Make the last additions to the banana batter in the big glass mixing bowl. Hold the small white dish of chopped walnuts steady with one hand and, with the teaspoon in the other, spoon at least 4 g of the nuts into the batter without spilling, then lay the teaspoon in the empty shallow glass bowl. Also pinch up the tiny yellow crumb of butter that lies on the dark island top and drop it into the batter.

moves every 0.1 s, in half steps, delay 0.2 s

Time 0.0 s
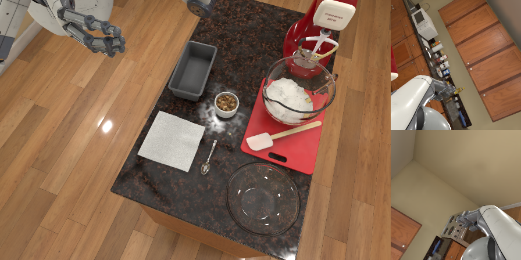C564 R472574339600497499499504400096t515488623i521606624m504606625r487607622l472604602e383618336 L549572387560485422420490441096t515512623i521394624m504394625r487393622l472396602e509642431

hold
R500506500 L500506500
R500518500e500518500 L500520500e500520500
R500536500e500536500 L500536500e502536500
R500548500e500546500 L500546500e498546500
R500550500e498548502 L500550500e494550502
R500546500e498546502 L500548500e496546502
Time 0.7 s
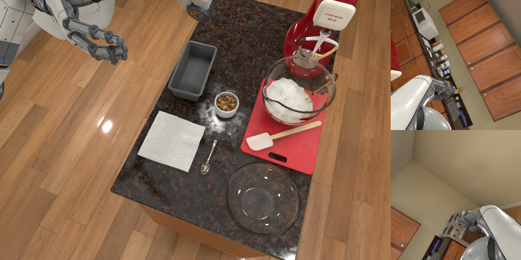C564 R472580339600497499499504400096t515488623i521606624m504606625r487607622l472604602e383622336 L549578387560485422420489441096t515512623i521394624m504394625r487393622l472396602e508646431

R500542500e500542500 L500540500e502540500
R500528500e504530498 L500526500e510528493
Re504514498 L500512500e508512494
L500502500
hold
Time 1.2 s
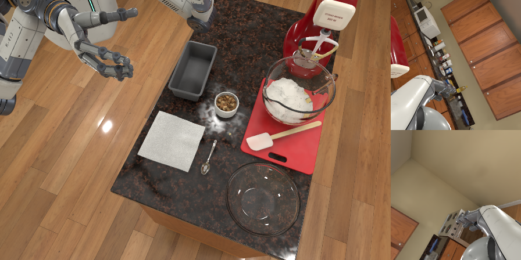C564 R472590339600497499499504400096t515488623i521606624m504606625r487607622l472604602e383634336 L549589387560485422420489441096t515512623i521394624m504394625r487393622l472396602e508658431

hold
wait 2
Lt500504499i500495498m500498499
Lt498512494i500491495m500491495r500495497l500498498
Lt501519489i500480487m500483489r500487492l499491494
Lt501518486i500481485m500482487r500484489l499487490
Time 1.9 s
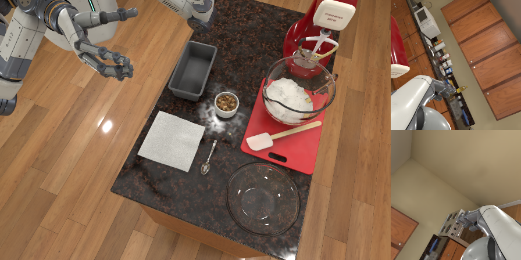C564 R472590339600497499499504400096t515488623i521606624m504606625r487607622l472604602e383634336 L549589387560485422420490441096t515513623i521393624m504393625r487393622l472396602e509658431

Lt502513489i500486488m500489491r500483488l497481483
Lt500506494i500493493m500492493l498487487
Lt499502497m500495496r500493494
Ll500497496
hold
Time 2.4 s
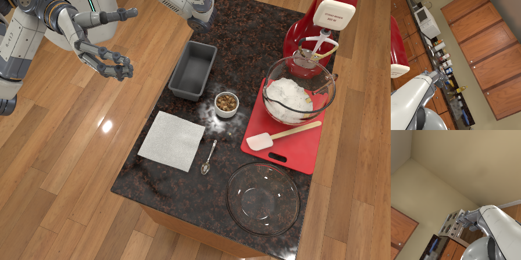C564 R472590339600497499499504400096t515488623i521606624m504606625r487607622l472604602e383634336 L549589387560485422420489441096t516536607i521371608m504373611r487372607l470378587e509658431

Rt500496499i500505498m500502499r500501500
Rt500488495i500514493m500509495r500506497l500502498
Rt499482489i500519488m500515490r500512493l499509494
Rt501481486i500518486m500516488r500519486l499513490
Rt500487489i500512489m500515489r500514489l497519483
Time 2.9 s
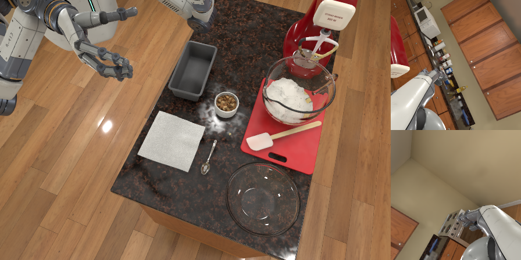C564 R472590339600497499499504400096t515486622i521609623m504608625r487607622l472604602e383634336 L549589387560485422420489441096t515536606i521370607m504370608r487369604l470376585e509658431

Rt498494493i500506493m500510492l498513487
Rt497498497r500506495
Rt500499499l500503496
hold
Rt502500500 Le487510475
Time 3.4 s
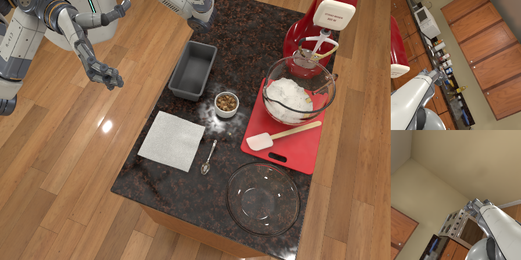C564 R472590339600497499499504400096t514464607i521629608m504630609r487627608l470623586e383634336 L549589387560485422420489441096t515536606i521370607m504370608r487369604l470376585e509658431

Le475518451
Le469518444
Le467514442
Le465510442
R500502498t500503503i500497503m500496503r500496503l501496504 L500502498t500497503i500504503m500503503r500504503l501504505e465508444
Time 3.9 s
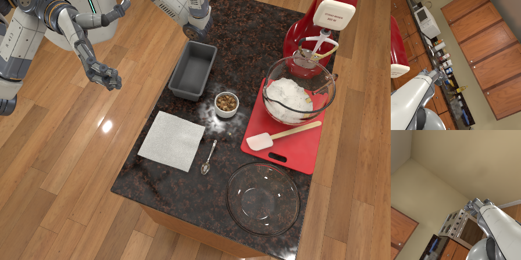C564 R472590339600497499499504400096t515464607i521629607m504630608r487631605l470624585e383634336 L549589387560485421420489441096t515536606i521370607m504370608r487369604l470376585e504661422

R494512492500498502500t500510509i500488510m500488510r500488510l502490511 L505510490504506500500t500490509i500513510m500512510r500512510l502511511e472512472
R483528483498496506500t500512509l501495506 L511524479508514498500t500489510i500512510m500512510r500512510
R472548472497496510500t500510507m500490508l501495504 L516544469512522497500t500491507i500510507m500508506r500507506l501504504
R464562462497494512500i500495503r500495503 L520562463516526497500t500494504m500505503r500505503l500501501
R457570456497492514500t500501501m500499500r500497502e401526514 L518578465518530495500t500498501i500503501m500503500l500501501
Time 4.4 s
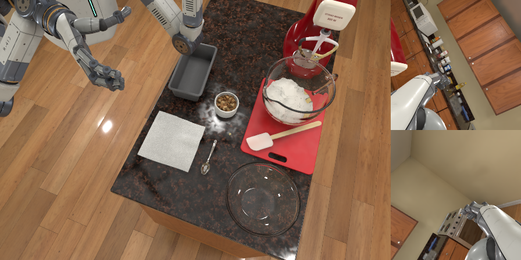C564 R471593337600499500500504400096t515472614i521620615m504621616r487621613l471616593e379636336 L550591384556487418417492445096t515528614i521380615m504379617r487379613l471385594e496664413

R455576454497492516500t500493495m500499500e395518520 L511590473518532495500t500507495i500500501m500502501r500502501
R455574456497492514500t500499499e401512528 L497596484518532495500t500501499
R455576454497492514500l499503498e406502531 L486602493518532497500t500494503m500499500
R455576454497492516500t500503501 L470598498518530497500t501480508i500509503m500504501
R457574454497492516500t500504502 L458590500518528495500t500499500i500501500m500500501
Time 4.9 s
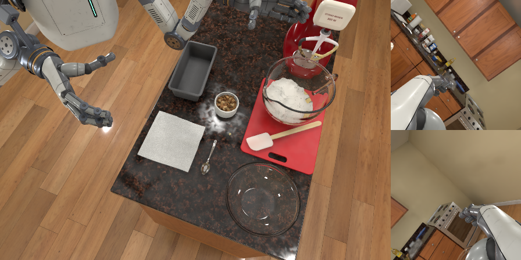C564 R461611327599511506506501400096t515473615i521615618m504616619r487616616l473610598e354643340 L552611376533498406406502467096t515527615i521384618m504384619r487384616l472387596e487676431

R457578454497492516500t500515506i500493503m500495502 L448590503518530495500t500505498
R457578454497492516500t500500501i500500501m500500501 L442586503518532497500t500508497m500498500
R457574454497492516500t500503501i500499500m500499500 L440574505518532497500e469478596
R457574454497492516500t500493497i500504498m500503499 L440566509518532497500e479468595
R457576454497490516500t500496498i500502499 L443558515518532495500
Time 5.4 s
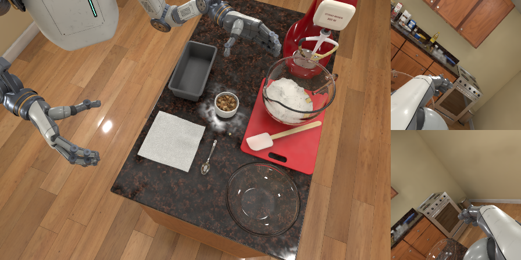C564 R447635314595527514515500401096t515485620i521612620m504613621r487616616l472613596e334639348 L539640376502516401400509500096t515521618i521385619m504384620r487384616l472387596e473679456

R457576456497490514500e484458499 L447550519518532495500
R466560464497494512500e492460494 L465542514516526497500
R474546471497496510500e500470492 L486536507512520497500
R479538477498496508500 L496532504510518497500
R479536477498496508500 L498532504510516499500
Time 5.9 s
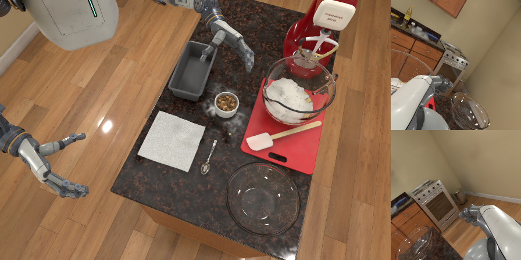C564 R437654303590539520522499403096t515478618i521615618m504616620r487616616l472613596e329629349 L524654379478531408404511527096t515522618i521385619m504384620r487384616l472387596e470668478

R474548471499494510500 L502544506512520497500
R466562466497492512500 L508560506516526497500
R462570460497492514500 L514572507518530497500
R460570458497492514500 L514576507518532495500
R466562464497492512500 L514578507518532495500
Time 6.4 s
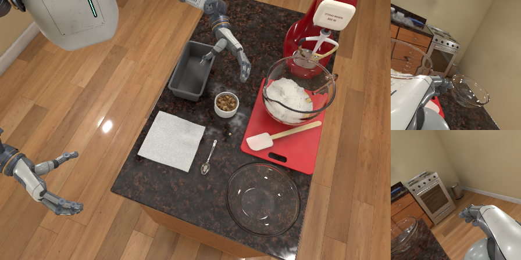C564 R428668294584548523527500404096t515478617i521615618m504616620r487616616l472613596e330634349 L524668381460543419412508548096t515522618i521385619m504384620r487384616l472387596e476664481

R474546473496494508500 L512576505518530495500
R485528485496498506500 L512566505516526495500
R494510494 L508550506514520495500
L504532504510514497500
L502514502504506498500
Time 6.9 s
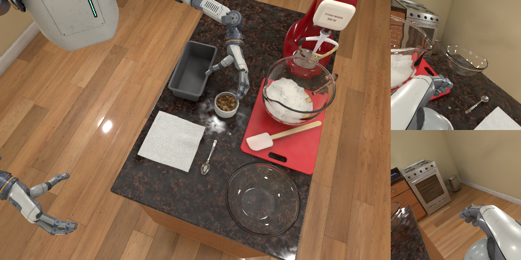C564 R420683286578557527532500405096t515478617i521615618m504616620r487616616l472613596e335643349 L527688384441556441430502571096t515522618i521385619m504384620r487384616l472387596e487664474

R500500500
hold
hold
L508514494
L515530489
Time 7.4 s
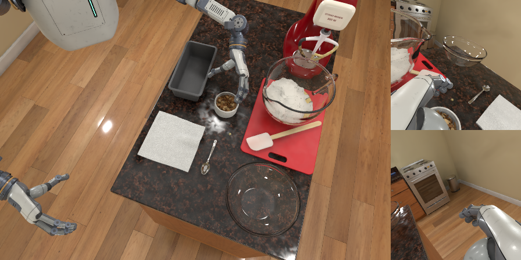C564 R420683286578557526532500405096t515478617i521615618m504616620r487616616l472613596e335642349 L527693385439559447435500576096t515522618i521385619m504384620r487384616l472387596e490663472

L521542487
L523548485
L517546487
L510538491
L504532496500498500500
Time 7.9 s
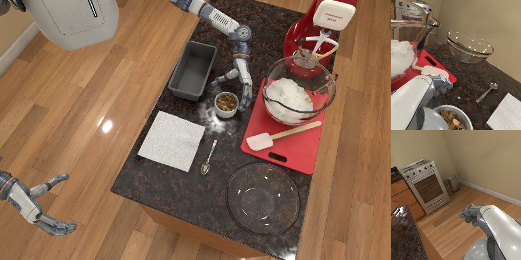C564 R420683286578557526532500405096t515478617i521615618m504616620r487616616l472613596e335642349 L532701382439559447435500576096t515522618i521385619m504384620r487384616l472387596e492666465

L502530498
L500528498
L498526498
L498516498
L500506500
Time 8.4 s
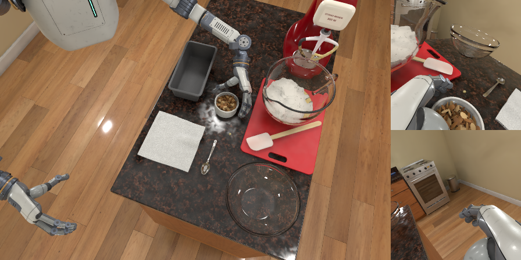C564 R420683286578557526532500405096t515478617i521615618m504616620r487616616l472613596e335642349 L533711380439558446434500575096t515522618i521385619m504384620r487384616l472387596e492669459

hold
Lt500494503i500505503m500507504r500505504l500506504
Lt500488506i500511506m500513505r500511506l500510507
Li500511506m500513504r500512505l500510507
Lt500489504i500511504m500511502r500513502l501509506
Lt500501500i500510502m500513501r500512500l501507504
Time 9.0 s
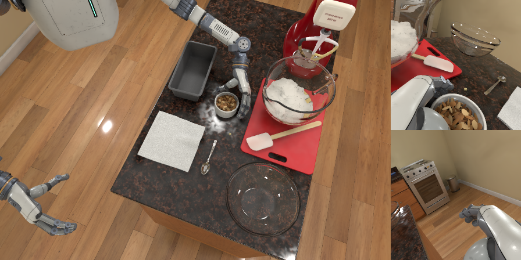C564 R420683286578557526532500405096t515478617i521615618m504616620r487616616l472613596e335642349 L533713380439559446434500575096t515517621i521390622m504391623r487389619l472392600e492669458

Li500513500m500513500r500512500l501507503
Li500498500m500512500r500513500l500508504
Lt500496501i500497500m500499500r500502500l500503502
Lt501488503i500500501m500496500
Lt501482505i500507501m500497500r500497500
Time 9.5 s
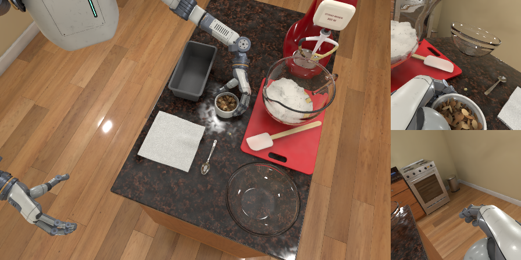C564 R420683286578557526532500405096t515478617i521615618m504616620r487616616l472613596e335642349 L533713380439559446434500575094t515515622i521405626m504408625r488409621l473406607e492669458

Lt500488503i500506501m500502500r500502500
Lt500488503i500510500m500507500r500504500l500501501
hold
Lr500505501
Lt500486503i500506501
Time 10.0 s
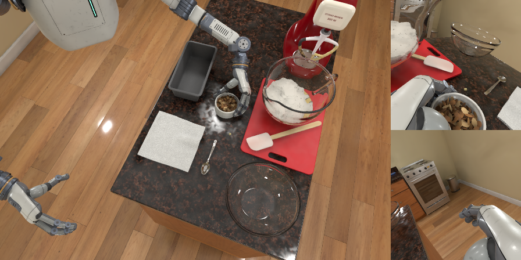C564 R420683286578557526532500405096t515478617i521615618m504616620r487616616l472613596e335642349 L533713380439559446434500575090t515509624i521403626m504405625r487407621l473408608e492669458

L500498500
L500486498t499486503r501503500
L498474496
L498468494
L498466496
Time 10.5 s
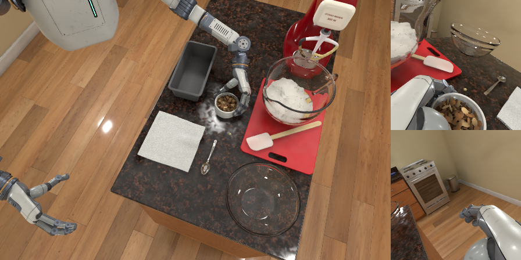C564 R420683286578557526532500405096t515478617i521615618m504616620r487616616l472613596e335642349 L533712380439559446434500575088t515508624i521404626m504406625r487407622l473409608e492669459

L500466496
L498470496
hold
L500494500t500489503i500507501r500504500
hold
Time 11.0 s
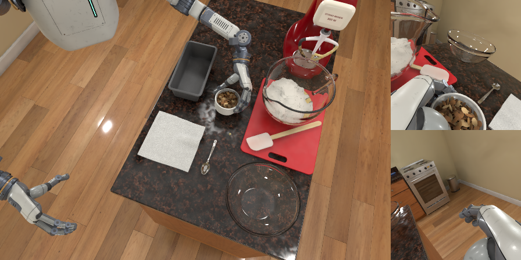C564 R420683286578557526532500405096t515478617i521615618m504616620r487616616l472613596e335642349 L532703379439559446434500575088t515508624i521404626m504405625r488407622l473409608e493667462

hold
L489498485
L476496467500498500500e498500500
L465494452500496500500
L457492442500496500500
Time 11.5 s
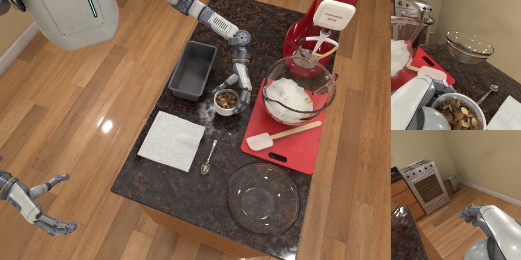C564 R420683286578557526532500405096t515478617i521615618m504616620r487616616l472613596e335642349 L531702376439559446434500575089t515510624i521404626m504405625r487407622l473409608e493667462

L450490433500496500500
L448492431500496500500
L444494431498494500500
L438496435498494500500
L432500436500494500500
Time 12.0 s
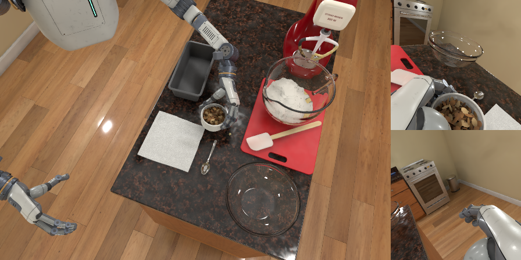C564 R420683286578557526532500405096t515478617i521615618m504616620r487616616l472613596e335642349 L519701361441559445431500573089t515509624i521404626m504405625r487407622l473409608e491669460

L430502438500492500500
L428502438500492500500
L428502440500494500500
L426504438500494500500t499489503m501506500
L430506440500494498500
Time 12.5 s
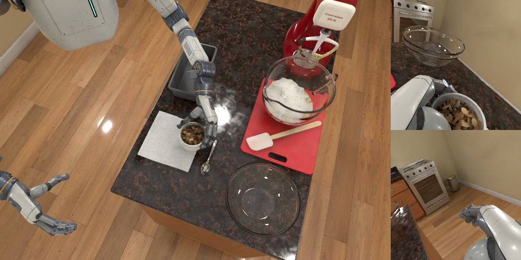C564 R420683286577557526532500405096t515478617i521615618m504616620r487616616l472613596e335642349 L499701341445559440426500568089t515509624i521404626m504405625r487407622l473409608e485676451

L428504438500492500500
L430504440500492500500e453514451
L428504440500494500500e473506455
L433506444500494500500e477502455
L445510455e478500463
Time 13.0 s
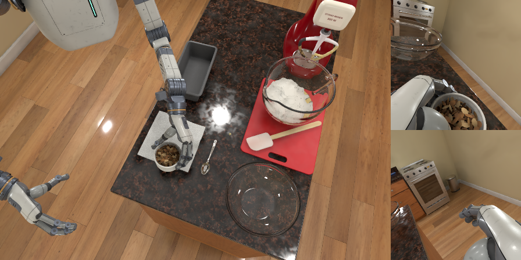C564 R420683286578557526532500405096t515478617i521615618m504616620r487616616l472613596e335642349 L480703323449558437422500563089t514510624i521405626m504406626r487407622l473409608e469682437

L460514466500496498500e484498471
L475522477e495498482
L487528491e506498492
L496526498e510498497
L500520500e510498499
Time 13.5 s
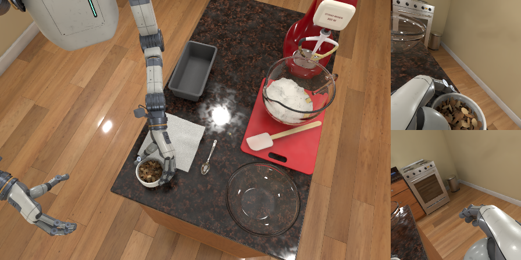C564 R420683286578557526532500405096t515478617i521615618m504616620r487616616l472613596e335642349 L468708313452559435420500560089t514510624i521405626m504406626r487407622l473409608e465682427

L500518500
L500514502t501489503i500507501
L500506502
hold
hold
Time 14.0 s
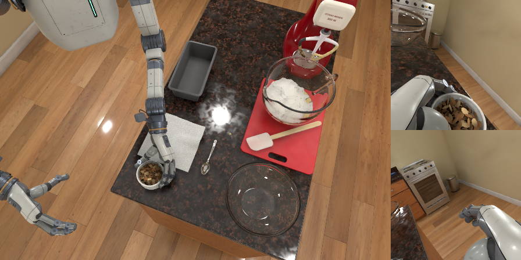C564 R420683286578557526532500405096t515478617i521615618m504616620r487616616l472613596e335642349 L468713313452559435420501560090t515511623i521405626m504406626r487407622l473409608e466682427

hold
L500500500
L500502500
L500504500
L500500500
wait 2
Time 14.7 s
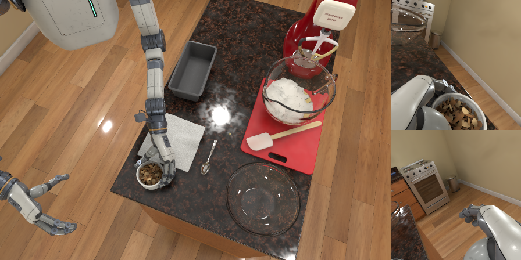C564 R420683286578557526532500405096t515478617i521615618m504616620r487616616l472613596e335642349 L468713313452559435420501560090t516511624i521405626m504406626r487407621l473409608e466682427

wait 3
Lt499489503m500505500
Lt499495502i500503501m500502500r500502500
Lt500499500i500499500m500499500r500499500
Lt500501500i500498500m500498500r500497500l500498499
Lt500502499i500496500m500496500r500496500l500496498
Lt500509495i500487496m500484497r500483498l500487494
Lt500515490i500480491m500481494r500481495l500481489
Lt499509494i500486493r500484495l500486491
Lt500502499i500494497
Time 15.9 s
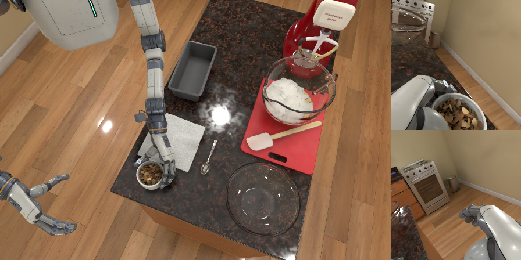C564 R420683286578557526532500405096t515478617i521615618m504616620r487616616l472613596e335642349 L468713313452559435420501560096t516516621i521397625m504398625r487399621l473403606e466682427

L502490502t498497502
L504474504t499497502i500501500l499496497
L506460508t501499501e525498509
L509450510e539494512
L511440511t501500500l499496497e537492510
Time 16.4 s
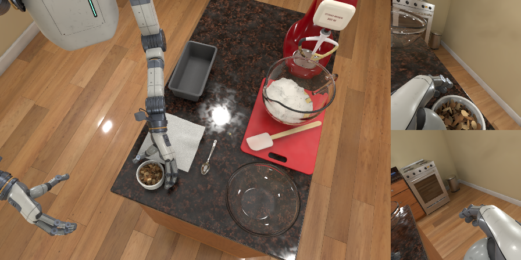C564 R420683286578557526532500405096t515478617i521615618m504616620r487616616l472613596e335642349 L468711313452559435420500560096t514523617i521384619m504384620r487384616l473392600e466682427

L511434515e531494510
L511442513
L509454510
L506472506
L502490504
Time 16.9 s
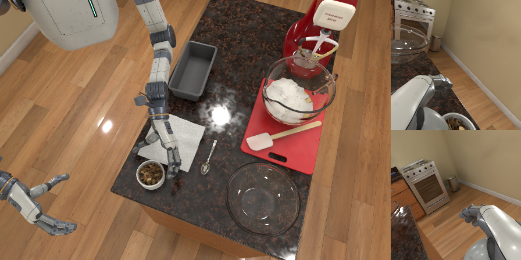C564 R420683286578557526532500405096t515478617i521615618m504616620r487616616l472613596e335643349 L470696317452559435420501560096t516522618i521385618m504384620r487384616l472388597e475681430

hold
hold
hold
Lt499500500i499501501m500502500
Lt499498502i497503503m500522502r500511503l500502501
Lt500494504i496506504m500554488r500546499l501524510
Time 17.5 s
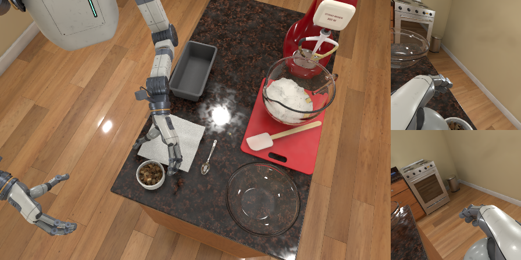C564 R420683286578557526532500405096t515478617i521615618m504616620r487616616l472613596e335642349 L471691318452559435420500560096t516522618i521385618m504384620r487384616l472388596e476680431

Lt500491504i495509504m501561468r502568476l504558502
Lt500492503m502544457r503558452l507567472
Lm502519467r504527454l506544456
Ll503513465
Ll501501487
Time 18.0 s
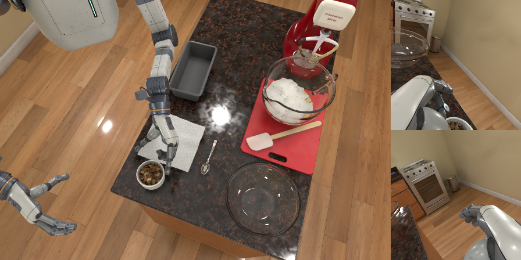C564 R420683286578557526532500405096t515478617i521615618m504616620r487616616l472613596e335642349 L471691318452559435420500560074t515513622i515393623m505454583r490458582l477457586e476680431

Lm500500499r500500498
Lr500500499l501500498
Lr500500499
Ll500500498
L502500500t500490502i500510502l500500498
L514504505506498498500t501484500i500519498
L529510510514494493500t500484497i500517496
L543518516521492487500t500488492i500514487
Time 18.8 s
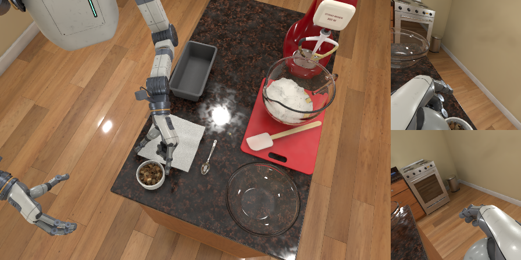C564 R420683286578557526532500405096t515478617i521615618m504616620r487616616l472613596e335642349 L471691318452559435420500560068t515510623i515397624m506456574r490460566l479462561e476680431

L553522519527492484500t501488484i501512485
L557524521529490484500t501490486i501510489
L559524523529490482500t501489491i502509496
L559524523529490482500t500489497i501511499
L561526523529490484500t501488499i501505500e527484484
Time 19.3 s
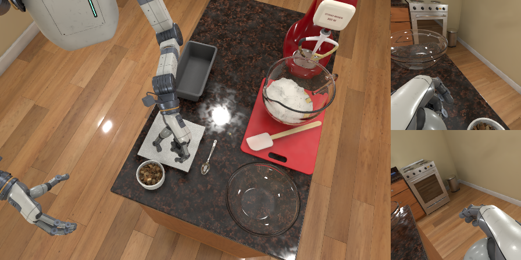C564 R420683286578557526532500405096t515478617i521615618m504616620r487616616l472613596e335642349 L482696322462574444416498555032t516487612i516423610m506456574r490460566l479461560e481678429

L559526521529490484500i501505500
L559526521531490482500t500503499i500502499r500500499l500499499
L557526521531490482500t500504500i500502500
L557526521529490482500t500501500
L559526521529490482500t500497500
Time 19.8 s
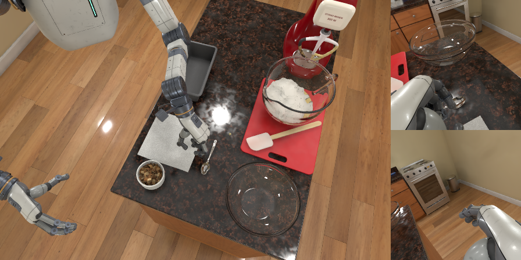C564 R420683286578557526532500405096t515478617i521615618m504616620r487616616l472613596e335642349 L500703329479591465411497545012t517472606i518434608m506456574r490460566l479461560e487675424

L555526519527490484500t500496500r500500501
L543520516521492487500t500499499i500503499r500500501
L531514510516494491500t500498500i500501500
L516508505i500503499r500500499
L504502502502500498500t500500501i500499500r500500499
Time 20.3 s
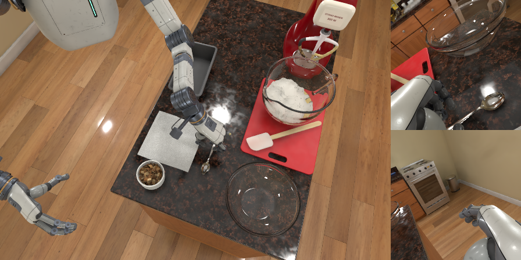C564 R420683286578557526532500405096t515478617i521615618m504616620r487616616l472613596e335642349 L517711337497600491407501536012t517472606i518435608m506456574r490460566l479461559e490671418

Lt500499500r500501500
Lr500500501
hold
hold
L502512502
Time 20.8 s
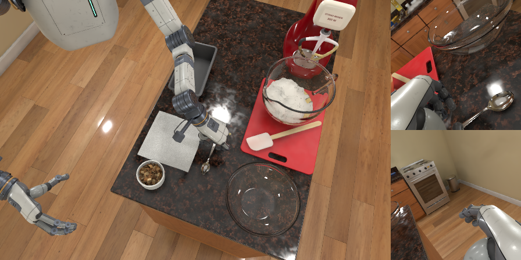C564 R420683286578557526532500405096t515478617i521615618m504616620r487616616l472613596e335642349 L519712337499600495406501535010t517471606i518435608m506456574r490460566l479461559e490671417

L506524506
L504530506
L504528504
L502524502
L500518502
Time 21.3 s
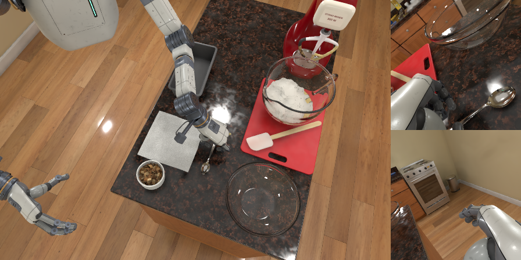C564 R420683286578557526532500405096t515478617i521615618m504616620r487616616l472613596e335642349 L520717338499600495406501535010t517470606i518435608m506456574r490460566l479460559e490671418

L500510500
hold
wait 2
L500502500
L500506500
L498510500
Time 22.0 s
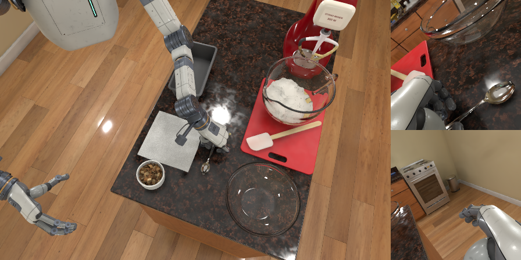C564 R420683286578557526532500405096t515478617i521615618m504616620r487616616l472613596e335642349 L520720338499600495406501535010t517470606i518435608m506456574r490460566l479460559e489672418

L500512500
L500512502
L500512502
L500500500t501501500
Lt501501501
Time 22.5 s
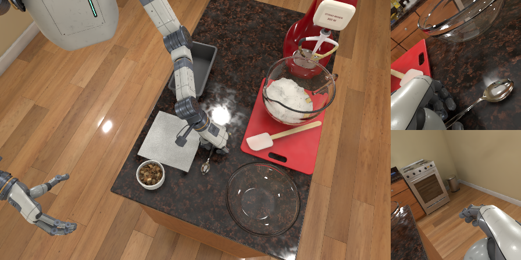C564 R420683286578557526532500405096t515478617i521615618m504616620r487616616l472613596e335642349 L520723338500600495406502535010t517470606i518435607m506456574r490460566l479460559e489672418

hold
hold
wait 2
Lt500495500i501505500
hold
L500502500i500505500
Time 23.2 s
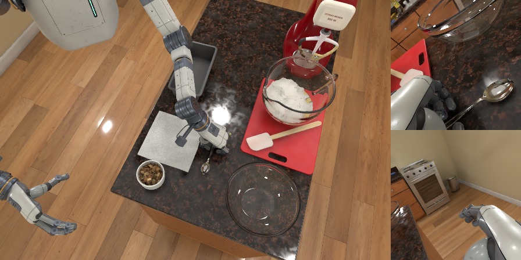C564 R420683286578557526532500405096t515478617i521615618m504616620r487616616l472613596e335642349 L520723338499600495406501535010t518471606i518435608m506456574r490460566l479460559e489672418

L500504500i500505500
Li500505500
Lt500498500i501505500
Lt500497500i501505500
L498504502500500500500t500497500
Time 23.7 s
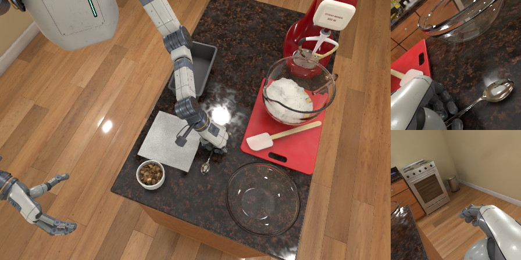C564 R420683286578557526532500405096t515478617i521615618m504616620r487616616l472613596e335642349 L520723338500600494406502535001t518466606i519443608m506457574r490460566l479460559e488672418

Lt500501500i499500500
Lt500499498i500502498m500500498r500500498l500500499
Lt500498498m500500497r500500497l501500497
Lt500496499i500503499m500500497r500500497
Lt500497499m500500497r500500497l501500498
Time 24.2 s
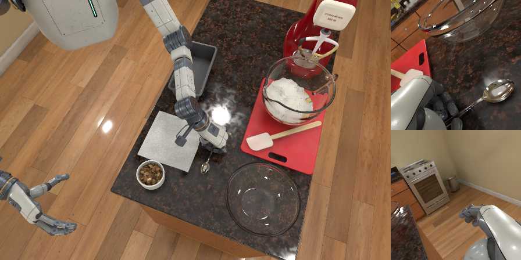C564 R420683286578557526532500405096t515478617i521615618m504616620r487616616l472613596e335642349 L520723338500600494406502535000t518465606i519445607m506456574r490460566l478460559e488672418

L500504500m500500497r500500497l500500498
L500504500m500500497r500500497l500500498
Li500503499m500500497r500500497l500500498
Lm500500497l500499498
hold
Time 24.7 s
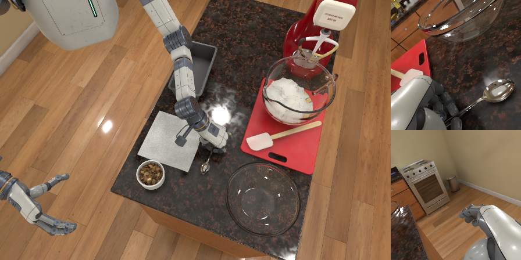C564 R420683286578557526532500405096t515478617i521615618m504616620r487616616l472613596e335642349 L520723338500600494406502535000t518464605i519446607m506456568r490460561l479460555e488672418

Lm500499498r500499499l500499499
L500500500
L500496500
L500492500t501497499r500499499l500500499
L500486500
L500480500r499499499
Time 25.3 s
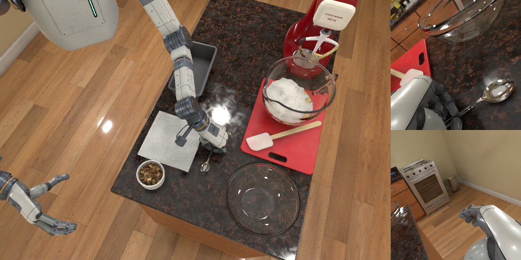C564 R420683286578557526532500405096t515478617i521615618m504616620r487616616l472613596e335642349 L520723339500600494406502535000t517464605i519446607m506455565r490459559l478459553e488672418

L500476500t500497499r499499499
L500472498
L500468498i500503499
L500464500
L500456500
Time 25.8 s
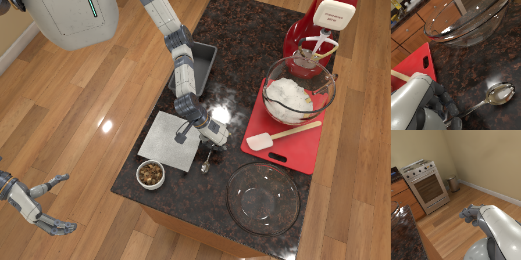C564 R420683286578557526532500405096t515478617i521615618m504616620r487616616l472613596e335642349 L520718339500600495406502535000t518464606i519447607m506455565r490458557l478459552e489672419

L500454500t501496499
L502468500
L502484500
L500494500
hold
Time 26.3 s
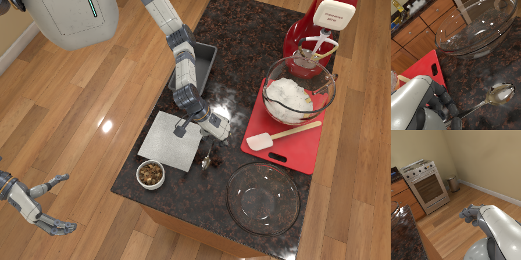C564 R420683286578557526532500405096t515478617i521615618m504616620r487616616l472613596e335642349 L520706339500600494406502535000t518463606i519447607m506455565r490458557l478459552e491670418

hold
hold
Le516490503
L500500498e534476504
Le542468504
Le542466504
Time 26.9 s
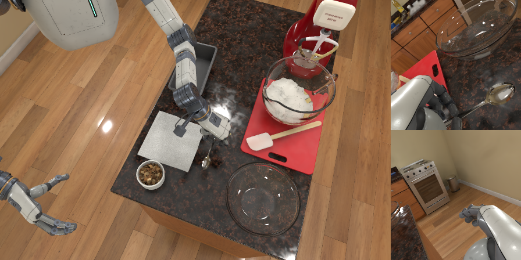C564 R420683286578557526532500405096t515478617i521615618m504616620r487616616l472613596e335642349 L520706339500600494406502535000t518463607i519447607m506455565r490458557l478459552e493669418

Le540466502
Le536464500
Le534460498
Le530460496
Le528460494
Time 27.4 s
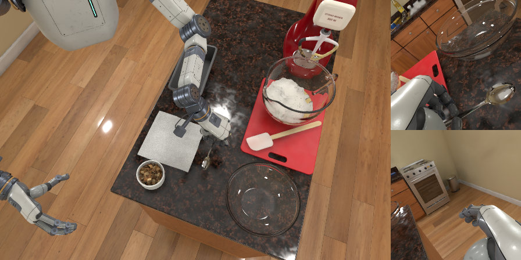C564 R420683286578557526532500405096t515478617i521615618m504616620r487616616l472613596e335642349 L520706338500600495406502535000t518463607i519447607m506455565r490458557l478459552e504660418

Le526460493
Le522462491
L500498500500502500500e520462491
Le517460489
Le515460487
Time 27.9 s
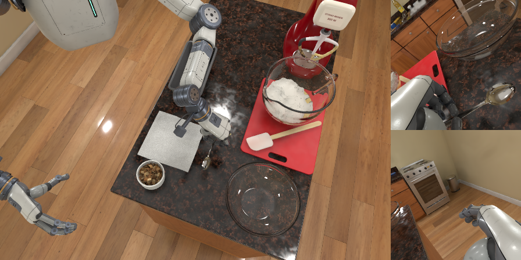C564 R420683286578557526532500405096t515478617i521615618m504616620r487616616l472613596e335642349 L520706339500600495406502535000t518463607i519447607m506455565r490458557l478459552e511649417

Le513458485
Le509460483
Le507462484
Le505462482
L494500498500498500500e501468480
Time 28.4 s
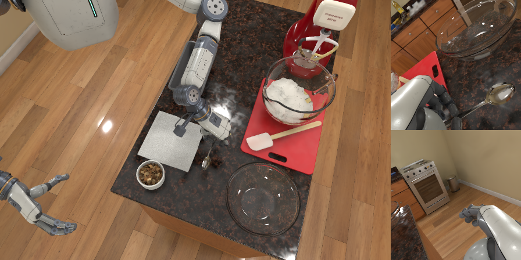C564 R420683286578557526532500405096t515478617i521615618m504616620r487616616l472613596e335642349 L520706339500600494406502535000t518463607i519447607m506455565r490458557l478459552e515638413

L476500495500492500500e493486476
L456500493500486500500e484504471
L435500490500480500500t501496497e474514459
L421502488500476500500e463518450
L413502487500474500500e453520443
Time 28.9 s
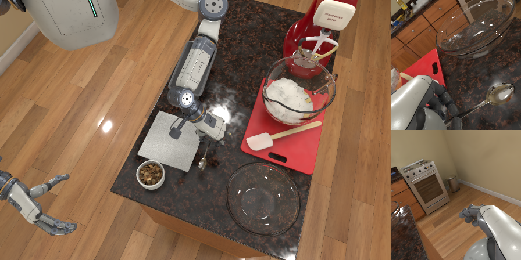C564 R420683286578557526532500405096t515478617i521615618m504616620r487616616l472613596e335642349 L515706338500600494405502530000t518463607i519447607m506455565r490458557l478459552e514632407

L413502487500474500500e447522443
L413502487500474500500e441522445
L411502487502474500500e433522446
L409502485502472500500e427520450
L415502485500472500500e425518456
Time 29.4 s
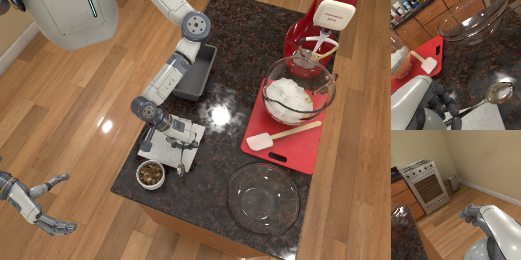C564 R420683286578557526532500405096t515478617i521615618m504616620r487616616l472613596e335642349 L492706334502600494400502506000t518463606i519447607m506455565r490458557l478459552e501638392

L417500487500474500500e424516464
L425500490500478500500e428512470
L439502491500482500500e441504479
L462502494500488500500e457504486
L482500497
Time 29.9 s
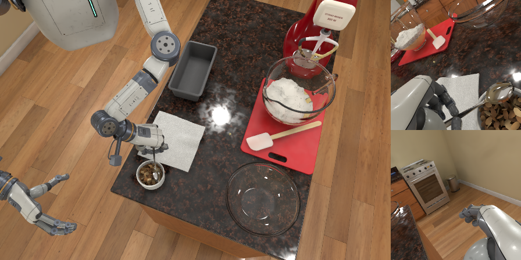C564 R420683286578557526532500405096t515478617i521615618m504616620r487616616l472613596e335642349 L469706330503600495402502481000t518463606i519447607m506455565r490458557l478459552e480643380

hold
hold
hold
L502508500
L502518502
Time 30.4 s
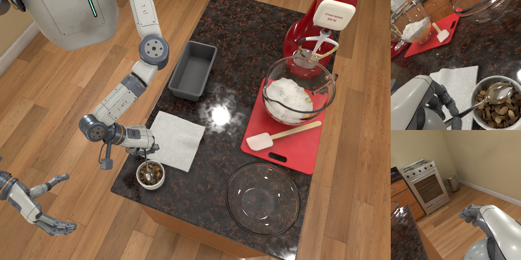C564 R420683286578557526532500405096t515478617i521615618m504616620r487616616l472613596e335642349 L464707329504600496403502475000t518463606i519447607m506455565r490458557l478459552e474643378

L500522502
L500518502t500497498i500502500
L502512502t500499499i500501500
Lt500501500i500499500
Lt500503500i500497499
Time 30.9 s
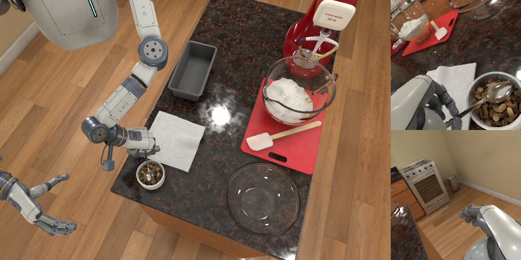C564 R420683286578557526532500405096t515478617i521615618m504616620r487616616l472613596e335642349 L464710329503600496403502476000t518463606i519447607m506455565r490458557l478459552e474645379

Lt500506501i499495499
Lt500510500i499489500m500500502r500501504l500501503
Lt500505501i499491501m500503505
Lt500501500m500501507
L500496500m500500506r500500502l501502503
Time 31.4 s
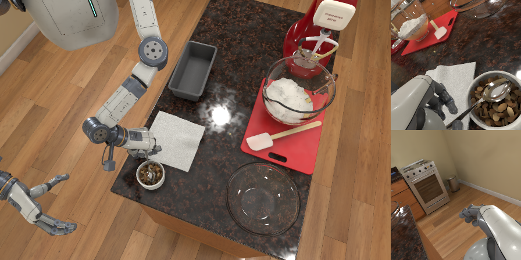C564 R420683286578557526532500405096t515478617i521615618m504616620r487616616l472613596e335642349 L464711330503600496403502476007t518470607i518441607m506455565r490458558l478459553e474645379

L498482500m500499504r500500502l501502503
L498468502r500500502
L498462502m500500502r500500502l501500502
L500466502r500500502
L500480500r500500502
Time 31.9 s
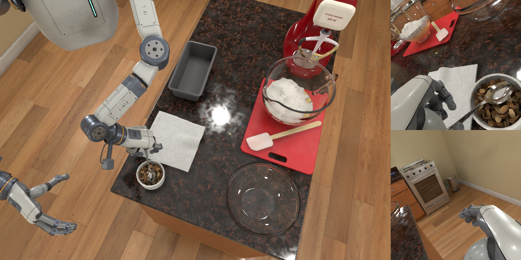C564 R420683286578557526532500405096t515478617i521615618m504616620r487616616l472613596e335642349 L464707330504600496403502476010t518471607i518435608m506456573r490459563l479462557e475644379

L500494500l500499501
Lr500501501
hold
hold
hold
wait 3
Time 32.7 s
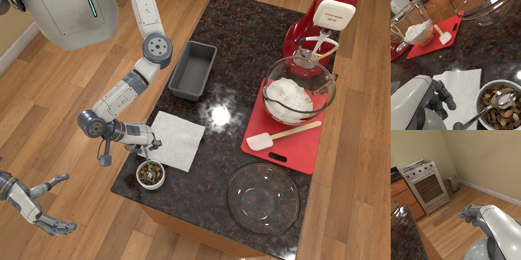C564 R420683286578557526532500405096t515478617i521615618m504616620r487616616l472613596e335642349 L464703330503600496403502476010t518471607i518435608m506457574r490460566l479461559e477642378

hold
Li500499501
Lt500506508i499492510m499499510
Lt500520516i500477517m498491529
Lt498532516i502469514m499464546
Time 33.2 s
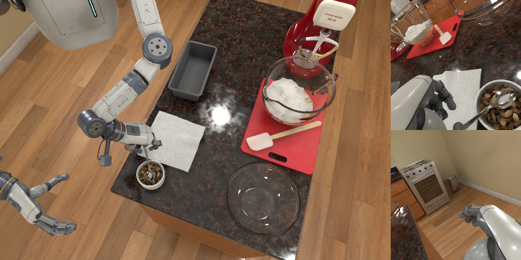C564 R420683286578557526532500405096t515478617i521615618m504616620r487616616l472613596e335642349 L464703330503600496403502476011t518471607i518434609m506457575r490460566l479461559e477642378

Lt499532508i505474506m500442538
Lt498521500i506486500m502455518
Lt498510498i504492498m502472502
Lm501488499
hold
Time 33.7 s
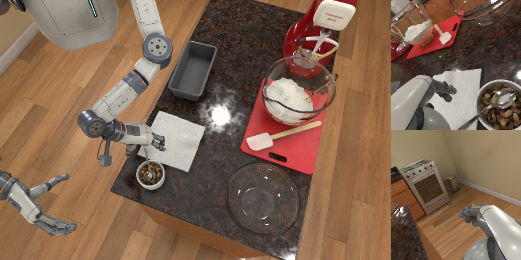C564 R420683286578557526532500405096t515478617i521615618m504616620r487616616l472613596e335642349 L464703330503600496403502476092t516508624i522398625m505405626r490460566l479461559e477642378

Lm500498500
R502500502 Lt500491502i501502500m500506501
R516506507500494500500 L502498502496500508500t500483502i501509500m500513501
R533514516498488502500 L504498504495498516500m500512500
R554520525498482504500 L508500506495498524500t500490499i500505498m500511499
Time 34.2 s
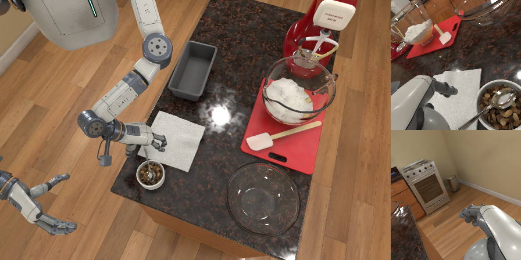C564 R420683286578557526532500405096t515478617i521615618m504616620r487616616l472613596e335642349 L464703330503600496403502476096t515510623i523400626m506395625r490460566l479461559e477642378

R568526530498478504500 L510500505494498530500t500492499i500507499m500511499e554498525
R572528532498478504500 L512498507492498535500t500489500i500511500m500512500
R574528534498476504500 L510496507492498537500t500487500i500512500m500512500
R572528536496476504500 L510498507492500535500t500489500i500512500m500512500
R572528536496476504500 L510498505492500535500t500491500i500512500m500512500
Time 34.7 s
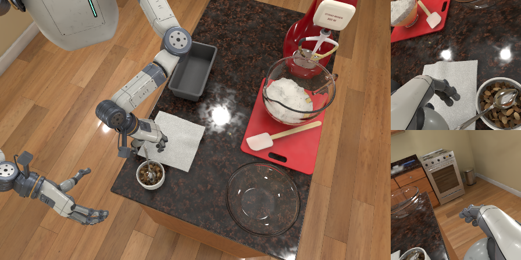C564 R436690295569560540550500413096t515478617i521615618m504616620r487616616l472613596e345647345 L465702331476596488407474475056t515488624i524416626m506418625r490460566l479461559e489642385

R574528534496476504500 L510498507494498536500t501500500i500501500m500501500
R572526532498478502500e573506488 L510500507494498534500t501495499i500503499m500502499r500499498l500500498
R558522527498482502500 L510500507492498535500t500497500i500504500m500503500r500500501l501500500
R543516520498486502500 L510500505492498535500i500505500r500500501l500500501
R523508513 L508500506492500535500t500501500i500499500m500499500
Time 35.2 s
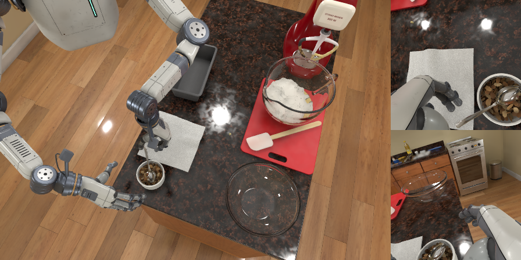C564 R454697304558563552567500426096t515478617i521615618m504616620r487616616l472613596e364651342 L467701333449584482419446476037t515479624i524426625m506427625r490460565l479461559e501645396

L508500508492500535500t500495499i500502499m500502499r500500499l500500499
R498500500500500500500 L508500508492498535500t500499500i500501500m500501500r500500499l501500500
L508502508492498535500t500497500i500502500m500502500l501500500e516508535
L508502508492498535500t500495499i500503500m500502500r500500497l500500498
L510502505492498535500t500501500i500501500m500500501r500500501l500500501
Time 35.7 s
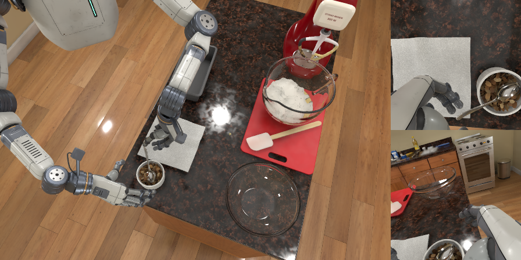C564 R460699307553564555572500430096t515478617i521615618m504616620r487616616l472613596e370652342 L468700335423558474445419482028t515474624i524431625m506431625r490460565l479461559e507648408

L508502506492498537500l500500501
L506502508492498535500m500499500r500500502
L506502508492498535500
L506502506494500532500
L504502504493500526500i500499500
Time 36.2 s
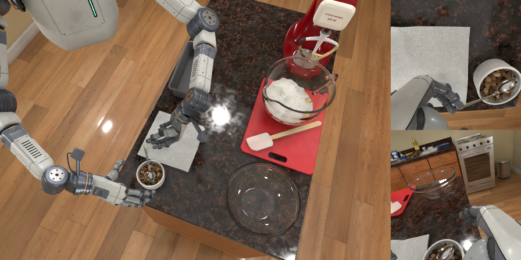C564 R460699307553564555572500430096t515478617i521615618m504616620r487616616l472613596e370652342 L470699336409527469475404489027t515475624i524432625m506432625r490460566l479461560e509652416

L504502504495498520500
hold
hold
L498498500500500500500
hold
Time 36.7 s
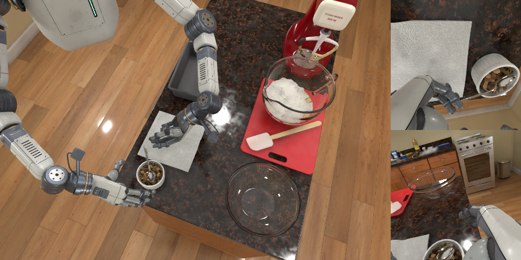C564 R460699307553564555572500430096t515478617i521615618m504616620r487616616l472613596e370652342 L471699337406509468493400493028t515475624i524431625m506431625r490460566l479461560e507656418

R502500500 L500500500
hold
hold
hold
hold
hold
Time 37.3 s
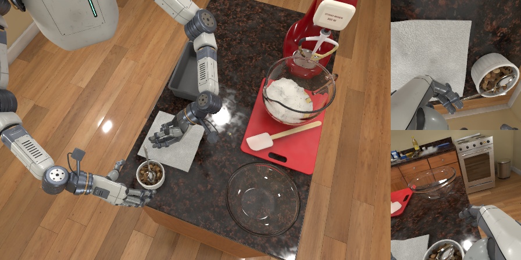C564 R460699307553564555572500430096t515478617i521615618m504616620r487616616l472613596e371652342 L471699337406509468493400493028t515475624i524431625m506431625r490460566l479461560e507656418

hold
R506518506
R515534513
R521544519
R521546519
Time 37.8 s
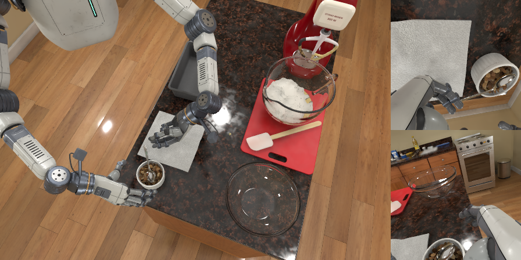C564 R461702308553564555572500431096t515478617i521615618m504616620r487616616l472613596e372652343 L471699337406509468493400493028t515475624i524431625m506431625r490460566l479461560e507656418

R519540517
R515532513
R511526509
R508522508
R504514504
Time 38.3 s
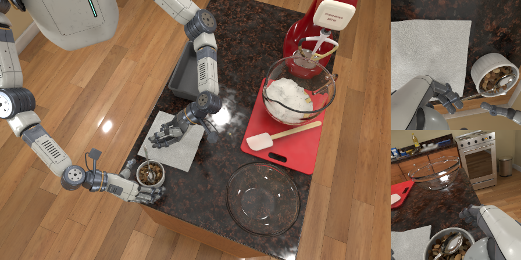C564 R466712313553564555572500431096t515478617i521615618m504616620r487616616l472613596e379657346 L471699337406509468493400493028t515475624i524431625m506431625r490460566l479461560e507656418

hold
hold
R500500500t500505503i500494503m500494503r500494504l500494504
Rt500511506i500489506m500488505r500488506l500489507
Ri500489506m500488505r500488505l500490507
Rt500512504i500490504m500490503r500488502l500491506
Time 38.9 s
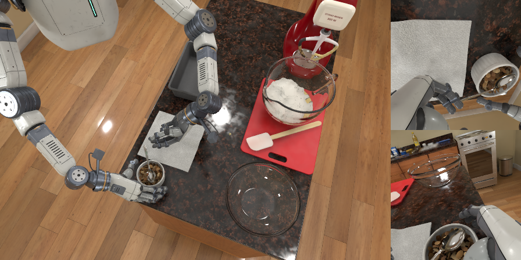C564 R466714314553564555572500431096t515479618i521614619m504615620r487615617l472612597e382658348 L471699337406509468493400493028t515475624i524431625m506431625r490460566l479461560e507656418

Rt500512502i500490502m500489501r500488500
Ri500487500m500488500r500489500l500495503
Rt500492498i500489500m500488500r500488500l501492503
Rt500501500i500501500m500501500r500497500l501495502
Rt500512502i500502501m500502500
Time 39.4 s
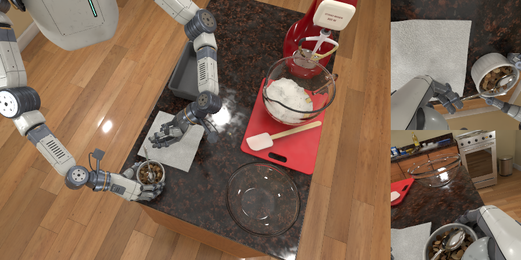C564 R466714314553564555572500431087t515495624i521598626m504597625r488596622l472598605e382658348 L471699337406509468493400493028t515475624i524431625m506431625r490460566l479461560e507656418

Rt501522503i500498501
Ri500493501m500497500
Rt500514501i500491501m500494500
Rt500513501r500499500
Rr501500500
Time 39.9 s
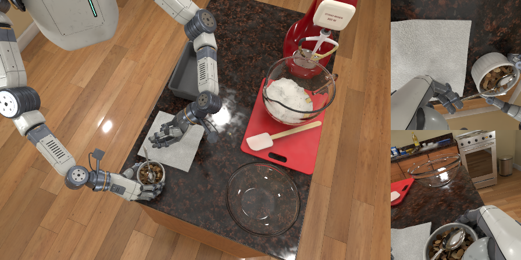C564 R466714314553564555572500431084t515498625i521597626m504596625r487592622l473591609e382658348 L471699337406509468493400493028t515475624i524431625m506431625r490460566l479461560e507656418

Rr500501500
hold
hold
hold
hold
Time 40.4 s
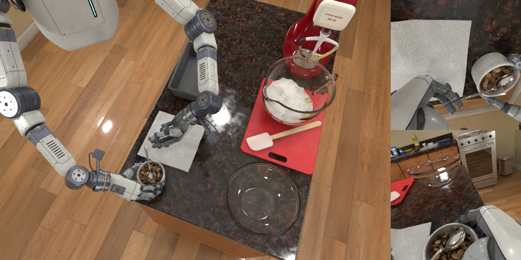C564 R466715313553564555572500431083t515497625i521596626m504595625r488592622l473591608e382658348 L471699337406509468493400493028t515475624i524431625m506431625r490460566l479461560e507656418

hold
hold
hold
hold
hold
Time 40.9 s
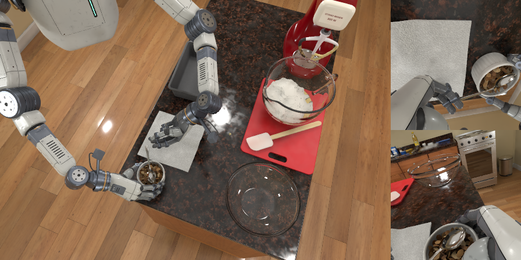C564 R466715313553564555572500431083t515497625i521596626m504595625r488592622l473591608e382658348 L471699337406509468493400493028t515475624i524431625m506431625r490460566l479461560e507656418

hold
hold
hold
hold
R500484500
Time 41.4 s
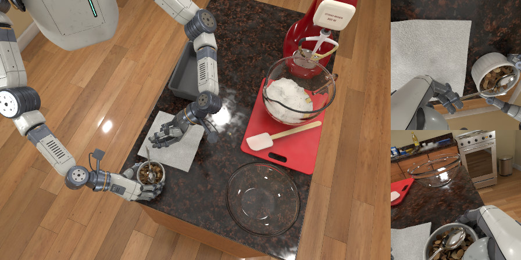C564 R466715313553564555572500431083t515497625i521596626m504595625r488592622l473592608e382658348 L471699337406509468493400493028t515475624i524431625m506431625r490460566l479461560e507656418

R500470502
R500462500
R500462500
R500462500
R500466500500498500500
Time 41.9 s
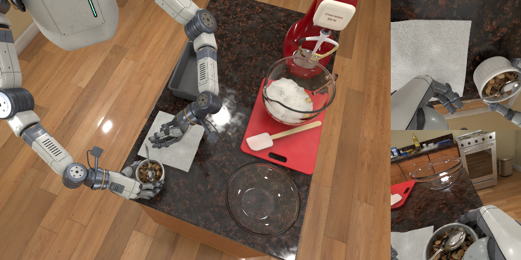C564 R466711314553564555572500431083t514497625i521596626m504595625r488592622l473592608e377657346 L471699337406509468493400493028t515475624i524431625m506431625r490460566l479461560e507656418

R500478500
Rt503513501i499492501r500499500
hold
hold
hold
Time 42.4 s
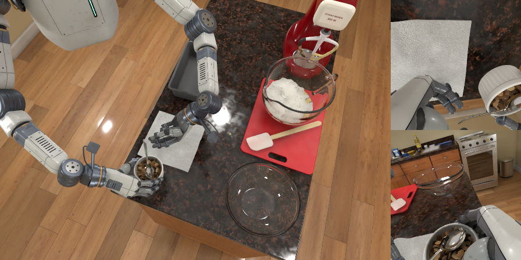C564 R466703314553564555572500431083t514497624i521596626m504595625r488592622l473592608e374655344 L471699337406509468493400493028t515475624i524431625m506431625r490460566l479461560e507656418

hold
hold
hold
L498500500498502494500
L498498498497504488500
L496496496497506480500
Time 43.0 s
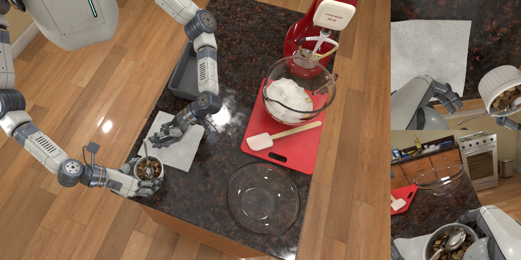C564 R467703314553564556572500431083t515497624i520596626m503595625r488592622l473592608e374655344 L471699337406509468493400493028t515475624i524431625m506431625r490460566l479461560e507656418

L494496496495506474500
Rt501513501 L494498496494506472500
L494496496494506472500
L490498495497506476500
L486502495501504480500
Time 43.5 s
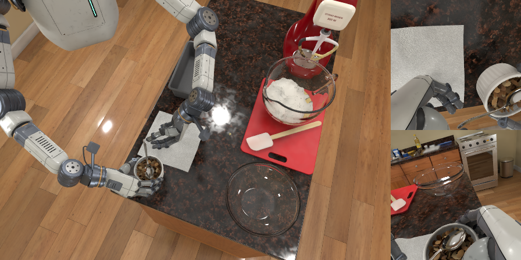C564 R467703314553564556572500431083t515497624i520596626m503595625r488592622l473592608e374655344 L470699336408526472474404497028t515475624i524431625m506431625r490460566l479461560e509653418

L482504495503502484500
L484506497501500488500
L492504498502500492500
L498502500
L500500500500500500500
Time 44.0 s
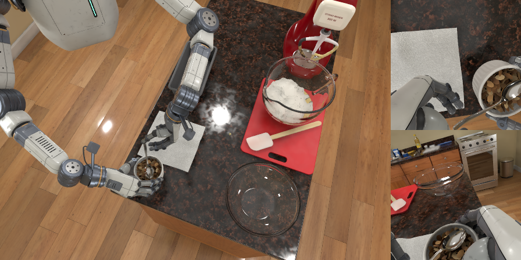C564 R467703314553564556572500431083t515497624i520596626m503595625r488592622l473592608e374655344 L466700335413542474457410498028t515475624i524431625m506431625r490460566l479461560e508652415

hold
hold
hold
hold
hold
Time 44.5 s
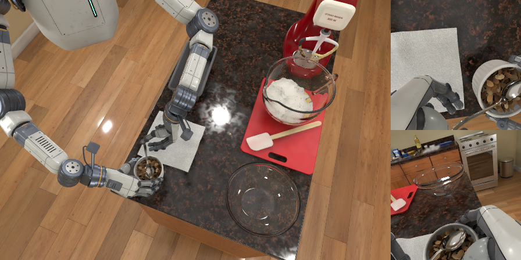C564 R467703314553564556572500431083t515497624i520596626m503595625r488592622l473592608e374655344 L466700335414544475455410498028t515475624i524431625m506431625r490460566l479461560e508652414

hold
hold
hold
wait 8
Rt500513501i501492501
hold
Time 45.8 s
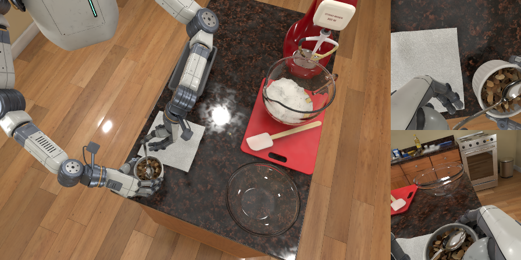C564 R467703314553564556572500431083t515497624i520596626m503595625r488592622l473592608e374655344 L466700335414544475456410498028t515475624i524431625m506431625r490460566l479461560e508652414

hold
hold
Rt503513502i499493501
hold
hold
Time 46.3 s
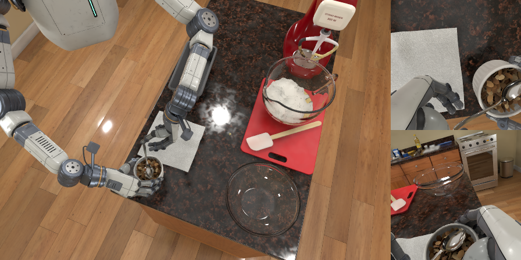C564 R467703314553564556572500431083t513497624i521595626m504595625r488592622l473592608e374655344 L466700335414543475456410498028t515475624i524431625m506431625r490460566l479461560e508652414

hold
hold
hold
hold
hold
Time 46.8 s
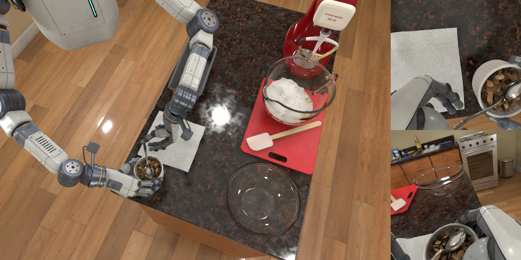C564 R467703314553564556572500431083t514497624i521595626m503595625r488592622l473592608e374655344 L466700335414543475456410498028t515475624i524431625m506431625r490460566l479461560e508652414

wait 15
L496498500
L494498500t500496500i500504500m500504500
hold
L498500500t500496500i500504500m500504500
Lt500497500i500504500m500504500
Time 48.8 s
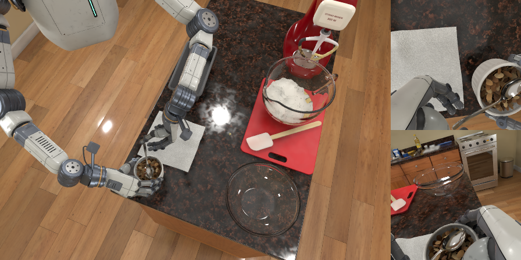C564 R467703314553564556572500431083t514497624i521595626m503595625r488592622l473592608e374655344 L465700335414544475455410498024t515473624i524433625m506433625r490460566l479461560e508652414

Lt500497500i500504500m500504500
Lt500497500i500504500m500504500
Lt500497500i500504500m500505500
Lt500497500i500504500m500505500
Lt500497500i500504500m500505500
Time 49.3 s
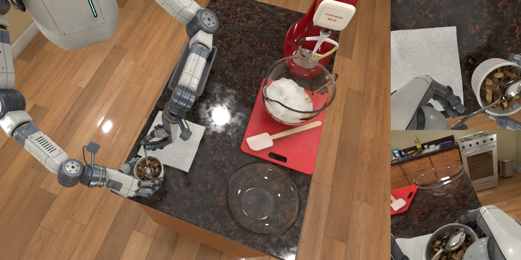C564 R467703314553564556572500431083t514497624i521595626m503595625r488592622l473592608e374655344 L465700335414544475455410498014t515468624i524439625m506439625r490460566l479461560e508652414

Lt500497500i500504500m500505500
Lt500496500i500505500m500505500
Li500505500m500504500
Lt499496500i500505500
Lt500497499i499502499m500502499
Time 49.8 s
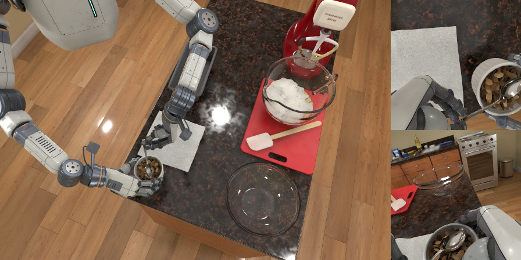C564 R467703314553564556572500431083t514497624i521595626m503595625r488592622l473592608e374655344 L465700335414543475456410498001t516463624i524446625m506448625r490460566l479461560e508652414

Lt501486495i498505497m499507496r500500498l500500498
Lt503477490i497509495m499511493r500500497l501500497
Lt503474488i497511495m499513493r500500497
Li497511495r500500497l501499497
Lm499513493r500500497
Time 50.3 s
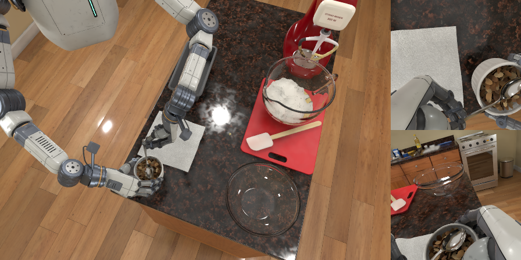C564 R467703314553564555572500431083t514497624i521595626m503595625r488592622l473592608e374655344 L465700335414543475456410498000t515460624i523449624m506449625r490460564l479461558e508652414

L500500500r500500497l500500498
Li499512495r500500497l500500498
hold
Li498511495r500499497l500499498
Lt502479490i497510495l500499498
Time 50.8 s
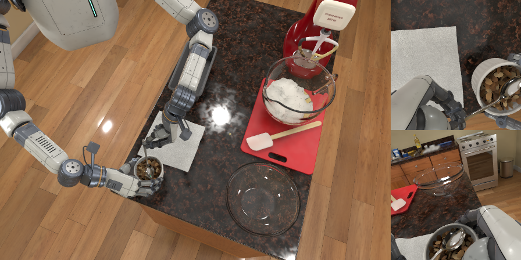C564 R467703314553564555572500431083t514497624i521595626m503595625r488592622l473592608e374655344 L465700335414544475456410498000t516460623i523450624m508450625r490460560l479460554e508652414

Lt502479490i497511495
Lr500499499l500499499
Ll500499499
hold
Lt501485493i496508496m498506496r500500501l500500501
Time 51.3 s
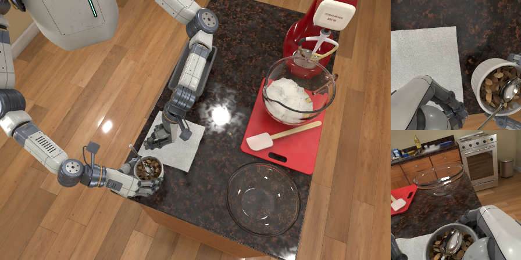C564 R467703314553564556572500431083t514497624i521595626m503595625r488592622l473592608e374655344 L465700335414544475456410498000t516454622i525451624m507452624r490459557l478459551e508652414

Lt500501499i498497499m499496499r500501502l501501504
Lt499516502i499484502m500484502r500501506l501502507
Lt499520502i500483501m500482502l500501504
Li500487501m500485502
Lr500500502l500500502
Lt500502501i499499500m500498500r500500502
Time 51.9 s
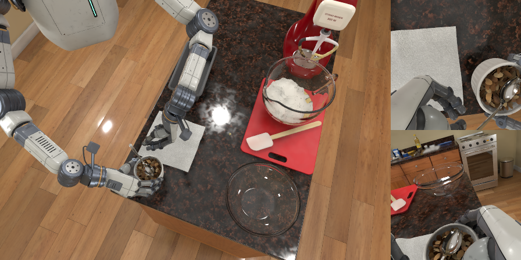C564 R467703314553564556572500431083t514497624i521595626m503595625r488592622l473592608e374655344 L465700335414543475456410498005t516462623i524441625m507442624r490460561l479460556e508652414

Lr500500502
Lr500500502
Ll500501501
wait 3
Ll501500500
hold
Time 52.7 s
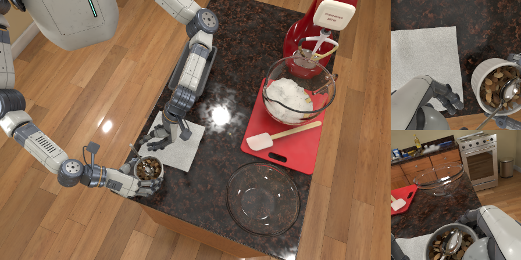C564 R467703314553564556572500431083t514497624i521595626m503595625r488592622l473592608e374655344 L465700335414544475456410498027t515474625i524433626m506432625r490460566l478461560e508652414

hold
hold
hold
L494498500498492500500
L490498501498484502500
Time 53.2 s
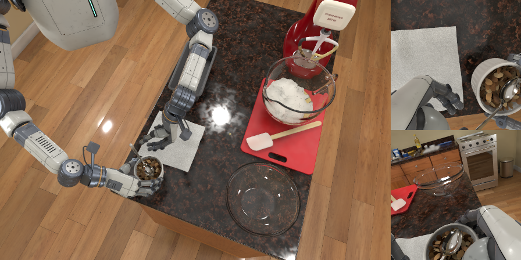C564 R467703314553564556572500431083t514497624i521595626m503595625r488592622l473592608e374655344 L465700335414544475456410498027t515474625i524433626m506432625r490460566l479461560e508652414

L486498501498474502500e507502518
Re496492494 L482498499496468502500e507502520
L478496499496466504500
L478496499496466504500
R498500500500500502500 L480498497496472502500
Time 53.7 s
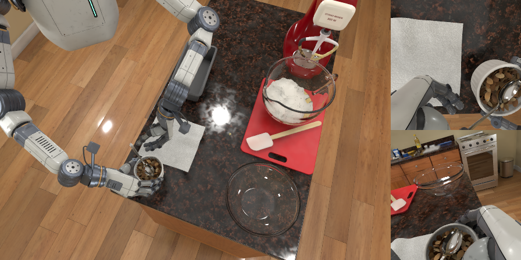C564 R467703314553564556572500431083t514497624i521595626m503595625r488592622l473592608e374654344 L463700334418542462457410493027t515474625i524433626m506432625r490460566l479461560e509653417

L482502495498482502500t500495500i500505500m500505500
R500498500 L481506491500490502500t500492498i500504499m500504499l500500499
L483508489500496500500t500496500i500504500m500504500l499500500
L490506493t500492498i499505499m500504499r500500499l500500499
Lt500501500i500501500m500501500r499500500l500500501
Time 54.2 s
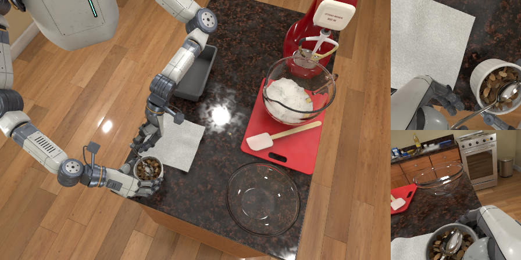C564 R466703314552565555572500431083t514497624i521595626m503595625r488592622l473592608e373654343 L458699333429539442462409486022t515472625i524435626m506435625r490460566l479461560e507656419

hold
L500498500t500504501r500500501
hold
hold
hold
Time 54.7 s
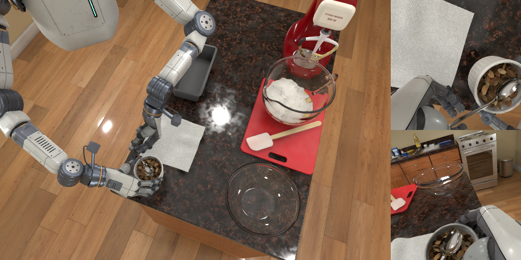C564 R466703314552565555572500431083t514497624i521595626m503595625r488592622l473592608e373654343 L456700331429539441462409485016t515469624i524438625m506438625r490460566l478461560e506657418

hold
hold
hold
hold
hold
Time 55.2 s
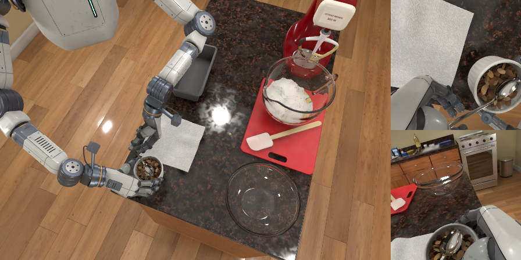C564 R466703314552565555572501431083t514497624i521595626m503595625r488592622l473592608e373654343 L456700331429539441462409486017t515469624i524438625m506437625r490460566l478461560e506657418

hold
hold
hold
hold
hold
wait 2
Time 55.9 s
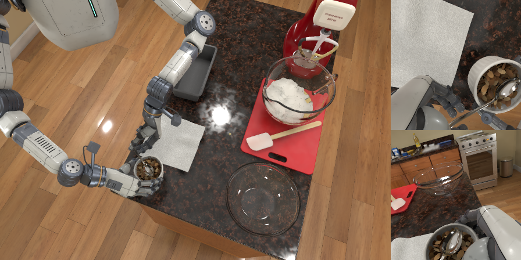C564 R466703314552565555572501431083t514497624i521595626m503595625r488592622l473592608e373654343 L456700331429539441462409486017t515469624i524438625m506437625r490460566l478461560e506657418

hold
hold
hold
hold
hold
hold
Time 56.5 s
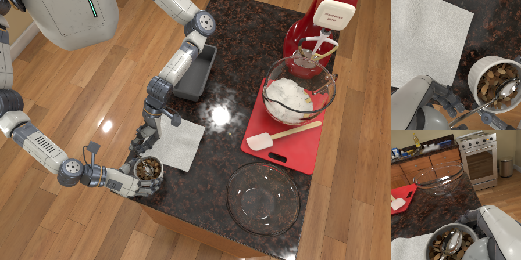C564 R466703314552565555572501431083t514497624i521595626m503595625r488592622l473592608e373654343 L456700331429539441462409486017t515469624i524438625m506437625r490460566l478461560e506657418

hold
hold
hold
hold
hold
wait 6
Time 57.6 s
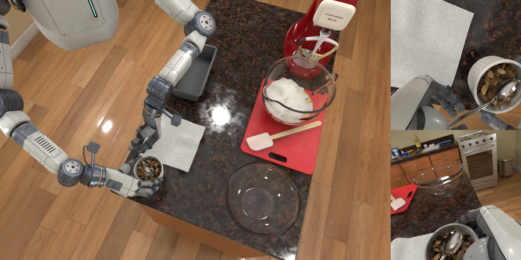C564 R466703314552565555572501431083t514497624i521595626m503595625r488592622l473592608e373654343 L456700331429539441462409486017t515469624i524438625m506437625r490460566l478461560e506657418

hold
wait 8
Lt500499500
Lt500495500i500504500m500504500
hold
Lt500496500i500505500m500504500
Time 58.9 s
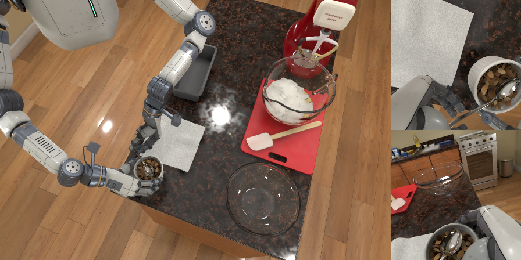C564 R466703314552565555572501431083t514497624i521595626m503595625r488592622l473592608e373654343 L456700331429539441462409486016t515469624i524438625m506437625r490460566l478461560e506657418

Lt500496500i500505500m500504500
Lt500496500i500505500m500504500
Lt500496500i500505500m500504500
Lt500496500i500505500m500505500
Lt500501500m500505500
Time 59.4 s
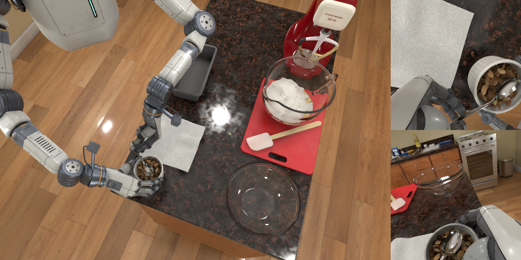C564 R466703314552565555572501431083t514497624i521595626m503595625r488592622l473592608e373654343 L456700331429539441462409486003t515463624i524445625m506444625r490460566l478461560e506657418

Lt500496498i499502499m500501499r500500499l500500499
Lt501490496i499503498m500501498r500500497l501500497
Lt501489496i499502498
Li499503499m499503499r500500497l501499497
Lt501492498i499504499r500500497l501500497
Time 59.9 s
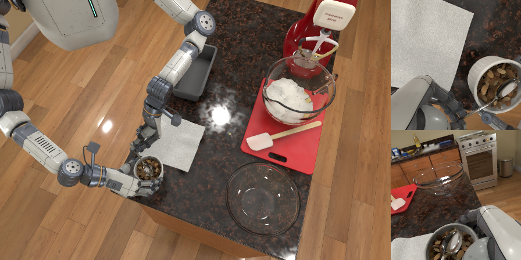C564 R466703314552565555572501431083t514497624i521595626m503595625r488592622l473592608e373654343 L456700331429539441462409486000t515461624i524448625m507447625r490460565l479461559e506657418

Lr500500497l501500498
Lr500500497l500500498
hold
Li499504498m500503498r500499497l500500498
hold
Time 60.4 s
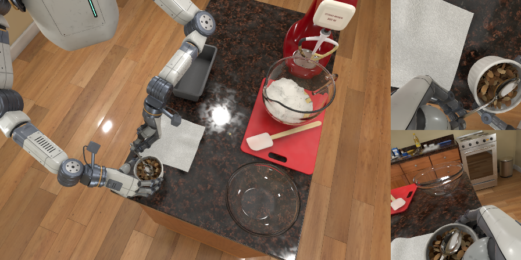C564 R466703314552565555572500431083t514497624i521595626m503595625r488592622l473592608e373654343 L456700331429539441462409486000t515461624i524448626m506446625r490460560l479461555e506657418

Ll500499498
Lr499499498
Lt501491497m500504498
Lt501485494i498508497m500507497r499498499l500499500
Lt502480492i497510496m499509496l500499500
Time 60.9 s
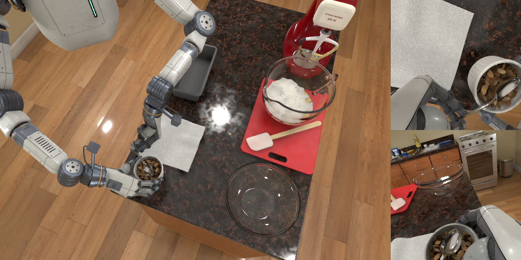C564 R466703314552565555572500431083t514497624i521595626m503595625r488592622l473592608e373654343 L456700331429539441462409486000t515460624i524448625m506446625r490459557l479460552e506657418

hold
Lm499509495l500499499
hold
hold
hold
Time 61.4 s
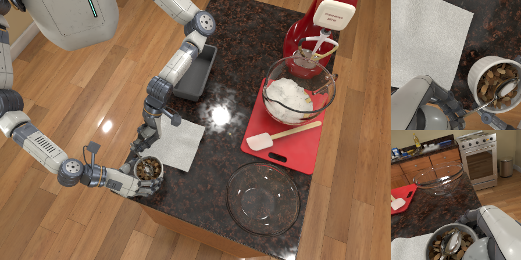C564 R466703314552565555572500431083t514497624i521595626m503595625r488592622l473592608e373654343 L456700331429539441462409486000t515459624i523448625m505447625r490457556l478459552e506657418

hold
hold
hold
hold
hold
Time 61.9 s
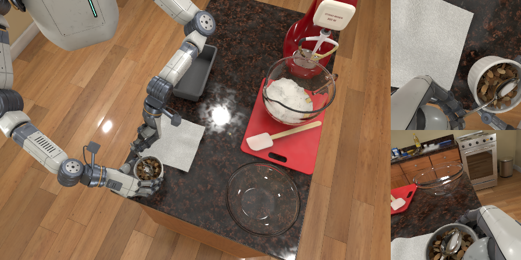C564 R466703314552565555572500431083t514497624i521595626m503595625r488592622l473592608e373654343 L456700331429539441462409486000t515460624i523448625m505447625r490457556l478458551e506657418

hold
hold
hold
hold
hold
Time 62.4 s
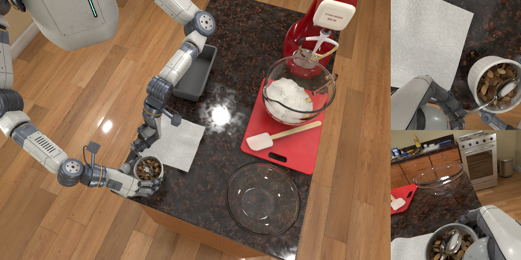C564 R466703314552565555572500431083t514497624i521595626m503595625r488592622l473592608e373654343 L456700331429539441462409486000t515460624i523448625m505447625r490457556l478458551e506657418

hold
hold
hold
hold
hold
hold
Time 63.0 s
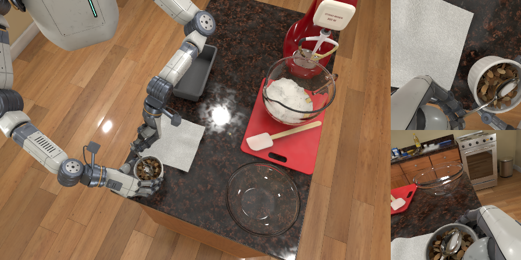C564 R466703314552565555572500431083t514497624i521595626m503595625r488592622l473592608e373654343 L456700331429539441462409486000t515460624i523448625m505447625r490457556l478458551e506657418

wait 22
R500514500 L500492500502502502500
R500528498500502498500 L502482502506502506500
R500536500 L508482504513506513500
R500534498 L510486505519510519500
R500530500 L510486507523510523500
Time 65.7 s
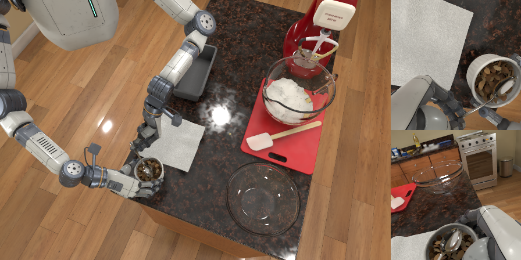C564 R466706314553564555572500431083t514497624i520595626m503595625r488592622l473592608e375655345 L456698331428539442464408484000t515459624i523448625m505447624r490457556l478458551e507656417

R500520500 L508486508523510523500
R500516500 L510484507523512525500t502481492i498511495m500508496
R500512500 L510484507523512525500
L510486507525512525500
L509486510525512525500
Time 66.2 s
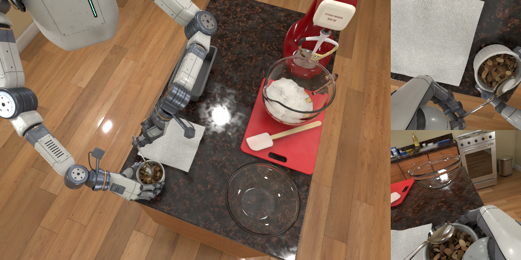C564 R466713314553564555572500430083t515497624i520595626m503595625r488592622l473592608e381658347 L458695334417534455479407469000t515459624i523448625m505447624r490457556l478458551e507653413

L509486510523512525500
L508488508523512523500
L508490506519510517500
L504492504513506511500
L502496504506502508500
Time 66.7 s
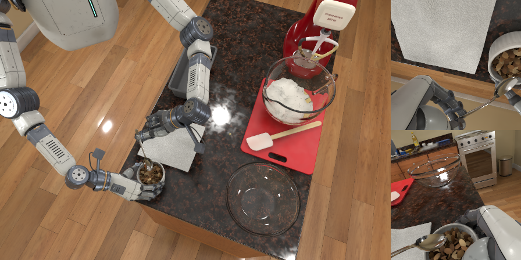C564 R467714314553564555572500430083t515497624i521595626m503595625r488592622l473592608e381658348 L461690337406520472496414449000t515460624i524448625m506447624r490457556l478458551e503651404

R500500500
hold
hold
L496502498504494500500
L492504496510488503500
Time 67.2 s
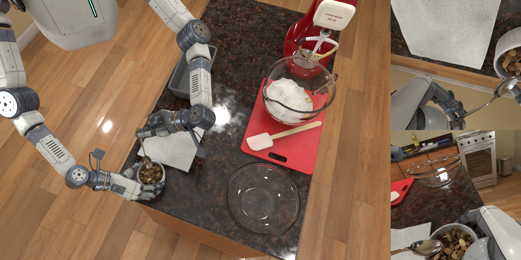C564 R466714314553564555572500430083t515497624i521595626m504595625r488592622l473592608e381658348 L461688338404514477501418443000t515460624i524448625m506447624r490457556l478458551e501651401

L488504495512484505500
L488506493512482505500
Rt500513502i500492502m500496501 L494514492510486503500
L497520490506492504500
L501526488504496502500
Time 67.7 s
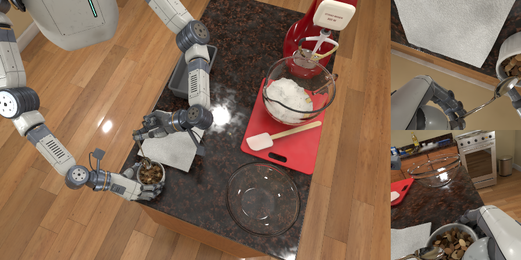C564 R467714314553564555572500430083t515497624i521595626m504595625r488592622l473592608e381658348 L459690336407514467512424436000t515460624i524448625m506447624r490457556l478458551e501653402

L505528488
L507526488498500498500
L505526488496500496500
L505524488490500495500
L505520490483500491500
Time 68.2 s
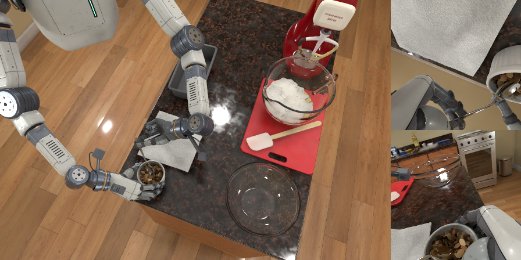C564 R467714314553564555572500430084t515497625i521596626m503595626r488592622l473592608e381658347 L460697333408513464514425436000t514460624i524449625m506446625r490457556l478458551e497653398

L504520496479500487500
L502518502475500485500
L498518506473500484500e526510543
L495518510469502482500
L493514512469502484500
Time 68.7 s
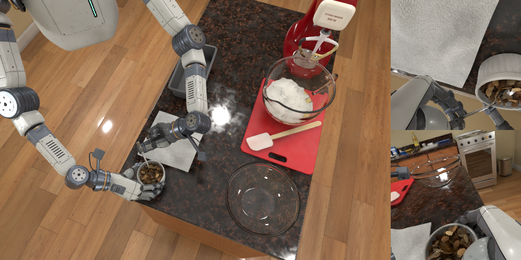C564 R466714314553564555572500430084t515497625i521596626m503595626r488592622l473592608e381658347 L461702331409517462505413451000t514459624i524449625m506446625r490457556l478458551e498656402

L495510512467500486500
L497506510465498486500t504481492
L497500510465498488500
L496494508467500492500
L498490504472500494500
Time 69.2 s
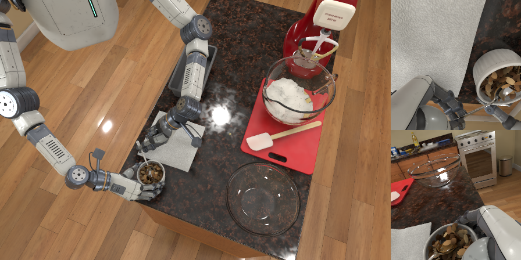C564 R467714314553564555572500430084t515497625i521596626m504595626r488592622l473592608e381658347 L459706334412518457490403480000t515460624i524449625m506447625r490457556l478458551e504659415

L498490502478500493500
L498492502484500495500
L500494500492500498500
hold
hold
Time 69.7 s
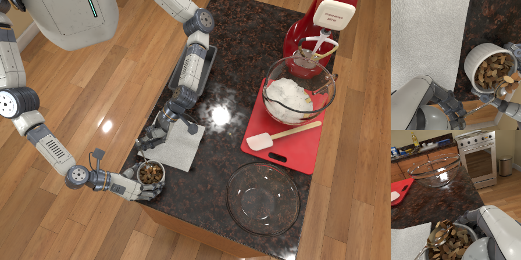C564 R466714314553564555572500430084t515497625i521596626m504595626r488592622l473592608e381658347 L459703335412513454484401501000t515460624i524448625m506447625r490457556l478458551e506660424

hold
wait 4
Le494508502
L500502500e484518505
Le478524507
Le476524507
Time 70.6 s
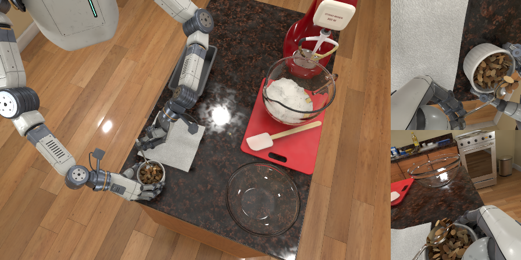C564 R466714314553564555572500430084t515497625i521596626m504595626r488592622l473592608e381658347 L459703335412513453484401502000t515460624i524448625m506447625r490457556l478458551e505661425

L500498500498500498500e478522507
L500492502494498498500e489514513
L502484504488498497500
Rt499513501i500490501m501496500 L510476505488496497500
L519470509490492497500
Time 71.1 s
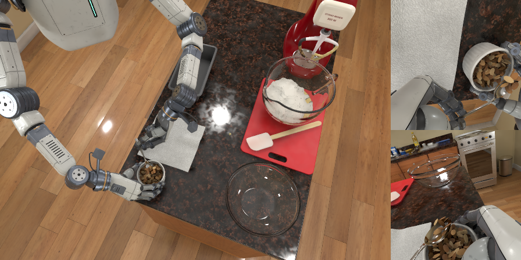C564 R467714314553564555572500430084t515497625i521596626m504595626r488592622l473592608e381658348 L459702335413512453484401505000t515460624i524448625m506447625r490457556l478458551e500666427

L533466514494488498500
L547460517496484500500
L561450521498478500500
R500500500500500498500 L569444522500476500500
L573438524500474500500
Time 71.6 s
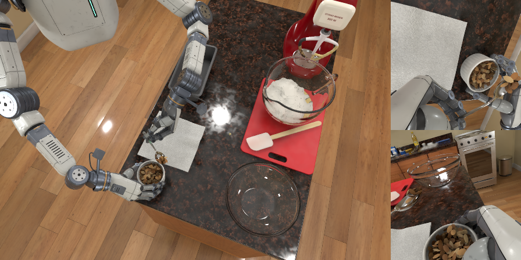C564 R467714313553564555572500430083t514497624i521595626m504595626r488592622l473592608e381658347 L468692339419511442480402509000t515460624i524448625m506447625r490457556l478458551e505663436

L578438526500472500500
L580438528500472502500
L580440528498472502500
L580448532500472500500
L580456534500472500500
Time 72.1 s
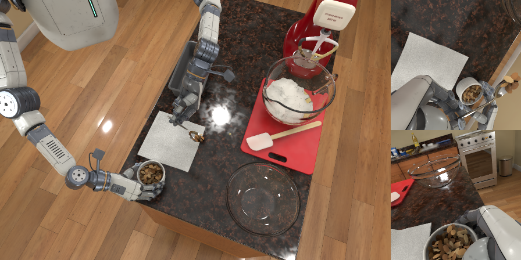C564 R467714313554564555572500430083t514496624i521595626m504595626r488592622l473592608e382658348 L488677345435511425479402504000t515460624i524448625m506447625r490457556l478458551e513650450

Rt501513501i499492501m500496500 L562468529500476500500e514422539
L543480520500482500500e512426527
L537484516498486500500e505444520
L535484516498488500500e495482520
L543480520500484500500e485520525
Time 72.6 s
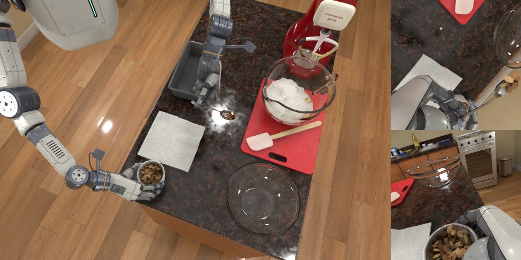C564 R467714313554564555572500430083t515496624i521595626m504595626r488592622l473592608e382658348 L507666352455511411478402499000t515460624i524448625m506447625r490457556l478458551e518630461

L566470530500474500500
L584466539500470500500
L593472543500470500500
L591480543500472502500
L591488543500474504500
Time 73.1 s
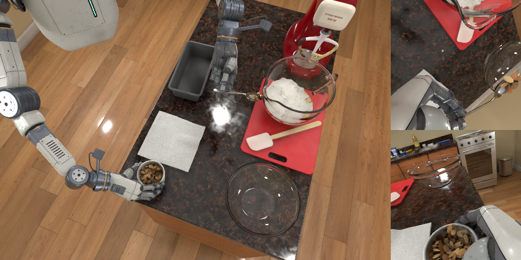C564 R467714314554564555572499430083t515496624i521595626m504595626r488592622l473592608e382658348 L522659359472511405479402495000t515460624i524448625m506447625r490457556l478458551e513635469

L593494545500476504500
L593496545500476504500
L582494539498478508500e502496500
L564492528491482517500
L541494514485488523500
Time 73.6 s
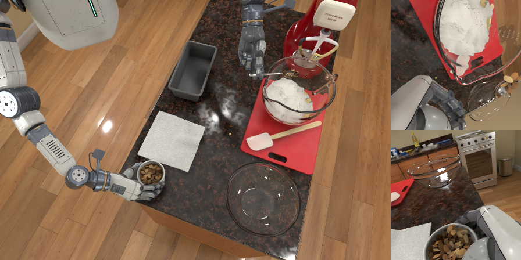C564 R467714314554564555572499430083t515496624i521595626m504595626r488592622l473592608e382658348 L548656371495510401484402490000t515460624i524448625m506447625r490457556l478458551e509640472

L522494505482490527500
L510494499482494529500
L508494498480494529500
L506494498480494529500
L506494498480494529500
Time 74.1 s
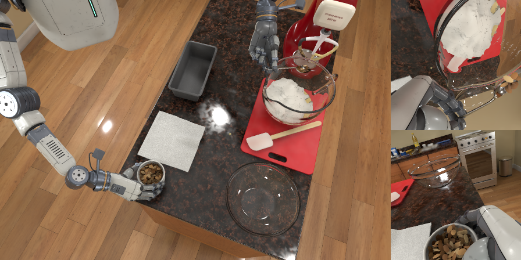C564 R467714313554564555572499430083t515496624i521595626m504595626r488592622l473592608e382658348 L560653375506496400510401505000t515460624i524448625m506447625r490457556l478458551e510641470

L506494498480494527500
L506498498478492527500
L508500498475488525500
L508502498475486521500
L506502498475484519500e480530499
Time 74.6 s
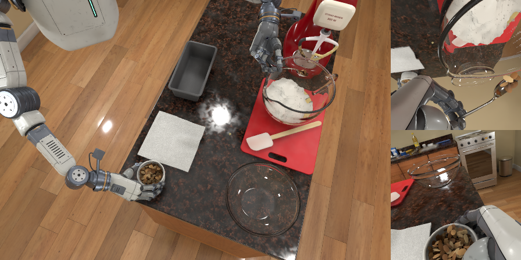C564 R467714313554564555572499430083t515496624i521595626m504595626r488592622l473592608e382658348 L562651375517478404535410527000t515460624i524448625m506447625r490457556l478458551e508647467

L506502498475484519500
L506504498475484519500
L508502496475482519500
L508502496475482519500
L506502496475482519500
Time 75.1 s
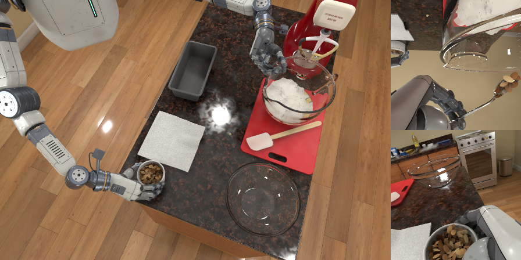C564 R467714313554564555572499430083t515496624i521595626m504595626r488592622l473592608e382658348 L565651374536461416544428553000t515460624i524448625m506447625r490457556l478458551e502656466

L506502498477480517500
L506500498477478517500
L506500498479476515500
L506502496479476515500
L506502496479476515500
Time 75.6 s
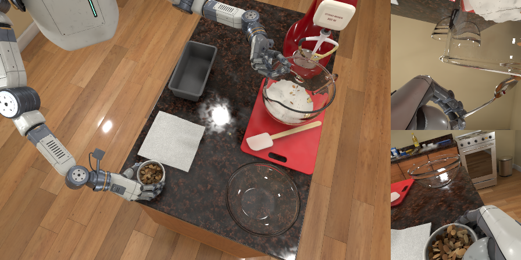C564 R467714314554564555572499430083t515496624i521595626m504595626r488592622l473592608e382658348 L568651374557452433544448574000t515460624i524448625m506447625r490457556l478458551e494666462

L506502496479476515500
L506502496481476515500
L506500496483478513500
L504500498485484511500
L504500498488488509500
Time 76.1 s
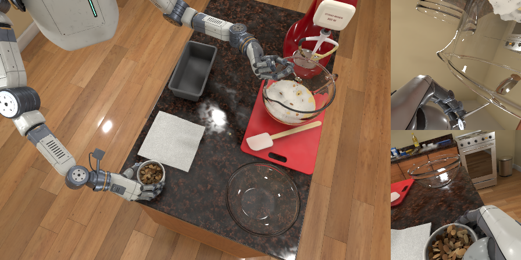C564 R467714313554564555572499430083t515496624i521595626m504595626r488592622l473592608e382658348 L570652374578451461529472592000t515460624i524448625m506447625r490457556l478458551e486674456

L502500500492492504500
L500500500496496502500
hold
hold
hold
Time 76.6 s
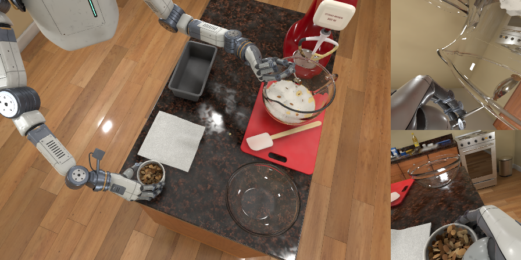C564 R467714313554564555572499430083t515496624i521595626m504595626r488592622l473592608e382658348 L571652374584453471522481596000t515460624i524448625m506447625r490457556l478458551e482677451

hold
hold
hold
hold
Le496504492
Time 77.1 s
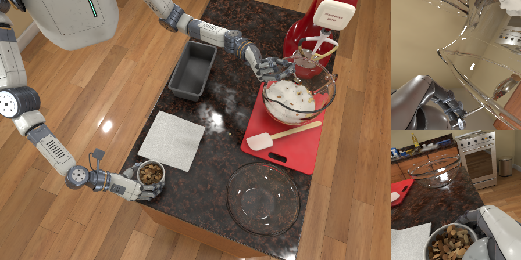C564 R467714313554564555572499430083t515496624i521595626m504595626r488592622l473592608e382658348 L571652374584453471522481596000t515460624i524448625m506447625r490457556l478458551e482677451

Le491506484
L500500500502502500500
L498500500506506496500
L496500502510510491500
L496500504515516489500
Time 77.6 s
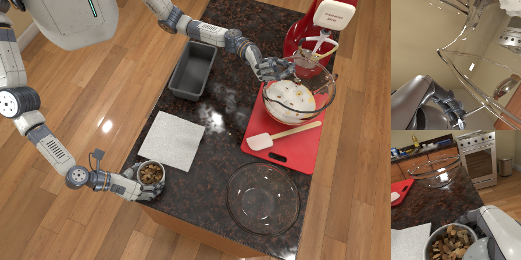C564 R467714313554564555572499430083t515496624i521595626m504595626r488592622l473592608e382658348 L571652374583453471523481595000t515460624i524448625m506447625r490457556l478458551e481677450

L494500504519522487500
L494498502519524485500
L494498502521526485500
L494496502521526483500
L494498504521526483500
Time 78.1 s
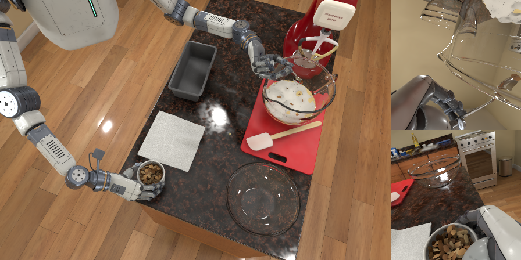C564 R467714314554564555572499430083t515496624i521595626m504595626r488592622l473592608e382658348 L569652374570450448536462585000t515460624i524448625m506447625r490457556l478458551e487673455

L494498502523524485500
L494498502523522485500
L494498502523520483500
L494498502525520481500
L494498502525518479500
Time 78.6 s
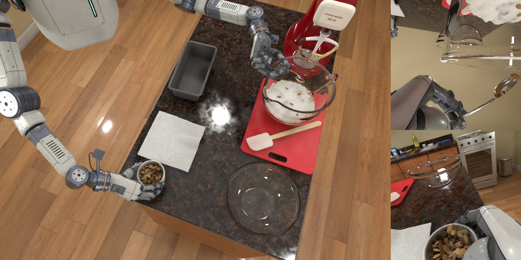C564 R467714314554564555572499430083t515496624i521595626m504595626r488592622l473592608e382658348 L567651374547455424546439564000t515460624i524448625m506447625r490457556l478458551e496665461

L492496504525516479500
L492498504525516481500
L492496502525518481500
L492496500527516478500
L490498501525516477500
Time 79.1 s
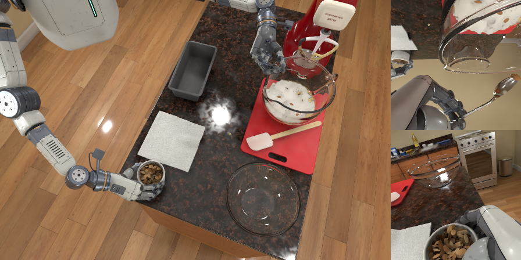C564 R467714314554564555572499430083t515496624i521595626m504595626r488592622l473592608e382658348 L564651374525469408541418539000t515460624i524448625m506447625r490457556l478458551e504655464

L482498499523516477500
L476500495523514475500
Ri501492501m499496500 L472502494520512473500
L470502494520512471500e500492508
L468502494520512471500e500492508
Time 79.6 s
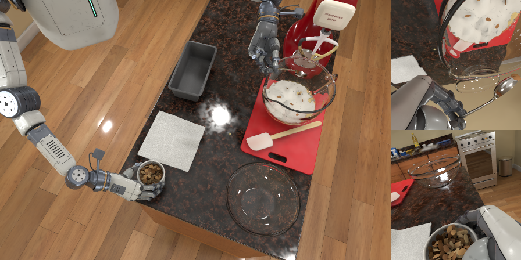C564 R467714314554564555572499430083t515496624i521595626m504595626r488592622l473592608e382658348 L558652373507488401524404513000t515460624i524448625m506447625r490457556l478458551e509646466

L463502490518514473500e502486508
L445506481517520477500e504484506
L428510472513524485500e506486502
L414514465510528493500e510486495
L406514461508530500500e514482491
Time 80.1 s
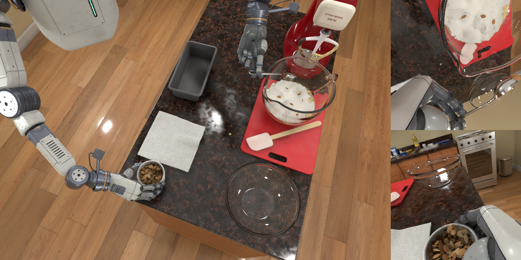C564 R467714313554564555572500430083t515497624i522595626m503594626r488592622l473592608e382658348 L545654370490506401500400494000t515460624i524448625m506447625r490457556l478458551e510643468

L402516462506532504500e519476483
L404520461506532508500
L408526465507532510500
L416530473509530510500e520482465
L416532475509530510500e512514457
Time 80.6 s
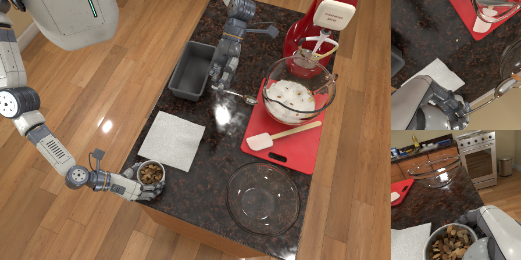C564 R467714313554564555572500430083t515496624i522595626m503594626r488592622l473592608e382658348 L518659359462512408499401487000t515460624i524448625m506447625r490457556l478458551e514637465

L412534473509530512500e501546450
L410534469509530512500
L406536469509532512500
Ri499492501m500496500 L406538467513532513500
L408538467517530515500
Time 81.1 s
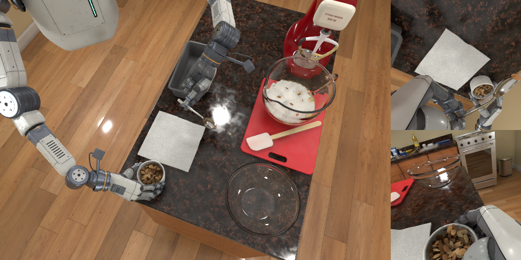C564 R467714313554564555572500430083t515497624i522595626m503594626r488592622l473592608e382658348 L493669352437514424504402479000t515460624i524448625m506447625r490457556l478458551e516643452

L416536467521526515500
L418536467525524515500
L422536468525522515500
L424538468525520515500
L440538469525516515500
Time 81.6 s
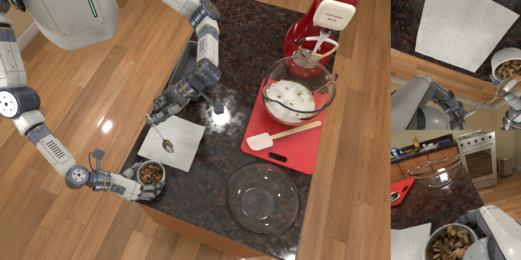C564 R467714313554564555572499430083t515496624i521595626m503594626r488592622l473592608e382658348 L469679343417515446510409459000t515460624i524448625m506447625r490457556l478458551e510656429

L460540470525512515500
L481538477521508511500
L497534484512502507500
L505532488506500504500
L507530490
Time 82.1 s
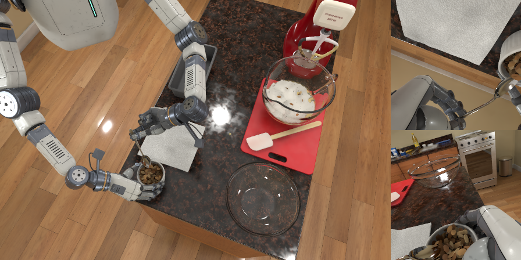C564 R467714313554564555572499430083t515496624i521595626m503594626r488592622l473592608e382658348 L457690336410514460515422439000t515460624i524448625m506447625r490457556l478458551e500659409

L505530490
L506530492498498498500
L506528492496500494500
L506524494493502490500
L504520494491504486500t503481492m499510494
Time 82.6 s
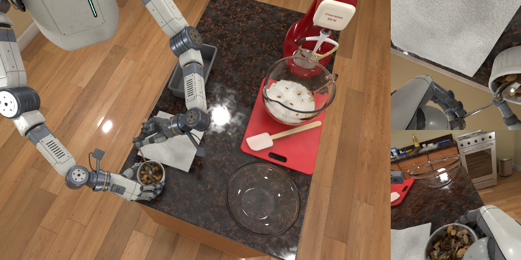C564 R467714313554564555572499430083t515496624i521595626m503594626r488592622l473592608e382658348 L458698334410514459516422439000t515460624i524449625m506447625r490457556l478458551e496659404

L504520494487508481500
L504518494483508477500
L504518496481508475500
L502518500477504477500
L498516504471500482500
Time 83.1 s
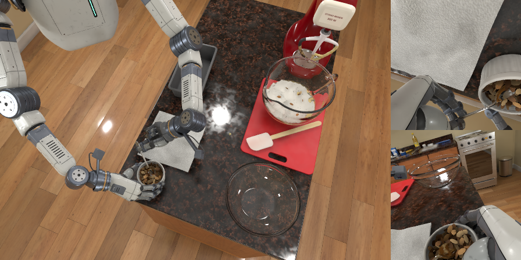C564 R467714313554564555572499430083t515496624i521595626m503594626r488592622l473592608e382658348 L460704332410524463498414449000t514460624i524449625m505446624r490457556l478458551e496659404

L496512508467498486500
L494510508465498490500
L495510510465498492500
L495508510464498496500
L496500506464498498500
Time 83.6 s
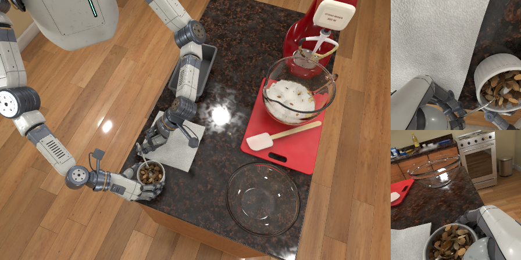C564 R467714313554564555572499430083t515496624i521595626m503594626r488592622l473592608e382658348 L459708333414526455484404475000t515460624i524448625m505447624r490457556l478458551e499663415

L496492506466498498500
L498488504470498498500
Rt500513502m501497500 L498492504478500499500i497512495m500509496
L500496502488500501500
L500498500496500500500
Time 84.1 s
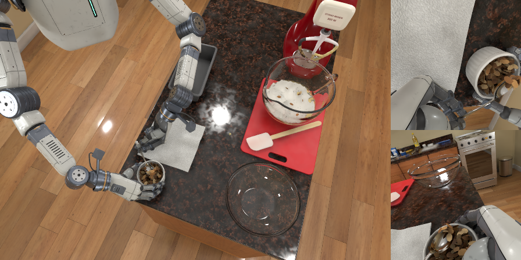C564 R467714314554564555572499430083t515496624i521595626m503594626r488592622l473592608e382658348 L458706335416513448481402505000t515460624i524448625m505447624r490457556l478458551e499667428

hold
hold
hold
hold
hold
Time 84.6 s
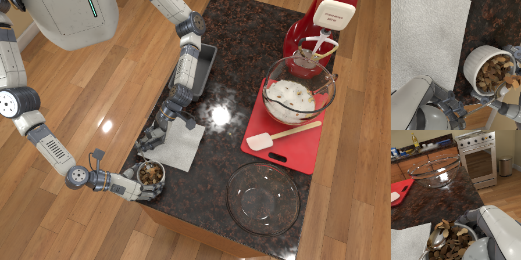C564 R467714313554564555572500430083t515497625i521596626m504595626r488592622l473592608e382658348 L458706335415511448481402509000t515460624i525449625m505447624r489457556l478458551e499668430

hold
hold
Le488510503
Le478518503
L498492500498500500500
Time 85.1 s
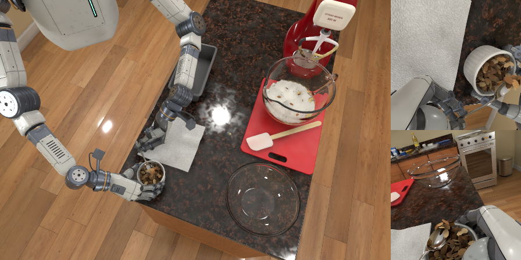C564 R467714313554564555572500430083t515497625i521596626m504595626r488592622l473592608e382658348 L458706335415511448481402509000t515460624i525449625m505447624r490457556l478458551e499668430

L498478500
L504470502498498498500
L510466505498496498500i496513494
L523464511498492500500
L537460512498490500500
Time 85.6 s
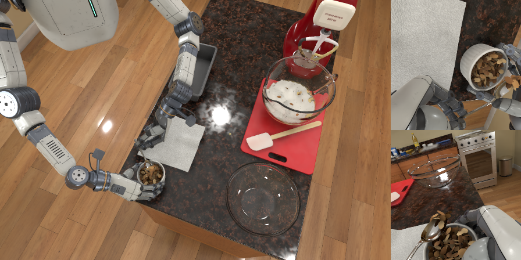C564 R467714313554564555572500430083t515497625i521596626m504595626r488592622l473592608e382658348 L458702335416511447481402510000t515460624i524449625m505447624r490457556l478458551e497669431

L549454517500486500500
L563446520500480502500
L573442524498478502500
L580440526498478500500
L580440528500476500500
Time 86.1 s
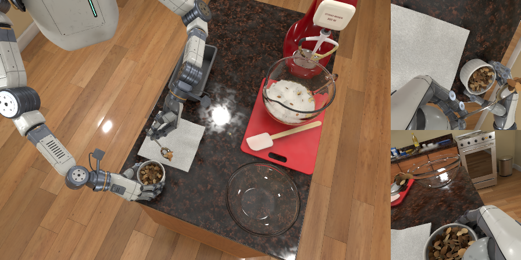C564 R467714313554564555572500430083t515497625i521596626m504595626r488592622l473592608e382658348 L472688339424511436480402508000t515460624i526450625m505447624r490457556l478458551e504664439

L580440528500476500500
L582442529500474500500
L584448531500472500500
L586454535500470500500
L584458537500470500500e505452552
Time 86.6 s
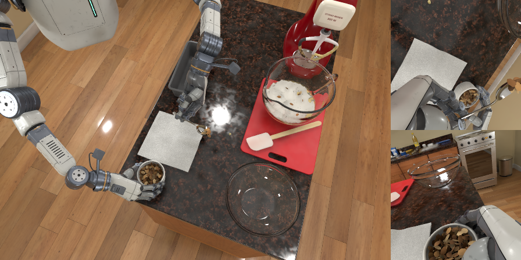C564 R467714313554564555572500430083t515497625i521596626m504595626r488592622l473592608e382658348 L495672347442511419478402502000t515460624i526450625m505447624r490457556l478458551e512651452

L584460539498468500500e493474546
L584462539498468500500
L586466539500468500500
L590470541500468502500
L590480541500472504500
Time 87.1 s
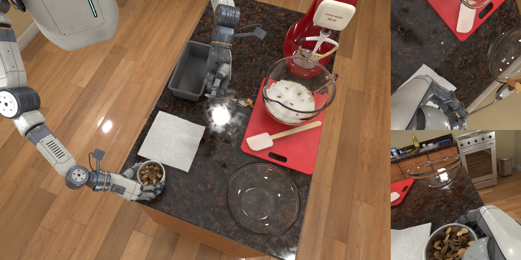C564 R467714313554564555572500430083t515497625i521596626m504595626r488592622l473592608e382658348 L516662356465510407478402497000t515460624i526450625m505447624r490457556l478458551e512640466

L595490545500474504500
L591496545500476504500
L593496545502476504500t504479491i494512494
L582496539498478508500
L572494532493480514500
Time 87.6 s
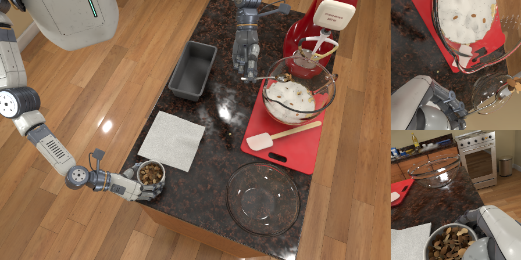C564 R467714313554564555572500430083t515497625i521596626m504595626r488592622l473592608e382658348 L542656368490510401483402492000t515460624i526450625m505447624r490457556l478458551e509643470

L549496519487486523500i498511495m501507496
L524494507482490527500e502504494
L510494499480492529500
L506494498482494529500t502480492m499505498
L506496496480496529500
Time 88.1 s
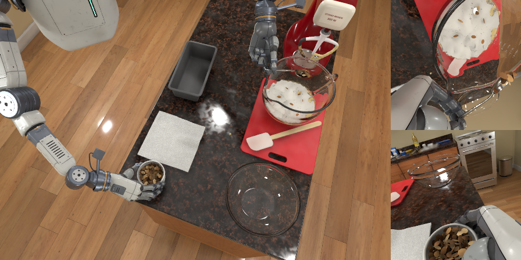C564 R467714313554564555572500430083t515497625i521596626m504595626r488592622l473592608e382658348 L559654375504501400501400499000t516460624i522448625m507448624r490457556l478458551e509644468

L506496496480496529500
L506496498480494529500
L506498498478492527500
L508500498477488523500m499507496
L508502498475484521500
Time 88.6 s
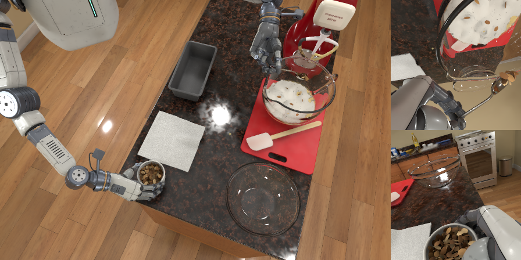C564 R467714313554564555572500430083t515497625i521596626m504595626r488592622l473592608e382658348 L561652374512482402530407521000t515459624i522448625m506448625r490457556l478458551e508649465

L506504498475484519500
L506504498475484519500e476532495
L508502498475484521500
L508504498475484521500
L508504498475482519500
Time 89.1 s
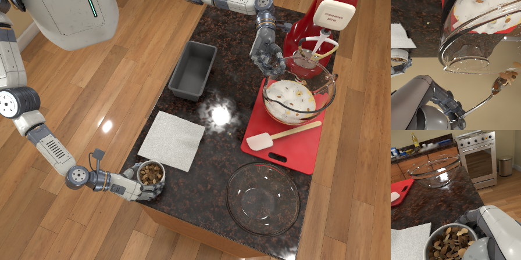C564 R467714313554564555572500430083t515497625i521596626m504595626r488592622l473592608e382658348 L564652374529466411542421544000t515460624i522448625m506448624r490457556l478458551e503658463

L506504498475480519500
L506500498475480517500
L506500498477478515500
L506502498479476515500
L506502496479476515500t501481492
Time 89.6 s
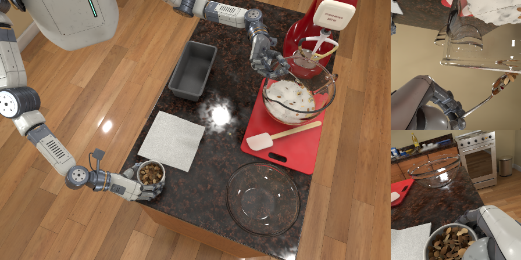C564 R467714313554564555572500430083t515497625i521596626m504595626r488592622l473592608e382658348 L567652374551453428546443569000t515460624i522448625m506448624r490457556l478458551e495667459

L506500496479476515500
L506500496479474515500
L504502496479474515500
L504500496479476515500
L506498498481478513500
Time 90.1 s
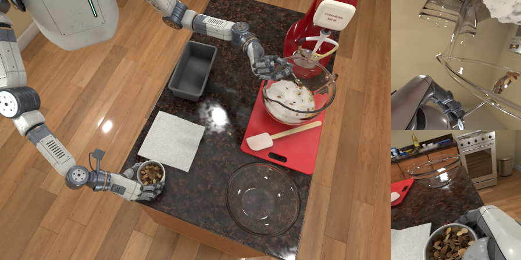C564 R467714313554564555572500430083t515497625i521596626m504595626r488592622l473592608e382658348 L570653374575450456532468589000t515460624i522448625m506448624r489457556l478458551e485675453

L506500498483478513500
L504500496487484511500
L504500498490488507500
L502490500494492504500
L502474500e524488529
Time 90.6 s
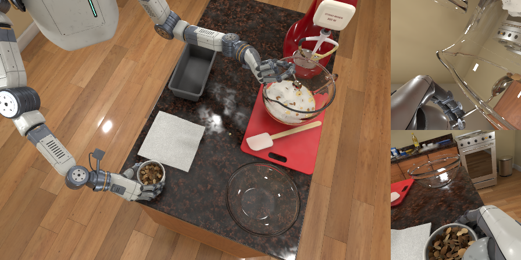C564 R467714313554564555572500430083t515497625i521596626m504595626r488592622l473592608e382658348 L572653374586454479517486598000t515460624i522448625m506448624r489457556l478458551e478679445

L500484500e521488525
L500514500e494502496
L500524500e483510483
hold
hold
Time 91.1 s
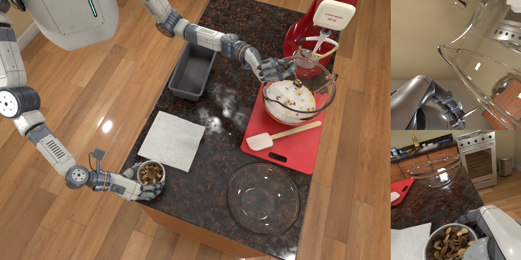C564 R467714313554564555572500430083t515497625i521596626m504595626r488592622l473592608e382658348 L572652374588455481515488598000t515459624i522448625m506447624r490457556l478458551e480679447

hold
hold
hold
hold
hold
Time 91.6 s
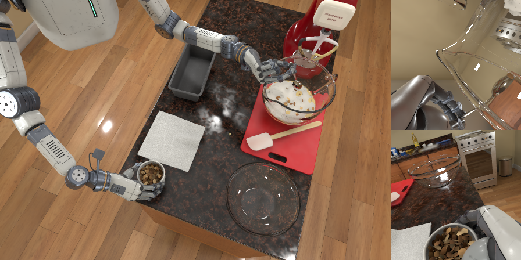C564 R467714313554564555572500430083t515497625i521596626m504595626r488592622l473592608e382658348 L572653374588455481515488598000t515459624i522448625m506447624r490457556l478458551e479679445

hold
hold
hold
L498500500504506496500
L496500502510512493500
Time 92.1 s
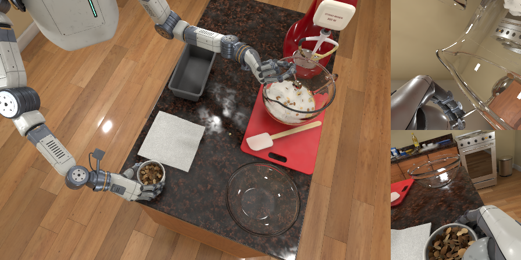C564 R467714313554564555572500430083t515497625i521596626m504595626r488592622l473592608e382658348 L572653374588455481515488598000t515459624i522448625m506447624r489457556l478458551e479679445

Rt499512501i500491501m500496500 L494500504513516489500t500481492
L492500502517522487500
L494500502521524485500
L494500504521524485500
L494498504521524485500
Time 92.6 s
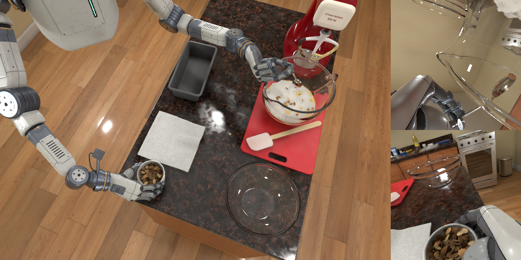C564 R467714313554564555572500430083t515496624i521595626m504595626r488592622l473592608e382658348 L570653374579451463527474593000t514459624i522448625m506447625r489457556l478458551e482677451

L494498504521526485500
L494498504521526485500
L494498504521526485500
L494498502521524485500
L494498502523522483500
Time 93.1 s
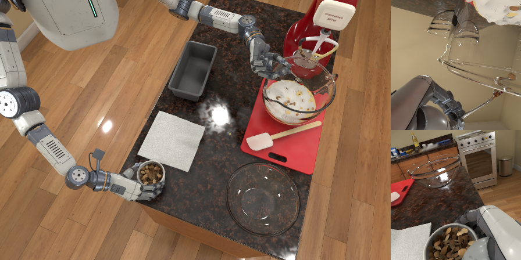C564 R467714313554564555572500430083t514496624i521595626m504595626r488592622l473592608e382658348 L568652374562451439541454579000t514459624i522448625m506447625r490457556l478458551e491670458

L494498502525520483500
L492496502525518481500
L492496502525518479500
L494496502525516479500
L494496502525516481500
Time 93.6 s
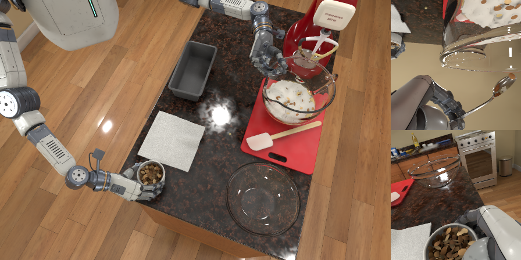C564 R467714313554564555572500430083t514496624i521595626m504595626r488592622l473592608e382658348 L565652374539459418545431556000t514459624i522448625m506447625r489457556l478458551e500661463

L492496502525518481500
L490496503525516479500
L490496501525516477500
L484496499523516475500
L480498497518514473500
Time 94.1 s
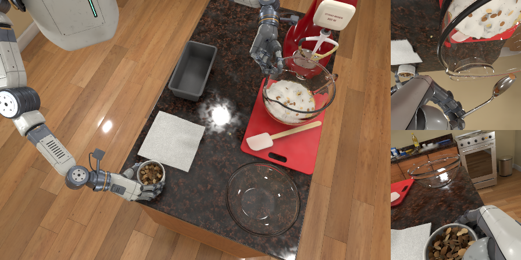C564 R467714313554564555572500430083t514496624i521595626m504595626r488592622l473592608e382658348 L562652374519475405537412531000t514459624i522448625m506447625r489457556l478458551e507651465

L478500495516514473500
L476500493518514471500
L474502493518514471500
Rt501513501 L471500492516516471500
L461502488515518475500e506478508
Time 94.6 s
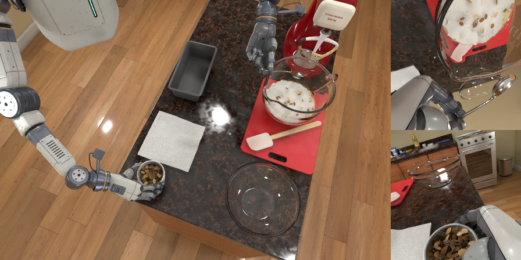C564 R467714313554564555572500430083t514496624i521595626m504595626r488592622l473592608e382658348 L555652373499493400512401506000t514459624i522448625m506447625r489457556l478458551e510644467

L449506481515520477500
L428510470511526487500
L412510463508530498500
L404514459506532502500
L404518459506530504500
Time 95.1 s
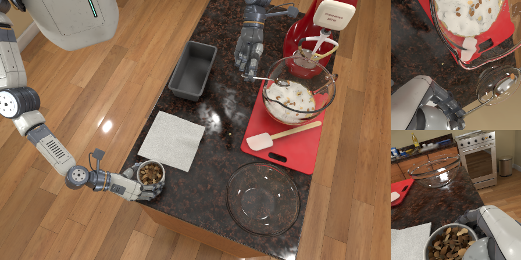C564 R467714313554564555572500430083t515496624i521595626m504595626r488592622l473592608e382658348 L540655367479508403494400493000t514459624i522448625m506447625r489457556l478458551e511639468

L408522463506530504500
L414526469504528506500e523456475
L422530474504524506500e516478473
L429532478504522506500e506524468
L429532476504522506500e498552462
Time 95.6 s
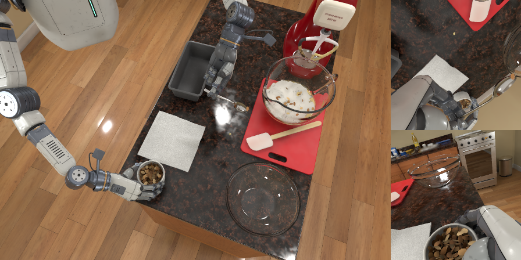C564 R467714313554564555572500430083t515496624i521595626m504595626r488592622l473592608e382658348 L516660358455512412495401490000t514459624i522448625m506447625r489457556l478458551e517631463

L418534473506526506500e493564450
L410538469506528508500
L406540469509528510500
L404542469511528509500
L408542469515528511500
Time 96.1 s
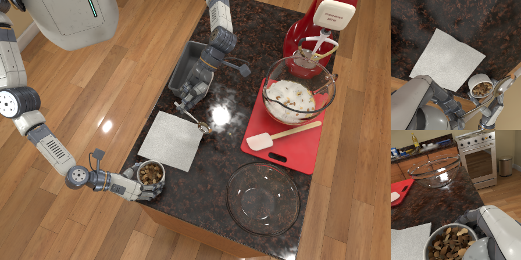C564 R467714313554564555572500430083t515496624i521595626m504595626r488592622l473592608e382658348 L491671350433512427498401485000t514459624i522448625m506447625r489457556l478458551e516644451

L414540471519528513500
L418538473521526513500
L418540475523524513500
L427544476521522511500
L437546480517520509500
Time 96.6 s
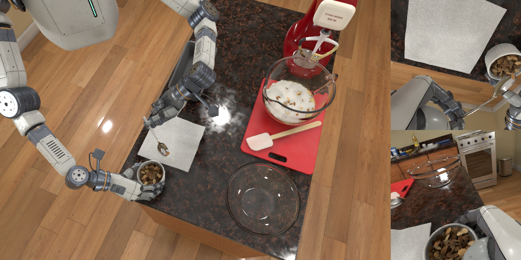C564 R467714313554564555572500430083t515496624i521595626m504595626r488592622l473592608e382658348 L466682343415513449504405469000t514459624i522448625m506447625r489457556l478458551e509657430

L461544488510512505500
L486540497504504502500t502482492i499511495m500508496
L498524500
hold
hold
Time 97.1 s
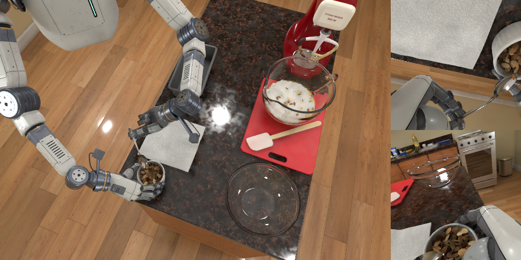C564 R467714313554564555572500430083t515496624i521595626m504595626r488592622l473592608e382658348 L455694340409513461505409458000t514460624i523448625m506447625r489457556l478458551e501662416

hold
hold
hold
L500508498504494500500
L502514496506490498500
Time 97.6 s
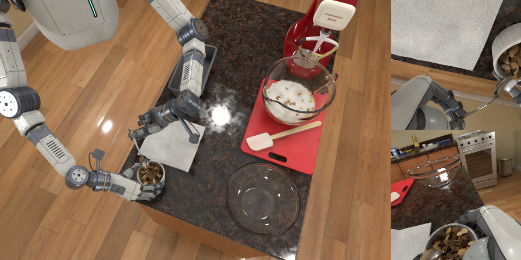C564 R467714313554564555572500430083t515496624i521595626m504595626r488592622l473592608e382658348 L455694340409513461505409458000t515460624i523448625m506447625r489457556l478458551e501662416

L504518492506492496500i498509496
L507518488504496496500
L507518484502498496500
L507518484502500496500
L509516485502502496500
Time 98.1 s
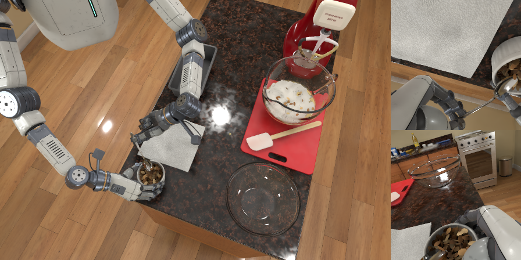C564 R467714313554564555572500430083t515496624i521595626m504595626r488592622l473592608e382658348 L456698337412517456505411455000t515460624i524448625m506447625r489457556l478458551e500662415

L509514485500504494500
L509514485498504492500
L507514486497502490500
L507514486497502490500
L507512488498502492500
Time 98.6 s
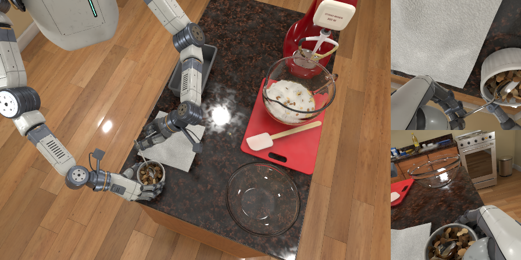C564 R467714313554564555572500430083t515496624i521595626m504595626r488592622l473592608e382658348 L458703333412521459499411455000t515460624i524448625m506447625r490457556l478458551e498661410

L506508492498502496500
hold
hold
hold
hold
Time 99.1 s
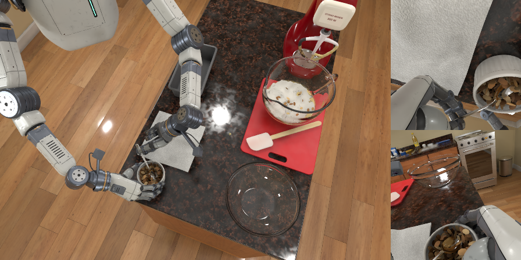C564 R467714313554564555572500430083t515496624i521595626m504595626r488592622l473592608e382658348 L460705331412525460494410457000t514460624i524449625m507447625r489457556l478458551e497660407

hold
hold
Lt503481493m499509495
hold
hold
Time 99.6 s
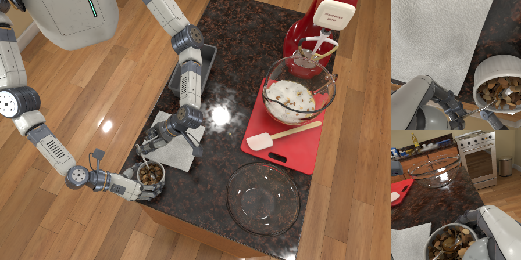C564 R467714313554564555572500430083t515496624i521595626m504595626r488592622l473592608e382658348 L460705331412525460494410457000t514460624i524449625m507447625r489457556l478458551e497660407

hold
hold
hold
hold
hold
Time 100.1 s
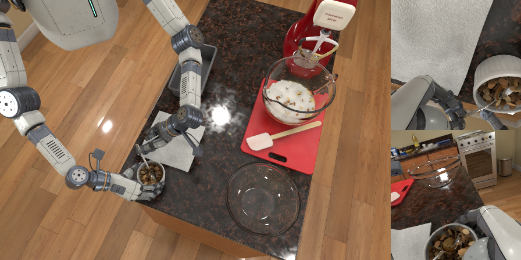C564 R467714313554564555572500430083t515496624i521595626m504595626r488592622l473592608e382658348 L460705331412525460495410457000t515460624i524449625m506447625r489457556l478458551e497660407

hold
hold
hold
hold
hold
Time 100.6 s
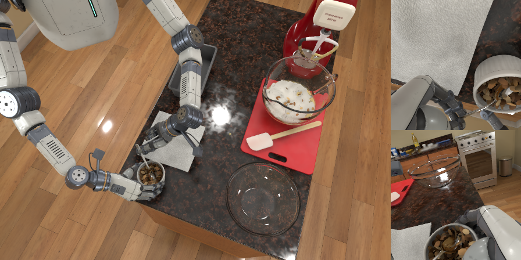C564 R467714313554564555572500430083t515496624i521595626m504595626r488592622l473592608e382658348 L460705331412525460495410457000t515460624i524449625m506447625r489457556l478458551e497660407

hold
hold
hold
hold
hold
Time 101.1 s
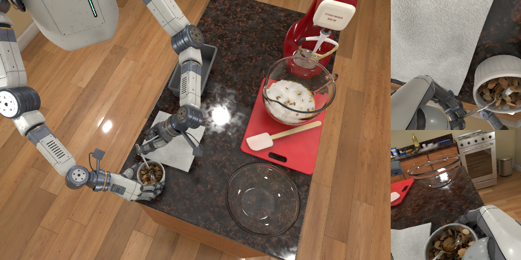C564 R467714313554564555572500430083t515496624i521595626m504595626r488592622l473592608e382658348 L460705331412525460495410457000t515460624i524449625m506447625r489457556l478458551e497660407

hold
hold
hold
hold
hold
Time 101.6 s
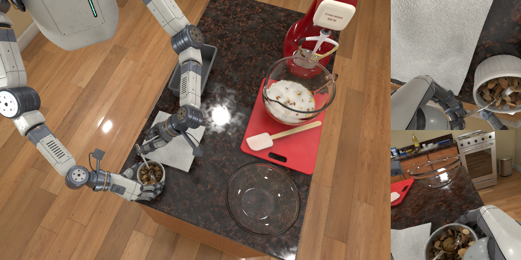C564 R467714313554564555572500430083t515496624i521595626m504595626r488592622l473592608e382658348 L460705331412525460495410457000t515460624i524449625m506447625r490457556l478458551e497660407

hold
Lt504481492m499510494
hold
hold
hold
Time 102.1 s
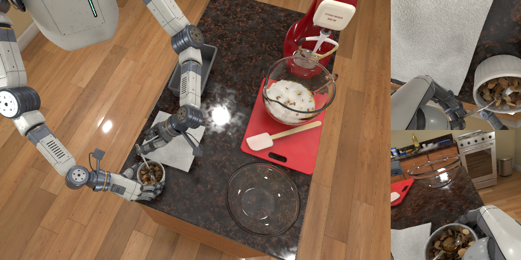C564 R467714313554564555572500430083t515496624i521595626m504595626r488592622l473592608e382658348 L460705331412525460495410457000t515460624i524449625m507447625r489457556l478458551e497660407

hold
hold
hold
hold
hold
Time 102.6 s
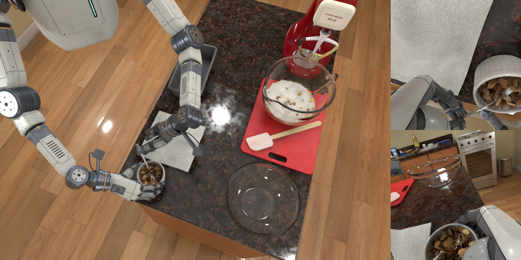C564 R467714313554564555572500430083t515496624i521595626m504595626r488592622l473592608e382658348 L460705331412525460494410457000t515460624i524449625m507447624r489457556l478458551e497660407

hold
hold
hold
hold
hold
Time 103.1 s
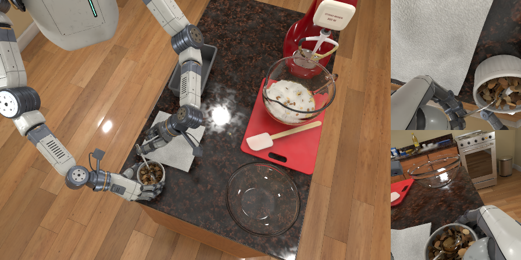C564 R467714313554564555572500430083t515496624i521595626m504595626r488592622l473592608e382658348 L460705331412525460494410457000t515460624i524449625m507447624r489457556l478458551e497660407

hold
hold
hold
hold
hold
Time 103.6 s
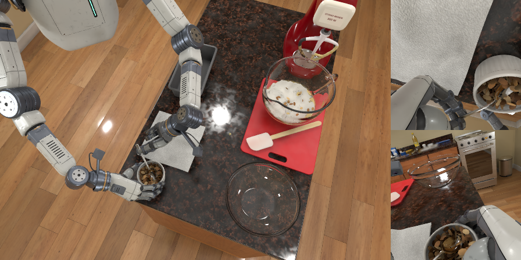C564 R467714313554564555572500430083t515496624i521595626m504595626r488592622l473592608e382658348 L460705331412525460494410457000t515460624i524449625m507447624r489457556l478458551e497660407

hold
hold
hold
hold
Rt500513502i499492501m501496500
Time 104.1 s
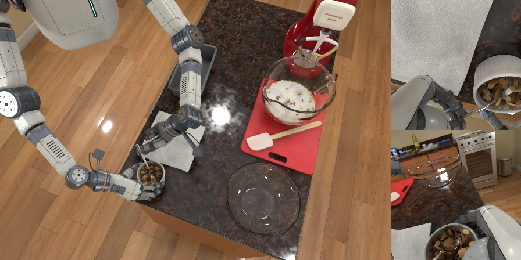C564 R467714313554564555572500430083t515496624i521595626m504595626r488592622l473592608e382658348 L460705331412525460494410457000t515460624i524449625m507447624r490457556l478458551e497660407

hold
hold
hold
hold
hold
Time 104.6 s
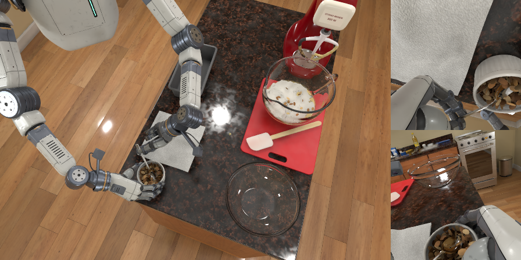C564 R467714313554564555572500430083t515496625i521595626m504595626r488592622l473592608e382658348 L460705331412525460494410457000t515460624i524449625m507447624r489457556l478458551e497660407

Lt504481492i498508497
hold
hold
hold
L500498500504498506500
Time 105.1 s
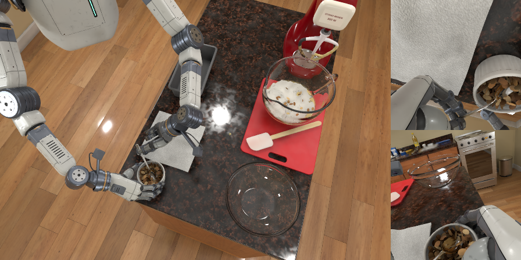C564 R467714313554564555572500430083t515496625i521595626m504595626r488592622l473592608e382658348 L460705331412525460495410457000t516459624i524448625m507447625r489457556l478458551e497660407

L500496498509496512500
L500494494511494517500
L502494496511490521500
L502502502499488522500
L504510508487488517500
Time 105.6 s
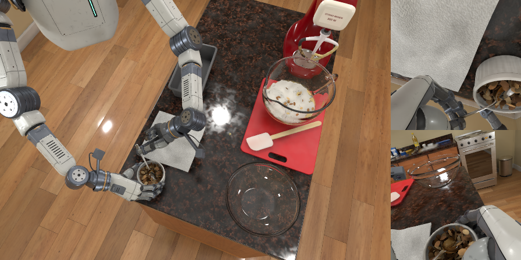C564 R467714313554564555572500430083t515496625i521595626m504595626r488592622l473592608e382658348 L460704330411518457505413451000t515459624i524449625m507446625r489457556l478458551e496660405

L505514510483488511500
L502512508486492505500
L498506502496500492500
L496502498503510480500
L492500494507516474500
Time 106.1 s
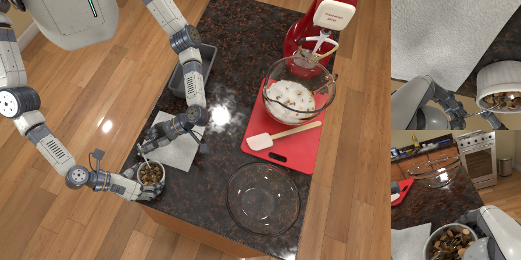C564 R467714313554564555572500430083t515496625i521595626m504595626r488592622l473592608e382658348 L461706332414505449518410461000t515460624i524449625m507446625r489457556l478458551e495665412

L490498495508516471500
L492498496503512474500
L494502500495510476500
L496506508483504483500
L497508512471498492500
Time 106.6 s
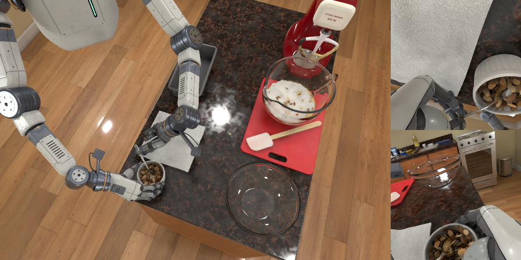C564 R467714313554564555572500430083t515496625i521595626m504595626r488592622l473592608e382658348 L458706331413527460491410458000t515459624i524449625m507446625r489457556l478458551e496661407

L499510512466496496500
L499510510466496494500
L496508508466498496500
L496504508466498496500e507510548
L498496506468498496500
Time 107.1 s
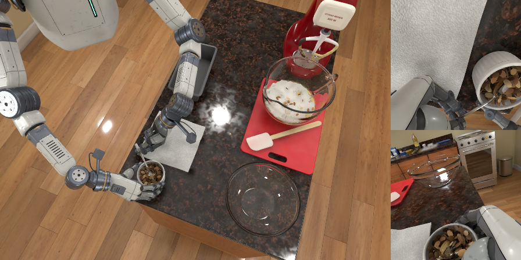C564 R467714313554564555572500430083t515496625i521595626m504595626r488592622l473592608e382658348 L458709333416523451483403484000t516459624i524448625m507447624r489457556l478458551e499665419

L498488504472500498500
L498486502478500499500
L500490502484500499500
L500496500
L500498500498500500500i497510496m499508496
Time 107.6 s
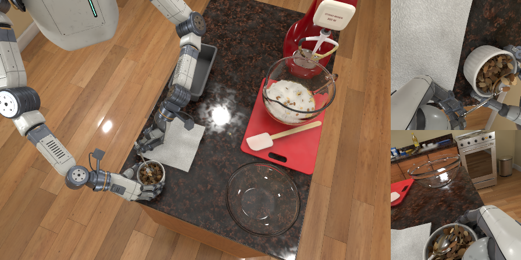C564 R467714313554564555572500430083t515496625i521595626m504595626r488592622l473592608e382658348 L457707334416512446481402508000t516459624i524447626m507448624r489457556l478458551e499667430

hold
hold
hold
hold
hold
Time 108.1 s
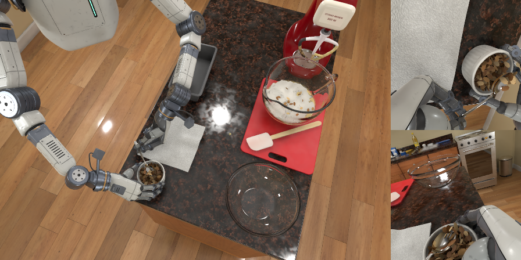C564 R467714313554564555572500430083t515496625i521595626m504595626r488592622l473592608e382658348 L457706334416511446480403511000t516459624i524447626m507448624r489457556l478458551e499667431

hold
hold
hold
hold
hold
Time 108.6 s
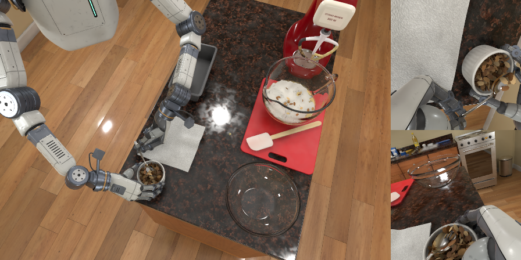C564 R467714313554564555572500430083t515496625i521595626m504595626r488592622l473592608e382658348 L457706334416511446480403511000t516459624i524447626m507448624r489457556l478458551e499667431

Le488510503
Lt501481492i497511495m499507497e478518505
L498500500498500500500e478518507
L498492500492498496500e485514513
L498482504488498495500e489508521
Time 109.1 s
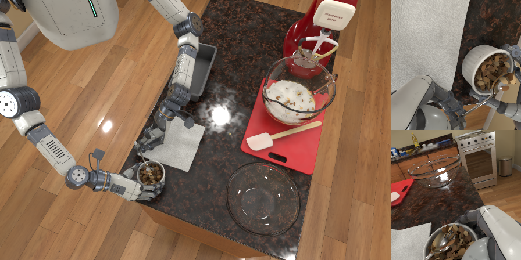C564 R467714313554564555572500430083t515496625i521595626m504595626r488592622l473592608e382658348 L457706334416511446480403511000t516459624i523447625m506448624r489457556l478458551e497669431

L502472506484496495500
L508468508484494495500
L521468511488492495500
L531466512492488496500
L547458515496484498500
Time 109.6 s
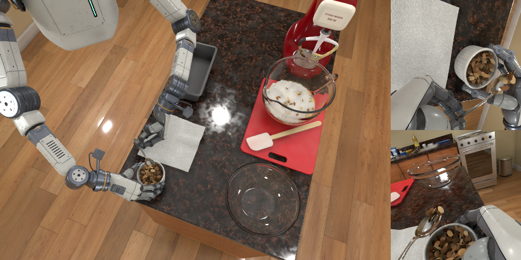C564 R467714313554564555572500430083t515496625i521595626m504595626r488592622l473592608e382658348 L458700336419508442475406522000t516459624i523447625m506448624r489457556l478458551e495671437

L561452521498482500500
L573444524500480502500
L580438526500478502500
L580438528500476500500
Rt499513501i501492501m500496500 L582438527498476500500
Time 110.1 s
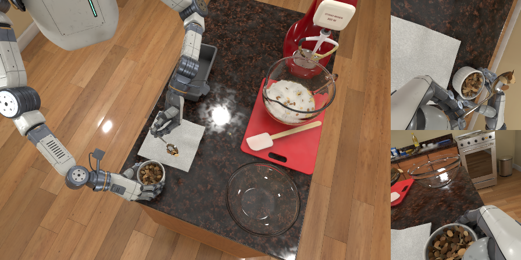C564 R467714314554564555572500430083t515496625i521595626m504595626r488592622l473592608e382658348 L475686341430507429471407520000t516459624i523447625m506447624r489457556l478458551e501665447

L582442529498474500500
L582446531500472500500
L586452535500470500500
L588458537500468500500
L588460539500466500500
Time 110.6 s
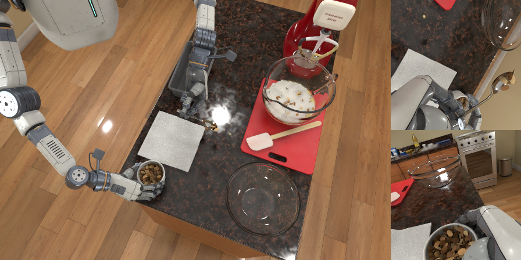C564 R467714313554564555572500430083t514497624i522595626m504595626r488592622l473592608e382658348 L498670349450507414466407512000t516459624i523447625m506447624r489457556l478458551e508652459

L588460539498466500500
L588462541498466502500
L590468541500468502500
Rt501513501i499492501 L595480543500470502500t501482492
L593490545500474504500
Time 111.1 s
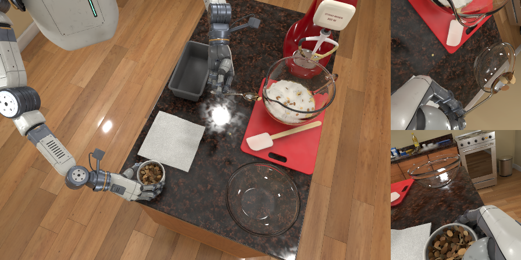C564 R467714313554564555572500430083t514497624i522595626m504595626r488592622l473592608e382658348 L523659359478506403465406502000t516459624i523447625m506447624r489457556l478458551e507647470

L595494547500476504500
L591496543500476506500e500496504
L588494541499476510500e504494502
L574494534493480514500e506498496
L547494517487486521500
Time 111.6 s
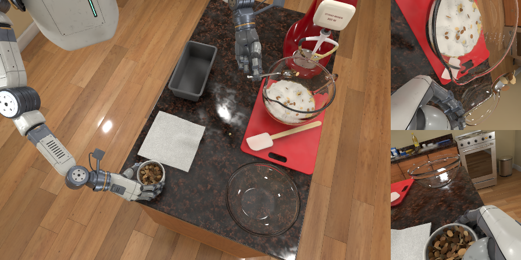C564 R467714313554564555572500430083t515497624i521595626m504595626r488592622l473592608e382658348 L549656372502506400470405493000t515459624i523447625m506447624r489457556l478458551e504648472

L522494505482492527500
L510494499480494529500
L506494498480494529500
L506494496480494529500
L506494498480494531500
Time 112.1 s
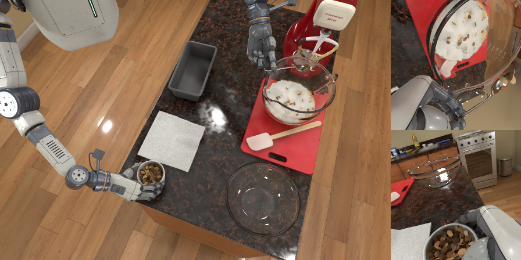C564 R467714313554564555572500430083t515497624i521595626m504595626r488592622l473592608e381658348 L559654375512493401493400506000t515459624i523447625m506447624r489457556l478458551e505649470

L506496498478494529500e498506494
L508498498478492527500
L508500498477488523500
L508502498475486521500
L506502498475484521500
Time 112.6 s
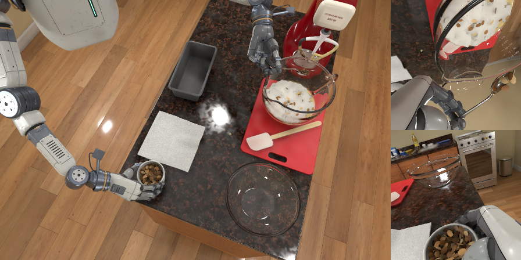C564 R467714313554564555572500430083t515497624i521595626m504595626r488592622l473592608e382658348 L562652374521479404517405525000t515459624i523447625m506447624r489457556l478458551e504653468

L506504498473482522500t500482493
L508502498473482520500
L508502498475484519500
L506502496475484521500
L506502496475482519500
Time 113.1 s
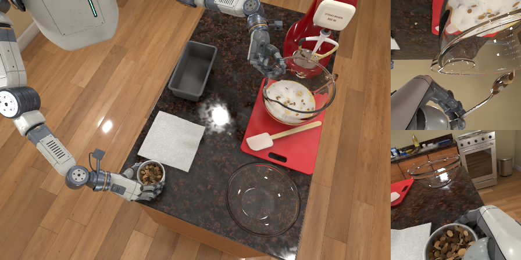C564 R467714314554564555572500430083t515497624i521595626m504595626r488592622l473592608e382658348 L565652374541463417529419550000t515459624i523447625m506447625r489457556l478458551e497662465

L506502498477478517500
L506502498477476517500
L506500498477476515500
L506500496479474515500
L506500496479474515500
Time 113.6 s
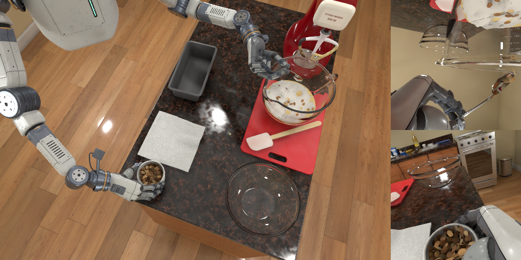C564 R467714313554564555572500430083t515497624i521595626m504595626r488592622l473592608e382658348 L567653374563455436531439573000t515459624i523447625m506447625r489457556l478458551e490670461

L508498496479476513500e498500506
L506498498481478513500e534462542
L506500500483480513500
L506502500485482511500e540458526
L506498498485482511500e524482501
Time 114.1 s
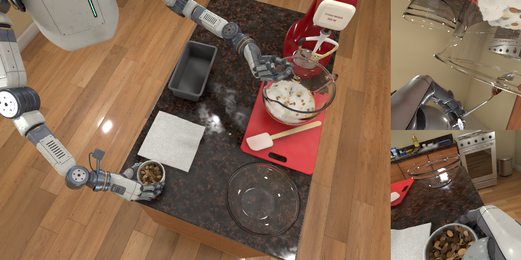C564 R467714313554564555572500430083t515497624i521595626m504595626r488592622l473592608e382658348 L570652374582455465518461590000t515459624i523447625m506447625r489457556l478458551e489669462

L506498498487482511500
L504500500488486509500e501506484
L504494500492490504500e495510486
L502480500e506496496
L500478500e506494502
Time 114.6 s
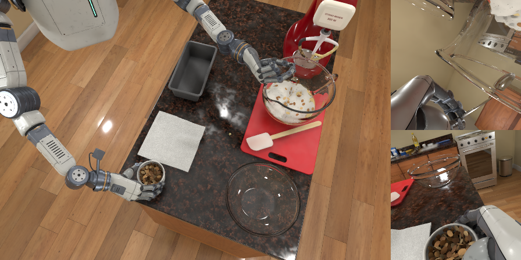C564 R467714313554564555572500430083t515497624i521595626m504595626r488592622l473592608e382658348 L572653374590460483506474596000t515459624i523448625m506447625r489457556l478458551e495664464

L500504500500500500500e483518491
L500522500e469534482
L500514500e479522487
Le494508496
hold
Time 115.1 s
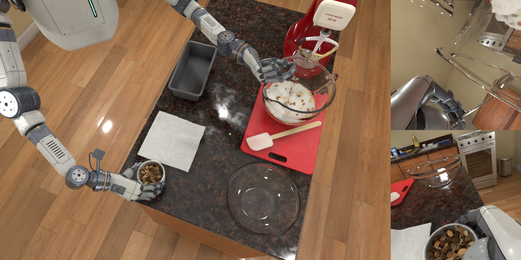C564 R467715313554564555572500430083t515497624i521595626m504595626r488592622l473592608e382658348 L572653374590460485505475597000t515459624i523448625m506447625r489457556l478458551e493667461

hold
hold
hold
hold
Le510488507
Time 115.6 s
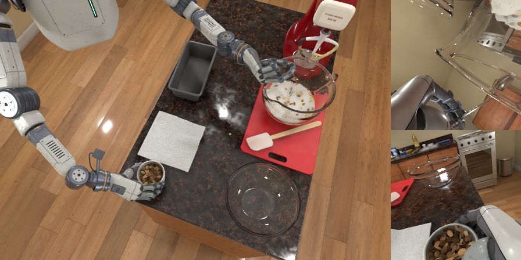C564 R467714313554564555572499430083t515497624i521595626m504595626r488592622l473592608e381658348 L572652374590460485505475597000t515459624i523448625m506447625r489457556l478458551e492668461

Le517482513
L498500500502506498500
L496500502506512496500
L494500502512518491500
L494500502515524487500
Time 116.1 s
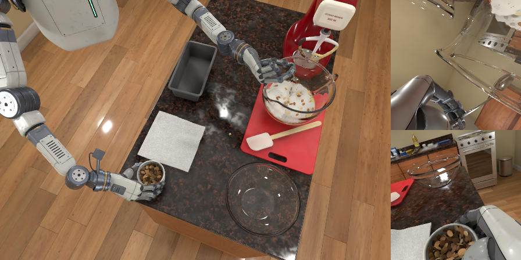C564 R467714313554564555572500430083t515497624i521595626m504595626r488592622l473592608e381658348 L572652374590459483507474596000t515459624i523448625m506447625r489457556l478458551e494666462

L494502504517526487500
L492502504517528487500
L492500504519528485500
L492500502519528485500
L494498502517530485500
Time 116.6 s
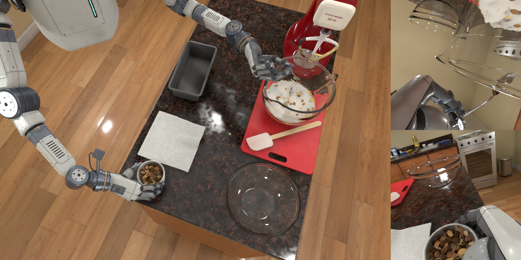C564 R467714313554564555572500430083t515497624i521595626m504595626r488592622l473592608e381658348 L569653374577455455526457587000t515459624i523448625m506447625r489457556l478458551e489669463

L494498502517530487500
L492496502517528485500
L490492505517528483500
L486484505517528481500
L482478505515528481500
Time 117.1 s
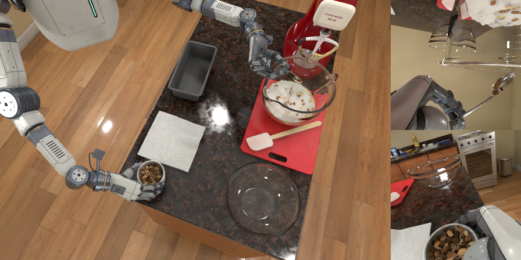C564 R467714313554564555572500430083t515497624i521595626m504595626r488592622l473592608e381658348 L566652374554455429540439569000t515459624i523448625m506447625r489457556l478458551e494665464

L478476505513526479500
L478474507513526479500
L476476505515526479500
L474480501515526477500
L468490494517524477500
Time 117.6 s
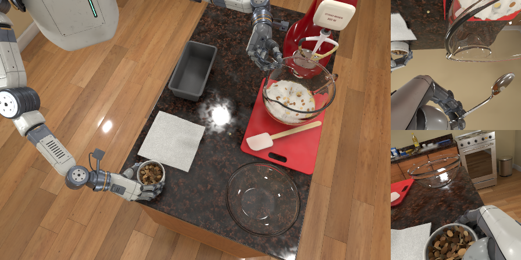C564 R467714313554564555572500430083t515497624i521595626m504595626r488592622l473592608e381658348 L560646375525459412541423548000t515459624i523448625m506447625r489457556l478458551e501658466

L459502488519520475500
L449514481518518473500
L445520477519518475500
L445520475521516475500
L447520477520516473500
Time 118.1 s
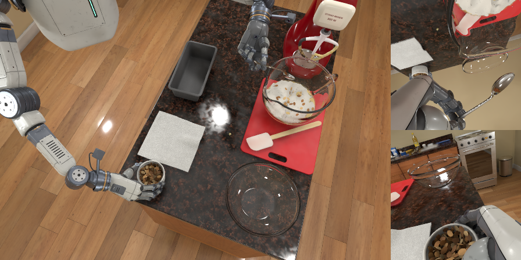C564 R467714314554564555572500430083t515497624i521595626m504595626r488592622l473592608e381658348 L547647372498472404529408526000t515459624i523447625m506447625r489457556l478458551e505651468

L445520477520516473500
L443520475520516473500
L445520475521516475500
L443520475521518475500
L430526472517522481500
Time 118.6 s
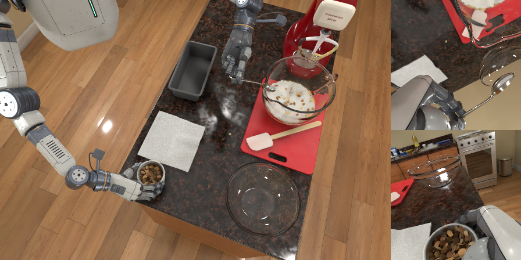C564 R467714313554564555572500430083t515497624i521595626m504595626r488592622l473592608e381658348 L531653364479495402506400504000t515459624i523447625m506447625r489457556l478458551e508646469

L416532469513526489500
L412534469510528497500e529454474
L414534473506526504500e526460468
L418536475506524506500e514502463
L416536475506526508500e503542454
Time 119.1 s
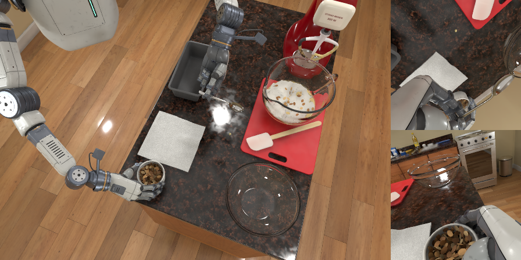C564 R467714313554564555572500430083t515497624i521595626m504595626r488592622l473592608e382658348 L512662357460511409494401491000t515459624i523447625m506447625r489457556l478458551e515635465

L414534471504528508500
L408538469507528510500
L410534469511528511500
L420528470519526513500
L436520472523522515500
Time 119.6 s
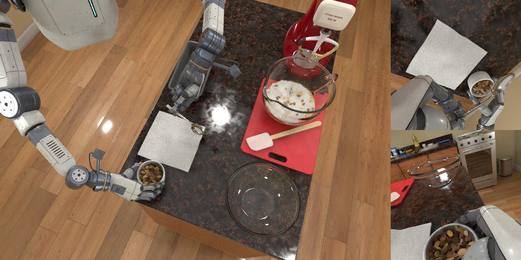C564 R467714314554564555572500430083t515497624i521595626m504595626r488592622l473592608e382658348 L485673349436512424499401485000t515459624i523447625m506447625r489457556l478458551e515645452

L442514473525522517500
L444512473527522516500
L448512473527520516500
L448516475525518517500
L450522475523518517500
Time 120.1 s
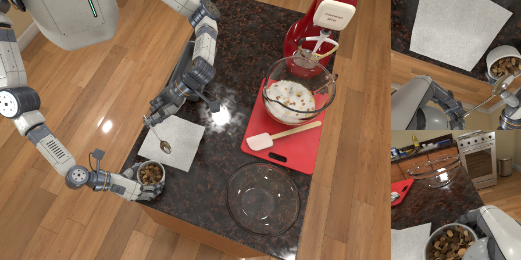C564 R467714313554564555572500430083t515497624i521595626m504595626r488592622l473592608e382658348 L467678342419516443508408463000t515459624i523447625m506447625r489457556l478458551e510656429

L457528478521516515500
L475534487512508507500
L490534497504502502500
L498520500
L500506500500500500500
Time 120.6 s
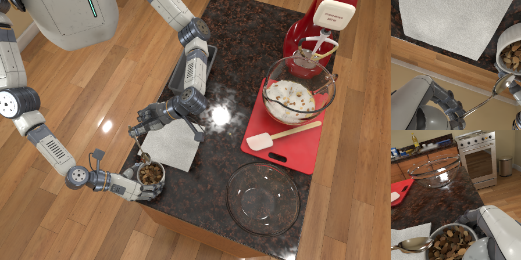C564 R467714313554564555572500430083t515497624i521595626m504595626r488592622l473592608e382658348 L457685337411514457513417446000t515459624i523447625m506447625r489457556l478458551e502658412

hold
hold
L504514494504500500500
L505526488506500502500
L505530488
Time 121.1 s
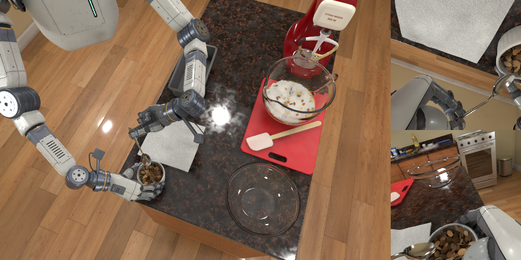C564 R467714313554564555572500430083t515497624i521595626m504595626r488592622l473592608e382658348 L457687337411514457513417446000t515459624i523447625m506447625r489457556l478458551e501659412

L505528490
L506528492
L504526492500500498500
L504528492498500496500
L504526492496502494500t501482493m499508496
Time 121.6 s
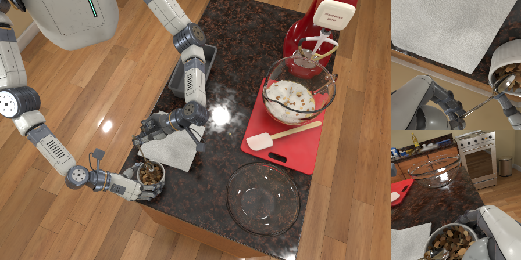C564 R467714314554564555572500430083t515497624i521595626m504595626r488592622l473592608e382658348 L458695334411514458513419444000t515459624i523448625m506447625r489457556l478458551e498660408

L504522494491504490500i499509496
L504518496487506485500
L504518496485508479500
L504518496483508477500t502482492i498507497
L502516496481504477500
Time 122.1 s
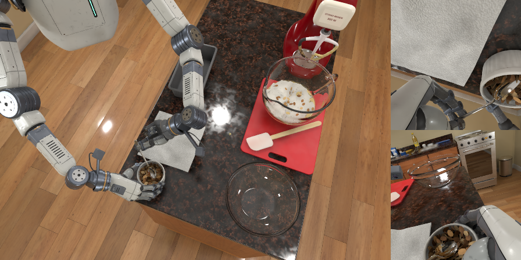C564 R467714313554564555572500430083t515497624i521595626m504595626r488592622l473592608e382658348 L459702332411520460503413450000t514460624i524449625m506447625r489457556l478458551e497660406

L500516498477502479500
L498516504471502484500
L496512508469500488500
L494510508467496492500
L494508508466496494500
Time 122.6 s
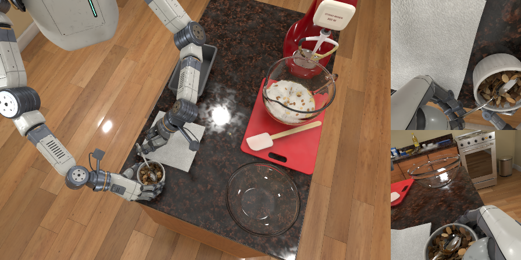C564 R467714313554564555572500430083t515497624i521595626m504595626r488592622l473592608e382658348 L459707332414528458484406471000t514459624i524448625m505447625r489457556l478458551e499662412

L494506508466498496500
L494502508466498498500
L496496506468498498500
L498492504470500498500
L498494502476500497500
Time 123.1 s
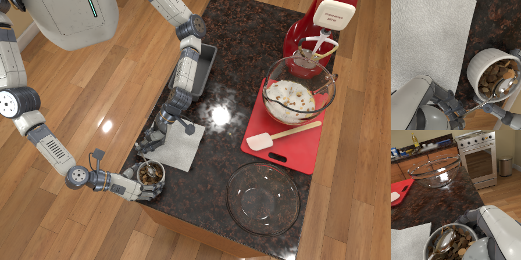C564 R467714314554564555572500430083t515497624i521595626m504595626r488592622l473592608e382658348 L458708334416517448480402502000t515459623i524447625m505447625r489457556l478458551e499667426

L498494502484500499500
L500496502492500500500
L500500500
Rt502513502
Lt502483493i498509496
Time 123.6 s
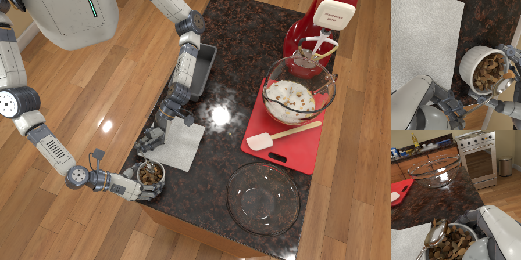C564 R467714313554564555572500430083t515497624i521595626m504595626r488592622l473592608e382658348 L458706335416509446478404518000t515459623i524447625m505447625r489457556l478458551e499668432

hold
hold
L498494500506502502500
L498488502514502505500
L498482502523502509500
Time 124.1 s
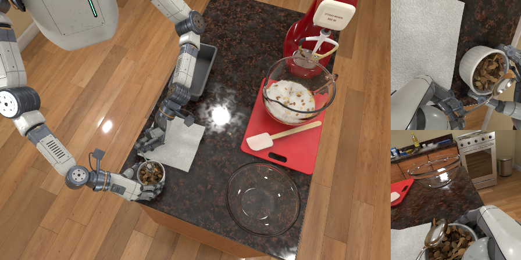C564 R467715314554564555572499430083t516496624i521595626m504594626r488592622l473592608e382658348 L458706334416509446479404517000t515459624i524448625m505447625r489457556l478458551e499668432

L496478504531504510500
L496476504533506510500
Rt500513501 L496474502535506512500
L496474502535504512500
L496474502535504512500
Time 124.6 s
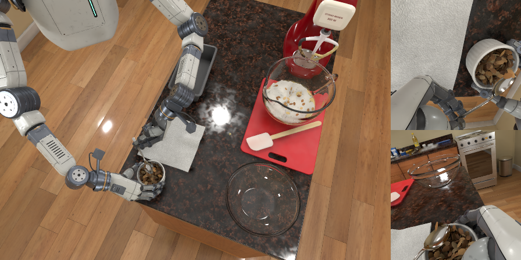C564 R467715314554564555572499430083t516496624i521595626m504594626r488592622l473592608e382658348 L457701336413515452487401492000t515459624i524448625m505447625r489457556l478458551e501665426

L496474504535504512500
L496474504535506512500
L496478500535506512500
L500482496533504514500
L502488494533502514500
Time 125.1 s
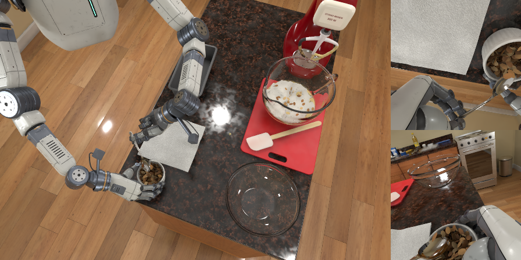C564 R467715314554564555572499430083t515496624i521595626m504594626r488592622l473592608e382658348 L456694337409518462498408460000t515459624i524448625m505447625r489457556l478458551e501661414

L504494494531502514500
L504500492523502511500
L503508490516500507500m500509495
L505518490508500506500
L507524490502500502500
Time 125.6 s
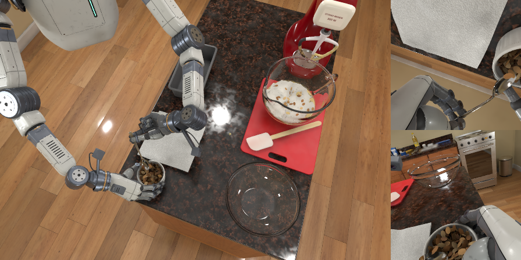C564 R467715313554564555572499430083t515496624i521595626m504594626r488592622l473592608e382658348 L456691335407517468507422438000t515459624i524448625m505447625r489457556l478458551e497657402

L507528490
L505528490498500496500
L504524492494500494500
L504522494487502491500t503483493m499511494
L504522494483502487500
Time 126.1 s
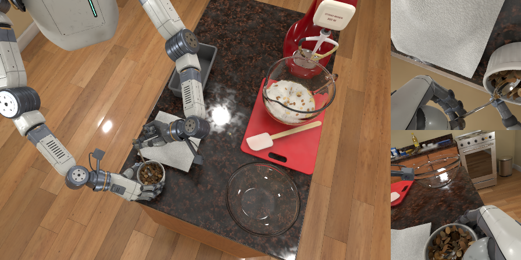C564 R467715313554564555572499430083t515497624i521595626m504594626r488592622l473592608e382658348 L458698332406516469508423436000t515459624i524448625m506447625r489457556l478458551e493655397

L504520496481500485500
L502520498477500485500
L502518498475502483500e518510529
L500516500473500484500e522510537
L496514504469500484500
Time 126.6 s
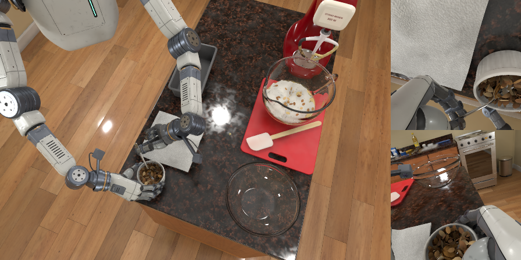C564 R467714313554564555572499430083t515497624i521595626m504595626r488592622l473592608e382658348 L459704331409522466497413451000t515459624i524448625m507447625r489457556l478458551e494658401

L495512510467500484500
L495510510465498486500
L495506510463498488500
L494504508465498490500
L496498508467500490500
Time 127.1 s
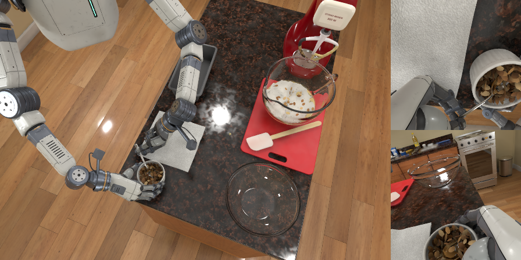C564 R467714313554564555572499430083t515497624i521595626m504594626r488592622l473592608e382658348 L458708332412525458482404479000t516460624i524447625m507448624r489457556l478458551e500662413

L498490506469500490500
L500490506475500491500
L500494504484500495500
Rt499513501 L498496500492500498500
hold
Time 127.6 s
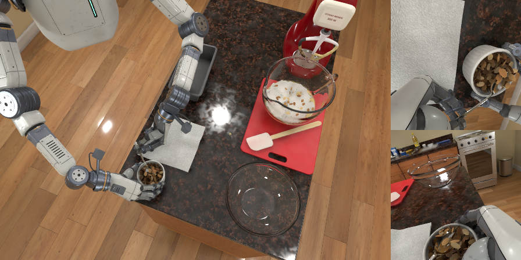C564 R467714314554564555572499430083t515497624i521595626m504594626r488592622l473592608e382658348 L457707334415521452474404505000t516460624i524447625m507448624r489457556l478458551e502664425

hold
L500500502500500500500
hold
hold
L500500500494500498500
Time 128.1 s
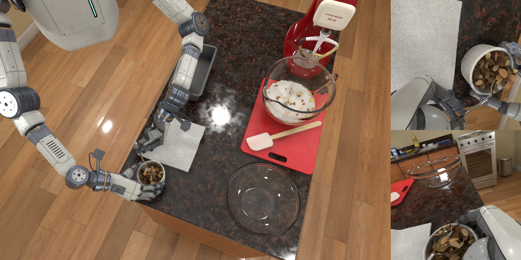C564 R467714313554564555572500430083t514497624i521595626m504595626r488592622l473592608e382658348 L457706334415520452473404508000t516460624i524447625m507448624r489457556l478458551e502665427

L502502500488498497500
L502504500484498497500
L502506500484498495500
L500504500484498495500
Rt501513501 L500502502488500497500
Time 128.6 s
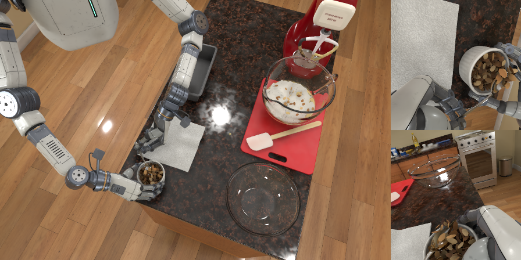C564 R467714313554564555572500430083t514497624i521595626m504595626r488592622l473592608e382658348 L457707334415518450471405515000t516460624i524447625m507448624r489457556l478458551e501666429

L500502502494500498500
hold
hold
hold
hold
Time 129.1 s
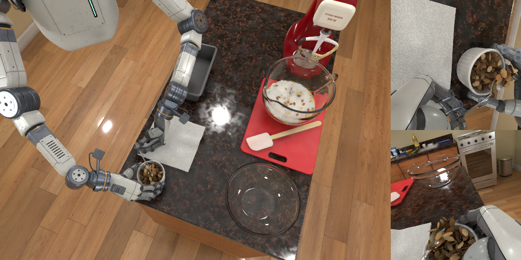C564 R467714313554564555572500430083t515497624i521595626m504594626r488592622l473592608e382658348 L458707334416515447468408523000t516460624i524447625m507448624r489457556l478458551e501666432

hold
hold
hold
hold
Le486512503
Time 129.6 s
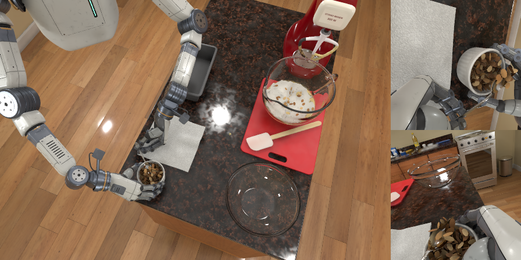C564 R467714313554564555572500430083t515497624i521595626m504594626r488592622l473592608e382658348 L457707334416515448468408523000t516460624i524447625m507448624r489457556l478458551e501666432

Le476520507
L500492500
L498478500500500502500
L502468502t501482493m498508495
L508462504502498502500
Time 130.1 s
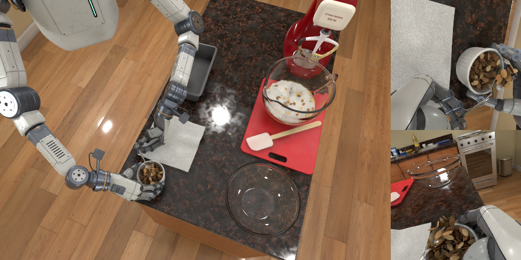C564 R467714313554564555572500430083t515497624i521595626m504594626r488592622l473592608e382658348 L457707334416515448469408523000t516460624i524447625m507448624r489457556l478458551e498669433

L518462507502494502500
L531460510500492502500t501482493m500506497
L545458515500488500500
L557454521500482500500
L567450524500480500500
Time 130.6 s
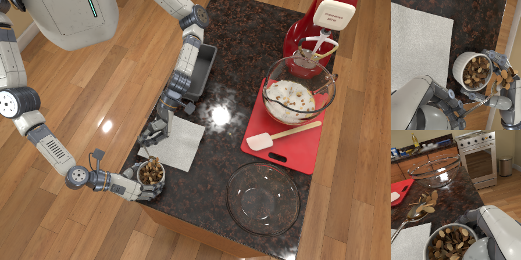C564 R467714313554564555572500430083t515497624i521595626m504594626r488592622l473592608e382658348 L461696336418515444469407521000t516460624i524447625m505448624r489457556l478458551e502665435

L572448526500480500500
L571448524500480500500
L575446524500478502500
L574448526500478502500
L574450528498476500500
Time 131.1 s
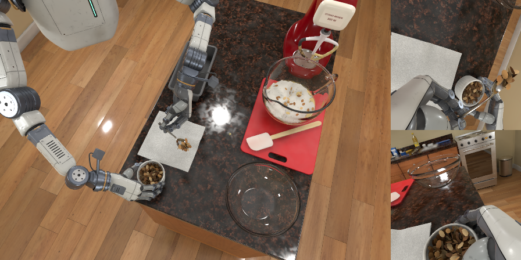C564 R467714313554564555572500430083t515497624i521595626m504594626r488592622l473592608e382658348 L480683342430515430465407515000t516459624i524447625m506448624r489457556l478458551e510655447

L578454530500474500500
L578458534500472502500
L572464532500472502500
L564468528500476500500e500456536
L560470527500478500500e484506533
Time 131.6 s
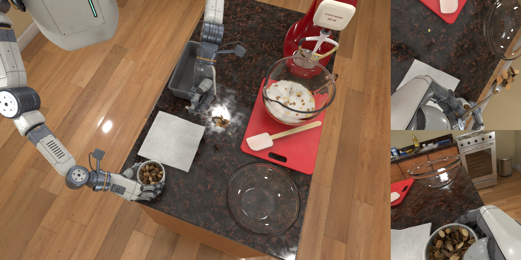C564 R467714314554564555572500430083t515497624i521595626m504594626r488592622l473592608e382658348 L504668350451515414464407505000t516459624i524447625m506448624r489457556l478458551e516638459

L568470530500474500500e476532531
L576466534500472500500e478530527
Rt502513502m500496499 L584470539502470502500
L586478539502472504500
L588484541502476504500
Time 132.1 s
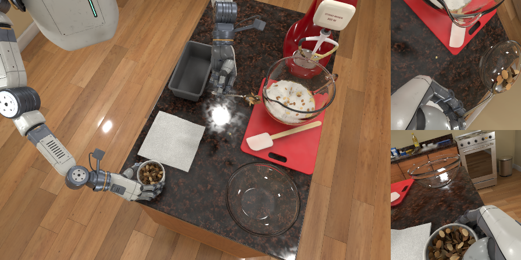C564 R467715314554564555572500430083t515497624i521595626m504594626r488592622l473592608e382658348 L523660359472515405464407495000t516459624i524447625m506448624r489457556l478458551e513636468

L593490545504476504500i497510496m500508496
L593494545504476506500
L588494541502476506500e502494500
L572494532497480514500e504494498
L551492521489486523500e504498494
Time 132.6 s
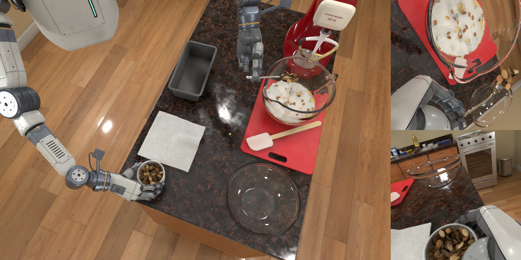C564 R467715313554564555572499430083t515496624i521595626m504594625r488592622l473592608e382658348 L549656371494517402471405485000t516459624i524447625m507448624r489457556l478458551e510640471

L531492510483490525500
Rt500513501 L516494501482492527500
L508496498480494529500
L508496498480494529500
L508496498480494529500
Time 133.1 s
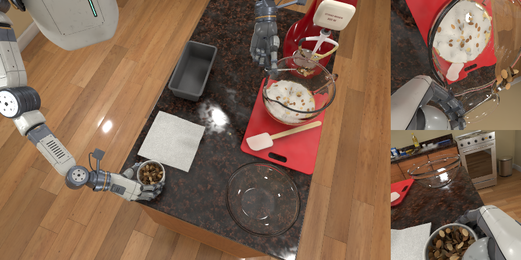C564 R467715313554564555572499430083t515497624i521595626m504594625r488592622l473592608e382658348 L560654374503505400495400495000t516459624i524447625m507448624r489457556l478458551e510640469

L506494498480494529500
L506496500480492527500
L508500500477490525500
L508502498475488523500e488520501
L508504498475484521500e484522505
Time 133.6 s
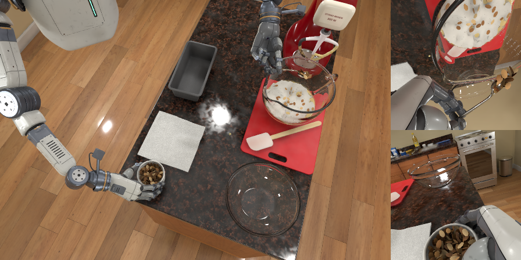C564 R467714313554564555572500430083t515497624i521595626m504594625r488592622l473592608e382658348 L562652374511486402521404516000t516459624i524447625m507448624r489457556l478458551e509645466

L506506500475484521500
L506502498475484519500
L508502498475482519500
L506504498475484519500
L506502498477482519500
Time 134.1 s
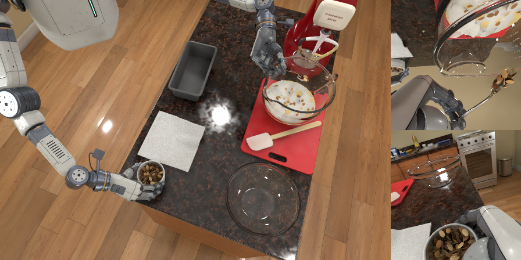C564 R467714313554564555572500430083t515497624i521595626m504594625r488592622l473592608e382658348 L565652374529467410536417542000t516459624i524447625m507448624r489457556l478458551e505653466

L506502498477480519500
L506502498477478517500
L506502498479478515500
L506502498479476515500
L506502498479474515500
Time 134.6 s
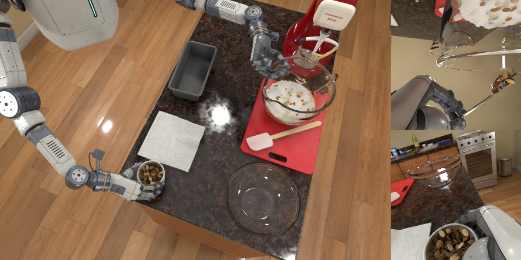C564 R467714313554564555572500430083t515497624i521595626m504594625r488592622l473592608e382658348 L568653374552456427539436566000t516459624i524447625m507448624r489457556l478458551e497663463

L506500496479476515500
L506500496479476515500
L506500498479474513500
L504500498481476513500
L504500496483480513500
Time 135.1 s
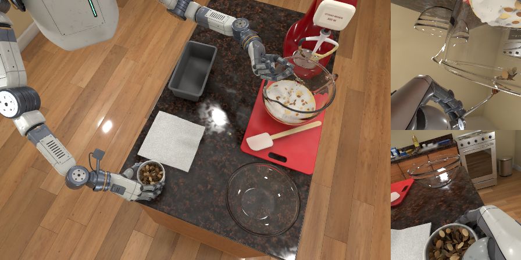C564 R467714313554564555572500430083t515497624i521595626m504594625r488592622l473592608e382658348 L570653374573452451529457585000t516459624i524447625m507448624r489457556l478458551e489670459

Rt499513501m500496500 L506500498485482511500
L504500498488486509500
L502500498492490506500
L502484500494494502500e519486517
L502474500498498500500e532472530
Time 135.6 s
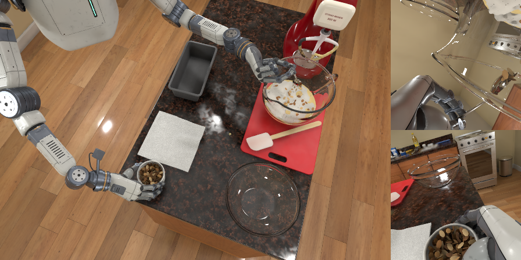C564 R467714313554564555572500430083t514497624i521595626m503594625r488592622l473592608e382658348 L572653374584455472517472595000t516459624i524447625m507448624r489457556l478458551e485674455

L500494500e513488513
L500520500e483516485
L500520500e479518481
Le492506492
hold
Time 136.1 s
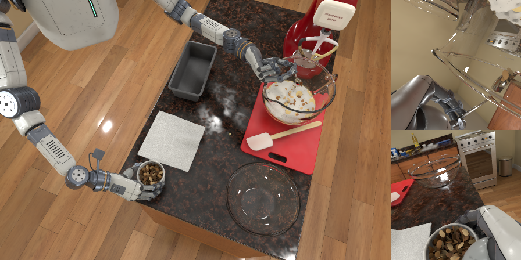C564 R467714313554564555572500430083t514497624i521595626m503595625r488592622l473592608e382658348 L572653374585455474515473595000t516459624i524447625m507448624r489457556l478458551e487673457

Rt501513502
hold
hold
hold
hold
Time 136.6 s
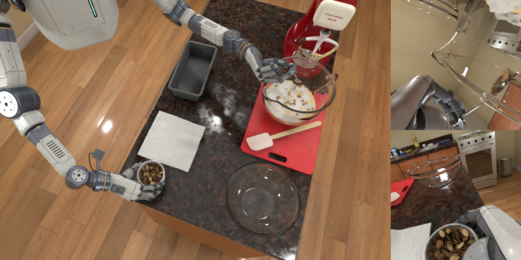C564 R467714313554564555572500430083t515497624i521595626m503595625r488592622l473592608e382658348 L572653374585455474515473595000t516459624i524447625m507448624r489457556l478458551e486674456

hold
hold
L500500506494500500500
L499502512486498503500
L499504518478498503500
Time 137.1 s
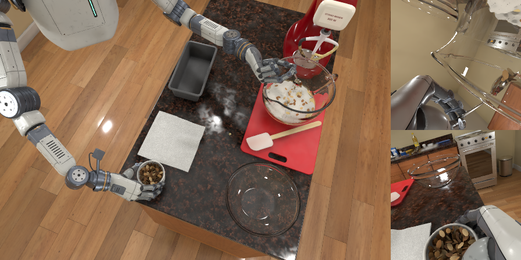C564 R467714313554564555572500430083t515497624i521595626m503595625r488592622l473592608e382658348 L572653374585455474515473595000t516459624i524447625m507448624r489457556l478458551e486674456

L499504522472498502500
L499504524468496502500
L499504526468496504500
L499504526468498504500
L499504526468498502500
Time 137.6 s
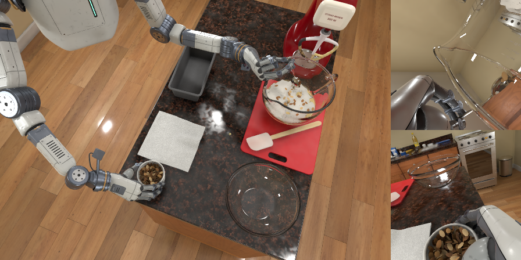C564 R467714313554564555572500430083t515497624i521595626m503595625r488592622l473592608e382658348 L572654380587452487513498599000t516459624i524447625m507448624r489457556l478458551e474681442

L499502526468496502500
L501502526468496504500
L501504524468496504500
L499502522470496502500
L499502518478498501500
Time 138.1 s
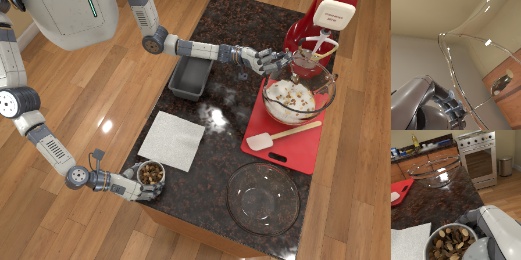C564 R467714313554564555572500430083t515497624i521595626m503595625r488592622l473592608e382658348 L572655388588453504511528595000t516459624i524448625m507447624r489457556l478458551e467682430

L501500514486500503500
L500486506492500500500
L500478502
L500496500
L500516500
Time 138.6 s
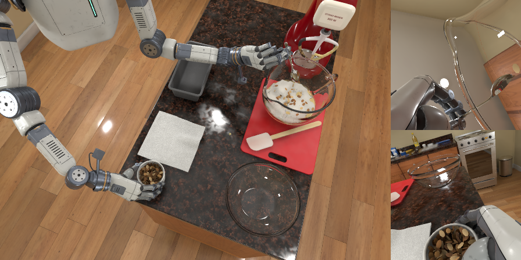C564 R467714313554564555572500430083t515497624i521595626m503595625r488592622l473592608e382658348 L572653392589455512509543590000t516460624i524448625m507447624r489457556l478458551e466682425

L500516500
hold
hold
L502472498488500493500
L502454498479500485500
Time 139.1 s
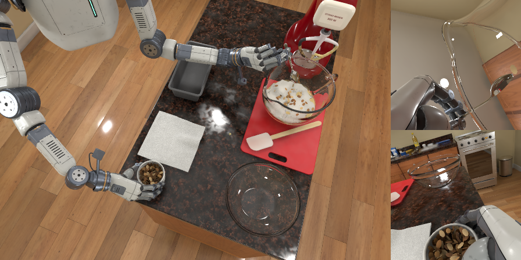C564 R467714313554564555572500430083t515497624i521595626m503595625r488592622l473592608e382658348 L572655392588455512509543590000t516460624i524448625m507447624r489457556l478458551e466682425

L500488500496500496500
L498528502513500509500
L498506502502500502500
L502470498487500491500
L502492498498500498500
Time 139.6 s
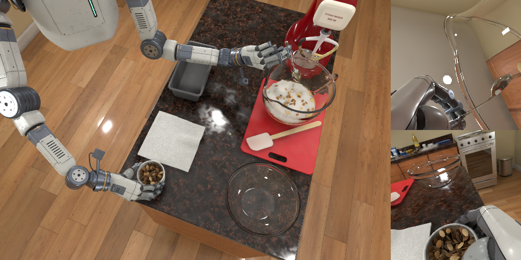C564 R467714313554564555572500430083t515497624i521595626m503595625r488592622l473592608e382658348 L572653392588454514510546588000t516460624i524448625m507447624r489457556l478458551e466681423

L498534502515500511500
L498534504515500511500
hold
hold
hold
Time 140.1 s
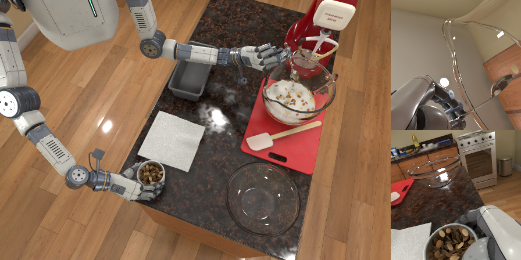C564 R467714314554564555572500430083t515497624i521595626m503595625r488592622l473592608e382658348 L572655392589455512509543590000t515460624i524448625m507447624r489457556l478458551e466682424

Rt499509501i500494501m501497501 L498496494508500498500
Rt500503500i500498500m500499500l500501500 L497490488516502495500
Rt500499500i500501500m500501500r500501500 L497484482524502493500
Rt500497500i500503500m500503499r500504500l500503499 L495482476529504490500
Rt500495500i500505500m500505500r500506500l500504498 L495480474533504488500
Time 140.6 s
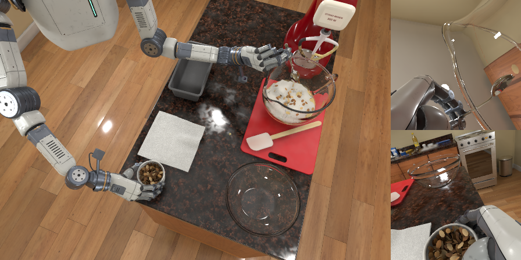C564 R467714313554564555572500430084t515496624i521596626m504595625r488592622l473592608e382658348 L572654391588453509510538592000t515460624i524448625m507447624r489457556l478458551e466682426

Rt500487496i500517494m500518496r500521496l500514492 L497478474533506488500
Rt498484493i500516493m500518495l499518489 L497478474533506488500
R498498498t500489494r500515495 L495478474533506488500
R496482496 L493482476533510488500
R494464492l499506496 L491486480531514488500
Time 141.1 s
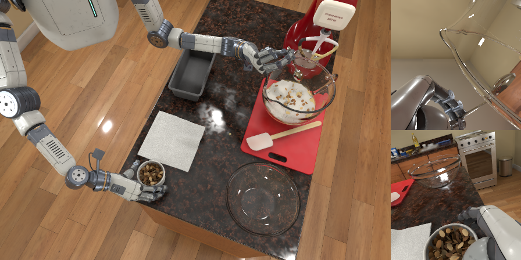C564 R467714313554564555572499430096t514482621i521611621m503611622r487611619l473603603e382658348 L571648383583444490516507598000t516460624i524448625m507447624r489457556l478458551e472682437

R491454490t503499500l499504497 L491488482529516488500
R487448489t502500500 L491488482529518488500
R483436485t502500500 L489488485529518488500
R477426481t498501500 L489488485529518488500
R469426478500504500500e449460479 L489488483529518488500
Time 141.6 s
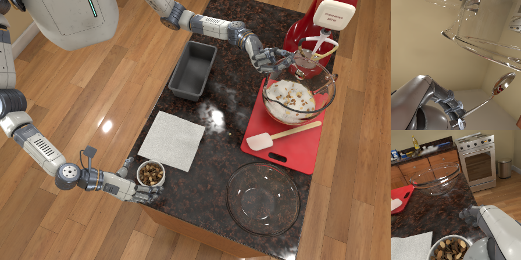C564 R465705311554564555572499430096t517477618i521615619m504616620r487616616l472613596e374655345 L568644376573443463528475593000t516460624i524448625m507447624r489457556l478458551e483676453

R457434478502510500500 L491490482529518488500e544456530
R441450477502522498500 L489488483529518488500e544454526
R429470480502530496500 L489488481529518488500e545448523
R421480482504534496500 L484490469529520490500e549442517
R423484484504534496500 L479494455528520494500
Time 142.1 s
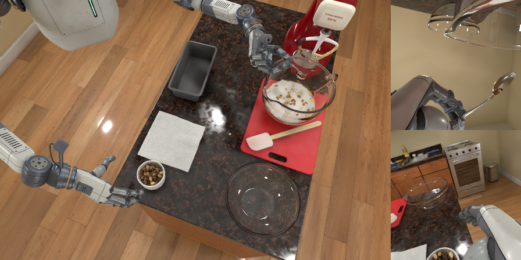C564 R452686304561563548562499422096t515478618i521615619m504616620r487616616l472613596e358646340 L564641369557451434538445574000t516460624i524448625m507447624r489457556l478458551e496664464

R427484486502534496500 L470500432528518500500
R429484486502534496500 L463504418526516503500e565410480
R447488489504524496500 L470506436520512503500e551422479
R465492492504516498500 L482506457514508503500e531452478
R474494495502512500500 L484504463510508501500e523464477
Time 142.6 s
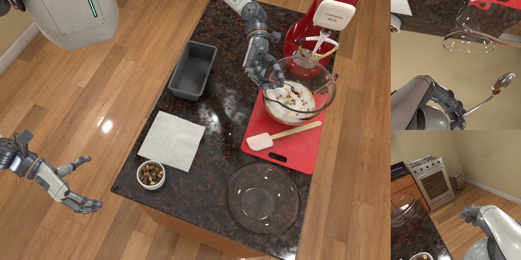C564 R434682299575560528536498407096t515478618i521615619m504616620r487616616l472613596e336638346 L557641354544468416547428552000t516460624i524448625m507447624r489457556l478458551e511645463

R474494495500512500500 L482502463508508502500e523458475
R474496493502514498500 L482502463510506501500e522452473
R480494495502510498500 L484504467510506501500e518458473
R486496497500506498500 L488506473508504502500e513470477
R490498499500506500500 L489508475506504502500e511474477
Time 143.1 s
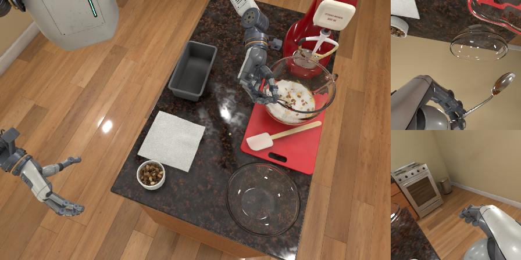C564 R425680297579558518522500402096t515478618i521615619m504616620r487616616l472613596e329632349 L551642342538479410552424540000t516460624i524448625m507447624r489457556l478458551e519632457

R490498499500506500500 L487508475506506502500e509476477
R488498499500504500500 L487506475506504502500e509480473
R488498499502504500500 L484508473506504502500i498509497e507482476
R492498496502504498500 L484514469508504502500e508480467
R496500498 L478528459508506502500e506490460
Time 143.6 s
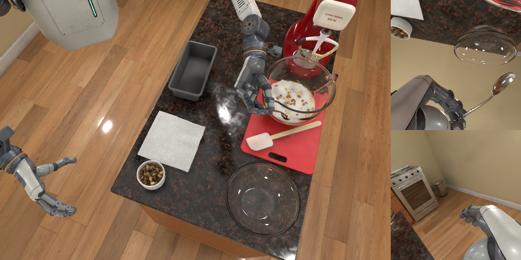C564 R422679296580558514518500402096t515478618i521615619m504616620r487616616l472613596e327632351 L548645335535485408554423533000t516460624i524448625m507447624r489457556l478458551e522625450

R498500500500502500500 L471542450506504504500e505502446
R500500500 L469552448506504504500
L469550450504502504500
L469552452504502504500
L469554452504502504500
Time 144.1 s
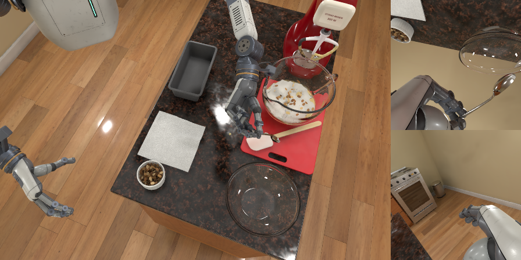C564 R421679296581557513516500401096t515478618i521615619m504616620r487616616l472613596e326633352 L542653324532491406557423527000t516459624i524447626m507447624r489457556l478458551e523624438

L469554452504502504500
L469554452504502504500
L471552452504502504500
L469552452504502504500
L469552452504504504500
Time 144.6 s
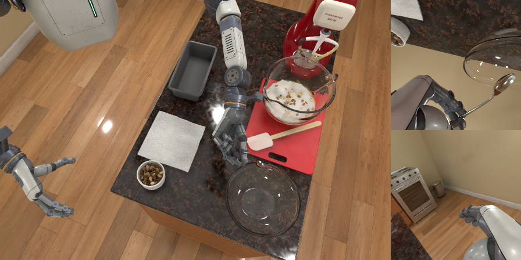C564 R421679296581557513516500401096t515478618i521615619m504616620r487616616l472613596e326633352 L533670309530496405561424523000t516459624i524447626m507447624r489457556l478458551e520631423

L471548456504504504500
L478540463
L485526475502500502500
L493512490
hold
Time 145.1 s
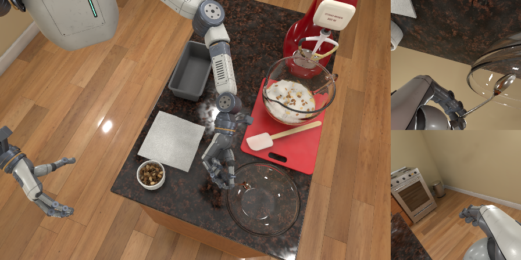C564 R421679296581557513516500401096t515478618i521615619m504616620r487616616l472613596e326633352 L526682297528500404564425519000t516459624i524447626m507447624r489457556l478458551e512640409

hold
L494512494498498502500
L487526491496498504500
L483532489496498506500
L485530491496496506500
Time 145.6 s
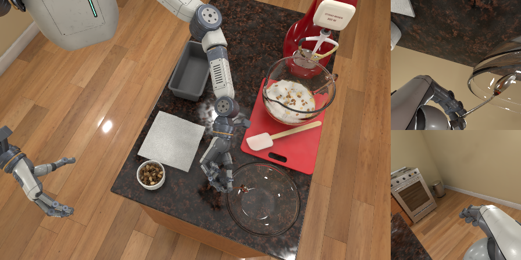C564 R421679296581557513516500401096t515478618i521615619m504616620r487616616l472613596e326633352 L526684296529500404564426520000t516459624i524448626m507447624r489457556l478458551e510642406

L490528495
L496522498498500500500
L498520500
L498518500t501487495i498507497m499506497
L498512500t500495499i499502499m499502499
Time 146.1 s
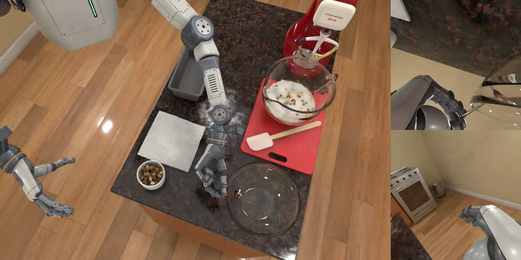C564 R421679296581557513516500401096t515478618i521615619m504616620r487616616l472613596e326633352 L523692294530498405567429523000t516459624i524448626m507447624r489457556l478458551e504649404

Lt500501500i500498500m500499500
Lt501502500i500496501m500497500
Lt501504499i500494500m501495499
Lt500513499i500486500m500486500r500502503l501502502
Lt499513500m500489501r500501503l501503504
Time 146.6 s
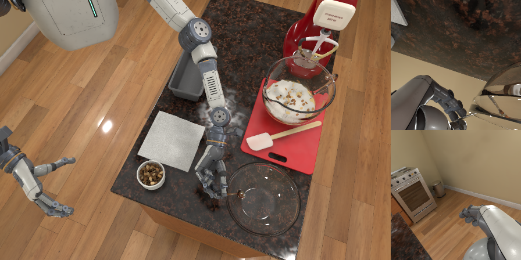C564 R421679296581557513516500401096t515478618i521615619m504616620r487616616l472613596e326633352 L522694294530498405566429523001t515463625i524446625m507445625r489457556l478458551e502651403

Lt499509500r500502507l500501504
Lt500501500l500501503
Lr500500504
Lr500500502l501500502
Lm499500500r500500502l501500502
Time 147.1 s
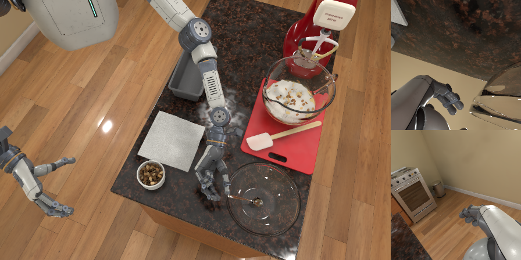C564 R421679296581557513516500401096t515478618i521615619m504616620r487616616l472613596e326633352 L522694294530498405566429523027t515475624i524433625m507433625r490460563l478460555e503651403

hold
Lr500500501l500500502
hold
hold
Ll501500501
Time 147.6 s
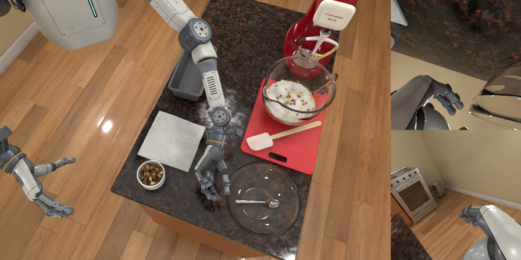C564 R421679296581557513516500401096t515478618i521615619m504616620r487616616l472613596e326633352 L522694294530498405566429523026t515474624i524432625m506433625r490459566l478461558e503651403

Le494510502
Le488516503
L498500500e486518503
Le488516503
Le486516501
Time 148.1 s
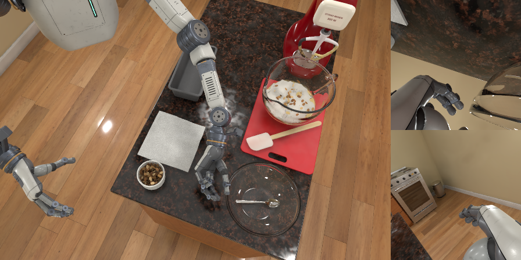C564 R421679296581557513516500401096t515478618i521615619m504616620r487616616l472613596e326633352 L522694294530498405566429523026t515474624i524432625m506433625r490459566l479461559e501653403

Le484516499
Le484516499
Le482516497
Le480516495
Le480516495
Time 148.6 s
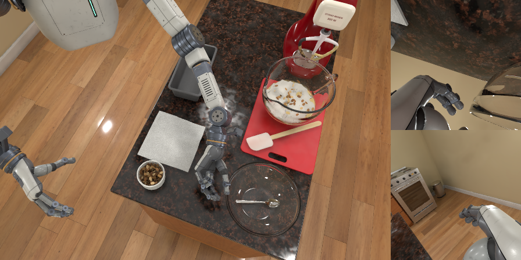C564 R421679296581557513516500401096t515478618i521615619m504616620r487616616l472613596e326632352 L522694294530498405566429523026t515474624i524432625m506433625r490459566l479461559e497657403

Le480514493
Le477512491
Le477510491
Le477508489
Le475506487
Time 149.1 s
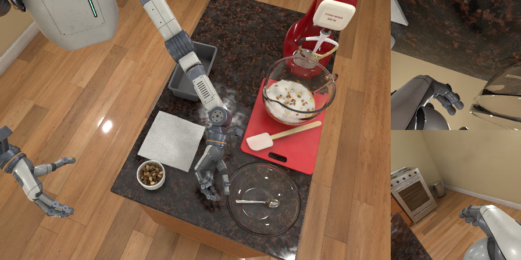C564 R421679296581557513516500401096t515478618i521615619m504616620r487616616l472613596e326633352 L522694294530498405566429523026t515474624i524432625m506433625r490459566l479461559e492661401

Le475506485
L496500504t500509501i500491500m500491500e476510493
L487494519500500498500t500521501i500479500m500479500
L478490531500502492500t500531500i500470500m500469500
L472492530499508480500t500527499i500474499m500473500
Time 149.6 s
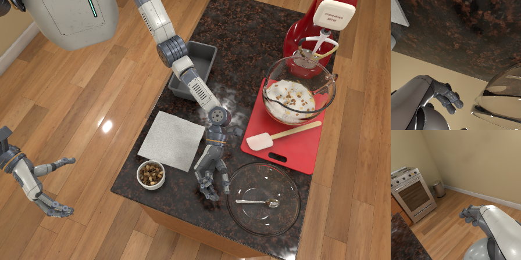C564 R421679296581557513516500401096t515478618i521615619m504616620r487616616l472613596e326633352 L521694295530498405566429523036t515478625i524427626m506428625r490459566l479461559e485663399

L471496522498514468500
L473500518498520458500
L473502516497522454500
L471502516497524450500
L471502514497524450500
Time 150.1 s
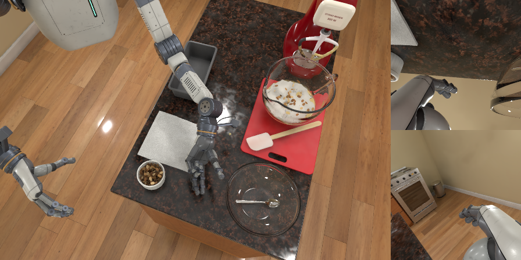C564 R421679296581557513516500401096t515478618i521615619m504616620r487616616l472613596e326632352 L514692301519492402550415517096t515509624i524397625m506397626r490459566l479461559e481672409

L471502514499524450500
L471502514499524448500
L471500514497524448500
L471500514497524450500
L473500514499522452500
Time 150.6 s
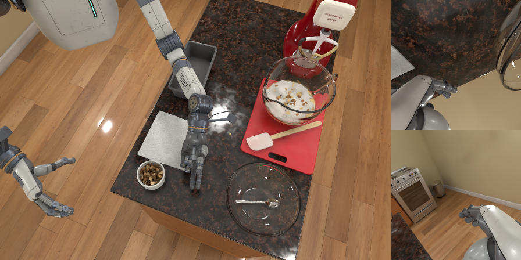C564 R421679296581557513516500401096t515478618i521615619m504616620r487616616l472613596e326632352 L505693305491488401507401511096t515510624i524397625m506396626r490459566l479461559e482675416

L471498514497522450500
L471498514497524450500
L471498514499524450500
L471498514499524450500e517498521
L469498512497524450500e517496519
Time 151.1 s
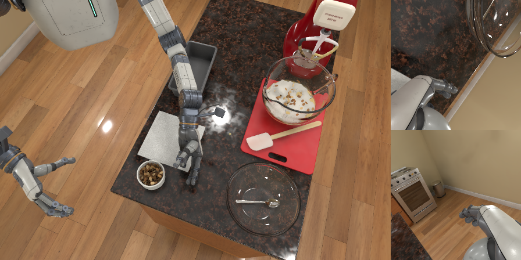C564 R421679296581557513516500401096t515478618i521615619m504616620r487616616l472613596e326632352 L495693309463499407459410517096t515510624i524397625m506396626r490459566l479461559e483676423

L469498514497524450500
L469498514497522450500
L469496512497522450500
L469496512499524450500
L467498512499524450500
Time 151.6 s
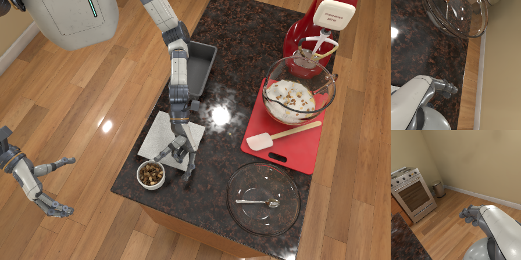C564 R421679296581557513516500401096t515478618i521615619m504616620r487616616l472613596e326632352 L485693313448520417427439531096t515510624i524397625m506396626r490459566l479461559e486676428

L467498512497524452500
L467496514497524452500
L469496512499522452500e510494505
L471498510500520456500e510496503
L474496509498516464500e506498502
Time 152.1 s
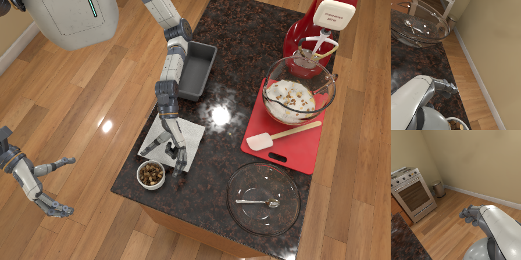C564 R421679296581557513516500401096t515478618i521615619m504616620r487616616l472613596e326632352 L476693317446545429416478550096t515510624i524397625m506396626r490459566l479461559e488675431

L480498507499512474500
L488500505499508484500
L494500502500504492500
L498500500
hold
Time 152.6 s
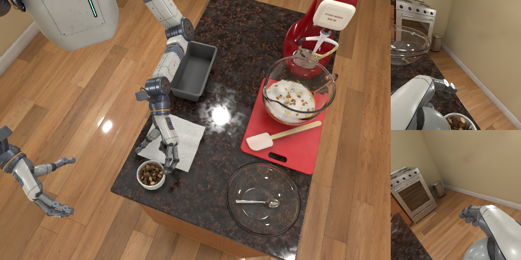C564 R421679296581557513516500401096t515478618i521615619m504616620r487616616l472613596e326633352 L471694319452559435420501560096t515510624i524397625m506396626r490459566l479461559e490674431

hold
Li500499500
Lt500505498i499493497m500497498r500500503
Lt498514493i499485492m500489494r499496521l501501510
Lt500521488i498482489m499484491r496467545l498490533
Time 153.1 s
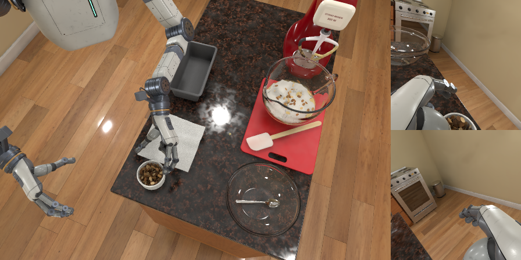C564 R421679296581557513516500401096t515478618i521615619m504616620r487616616l472613596e326633352 L471694319452559435420501560096t515510624i524396625m506396626r490460566l479461560e490674431

Lt499520486i498484488m498478486r496428540l493453543
Lt500513489i498487489r499418514l489418515
Lt500506493m499490492r501447495l490430492
Ll497463479
Li500499499r500492495l501489489
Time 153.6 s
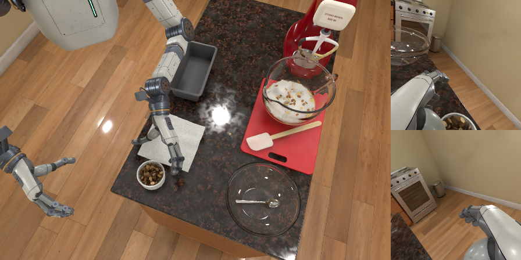C564 R421679296581557513516500401096t515478618i521615619m504616620r487616616l472613596e326633352 L471694319452559435420501560096t514535608i521372609m504372610r487383612l470396602e490674431

L500504498t501495506i500509508m500509508r500506506l504505504
L496518492t500488510i500513510m500512510r500510509l503505505
L493532486i500513510m500513510l502508508
L491542484t500491506i500506504m500506504l501502502
L491546484t500498502i500501500m500501500r500502501l500503503
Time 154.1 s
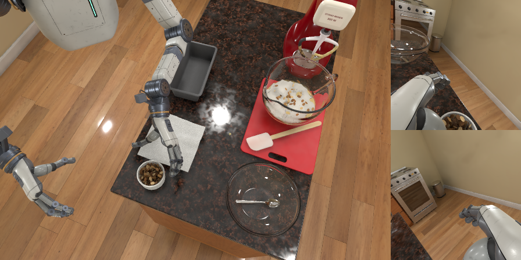C564 R421679296581557513516500401096t515478618i521615619m504616620r487616616l472613596e326633352 L470696318452559435420501560096t515529613i521380615m504379616r487380614l471383592e489675431

L493542486t500507495i500501500m500501500
L495536490t500503498i500501501m500501501
L496530492t500499499
L496528494500500500500t500497502
L496526496t500496502
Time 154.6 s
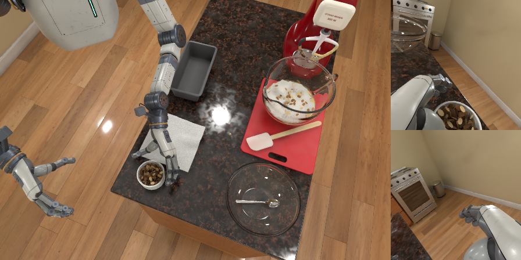C564 R421679296581557513516500401096t515478618i521615619m504616620r487616616l472613596e326633352 L469707314452559435420501560096t515527614i521384618m504383619r487383616l472387596e483677428

L498524496i500502501m500502500
Lt500501499i501500500m500501500
L500502500t502499501
Lt500499501i500502501m500501501r500503502l500502502
Lt500489506i500512506m500511505r500512506l500511508
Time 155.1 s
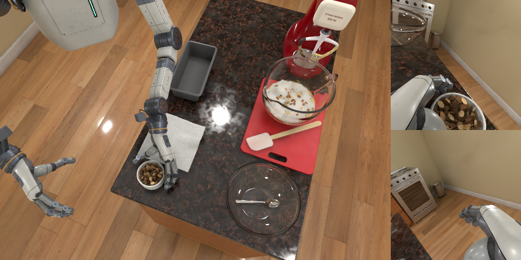C564 R421679296581557513516500401096t515478618i521615619m504616620r487616616l472613596e326633352 L468713313452559435420501560096t515524616i521385619m504385620r487383616l472387596e479679426

Lt499489506m500511505r500512505
Lt500490505i500511505m500511504r500512503l501511507
Lt500489503i500509502m500509502r500512501l501509505
Lt500489502i500512501m500513501r500512500l501509504
Li500505501m500512500r500512500l500510504
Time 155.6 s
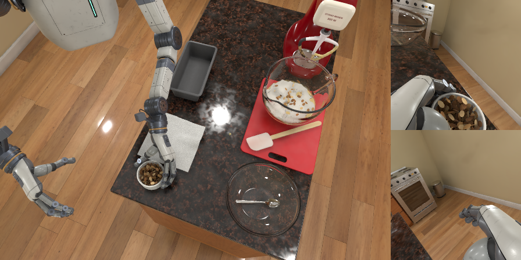C564 R421679296581557513516500401096t515478618i521615619m504616620r487616616l472613596e326633352 L468713313452559435420501560096t515512623i521398625m504397625r487398622l472399604e479679427

Lt500501500i500497500m500511500r500510500l500505502
L500500500t500495501i500501500m500498500r501500500l499498499
Lt500487502i500505500m500498500r500499500
Lt500479503i500508501
Lt500485502m500503500
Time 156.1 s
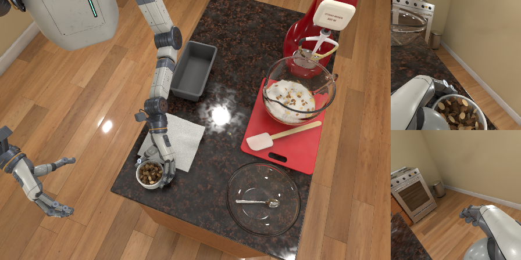C564 R421679296581557513516500401096t515478618i521615619m504616620r487616616l472613596e326633352 L468713313452559435420501560089t515509624i521402626m504407626r487409622l473411609e479679427

Lt500488502i499508501m500504500r500503500
Lt500490501m500505500
hold
Lt500488501i500508501m500504500
L502488502
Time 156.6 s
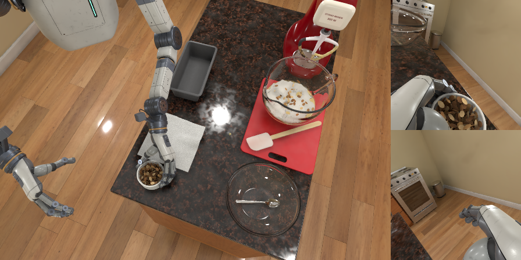C564 R421679296581557513516500401096t515478618i521615619m504616620r487616616l472613596e326633352 L468713313452559435420501560083t515503625i521404626m504404626r487407621l473411609e479679427

L504472504e522490503
L510462507e532486506
L519460515500502500500e535486514
L532470526500504500500e544482526
L550478537500504502500
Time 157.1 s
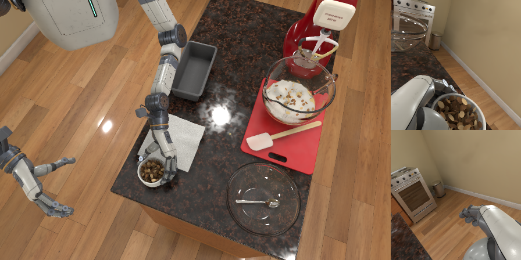C564 R421679296581557513516500401096t515478618i521615619m504616620r487616616l472613596e326632352 L469708314452559435420501560083t515502625i521404626m504405626r487407621l473411609e483677427

L561486549500506502500
L567488552498506500500
L567490554498506500500
L571490556500506500500
L569492556500506500500
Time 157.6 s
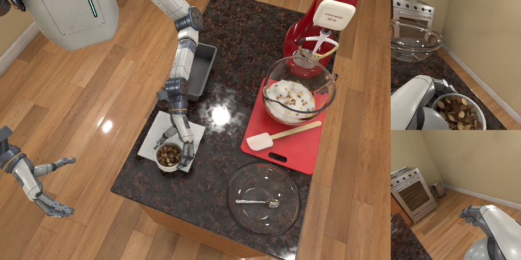C564 R421679296581557513516500401096t515478618i521615619m504616620r487616616l472613596e326632352 L485702327449558437423501564083t515502625i521404626m504405626r487407621l473411609e497669438

L567498558500506500500
L564500560500506500500
L563498559500506500500
L566500560500508500500
L566500560500508500500
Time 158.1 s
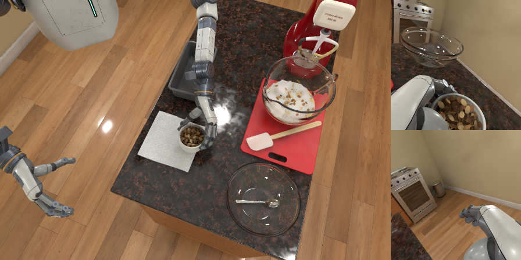C564 R421679296581557513516500401096t515478618i521615619m504616620r487616616l472613596e326632352 L503701343445558440427501568083t515502625i521404626m504405626r487407621l473410609e511653451

L559500559500506500500
L555500559500506500500
L547504557500506500500
L543506556500504500500
L541506556500504500500t502489502l500497499
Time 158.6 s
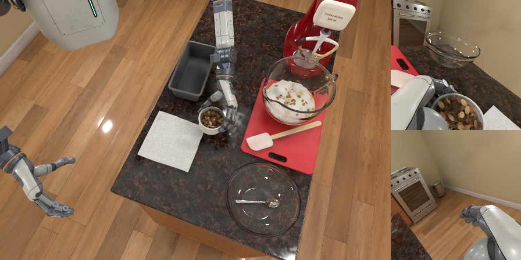C564 R421679296581557513516500401096t515478618i521615619m504616620r487616616l472613596e326632352 L519701360442558444431501572083t515502625i521404626m504405626r487407621l473410609e518635455

L541508558500504500500
L537512552502504500500
L533516544502504500500
L524518533
L515522523
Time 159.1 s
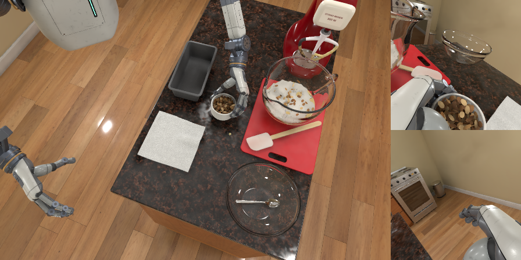C564 R421679296581557513516500401096t515478618i521615619m504616620r487616616l472613596e326632352 L530704375440559446434500575084t516503625i521404626m504405626r487407621l472407608e519630458

L509524514
L504526508
L502518504t500488502
L500506502
hold
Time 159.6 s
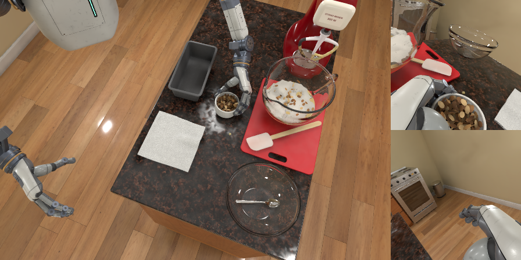C564 R421679296581557513516500401096t515478618i521615619m504616620r487616616l472613596e326632352 L533710380439559447434500575084t516503625i521404626m504405626r487407621l472407608e518635457

hold
hold
hold
hold
L500502500
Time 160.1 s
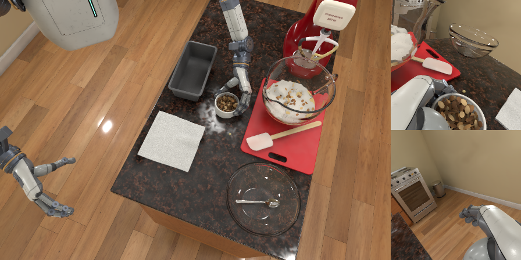C564 R421679296581557513516500401096t515478618i521615619m504616620r487616616l472613596e326632352 L533711380439559447434500575084t515503625i521404626m504405626r487407621l472407608e518635457

L500506500
L500508500t499488501m500503500
L500508500
L500506500
L500498500
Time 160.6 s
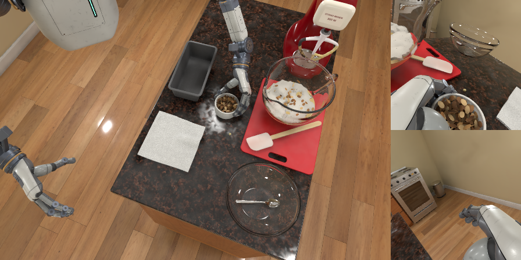C564 R421679296581557513516500401096t515478618i521615619m504616620r487616616l472613596e326632352 L533712380439559446434500575083t515503625i521404626m504405626r487407621l472407608e517637456

hold
hold
hold
hold
Lt502489502r501503501
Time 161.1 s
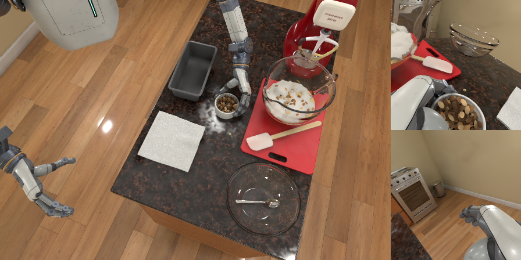C564 R421679296581557513516500401096t515478618i521615619m504616620r487616616l472613596e326632352 L533712380439559447434500575083t514503625i521404626m504405626r487407621l472407608e517637456

L500500500t501492501i500506501
Lt500497500i500502500m500501500r500501500
Lt499501500i500499500m500499500r500499499l500499500
Lt499503500i500496500m500496500r500496499l500497499
Lt500504500m500494500r500494500l500495498
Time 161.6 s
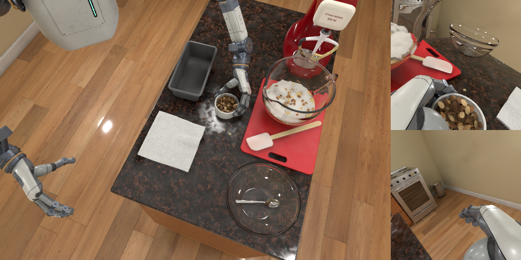C564 R421679296581557513516500401096t515478618i521615619m504616620r487616616l472613596e326632352 L533712380439559446434500575084t514504624i521404625m504405626r487407622l472407608e517637456

Lt501513496i500485495m500483496r500480496l499482490
Lt500520490i500484493m500483494r500481495l500484491
Lt501514493i500488494m500488495
Lt501504497l500495496
Lt502498500
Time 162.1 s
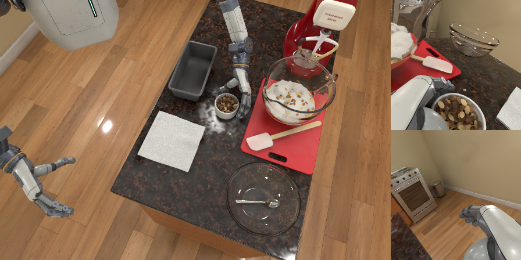C564 R421679296581557513516500401096t515478618i521615619m504616620r487616616l472613596e326632352 L533712380439559447434500575096t514522618i521387620m504386621r487386617l472391599e517637456

Lt502498501
Lt499500500l500499499
L500498500t499500500
L502484502
L502468502
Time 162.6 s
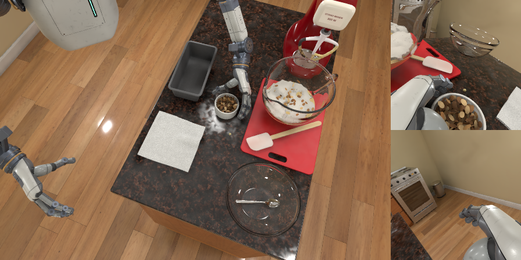C564 R421679296581557513516500401096t515478618i521615619m504616620r487616616l472613596e326632352 L533712380439559447434500575096t516522618i521385619m504384620r487384616l472387596e517637456

L498456502
L494450500
L484442499
L476438499
L478446499
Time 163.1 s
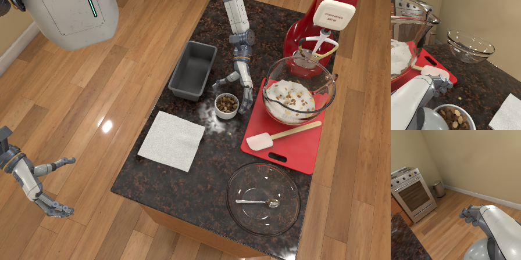C564 R421679296581557513516500401096t515478618i521615619m504616620r487616616l472613596e326632352 L532701380440559446434500575096t515522618i521385619m504384620r487384616l472387596e519628459

L484462497
L492480498
hold
L500500500
hold
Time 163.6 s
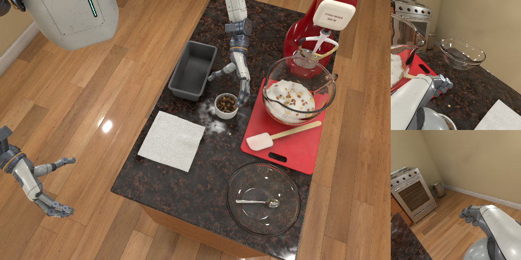C564 R421679296581557513516500401096t515478618i521615619m504616620r487616616l472613596e326632352 L528691380439559447434500575096t515522618i521385619m504384620r487384616l472387596e519616463

hold
Lt500499501i499501501m500507501r500501500
Lt500496503i497504503m500532499r500522504l500508506
Lt500493504i495507504m501558481r501560490l503539511
Lt500492504i495508504m502559463r502570461l506567492
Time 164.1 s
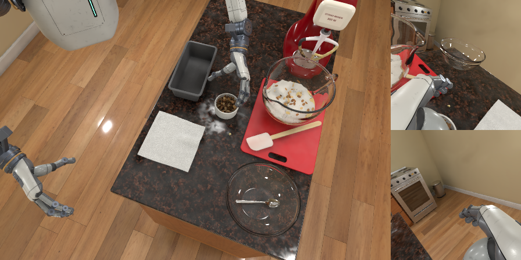C564 R421679296581557513516500401096t515478618i521615619m504616620r487616616l472613596e326632352 L528691380439559447434500575096t515522618i521385619m504389621r487386617l472387596e519617463

Lt500494503m502536458r502545451l506560464
Lr502515463l505531458
Lr501502485l502507475
Lm500501497
L500500498t500495502i500506502r500500498l500500494
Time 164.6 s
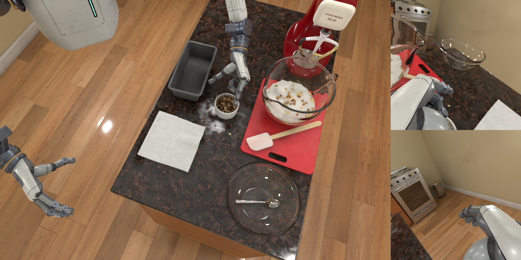C564 R421679296581557513516500401096t515478618i521615619m504616620r487616616l472613596e326632352 L528691380439559447434500575073t515513623i515394623m506456576r490459569l478461567e519617463

L503506484t500488502i500512502
L506512468502500498500t500489501i500511501
L507520450504498498500t500489499i500512497
L510524437504498496500t500491494i500511490
L512526431504498496500t500489488i501513483
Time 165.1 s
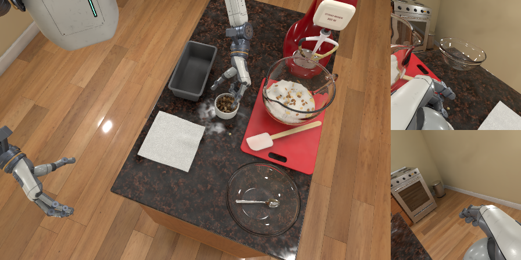C564 R421679296581557513516500401096t515478618i521615619m504616620r487616616l472613596e326632352 L529692376439559447434500575056t515502625i515405626m506457574r490460566l478461560e519620462

L514526429506496496500t501489484i501510486
L512528431506496494500t501489487i501510492
L510528435508496494500t501487493i501510498
L509524455513492489500i501511500
L507516478517490485500t501490499i501505500
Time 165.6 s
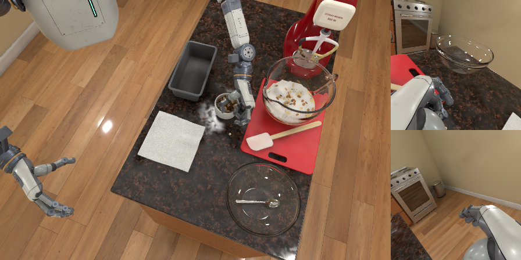C564 R421679296581557513516500401096t515478618i521615619m504616620r487616616l472613596e326632352 L532701356443564449432499573026t516483607i516426608m506457574r490460566l478461560e520634451

L504512494517490485500t500496500i500500499
L502508500515492487500t499503500i500502499m500500499r500500499
L502506502513494489500t500502500i500502500m500499500r500500499
L500506504512494491500t500498500m500499500r499500500
L500508504512494491500t501496500m500500501r500500501
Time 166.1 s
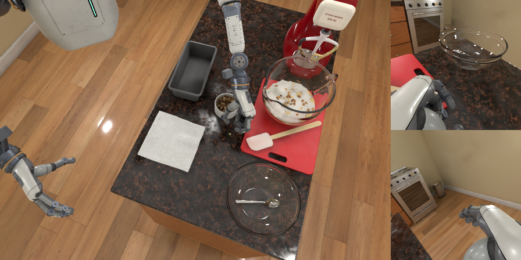C564 R421679296581557513516500401096t515478618i521615619m504616620r487616616l472613596e326632352 L534705352455576454427497568013t517474606i517433607m506457574r490460566l478461560e522630443

L502508504513494489500t501500500i500501500
L504508506513492489500t500499500
L508504506511492487500t500499499i500502499m500500499r500500499e500468472
L506506506513492489500t500495498i501504498m500500497r500500497l501499498e499482484
L502510506515494489500t500499500i500501500m500499500r500500499l501500500e499492486
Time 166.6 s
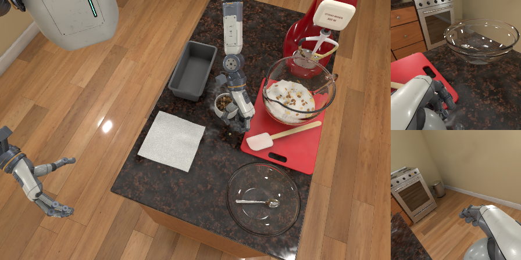C564 R421679296581557513516500401096t515478618i521615619m504616620r487616616l472613596e326632352 L535707353466586461422497562011t517472606i518435607m506457575r490460566l478461559e523619434

L502510504515494489500i500499501m500500501r500500501e501492482
L502512504519490485500e499494474
L502514504521488483500e496494470
L502514506523488483500e496498462
L502514506523488483500e494500462
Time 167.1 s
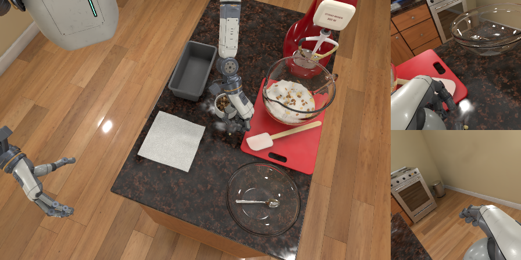C564 R421679296581557513516500401096t515478618i521615619m504616620r487616616l472613596e326632352 L537710355480594473416498555009t517471606i518436607m506456574r490460566l479461559e523616429

L502514504521488483500e492504464
L502512504519490483500e492508470
L502508502513492487500e493508478
L500506502510496493500e495506484
L500502500504498498500
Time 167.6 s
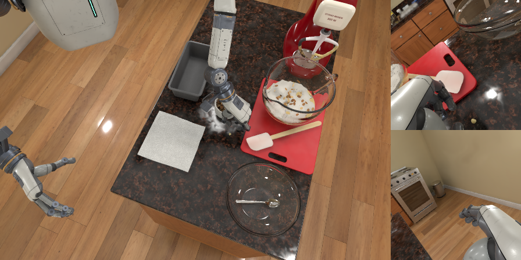C564 R421679296581557513516500401096t515478618i521615619m504616620r487616616l472613596e326633352 L538713357496599490411501546009t517471606i518436608m506457574r490460566l479461559e521616419

hold
hold
L502500500
L500504496
L495516490e498522494
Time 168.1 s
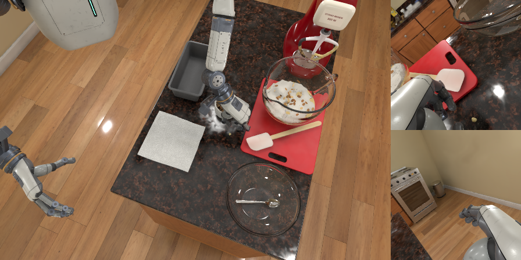C564 R421679296581557513516500401096t515478618i521615619m504616620r487616616l472613596e326632352 L538714357499600494410502544009t517471606i518436608m506457574r490460566l479461559e520617417

L491524484e495530490
L491526488502500500500e493526486
L494522492e493522488
L498522496e496524496
L500516498e498518500
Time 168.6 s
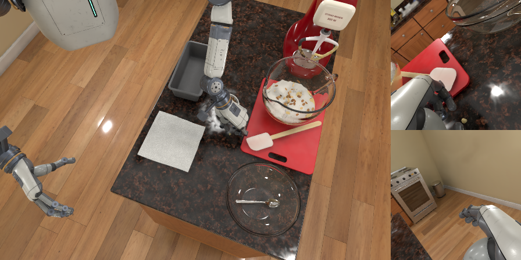C564 R421678296581557513516500401096t515478618i521615619m504616620r487616616l472613596e326632352 L537718355499600495410502544009t517471606i518436608m506457574r490460566l479461559e519622415

L500508500
hold
hold
hold
L500502500
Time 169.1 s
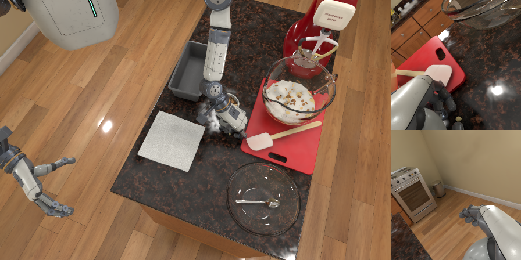C564 R421679296581557513516500401096t515478618i521615619m504616620r487616616l472613596e326632352 L537722354499600495410502544009t517471606i518436608m506457574r490460566l479461559e519626415

L500504500
L500506500e500510506
L500506500e500514508
L500508502e500512508
L500500500
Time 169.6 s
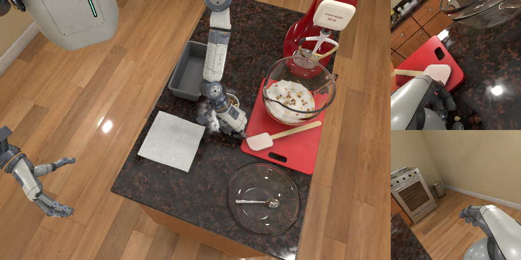C564 R421679296581557513516500401096t515478618i521615619m504616620r487616616l472613596e326632352 L537723354499600495410502544009t517471606i518436608m506457574r490460566l479461559e519627415

hold
hold
hold
hold
hold
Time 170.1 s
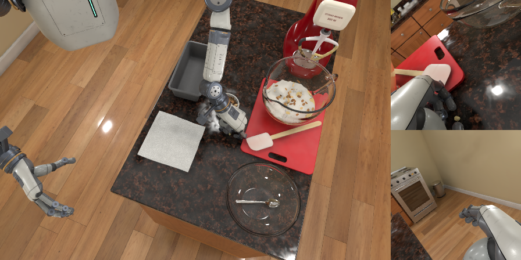C564 R421679296581557513516500401096t515478618i521615619m504616620r487616616l472613596e326633352 L537723354499600495410502544009t517471606i518436608m506457574r490460566l479461559e519628416

Lt500497500i500503500
Lt500495500i500505500
hold
Li500505500
Lt500498500i500505500
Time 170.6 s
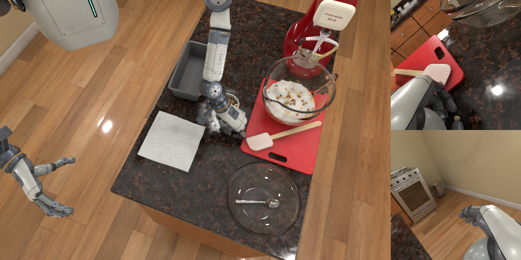C564 R421679296581557513516500401096t515478618i521615619m504616620r487616616l472613596e326633352 L537723354499600495410502544004t517467606i518439608m506457574r490460566l479461559e519628416

L500502500i500505500
L500504500t500498500i500505500
Lt500497500i500505500
Lt500501499i500501499
Lt501498498i501502498m500500498r500500498l500499498
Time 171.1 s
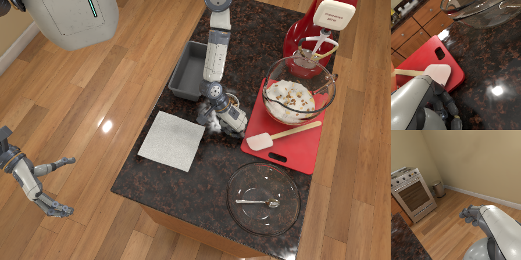C564 R421679296581557513516500401096t515478618i521615619m504616620r487616616l472613596e326633352 L537723354500600495410502544000t517465606i519445608m506457574r490460566l479461559e519628416

Lm500500497r500500497l500500497
Lt501497499i501503499m500500497r500500497l501500497
Li500503499m500500497r500500497l501500497
Lm500500497r500500497
Lt500497499m500500497r500500497l500500498
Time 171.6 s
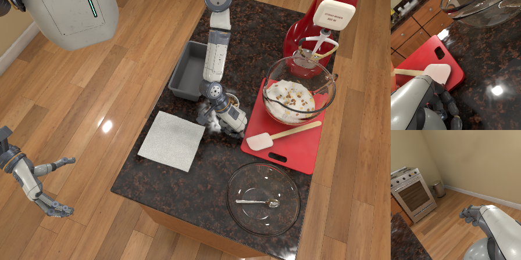C564 R421679296581557513516500401096t515478618i521615619m504616620r487616616l472613596e326633352 L537723354499600495410502544000t518464605i519446607m506457571r490460563l479461556e519628416

Lm500500497r500500497l500499498
hold
Lm500500497r500499498l500499499
hold
L500500500
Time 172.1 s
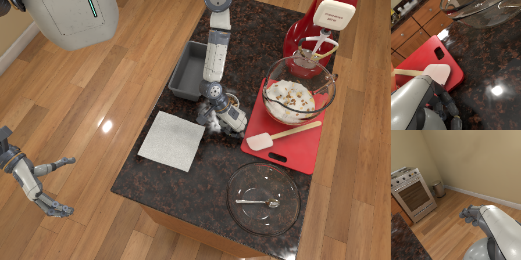C564 R421679296581557513516500401096t515478618i521615619m504616620r487616616l472613596e326633352 L537723354499600495410502544000t518464606i519446607m506456567r490460559l479460553e519628416

L500498500m500499499r499499499l500499499
L500494502
L500488500e505502516
L500482500
L500476500
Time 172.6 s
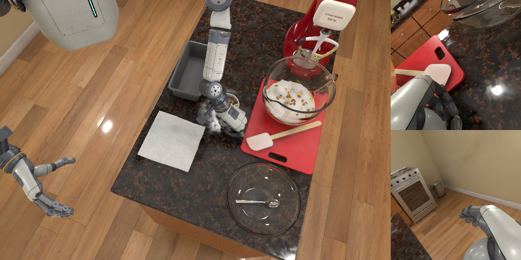C564 R421679296581557513516500401096t515478618i521615619m504616620r487616616l472613596e326633352 L537722354499600495410502544000t517464606i519446607m507456564r490459557l478459552e519628417

L502470498
L500480500
hold
L500498500
hold
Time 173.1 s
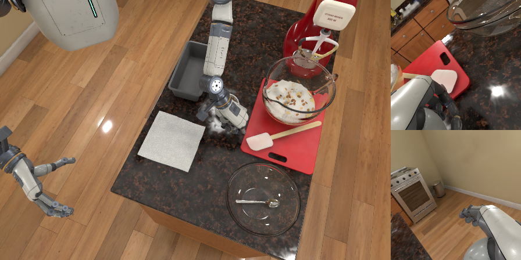C564 R421679296581557513516500401096t515478618i521615619m504616620r487616616l472613596e326633352 L537716354499600495410502544000t517464606i519446607m507455564r490459557l478459552e521626420

hold
L500484500498498500500
L500462502496496500500
L498436502494492502500
L498416502492490502500
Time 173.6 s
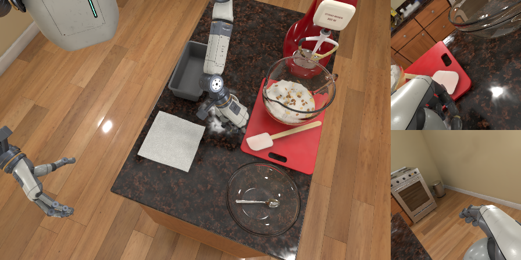C564 R421679296581557513516500401096t515478618i521615619m504616620r487616616l472613596e326633352 L537714354499600494410502543000t517464606i519446607m507455564r490459557l478459552e521625421

Re500498500 L498406504492490502500e508462540
L500404504492488504500e508466540
L506402508490488505500e502470544
L515402513488486505500
L525400517488484505500
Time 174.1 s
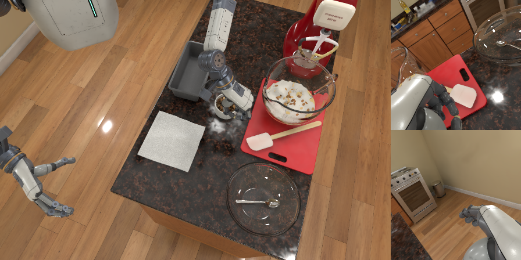C564 R421679296581557513516500401096t515478618i521615619m504616620r487616616l472613596e326632352 L536689355497599486406502534000t517464606i519446607m507455564r490459557l478459552e523616431

L533402518488484505500
L545410523488486505500
L560422529488486505500
L578454534490488503500
L592488537494492502500
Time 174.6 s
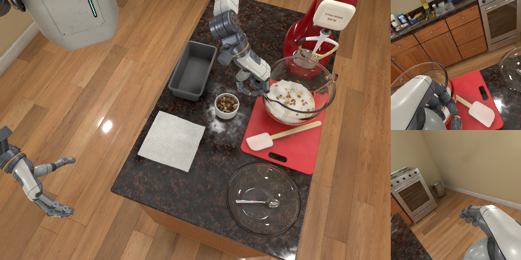C564 R421679296581557513516500401096t515478618i521615619m504616620r487616616l472613596e326632352 L544665359496597475402502521000t517464606i519446607m507455564r490459557l478459552e523612445

L602504538496494502500
L602508536496494500500
L596512535496494500500
L590518533496496500500
L569532524496496498500
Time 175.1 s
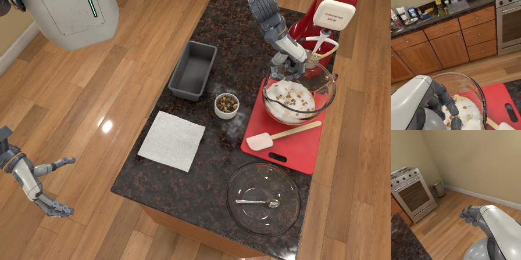C564 R421679296581557513516500401096t515478618i521615619m504616620r487616616l472613596e326632352 L568660369496595468401500513000t517464606i519446607m507455564r490459557l478459552e522614452

L545546515
Re500502500 L524556505e503500482
L514560499500500500500
L510560499
L510564501
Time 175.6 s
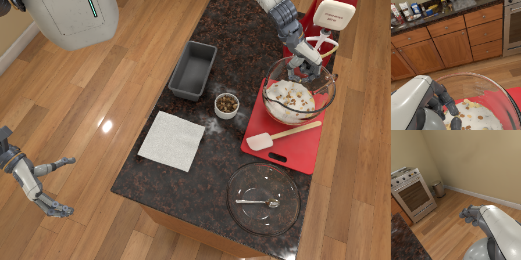C564 R421679296581557513516500401096t515478618i521615619m504616620r487616616l472613596e326633352 L585672375497594466401500510000t517464606i519446607m507455564r490459557l478459552e522615449

L510556499
L506546500
L504528500
L502510500
hold
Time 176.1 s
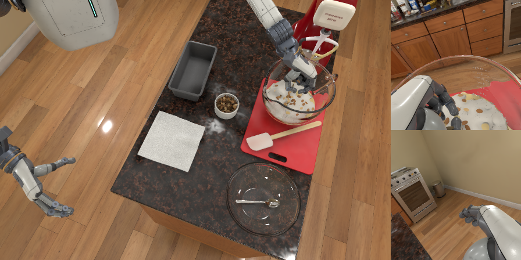C564 R421679296581557513516500401096t515478618i521615619m504616620r487616616l472613596e326633352 L587685375497594466401500511000t517464606i519446607m507455564r490459557l478459552e523618443

hold
hold
Lr500499500
L500500500t500499500i500501500
Lt500501500i500499500r500501500
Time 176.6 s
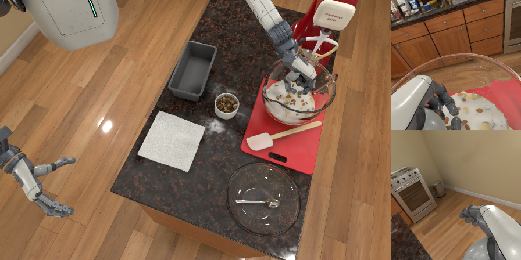C564 R421679296581557513516500401096t515478618i521615619m504616620r487616616l472613596e326633352 L588687375497594466401500510000t517464606i519446607m507455564r490459557l478459552e523618442

Lt500503501i500497500r500501500
Lt500505500i499495499
Lt500509500i499489500m500501504r500500502l500501502
Lt500506501i499491500m500500506l500500503
Lt500502500m500500506r500501506l500501504
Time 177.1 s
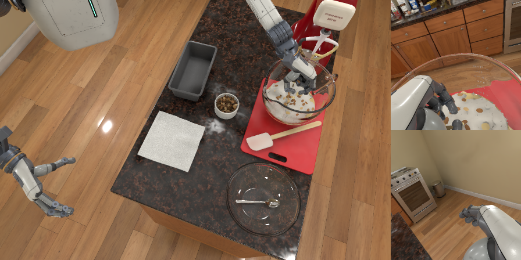C564 R421679296581557513516500401096t515478618i521615619m504616620r487616616l472613596e326633352 L588687375497594466401500510005t517468606i518441607m507456564r490459558l478459552e523618442

Lm500500506r500501504l500501502
Ll500500502
Lr500500502l500500502
Lm500500501r500500502
Lr500500502
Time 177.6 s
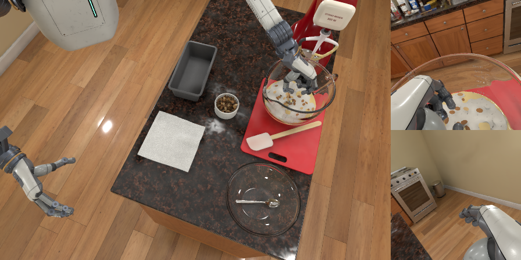C564 R421679296581557513516500401096t515478618i521615619m504616620r487616616l472613596e326633352 L588687375497594466401500510012t517472606i518434607m507456573r490460563l478460556e523618442

Lr500500502l501500501
hold
hold
Ll500501501
hold
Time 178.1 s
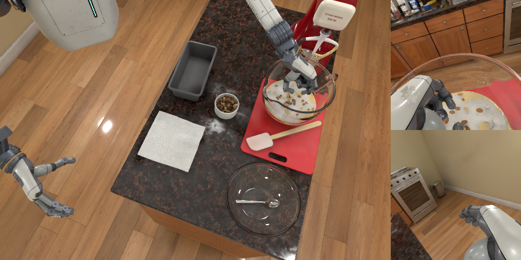C564 R421679296581557513516500401096t515478618i521615619m504616620r487616616l472613596e326633352 L588687375497594466401500510012t517472606i518434607m507456574r490460566l479460558e523618442

hold
hold
hold
Ll501500500
hold
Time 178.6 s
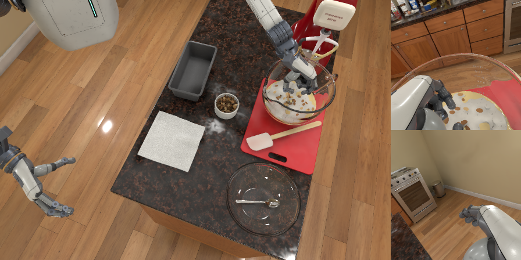C564 R421679296581557513516500401096t515478618i521615619m504616620r487616616l472613596e326633352 L588687375497594466401500510012t517472606i518434607m507456574r490460566l478461559e523618442

hold
hold
hold
hold
hold
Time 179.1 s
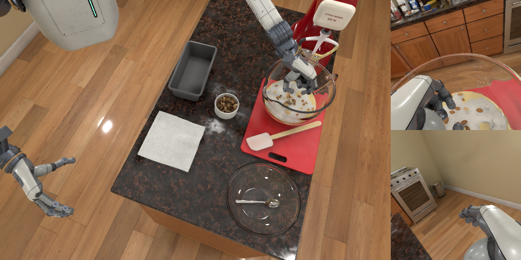C564 R421679296581557513516500401096t515478618i521615619m504616620r487616616l472613596e326633352 L588687375497594466401500510012t517472606i518434607m507456574r490460566l479461559e523618442

hold
hold
hold
hold
hold
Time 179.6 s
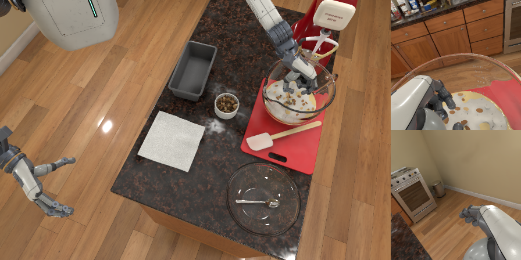C564 R421679296581557513516500401096t515478618i521615619m504616620r487616616l472613596e326633352 L588687375497594466401500510012t517472606i518434607m507456574r490460566l479461559e523618442

hold
hold
hold
hold
hold
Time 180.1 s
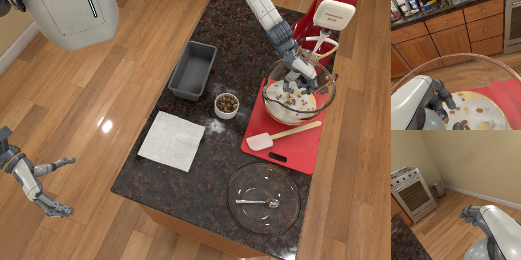C564 R421679296581557513516500401096t515478618i521615619m504616620r487616616l472613596e326633352 L588687375497594466401500510012t517472606i518434607m507456574r490460566l479461559e523618442

hold
hold
hold
hold
hold
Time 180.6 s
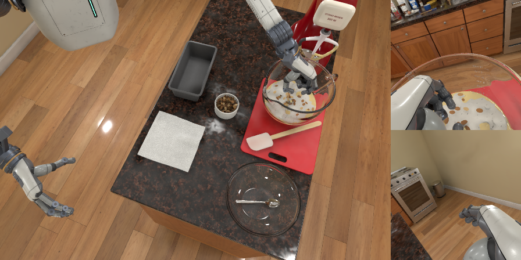C564 R421679296581557513516500401096t515478618i521615619m504616620r487616616l472613596e326633352 L588687375497594466401500510012t517472606i518434607m507456574r490460566l479461559e523618442

hold
hold
hold
hold
hold
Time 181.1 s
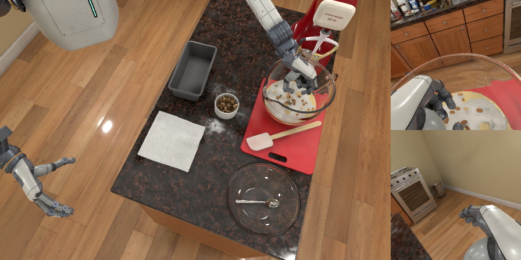C564 R421679296581557513516500401096t515478618i521615619m504616620r487616616l472613596e326633352 L588687375497594466401500510012t517472606i518434607m507456574r490460566l479461559e523618442

hold
hold
hold
hold
hold
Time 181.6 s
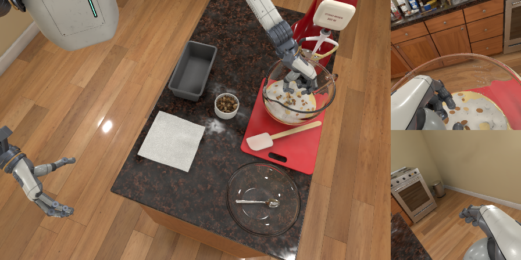C564 R421679296581557513516500401096t515478618i521615619m504616620r487616616l472613596e326633352 L588687375497594466401500510012t517472606i518434607m507456574r490460566l479461559e523618442

hold
hold
hold
L498480500t499508500i499493500
L498456500t497515506i497482509
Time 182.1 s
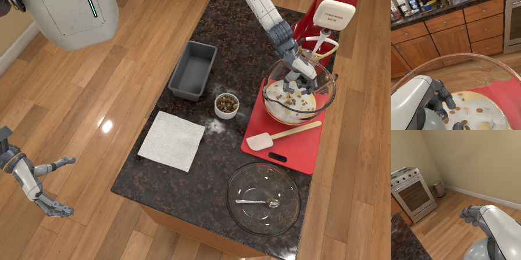C564 R421679296581557513516500401096t515478618i521615619m504616620r487616616l472613596e326633352 L588687375497594466401500510012t517472606i518434607m507456574r490460566l479461559e523618442

L496434502t497518513i498482514
L492422502t498515513
L488418503498500500500t498508508i500495505
L478418503496498500500t500503503
L454430507488496501500t499501501
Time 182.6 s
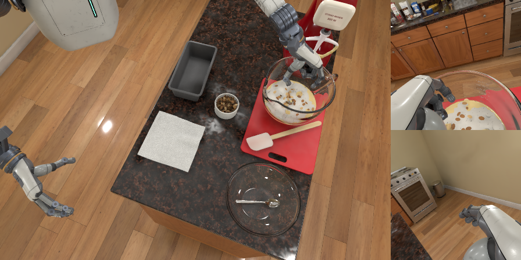C564 R421679296581557513516500401096t515478618i521615619m504616620r487616616l472613596e326633352 L586671375497594465401501510042t514492620i515414621m507456574r490460566l479461559e523615447

L432442510478494503500t501501500
L420450511474492503500
L420458511474492503500
L436470506480494503500
L454480503486496503500
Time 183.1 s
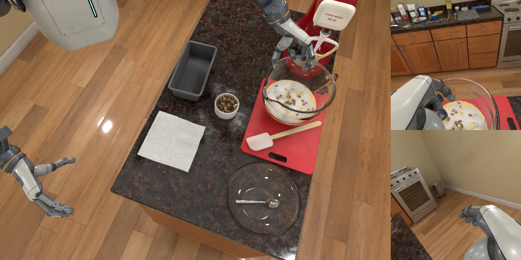C564 R421679296581557513516500401096t515478618i521615619m504616620r487616616l472613596e326633352 L571654377499587451400501504045t515495621i515412622m507456574r490460566l479461559e519617462

L476490501492498502500
hold
hold
hold
hold
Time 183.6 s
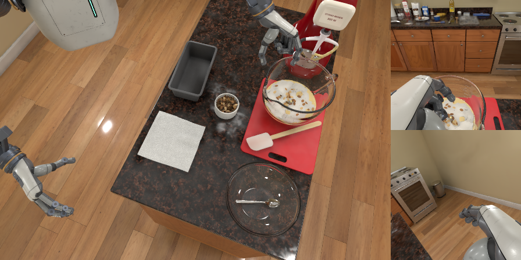C564 R421679296581557513516500401096t515478618i521615619m504616620r487616616l472613596e326633352 L562649377499582443400500501045t515495621i515412622m507456574r490460566l479461559e515619469

hold
L500502500
hold
hold
hold
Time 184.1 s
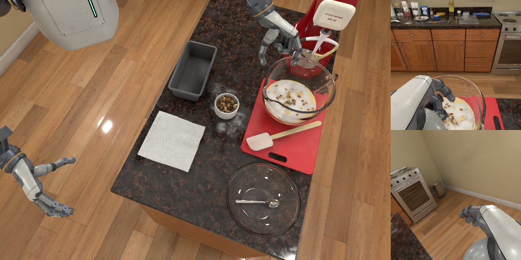C564 R421679296581557513516500401096t515478618i521615619m504616620r487616616l472613596e326633352 L562650377499582443400500502045t515495621i515412622m507456574r490460566l479461559e515619469

hold
hold
hold
hold
hold
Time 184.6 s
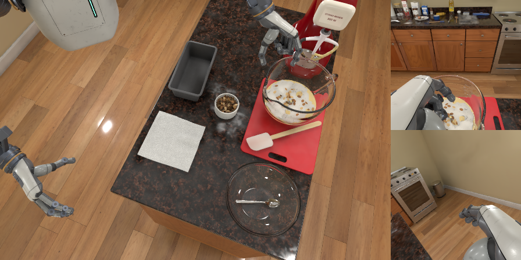C564 R421679296581557513516500401096t515478618i521615619m504616620r487616616l472613596e326633352 L562650377499582443400500502045t515495621i515412622m507456574r490460566l479461559e515619469

hold
hold
hold
hold
hold
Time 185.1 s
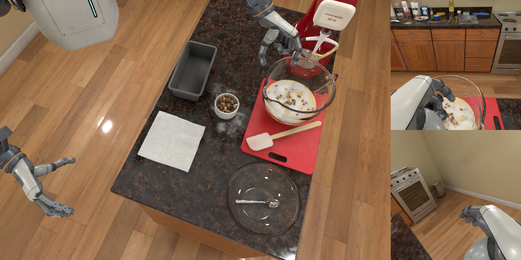C564 R421679296581557513516500401096t515478618i521615619m504616620r487616616l472613596e326633352 L562650377499582443400500502045t515495621i515412622m507456574r490460566l479461559e515619469

hold
hold
hold
hold
hold
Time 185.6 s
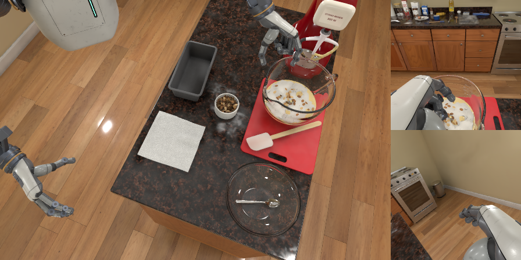C564 R421679296581557513516500401096t515478618i521615619m504616620r487616616l472613596e326633352 L562650377499582443400500502045t515495621i515412622m507456574r490460566l479461559e515619469

hold
hold
hold
hold
hold
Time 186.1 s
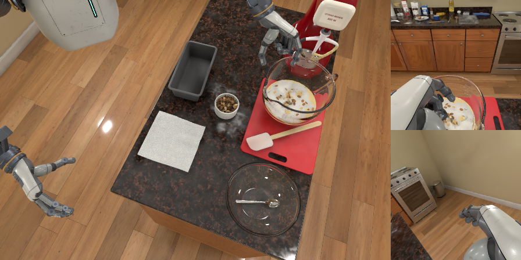C564 R421679296581557513516500401096t515478618i521615619m504616620r487616616l472613596e326633352 L562650377499582443400500502045t515495621i515412622m507456574r490460566l479461559e515619469

hold
hold
hold
hold
hold
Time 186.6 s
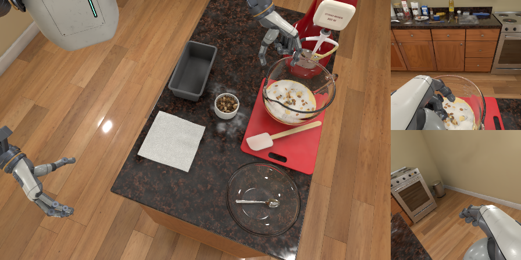C564 R421679296581557513516500401096t515478618i521615619m504616620r487616616l472613596e326633352 L562650377499582443400500502045t515495621i515412622m507456574r490460566l479461559e515619469

hold
hold
hold
hold
hold
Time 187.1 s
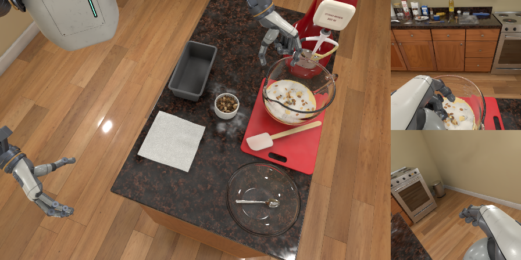C564 R421679296581557513516500401096t515478618i521615619m504616620r487616616l472613596e326633352 L562650377499582443400500502045t515495621i515412622m507456574r490460566l479461559e515619469

hold
hold
hold
hold
hold
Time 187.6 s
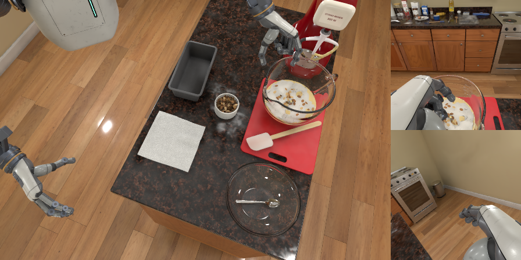C564 R421679296581557513516500401096t515478618i521615619m504616620r487616616l472613596e326633352 L562650377499582443400500502045t515495621i515412622m507456574r490460566l479461559e515619469

hold
hold
hold
hold
hold
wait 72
done
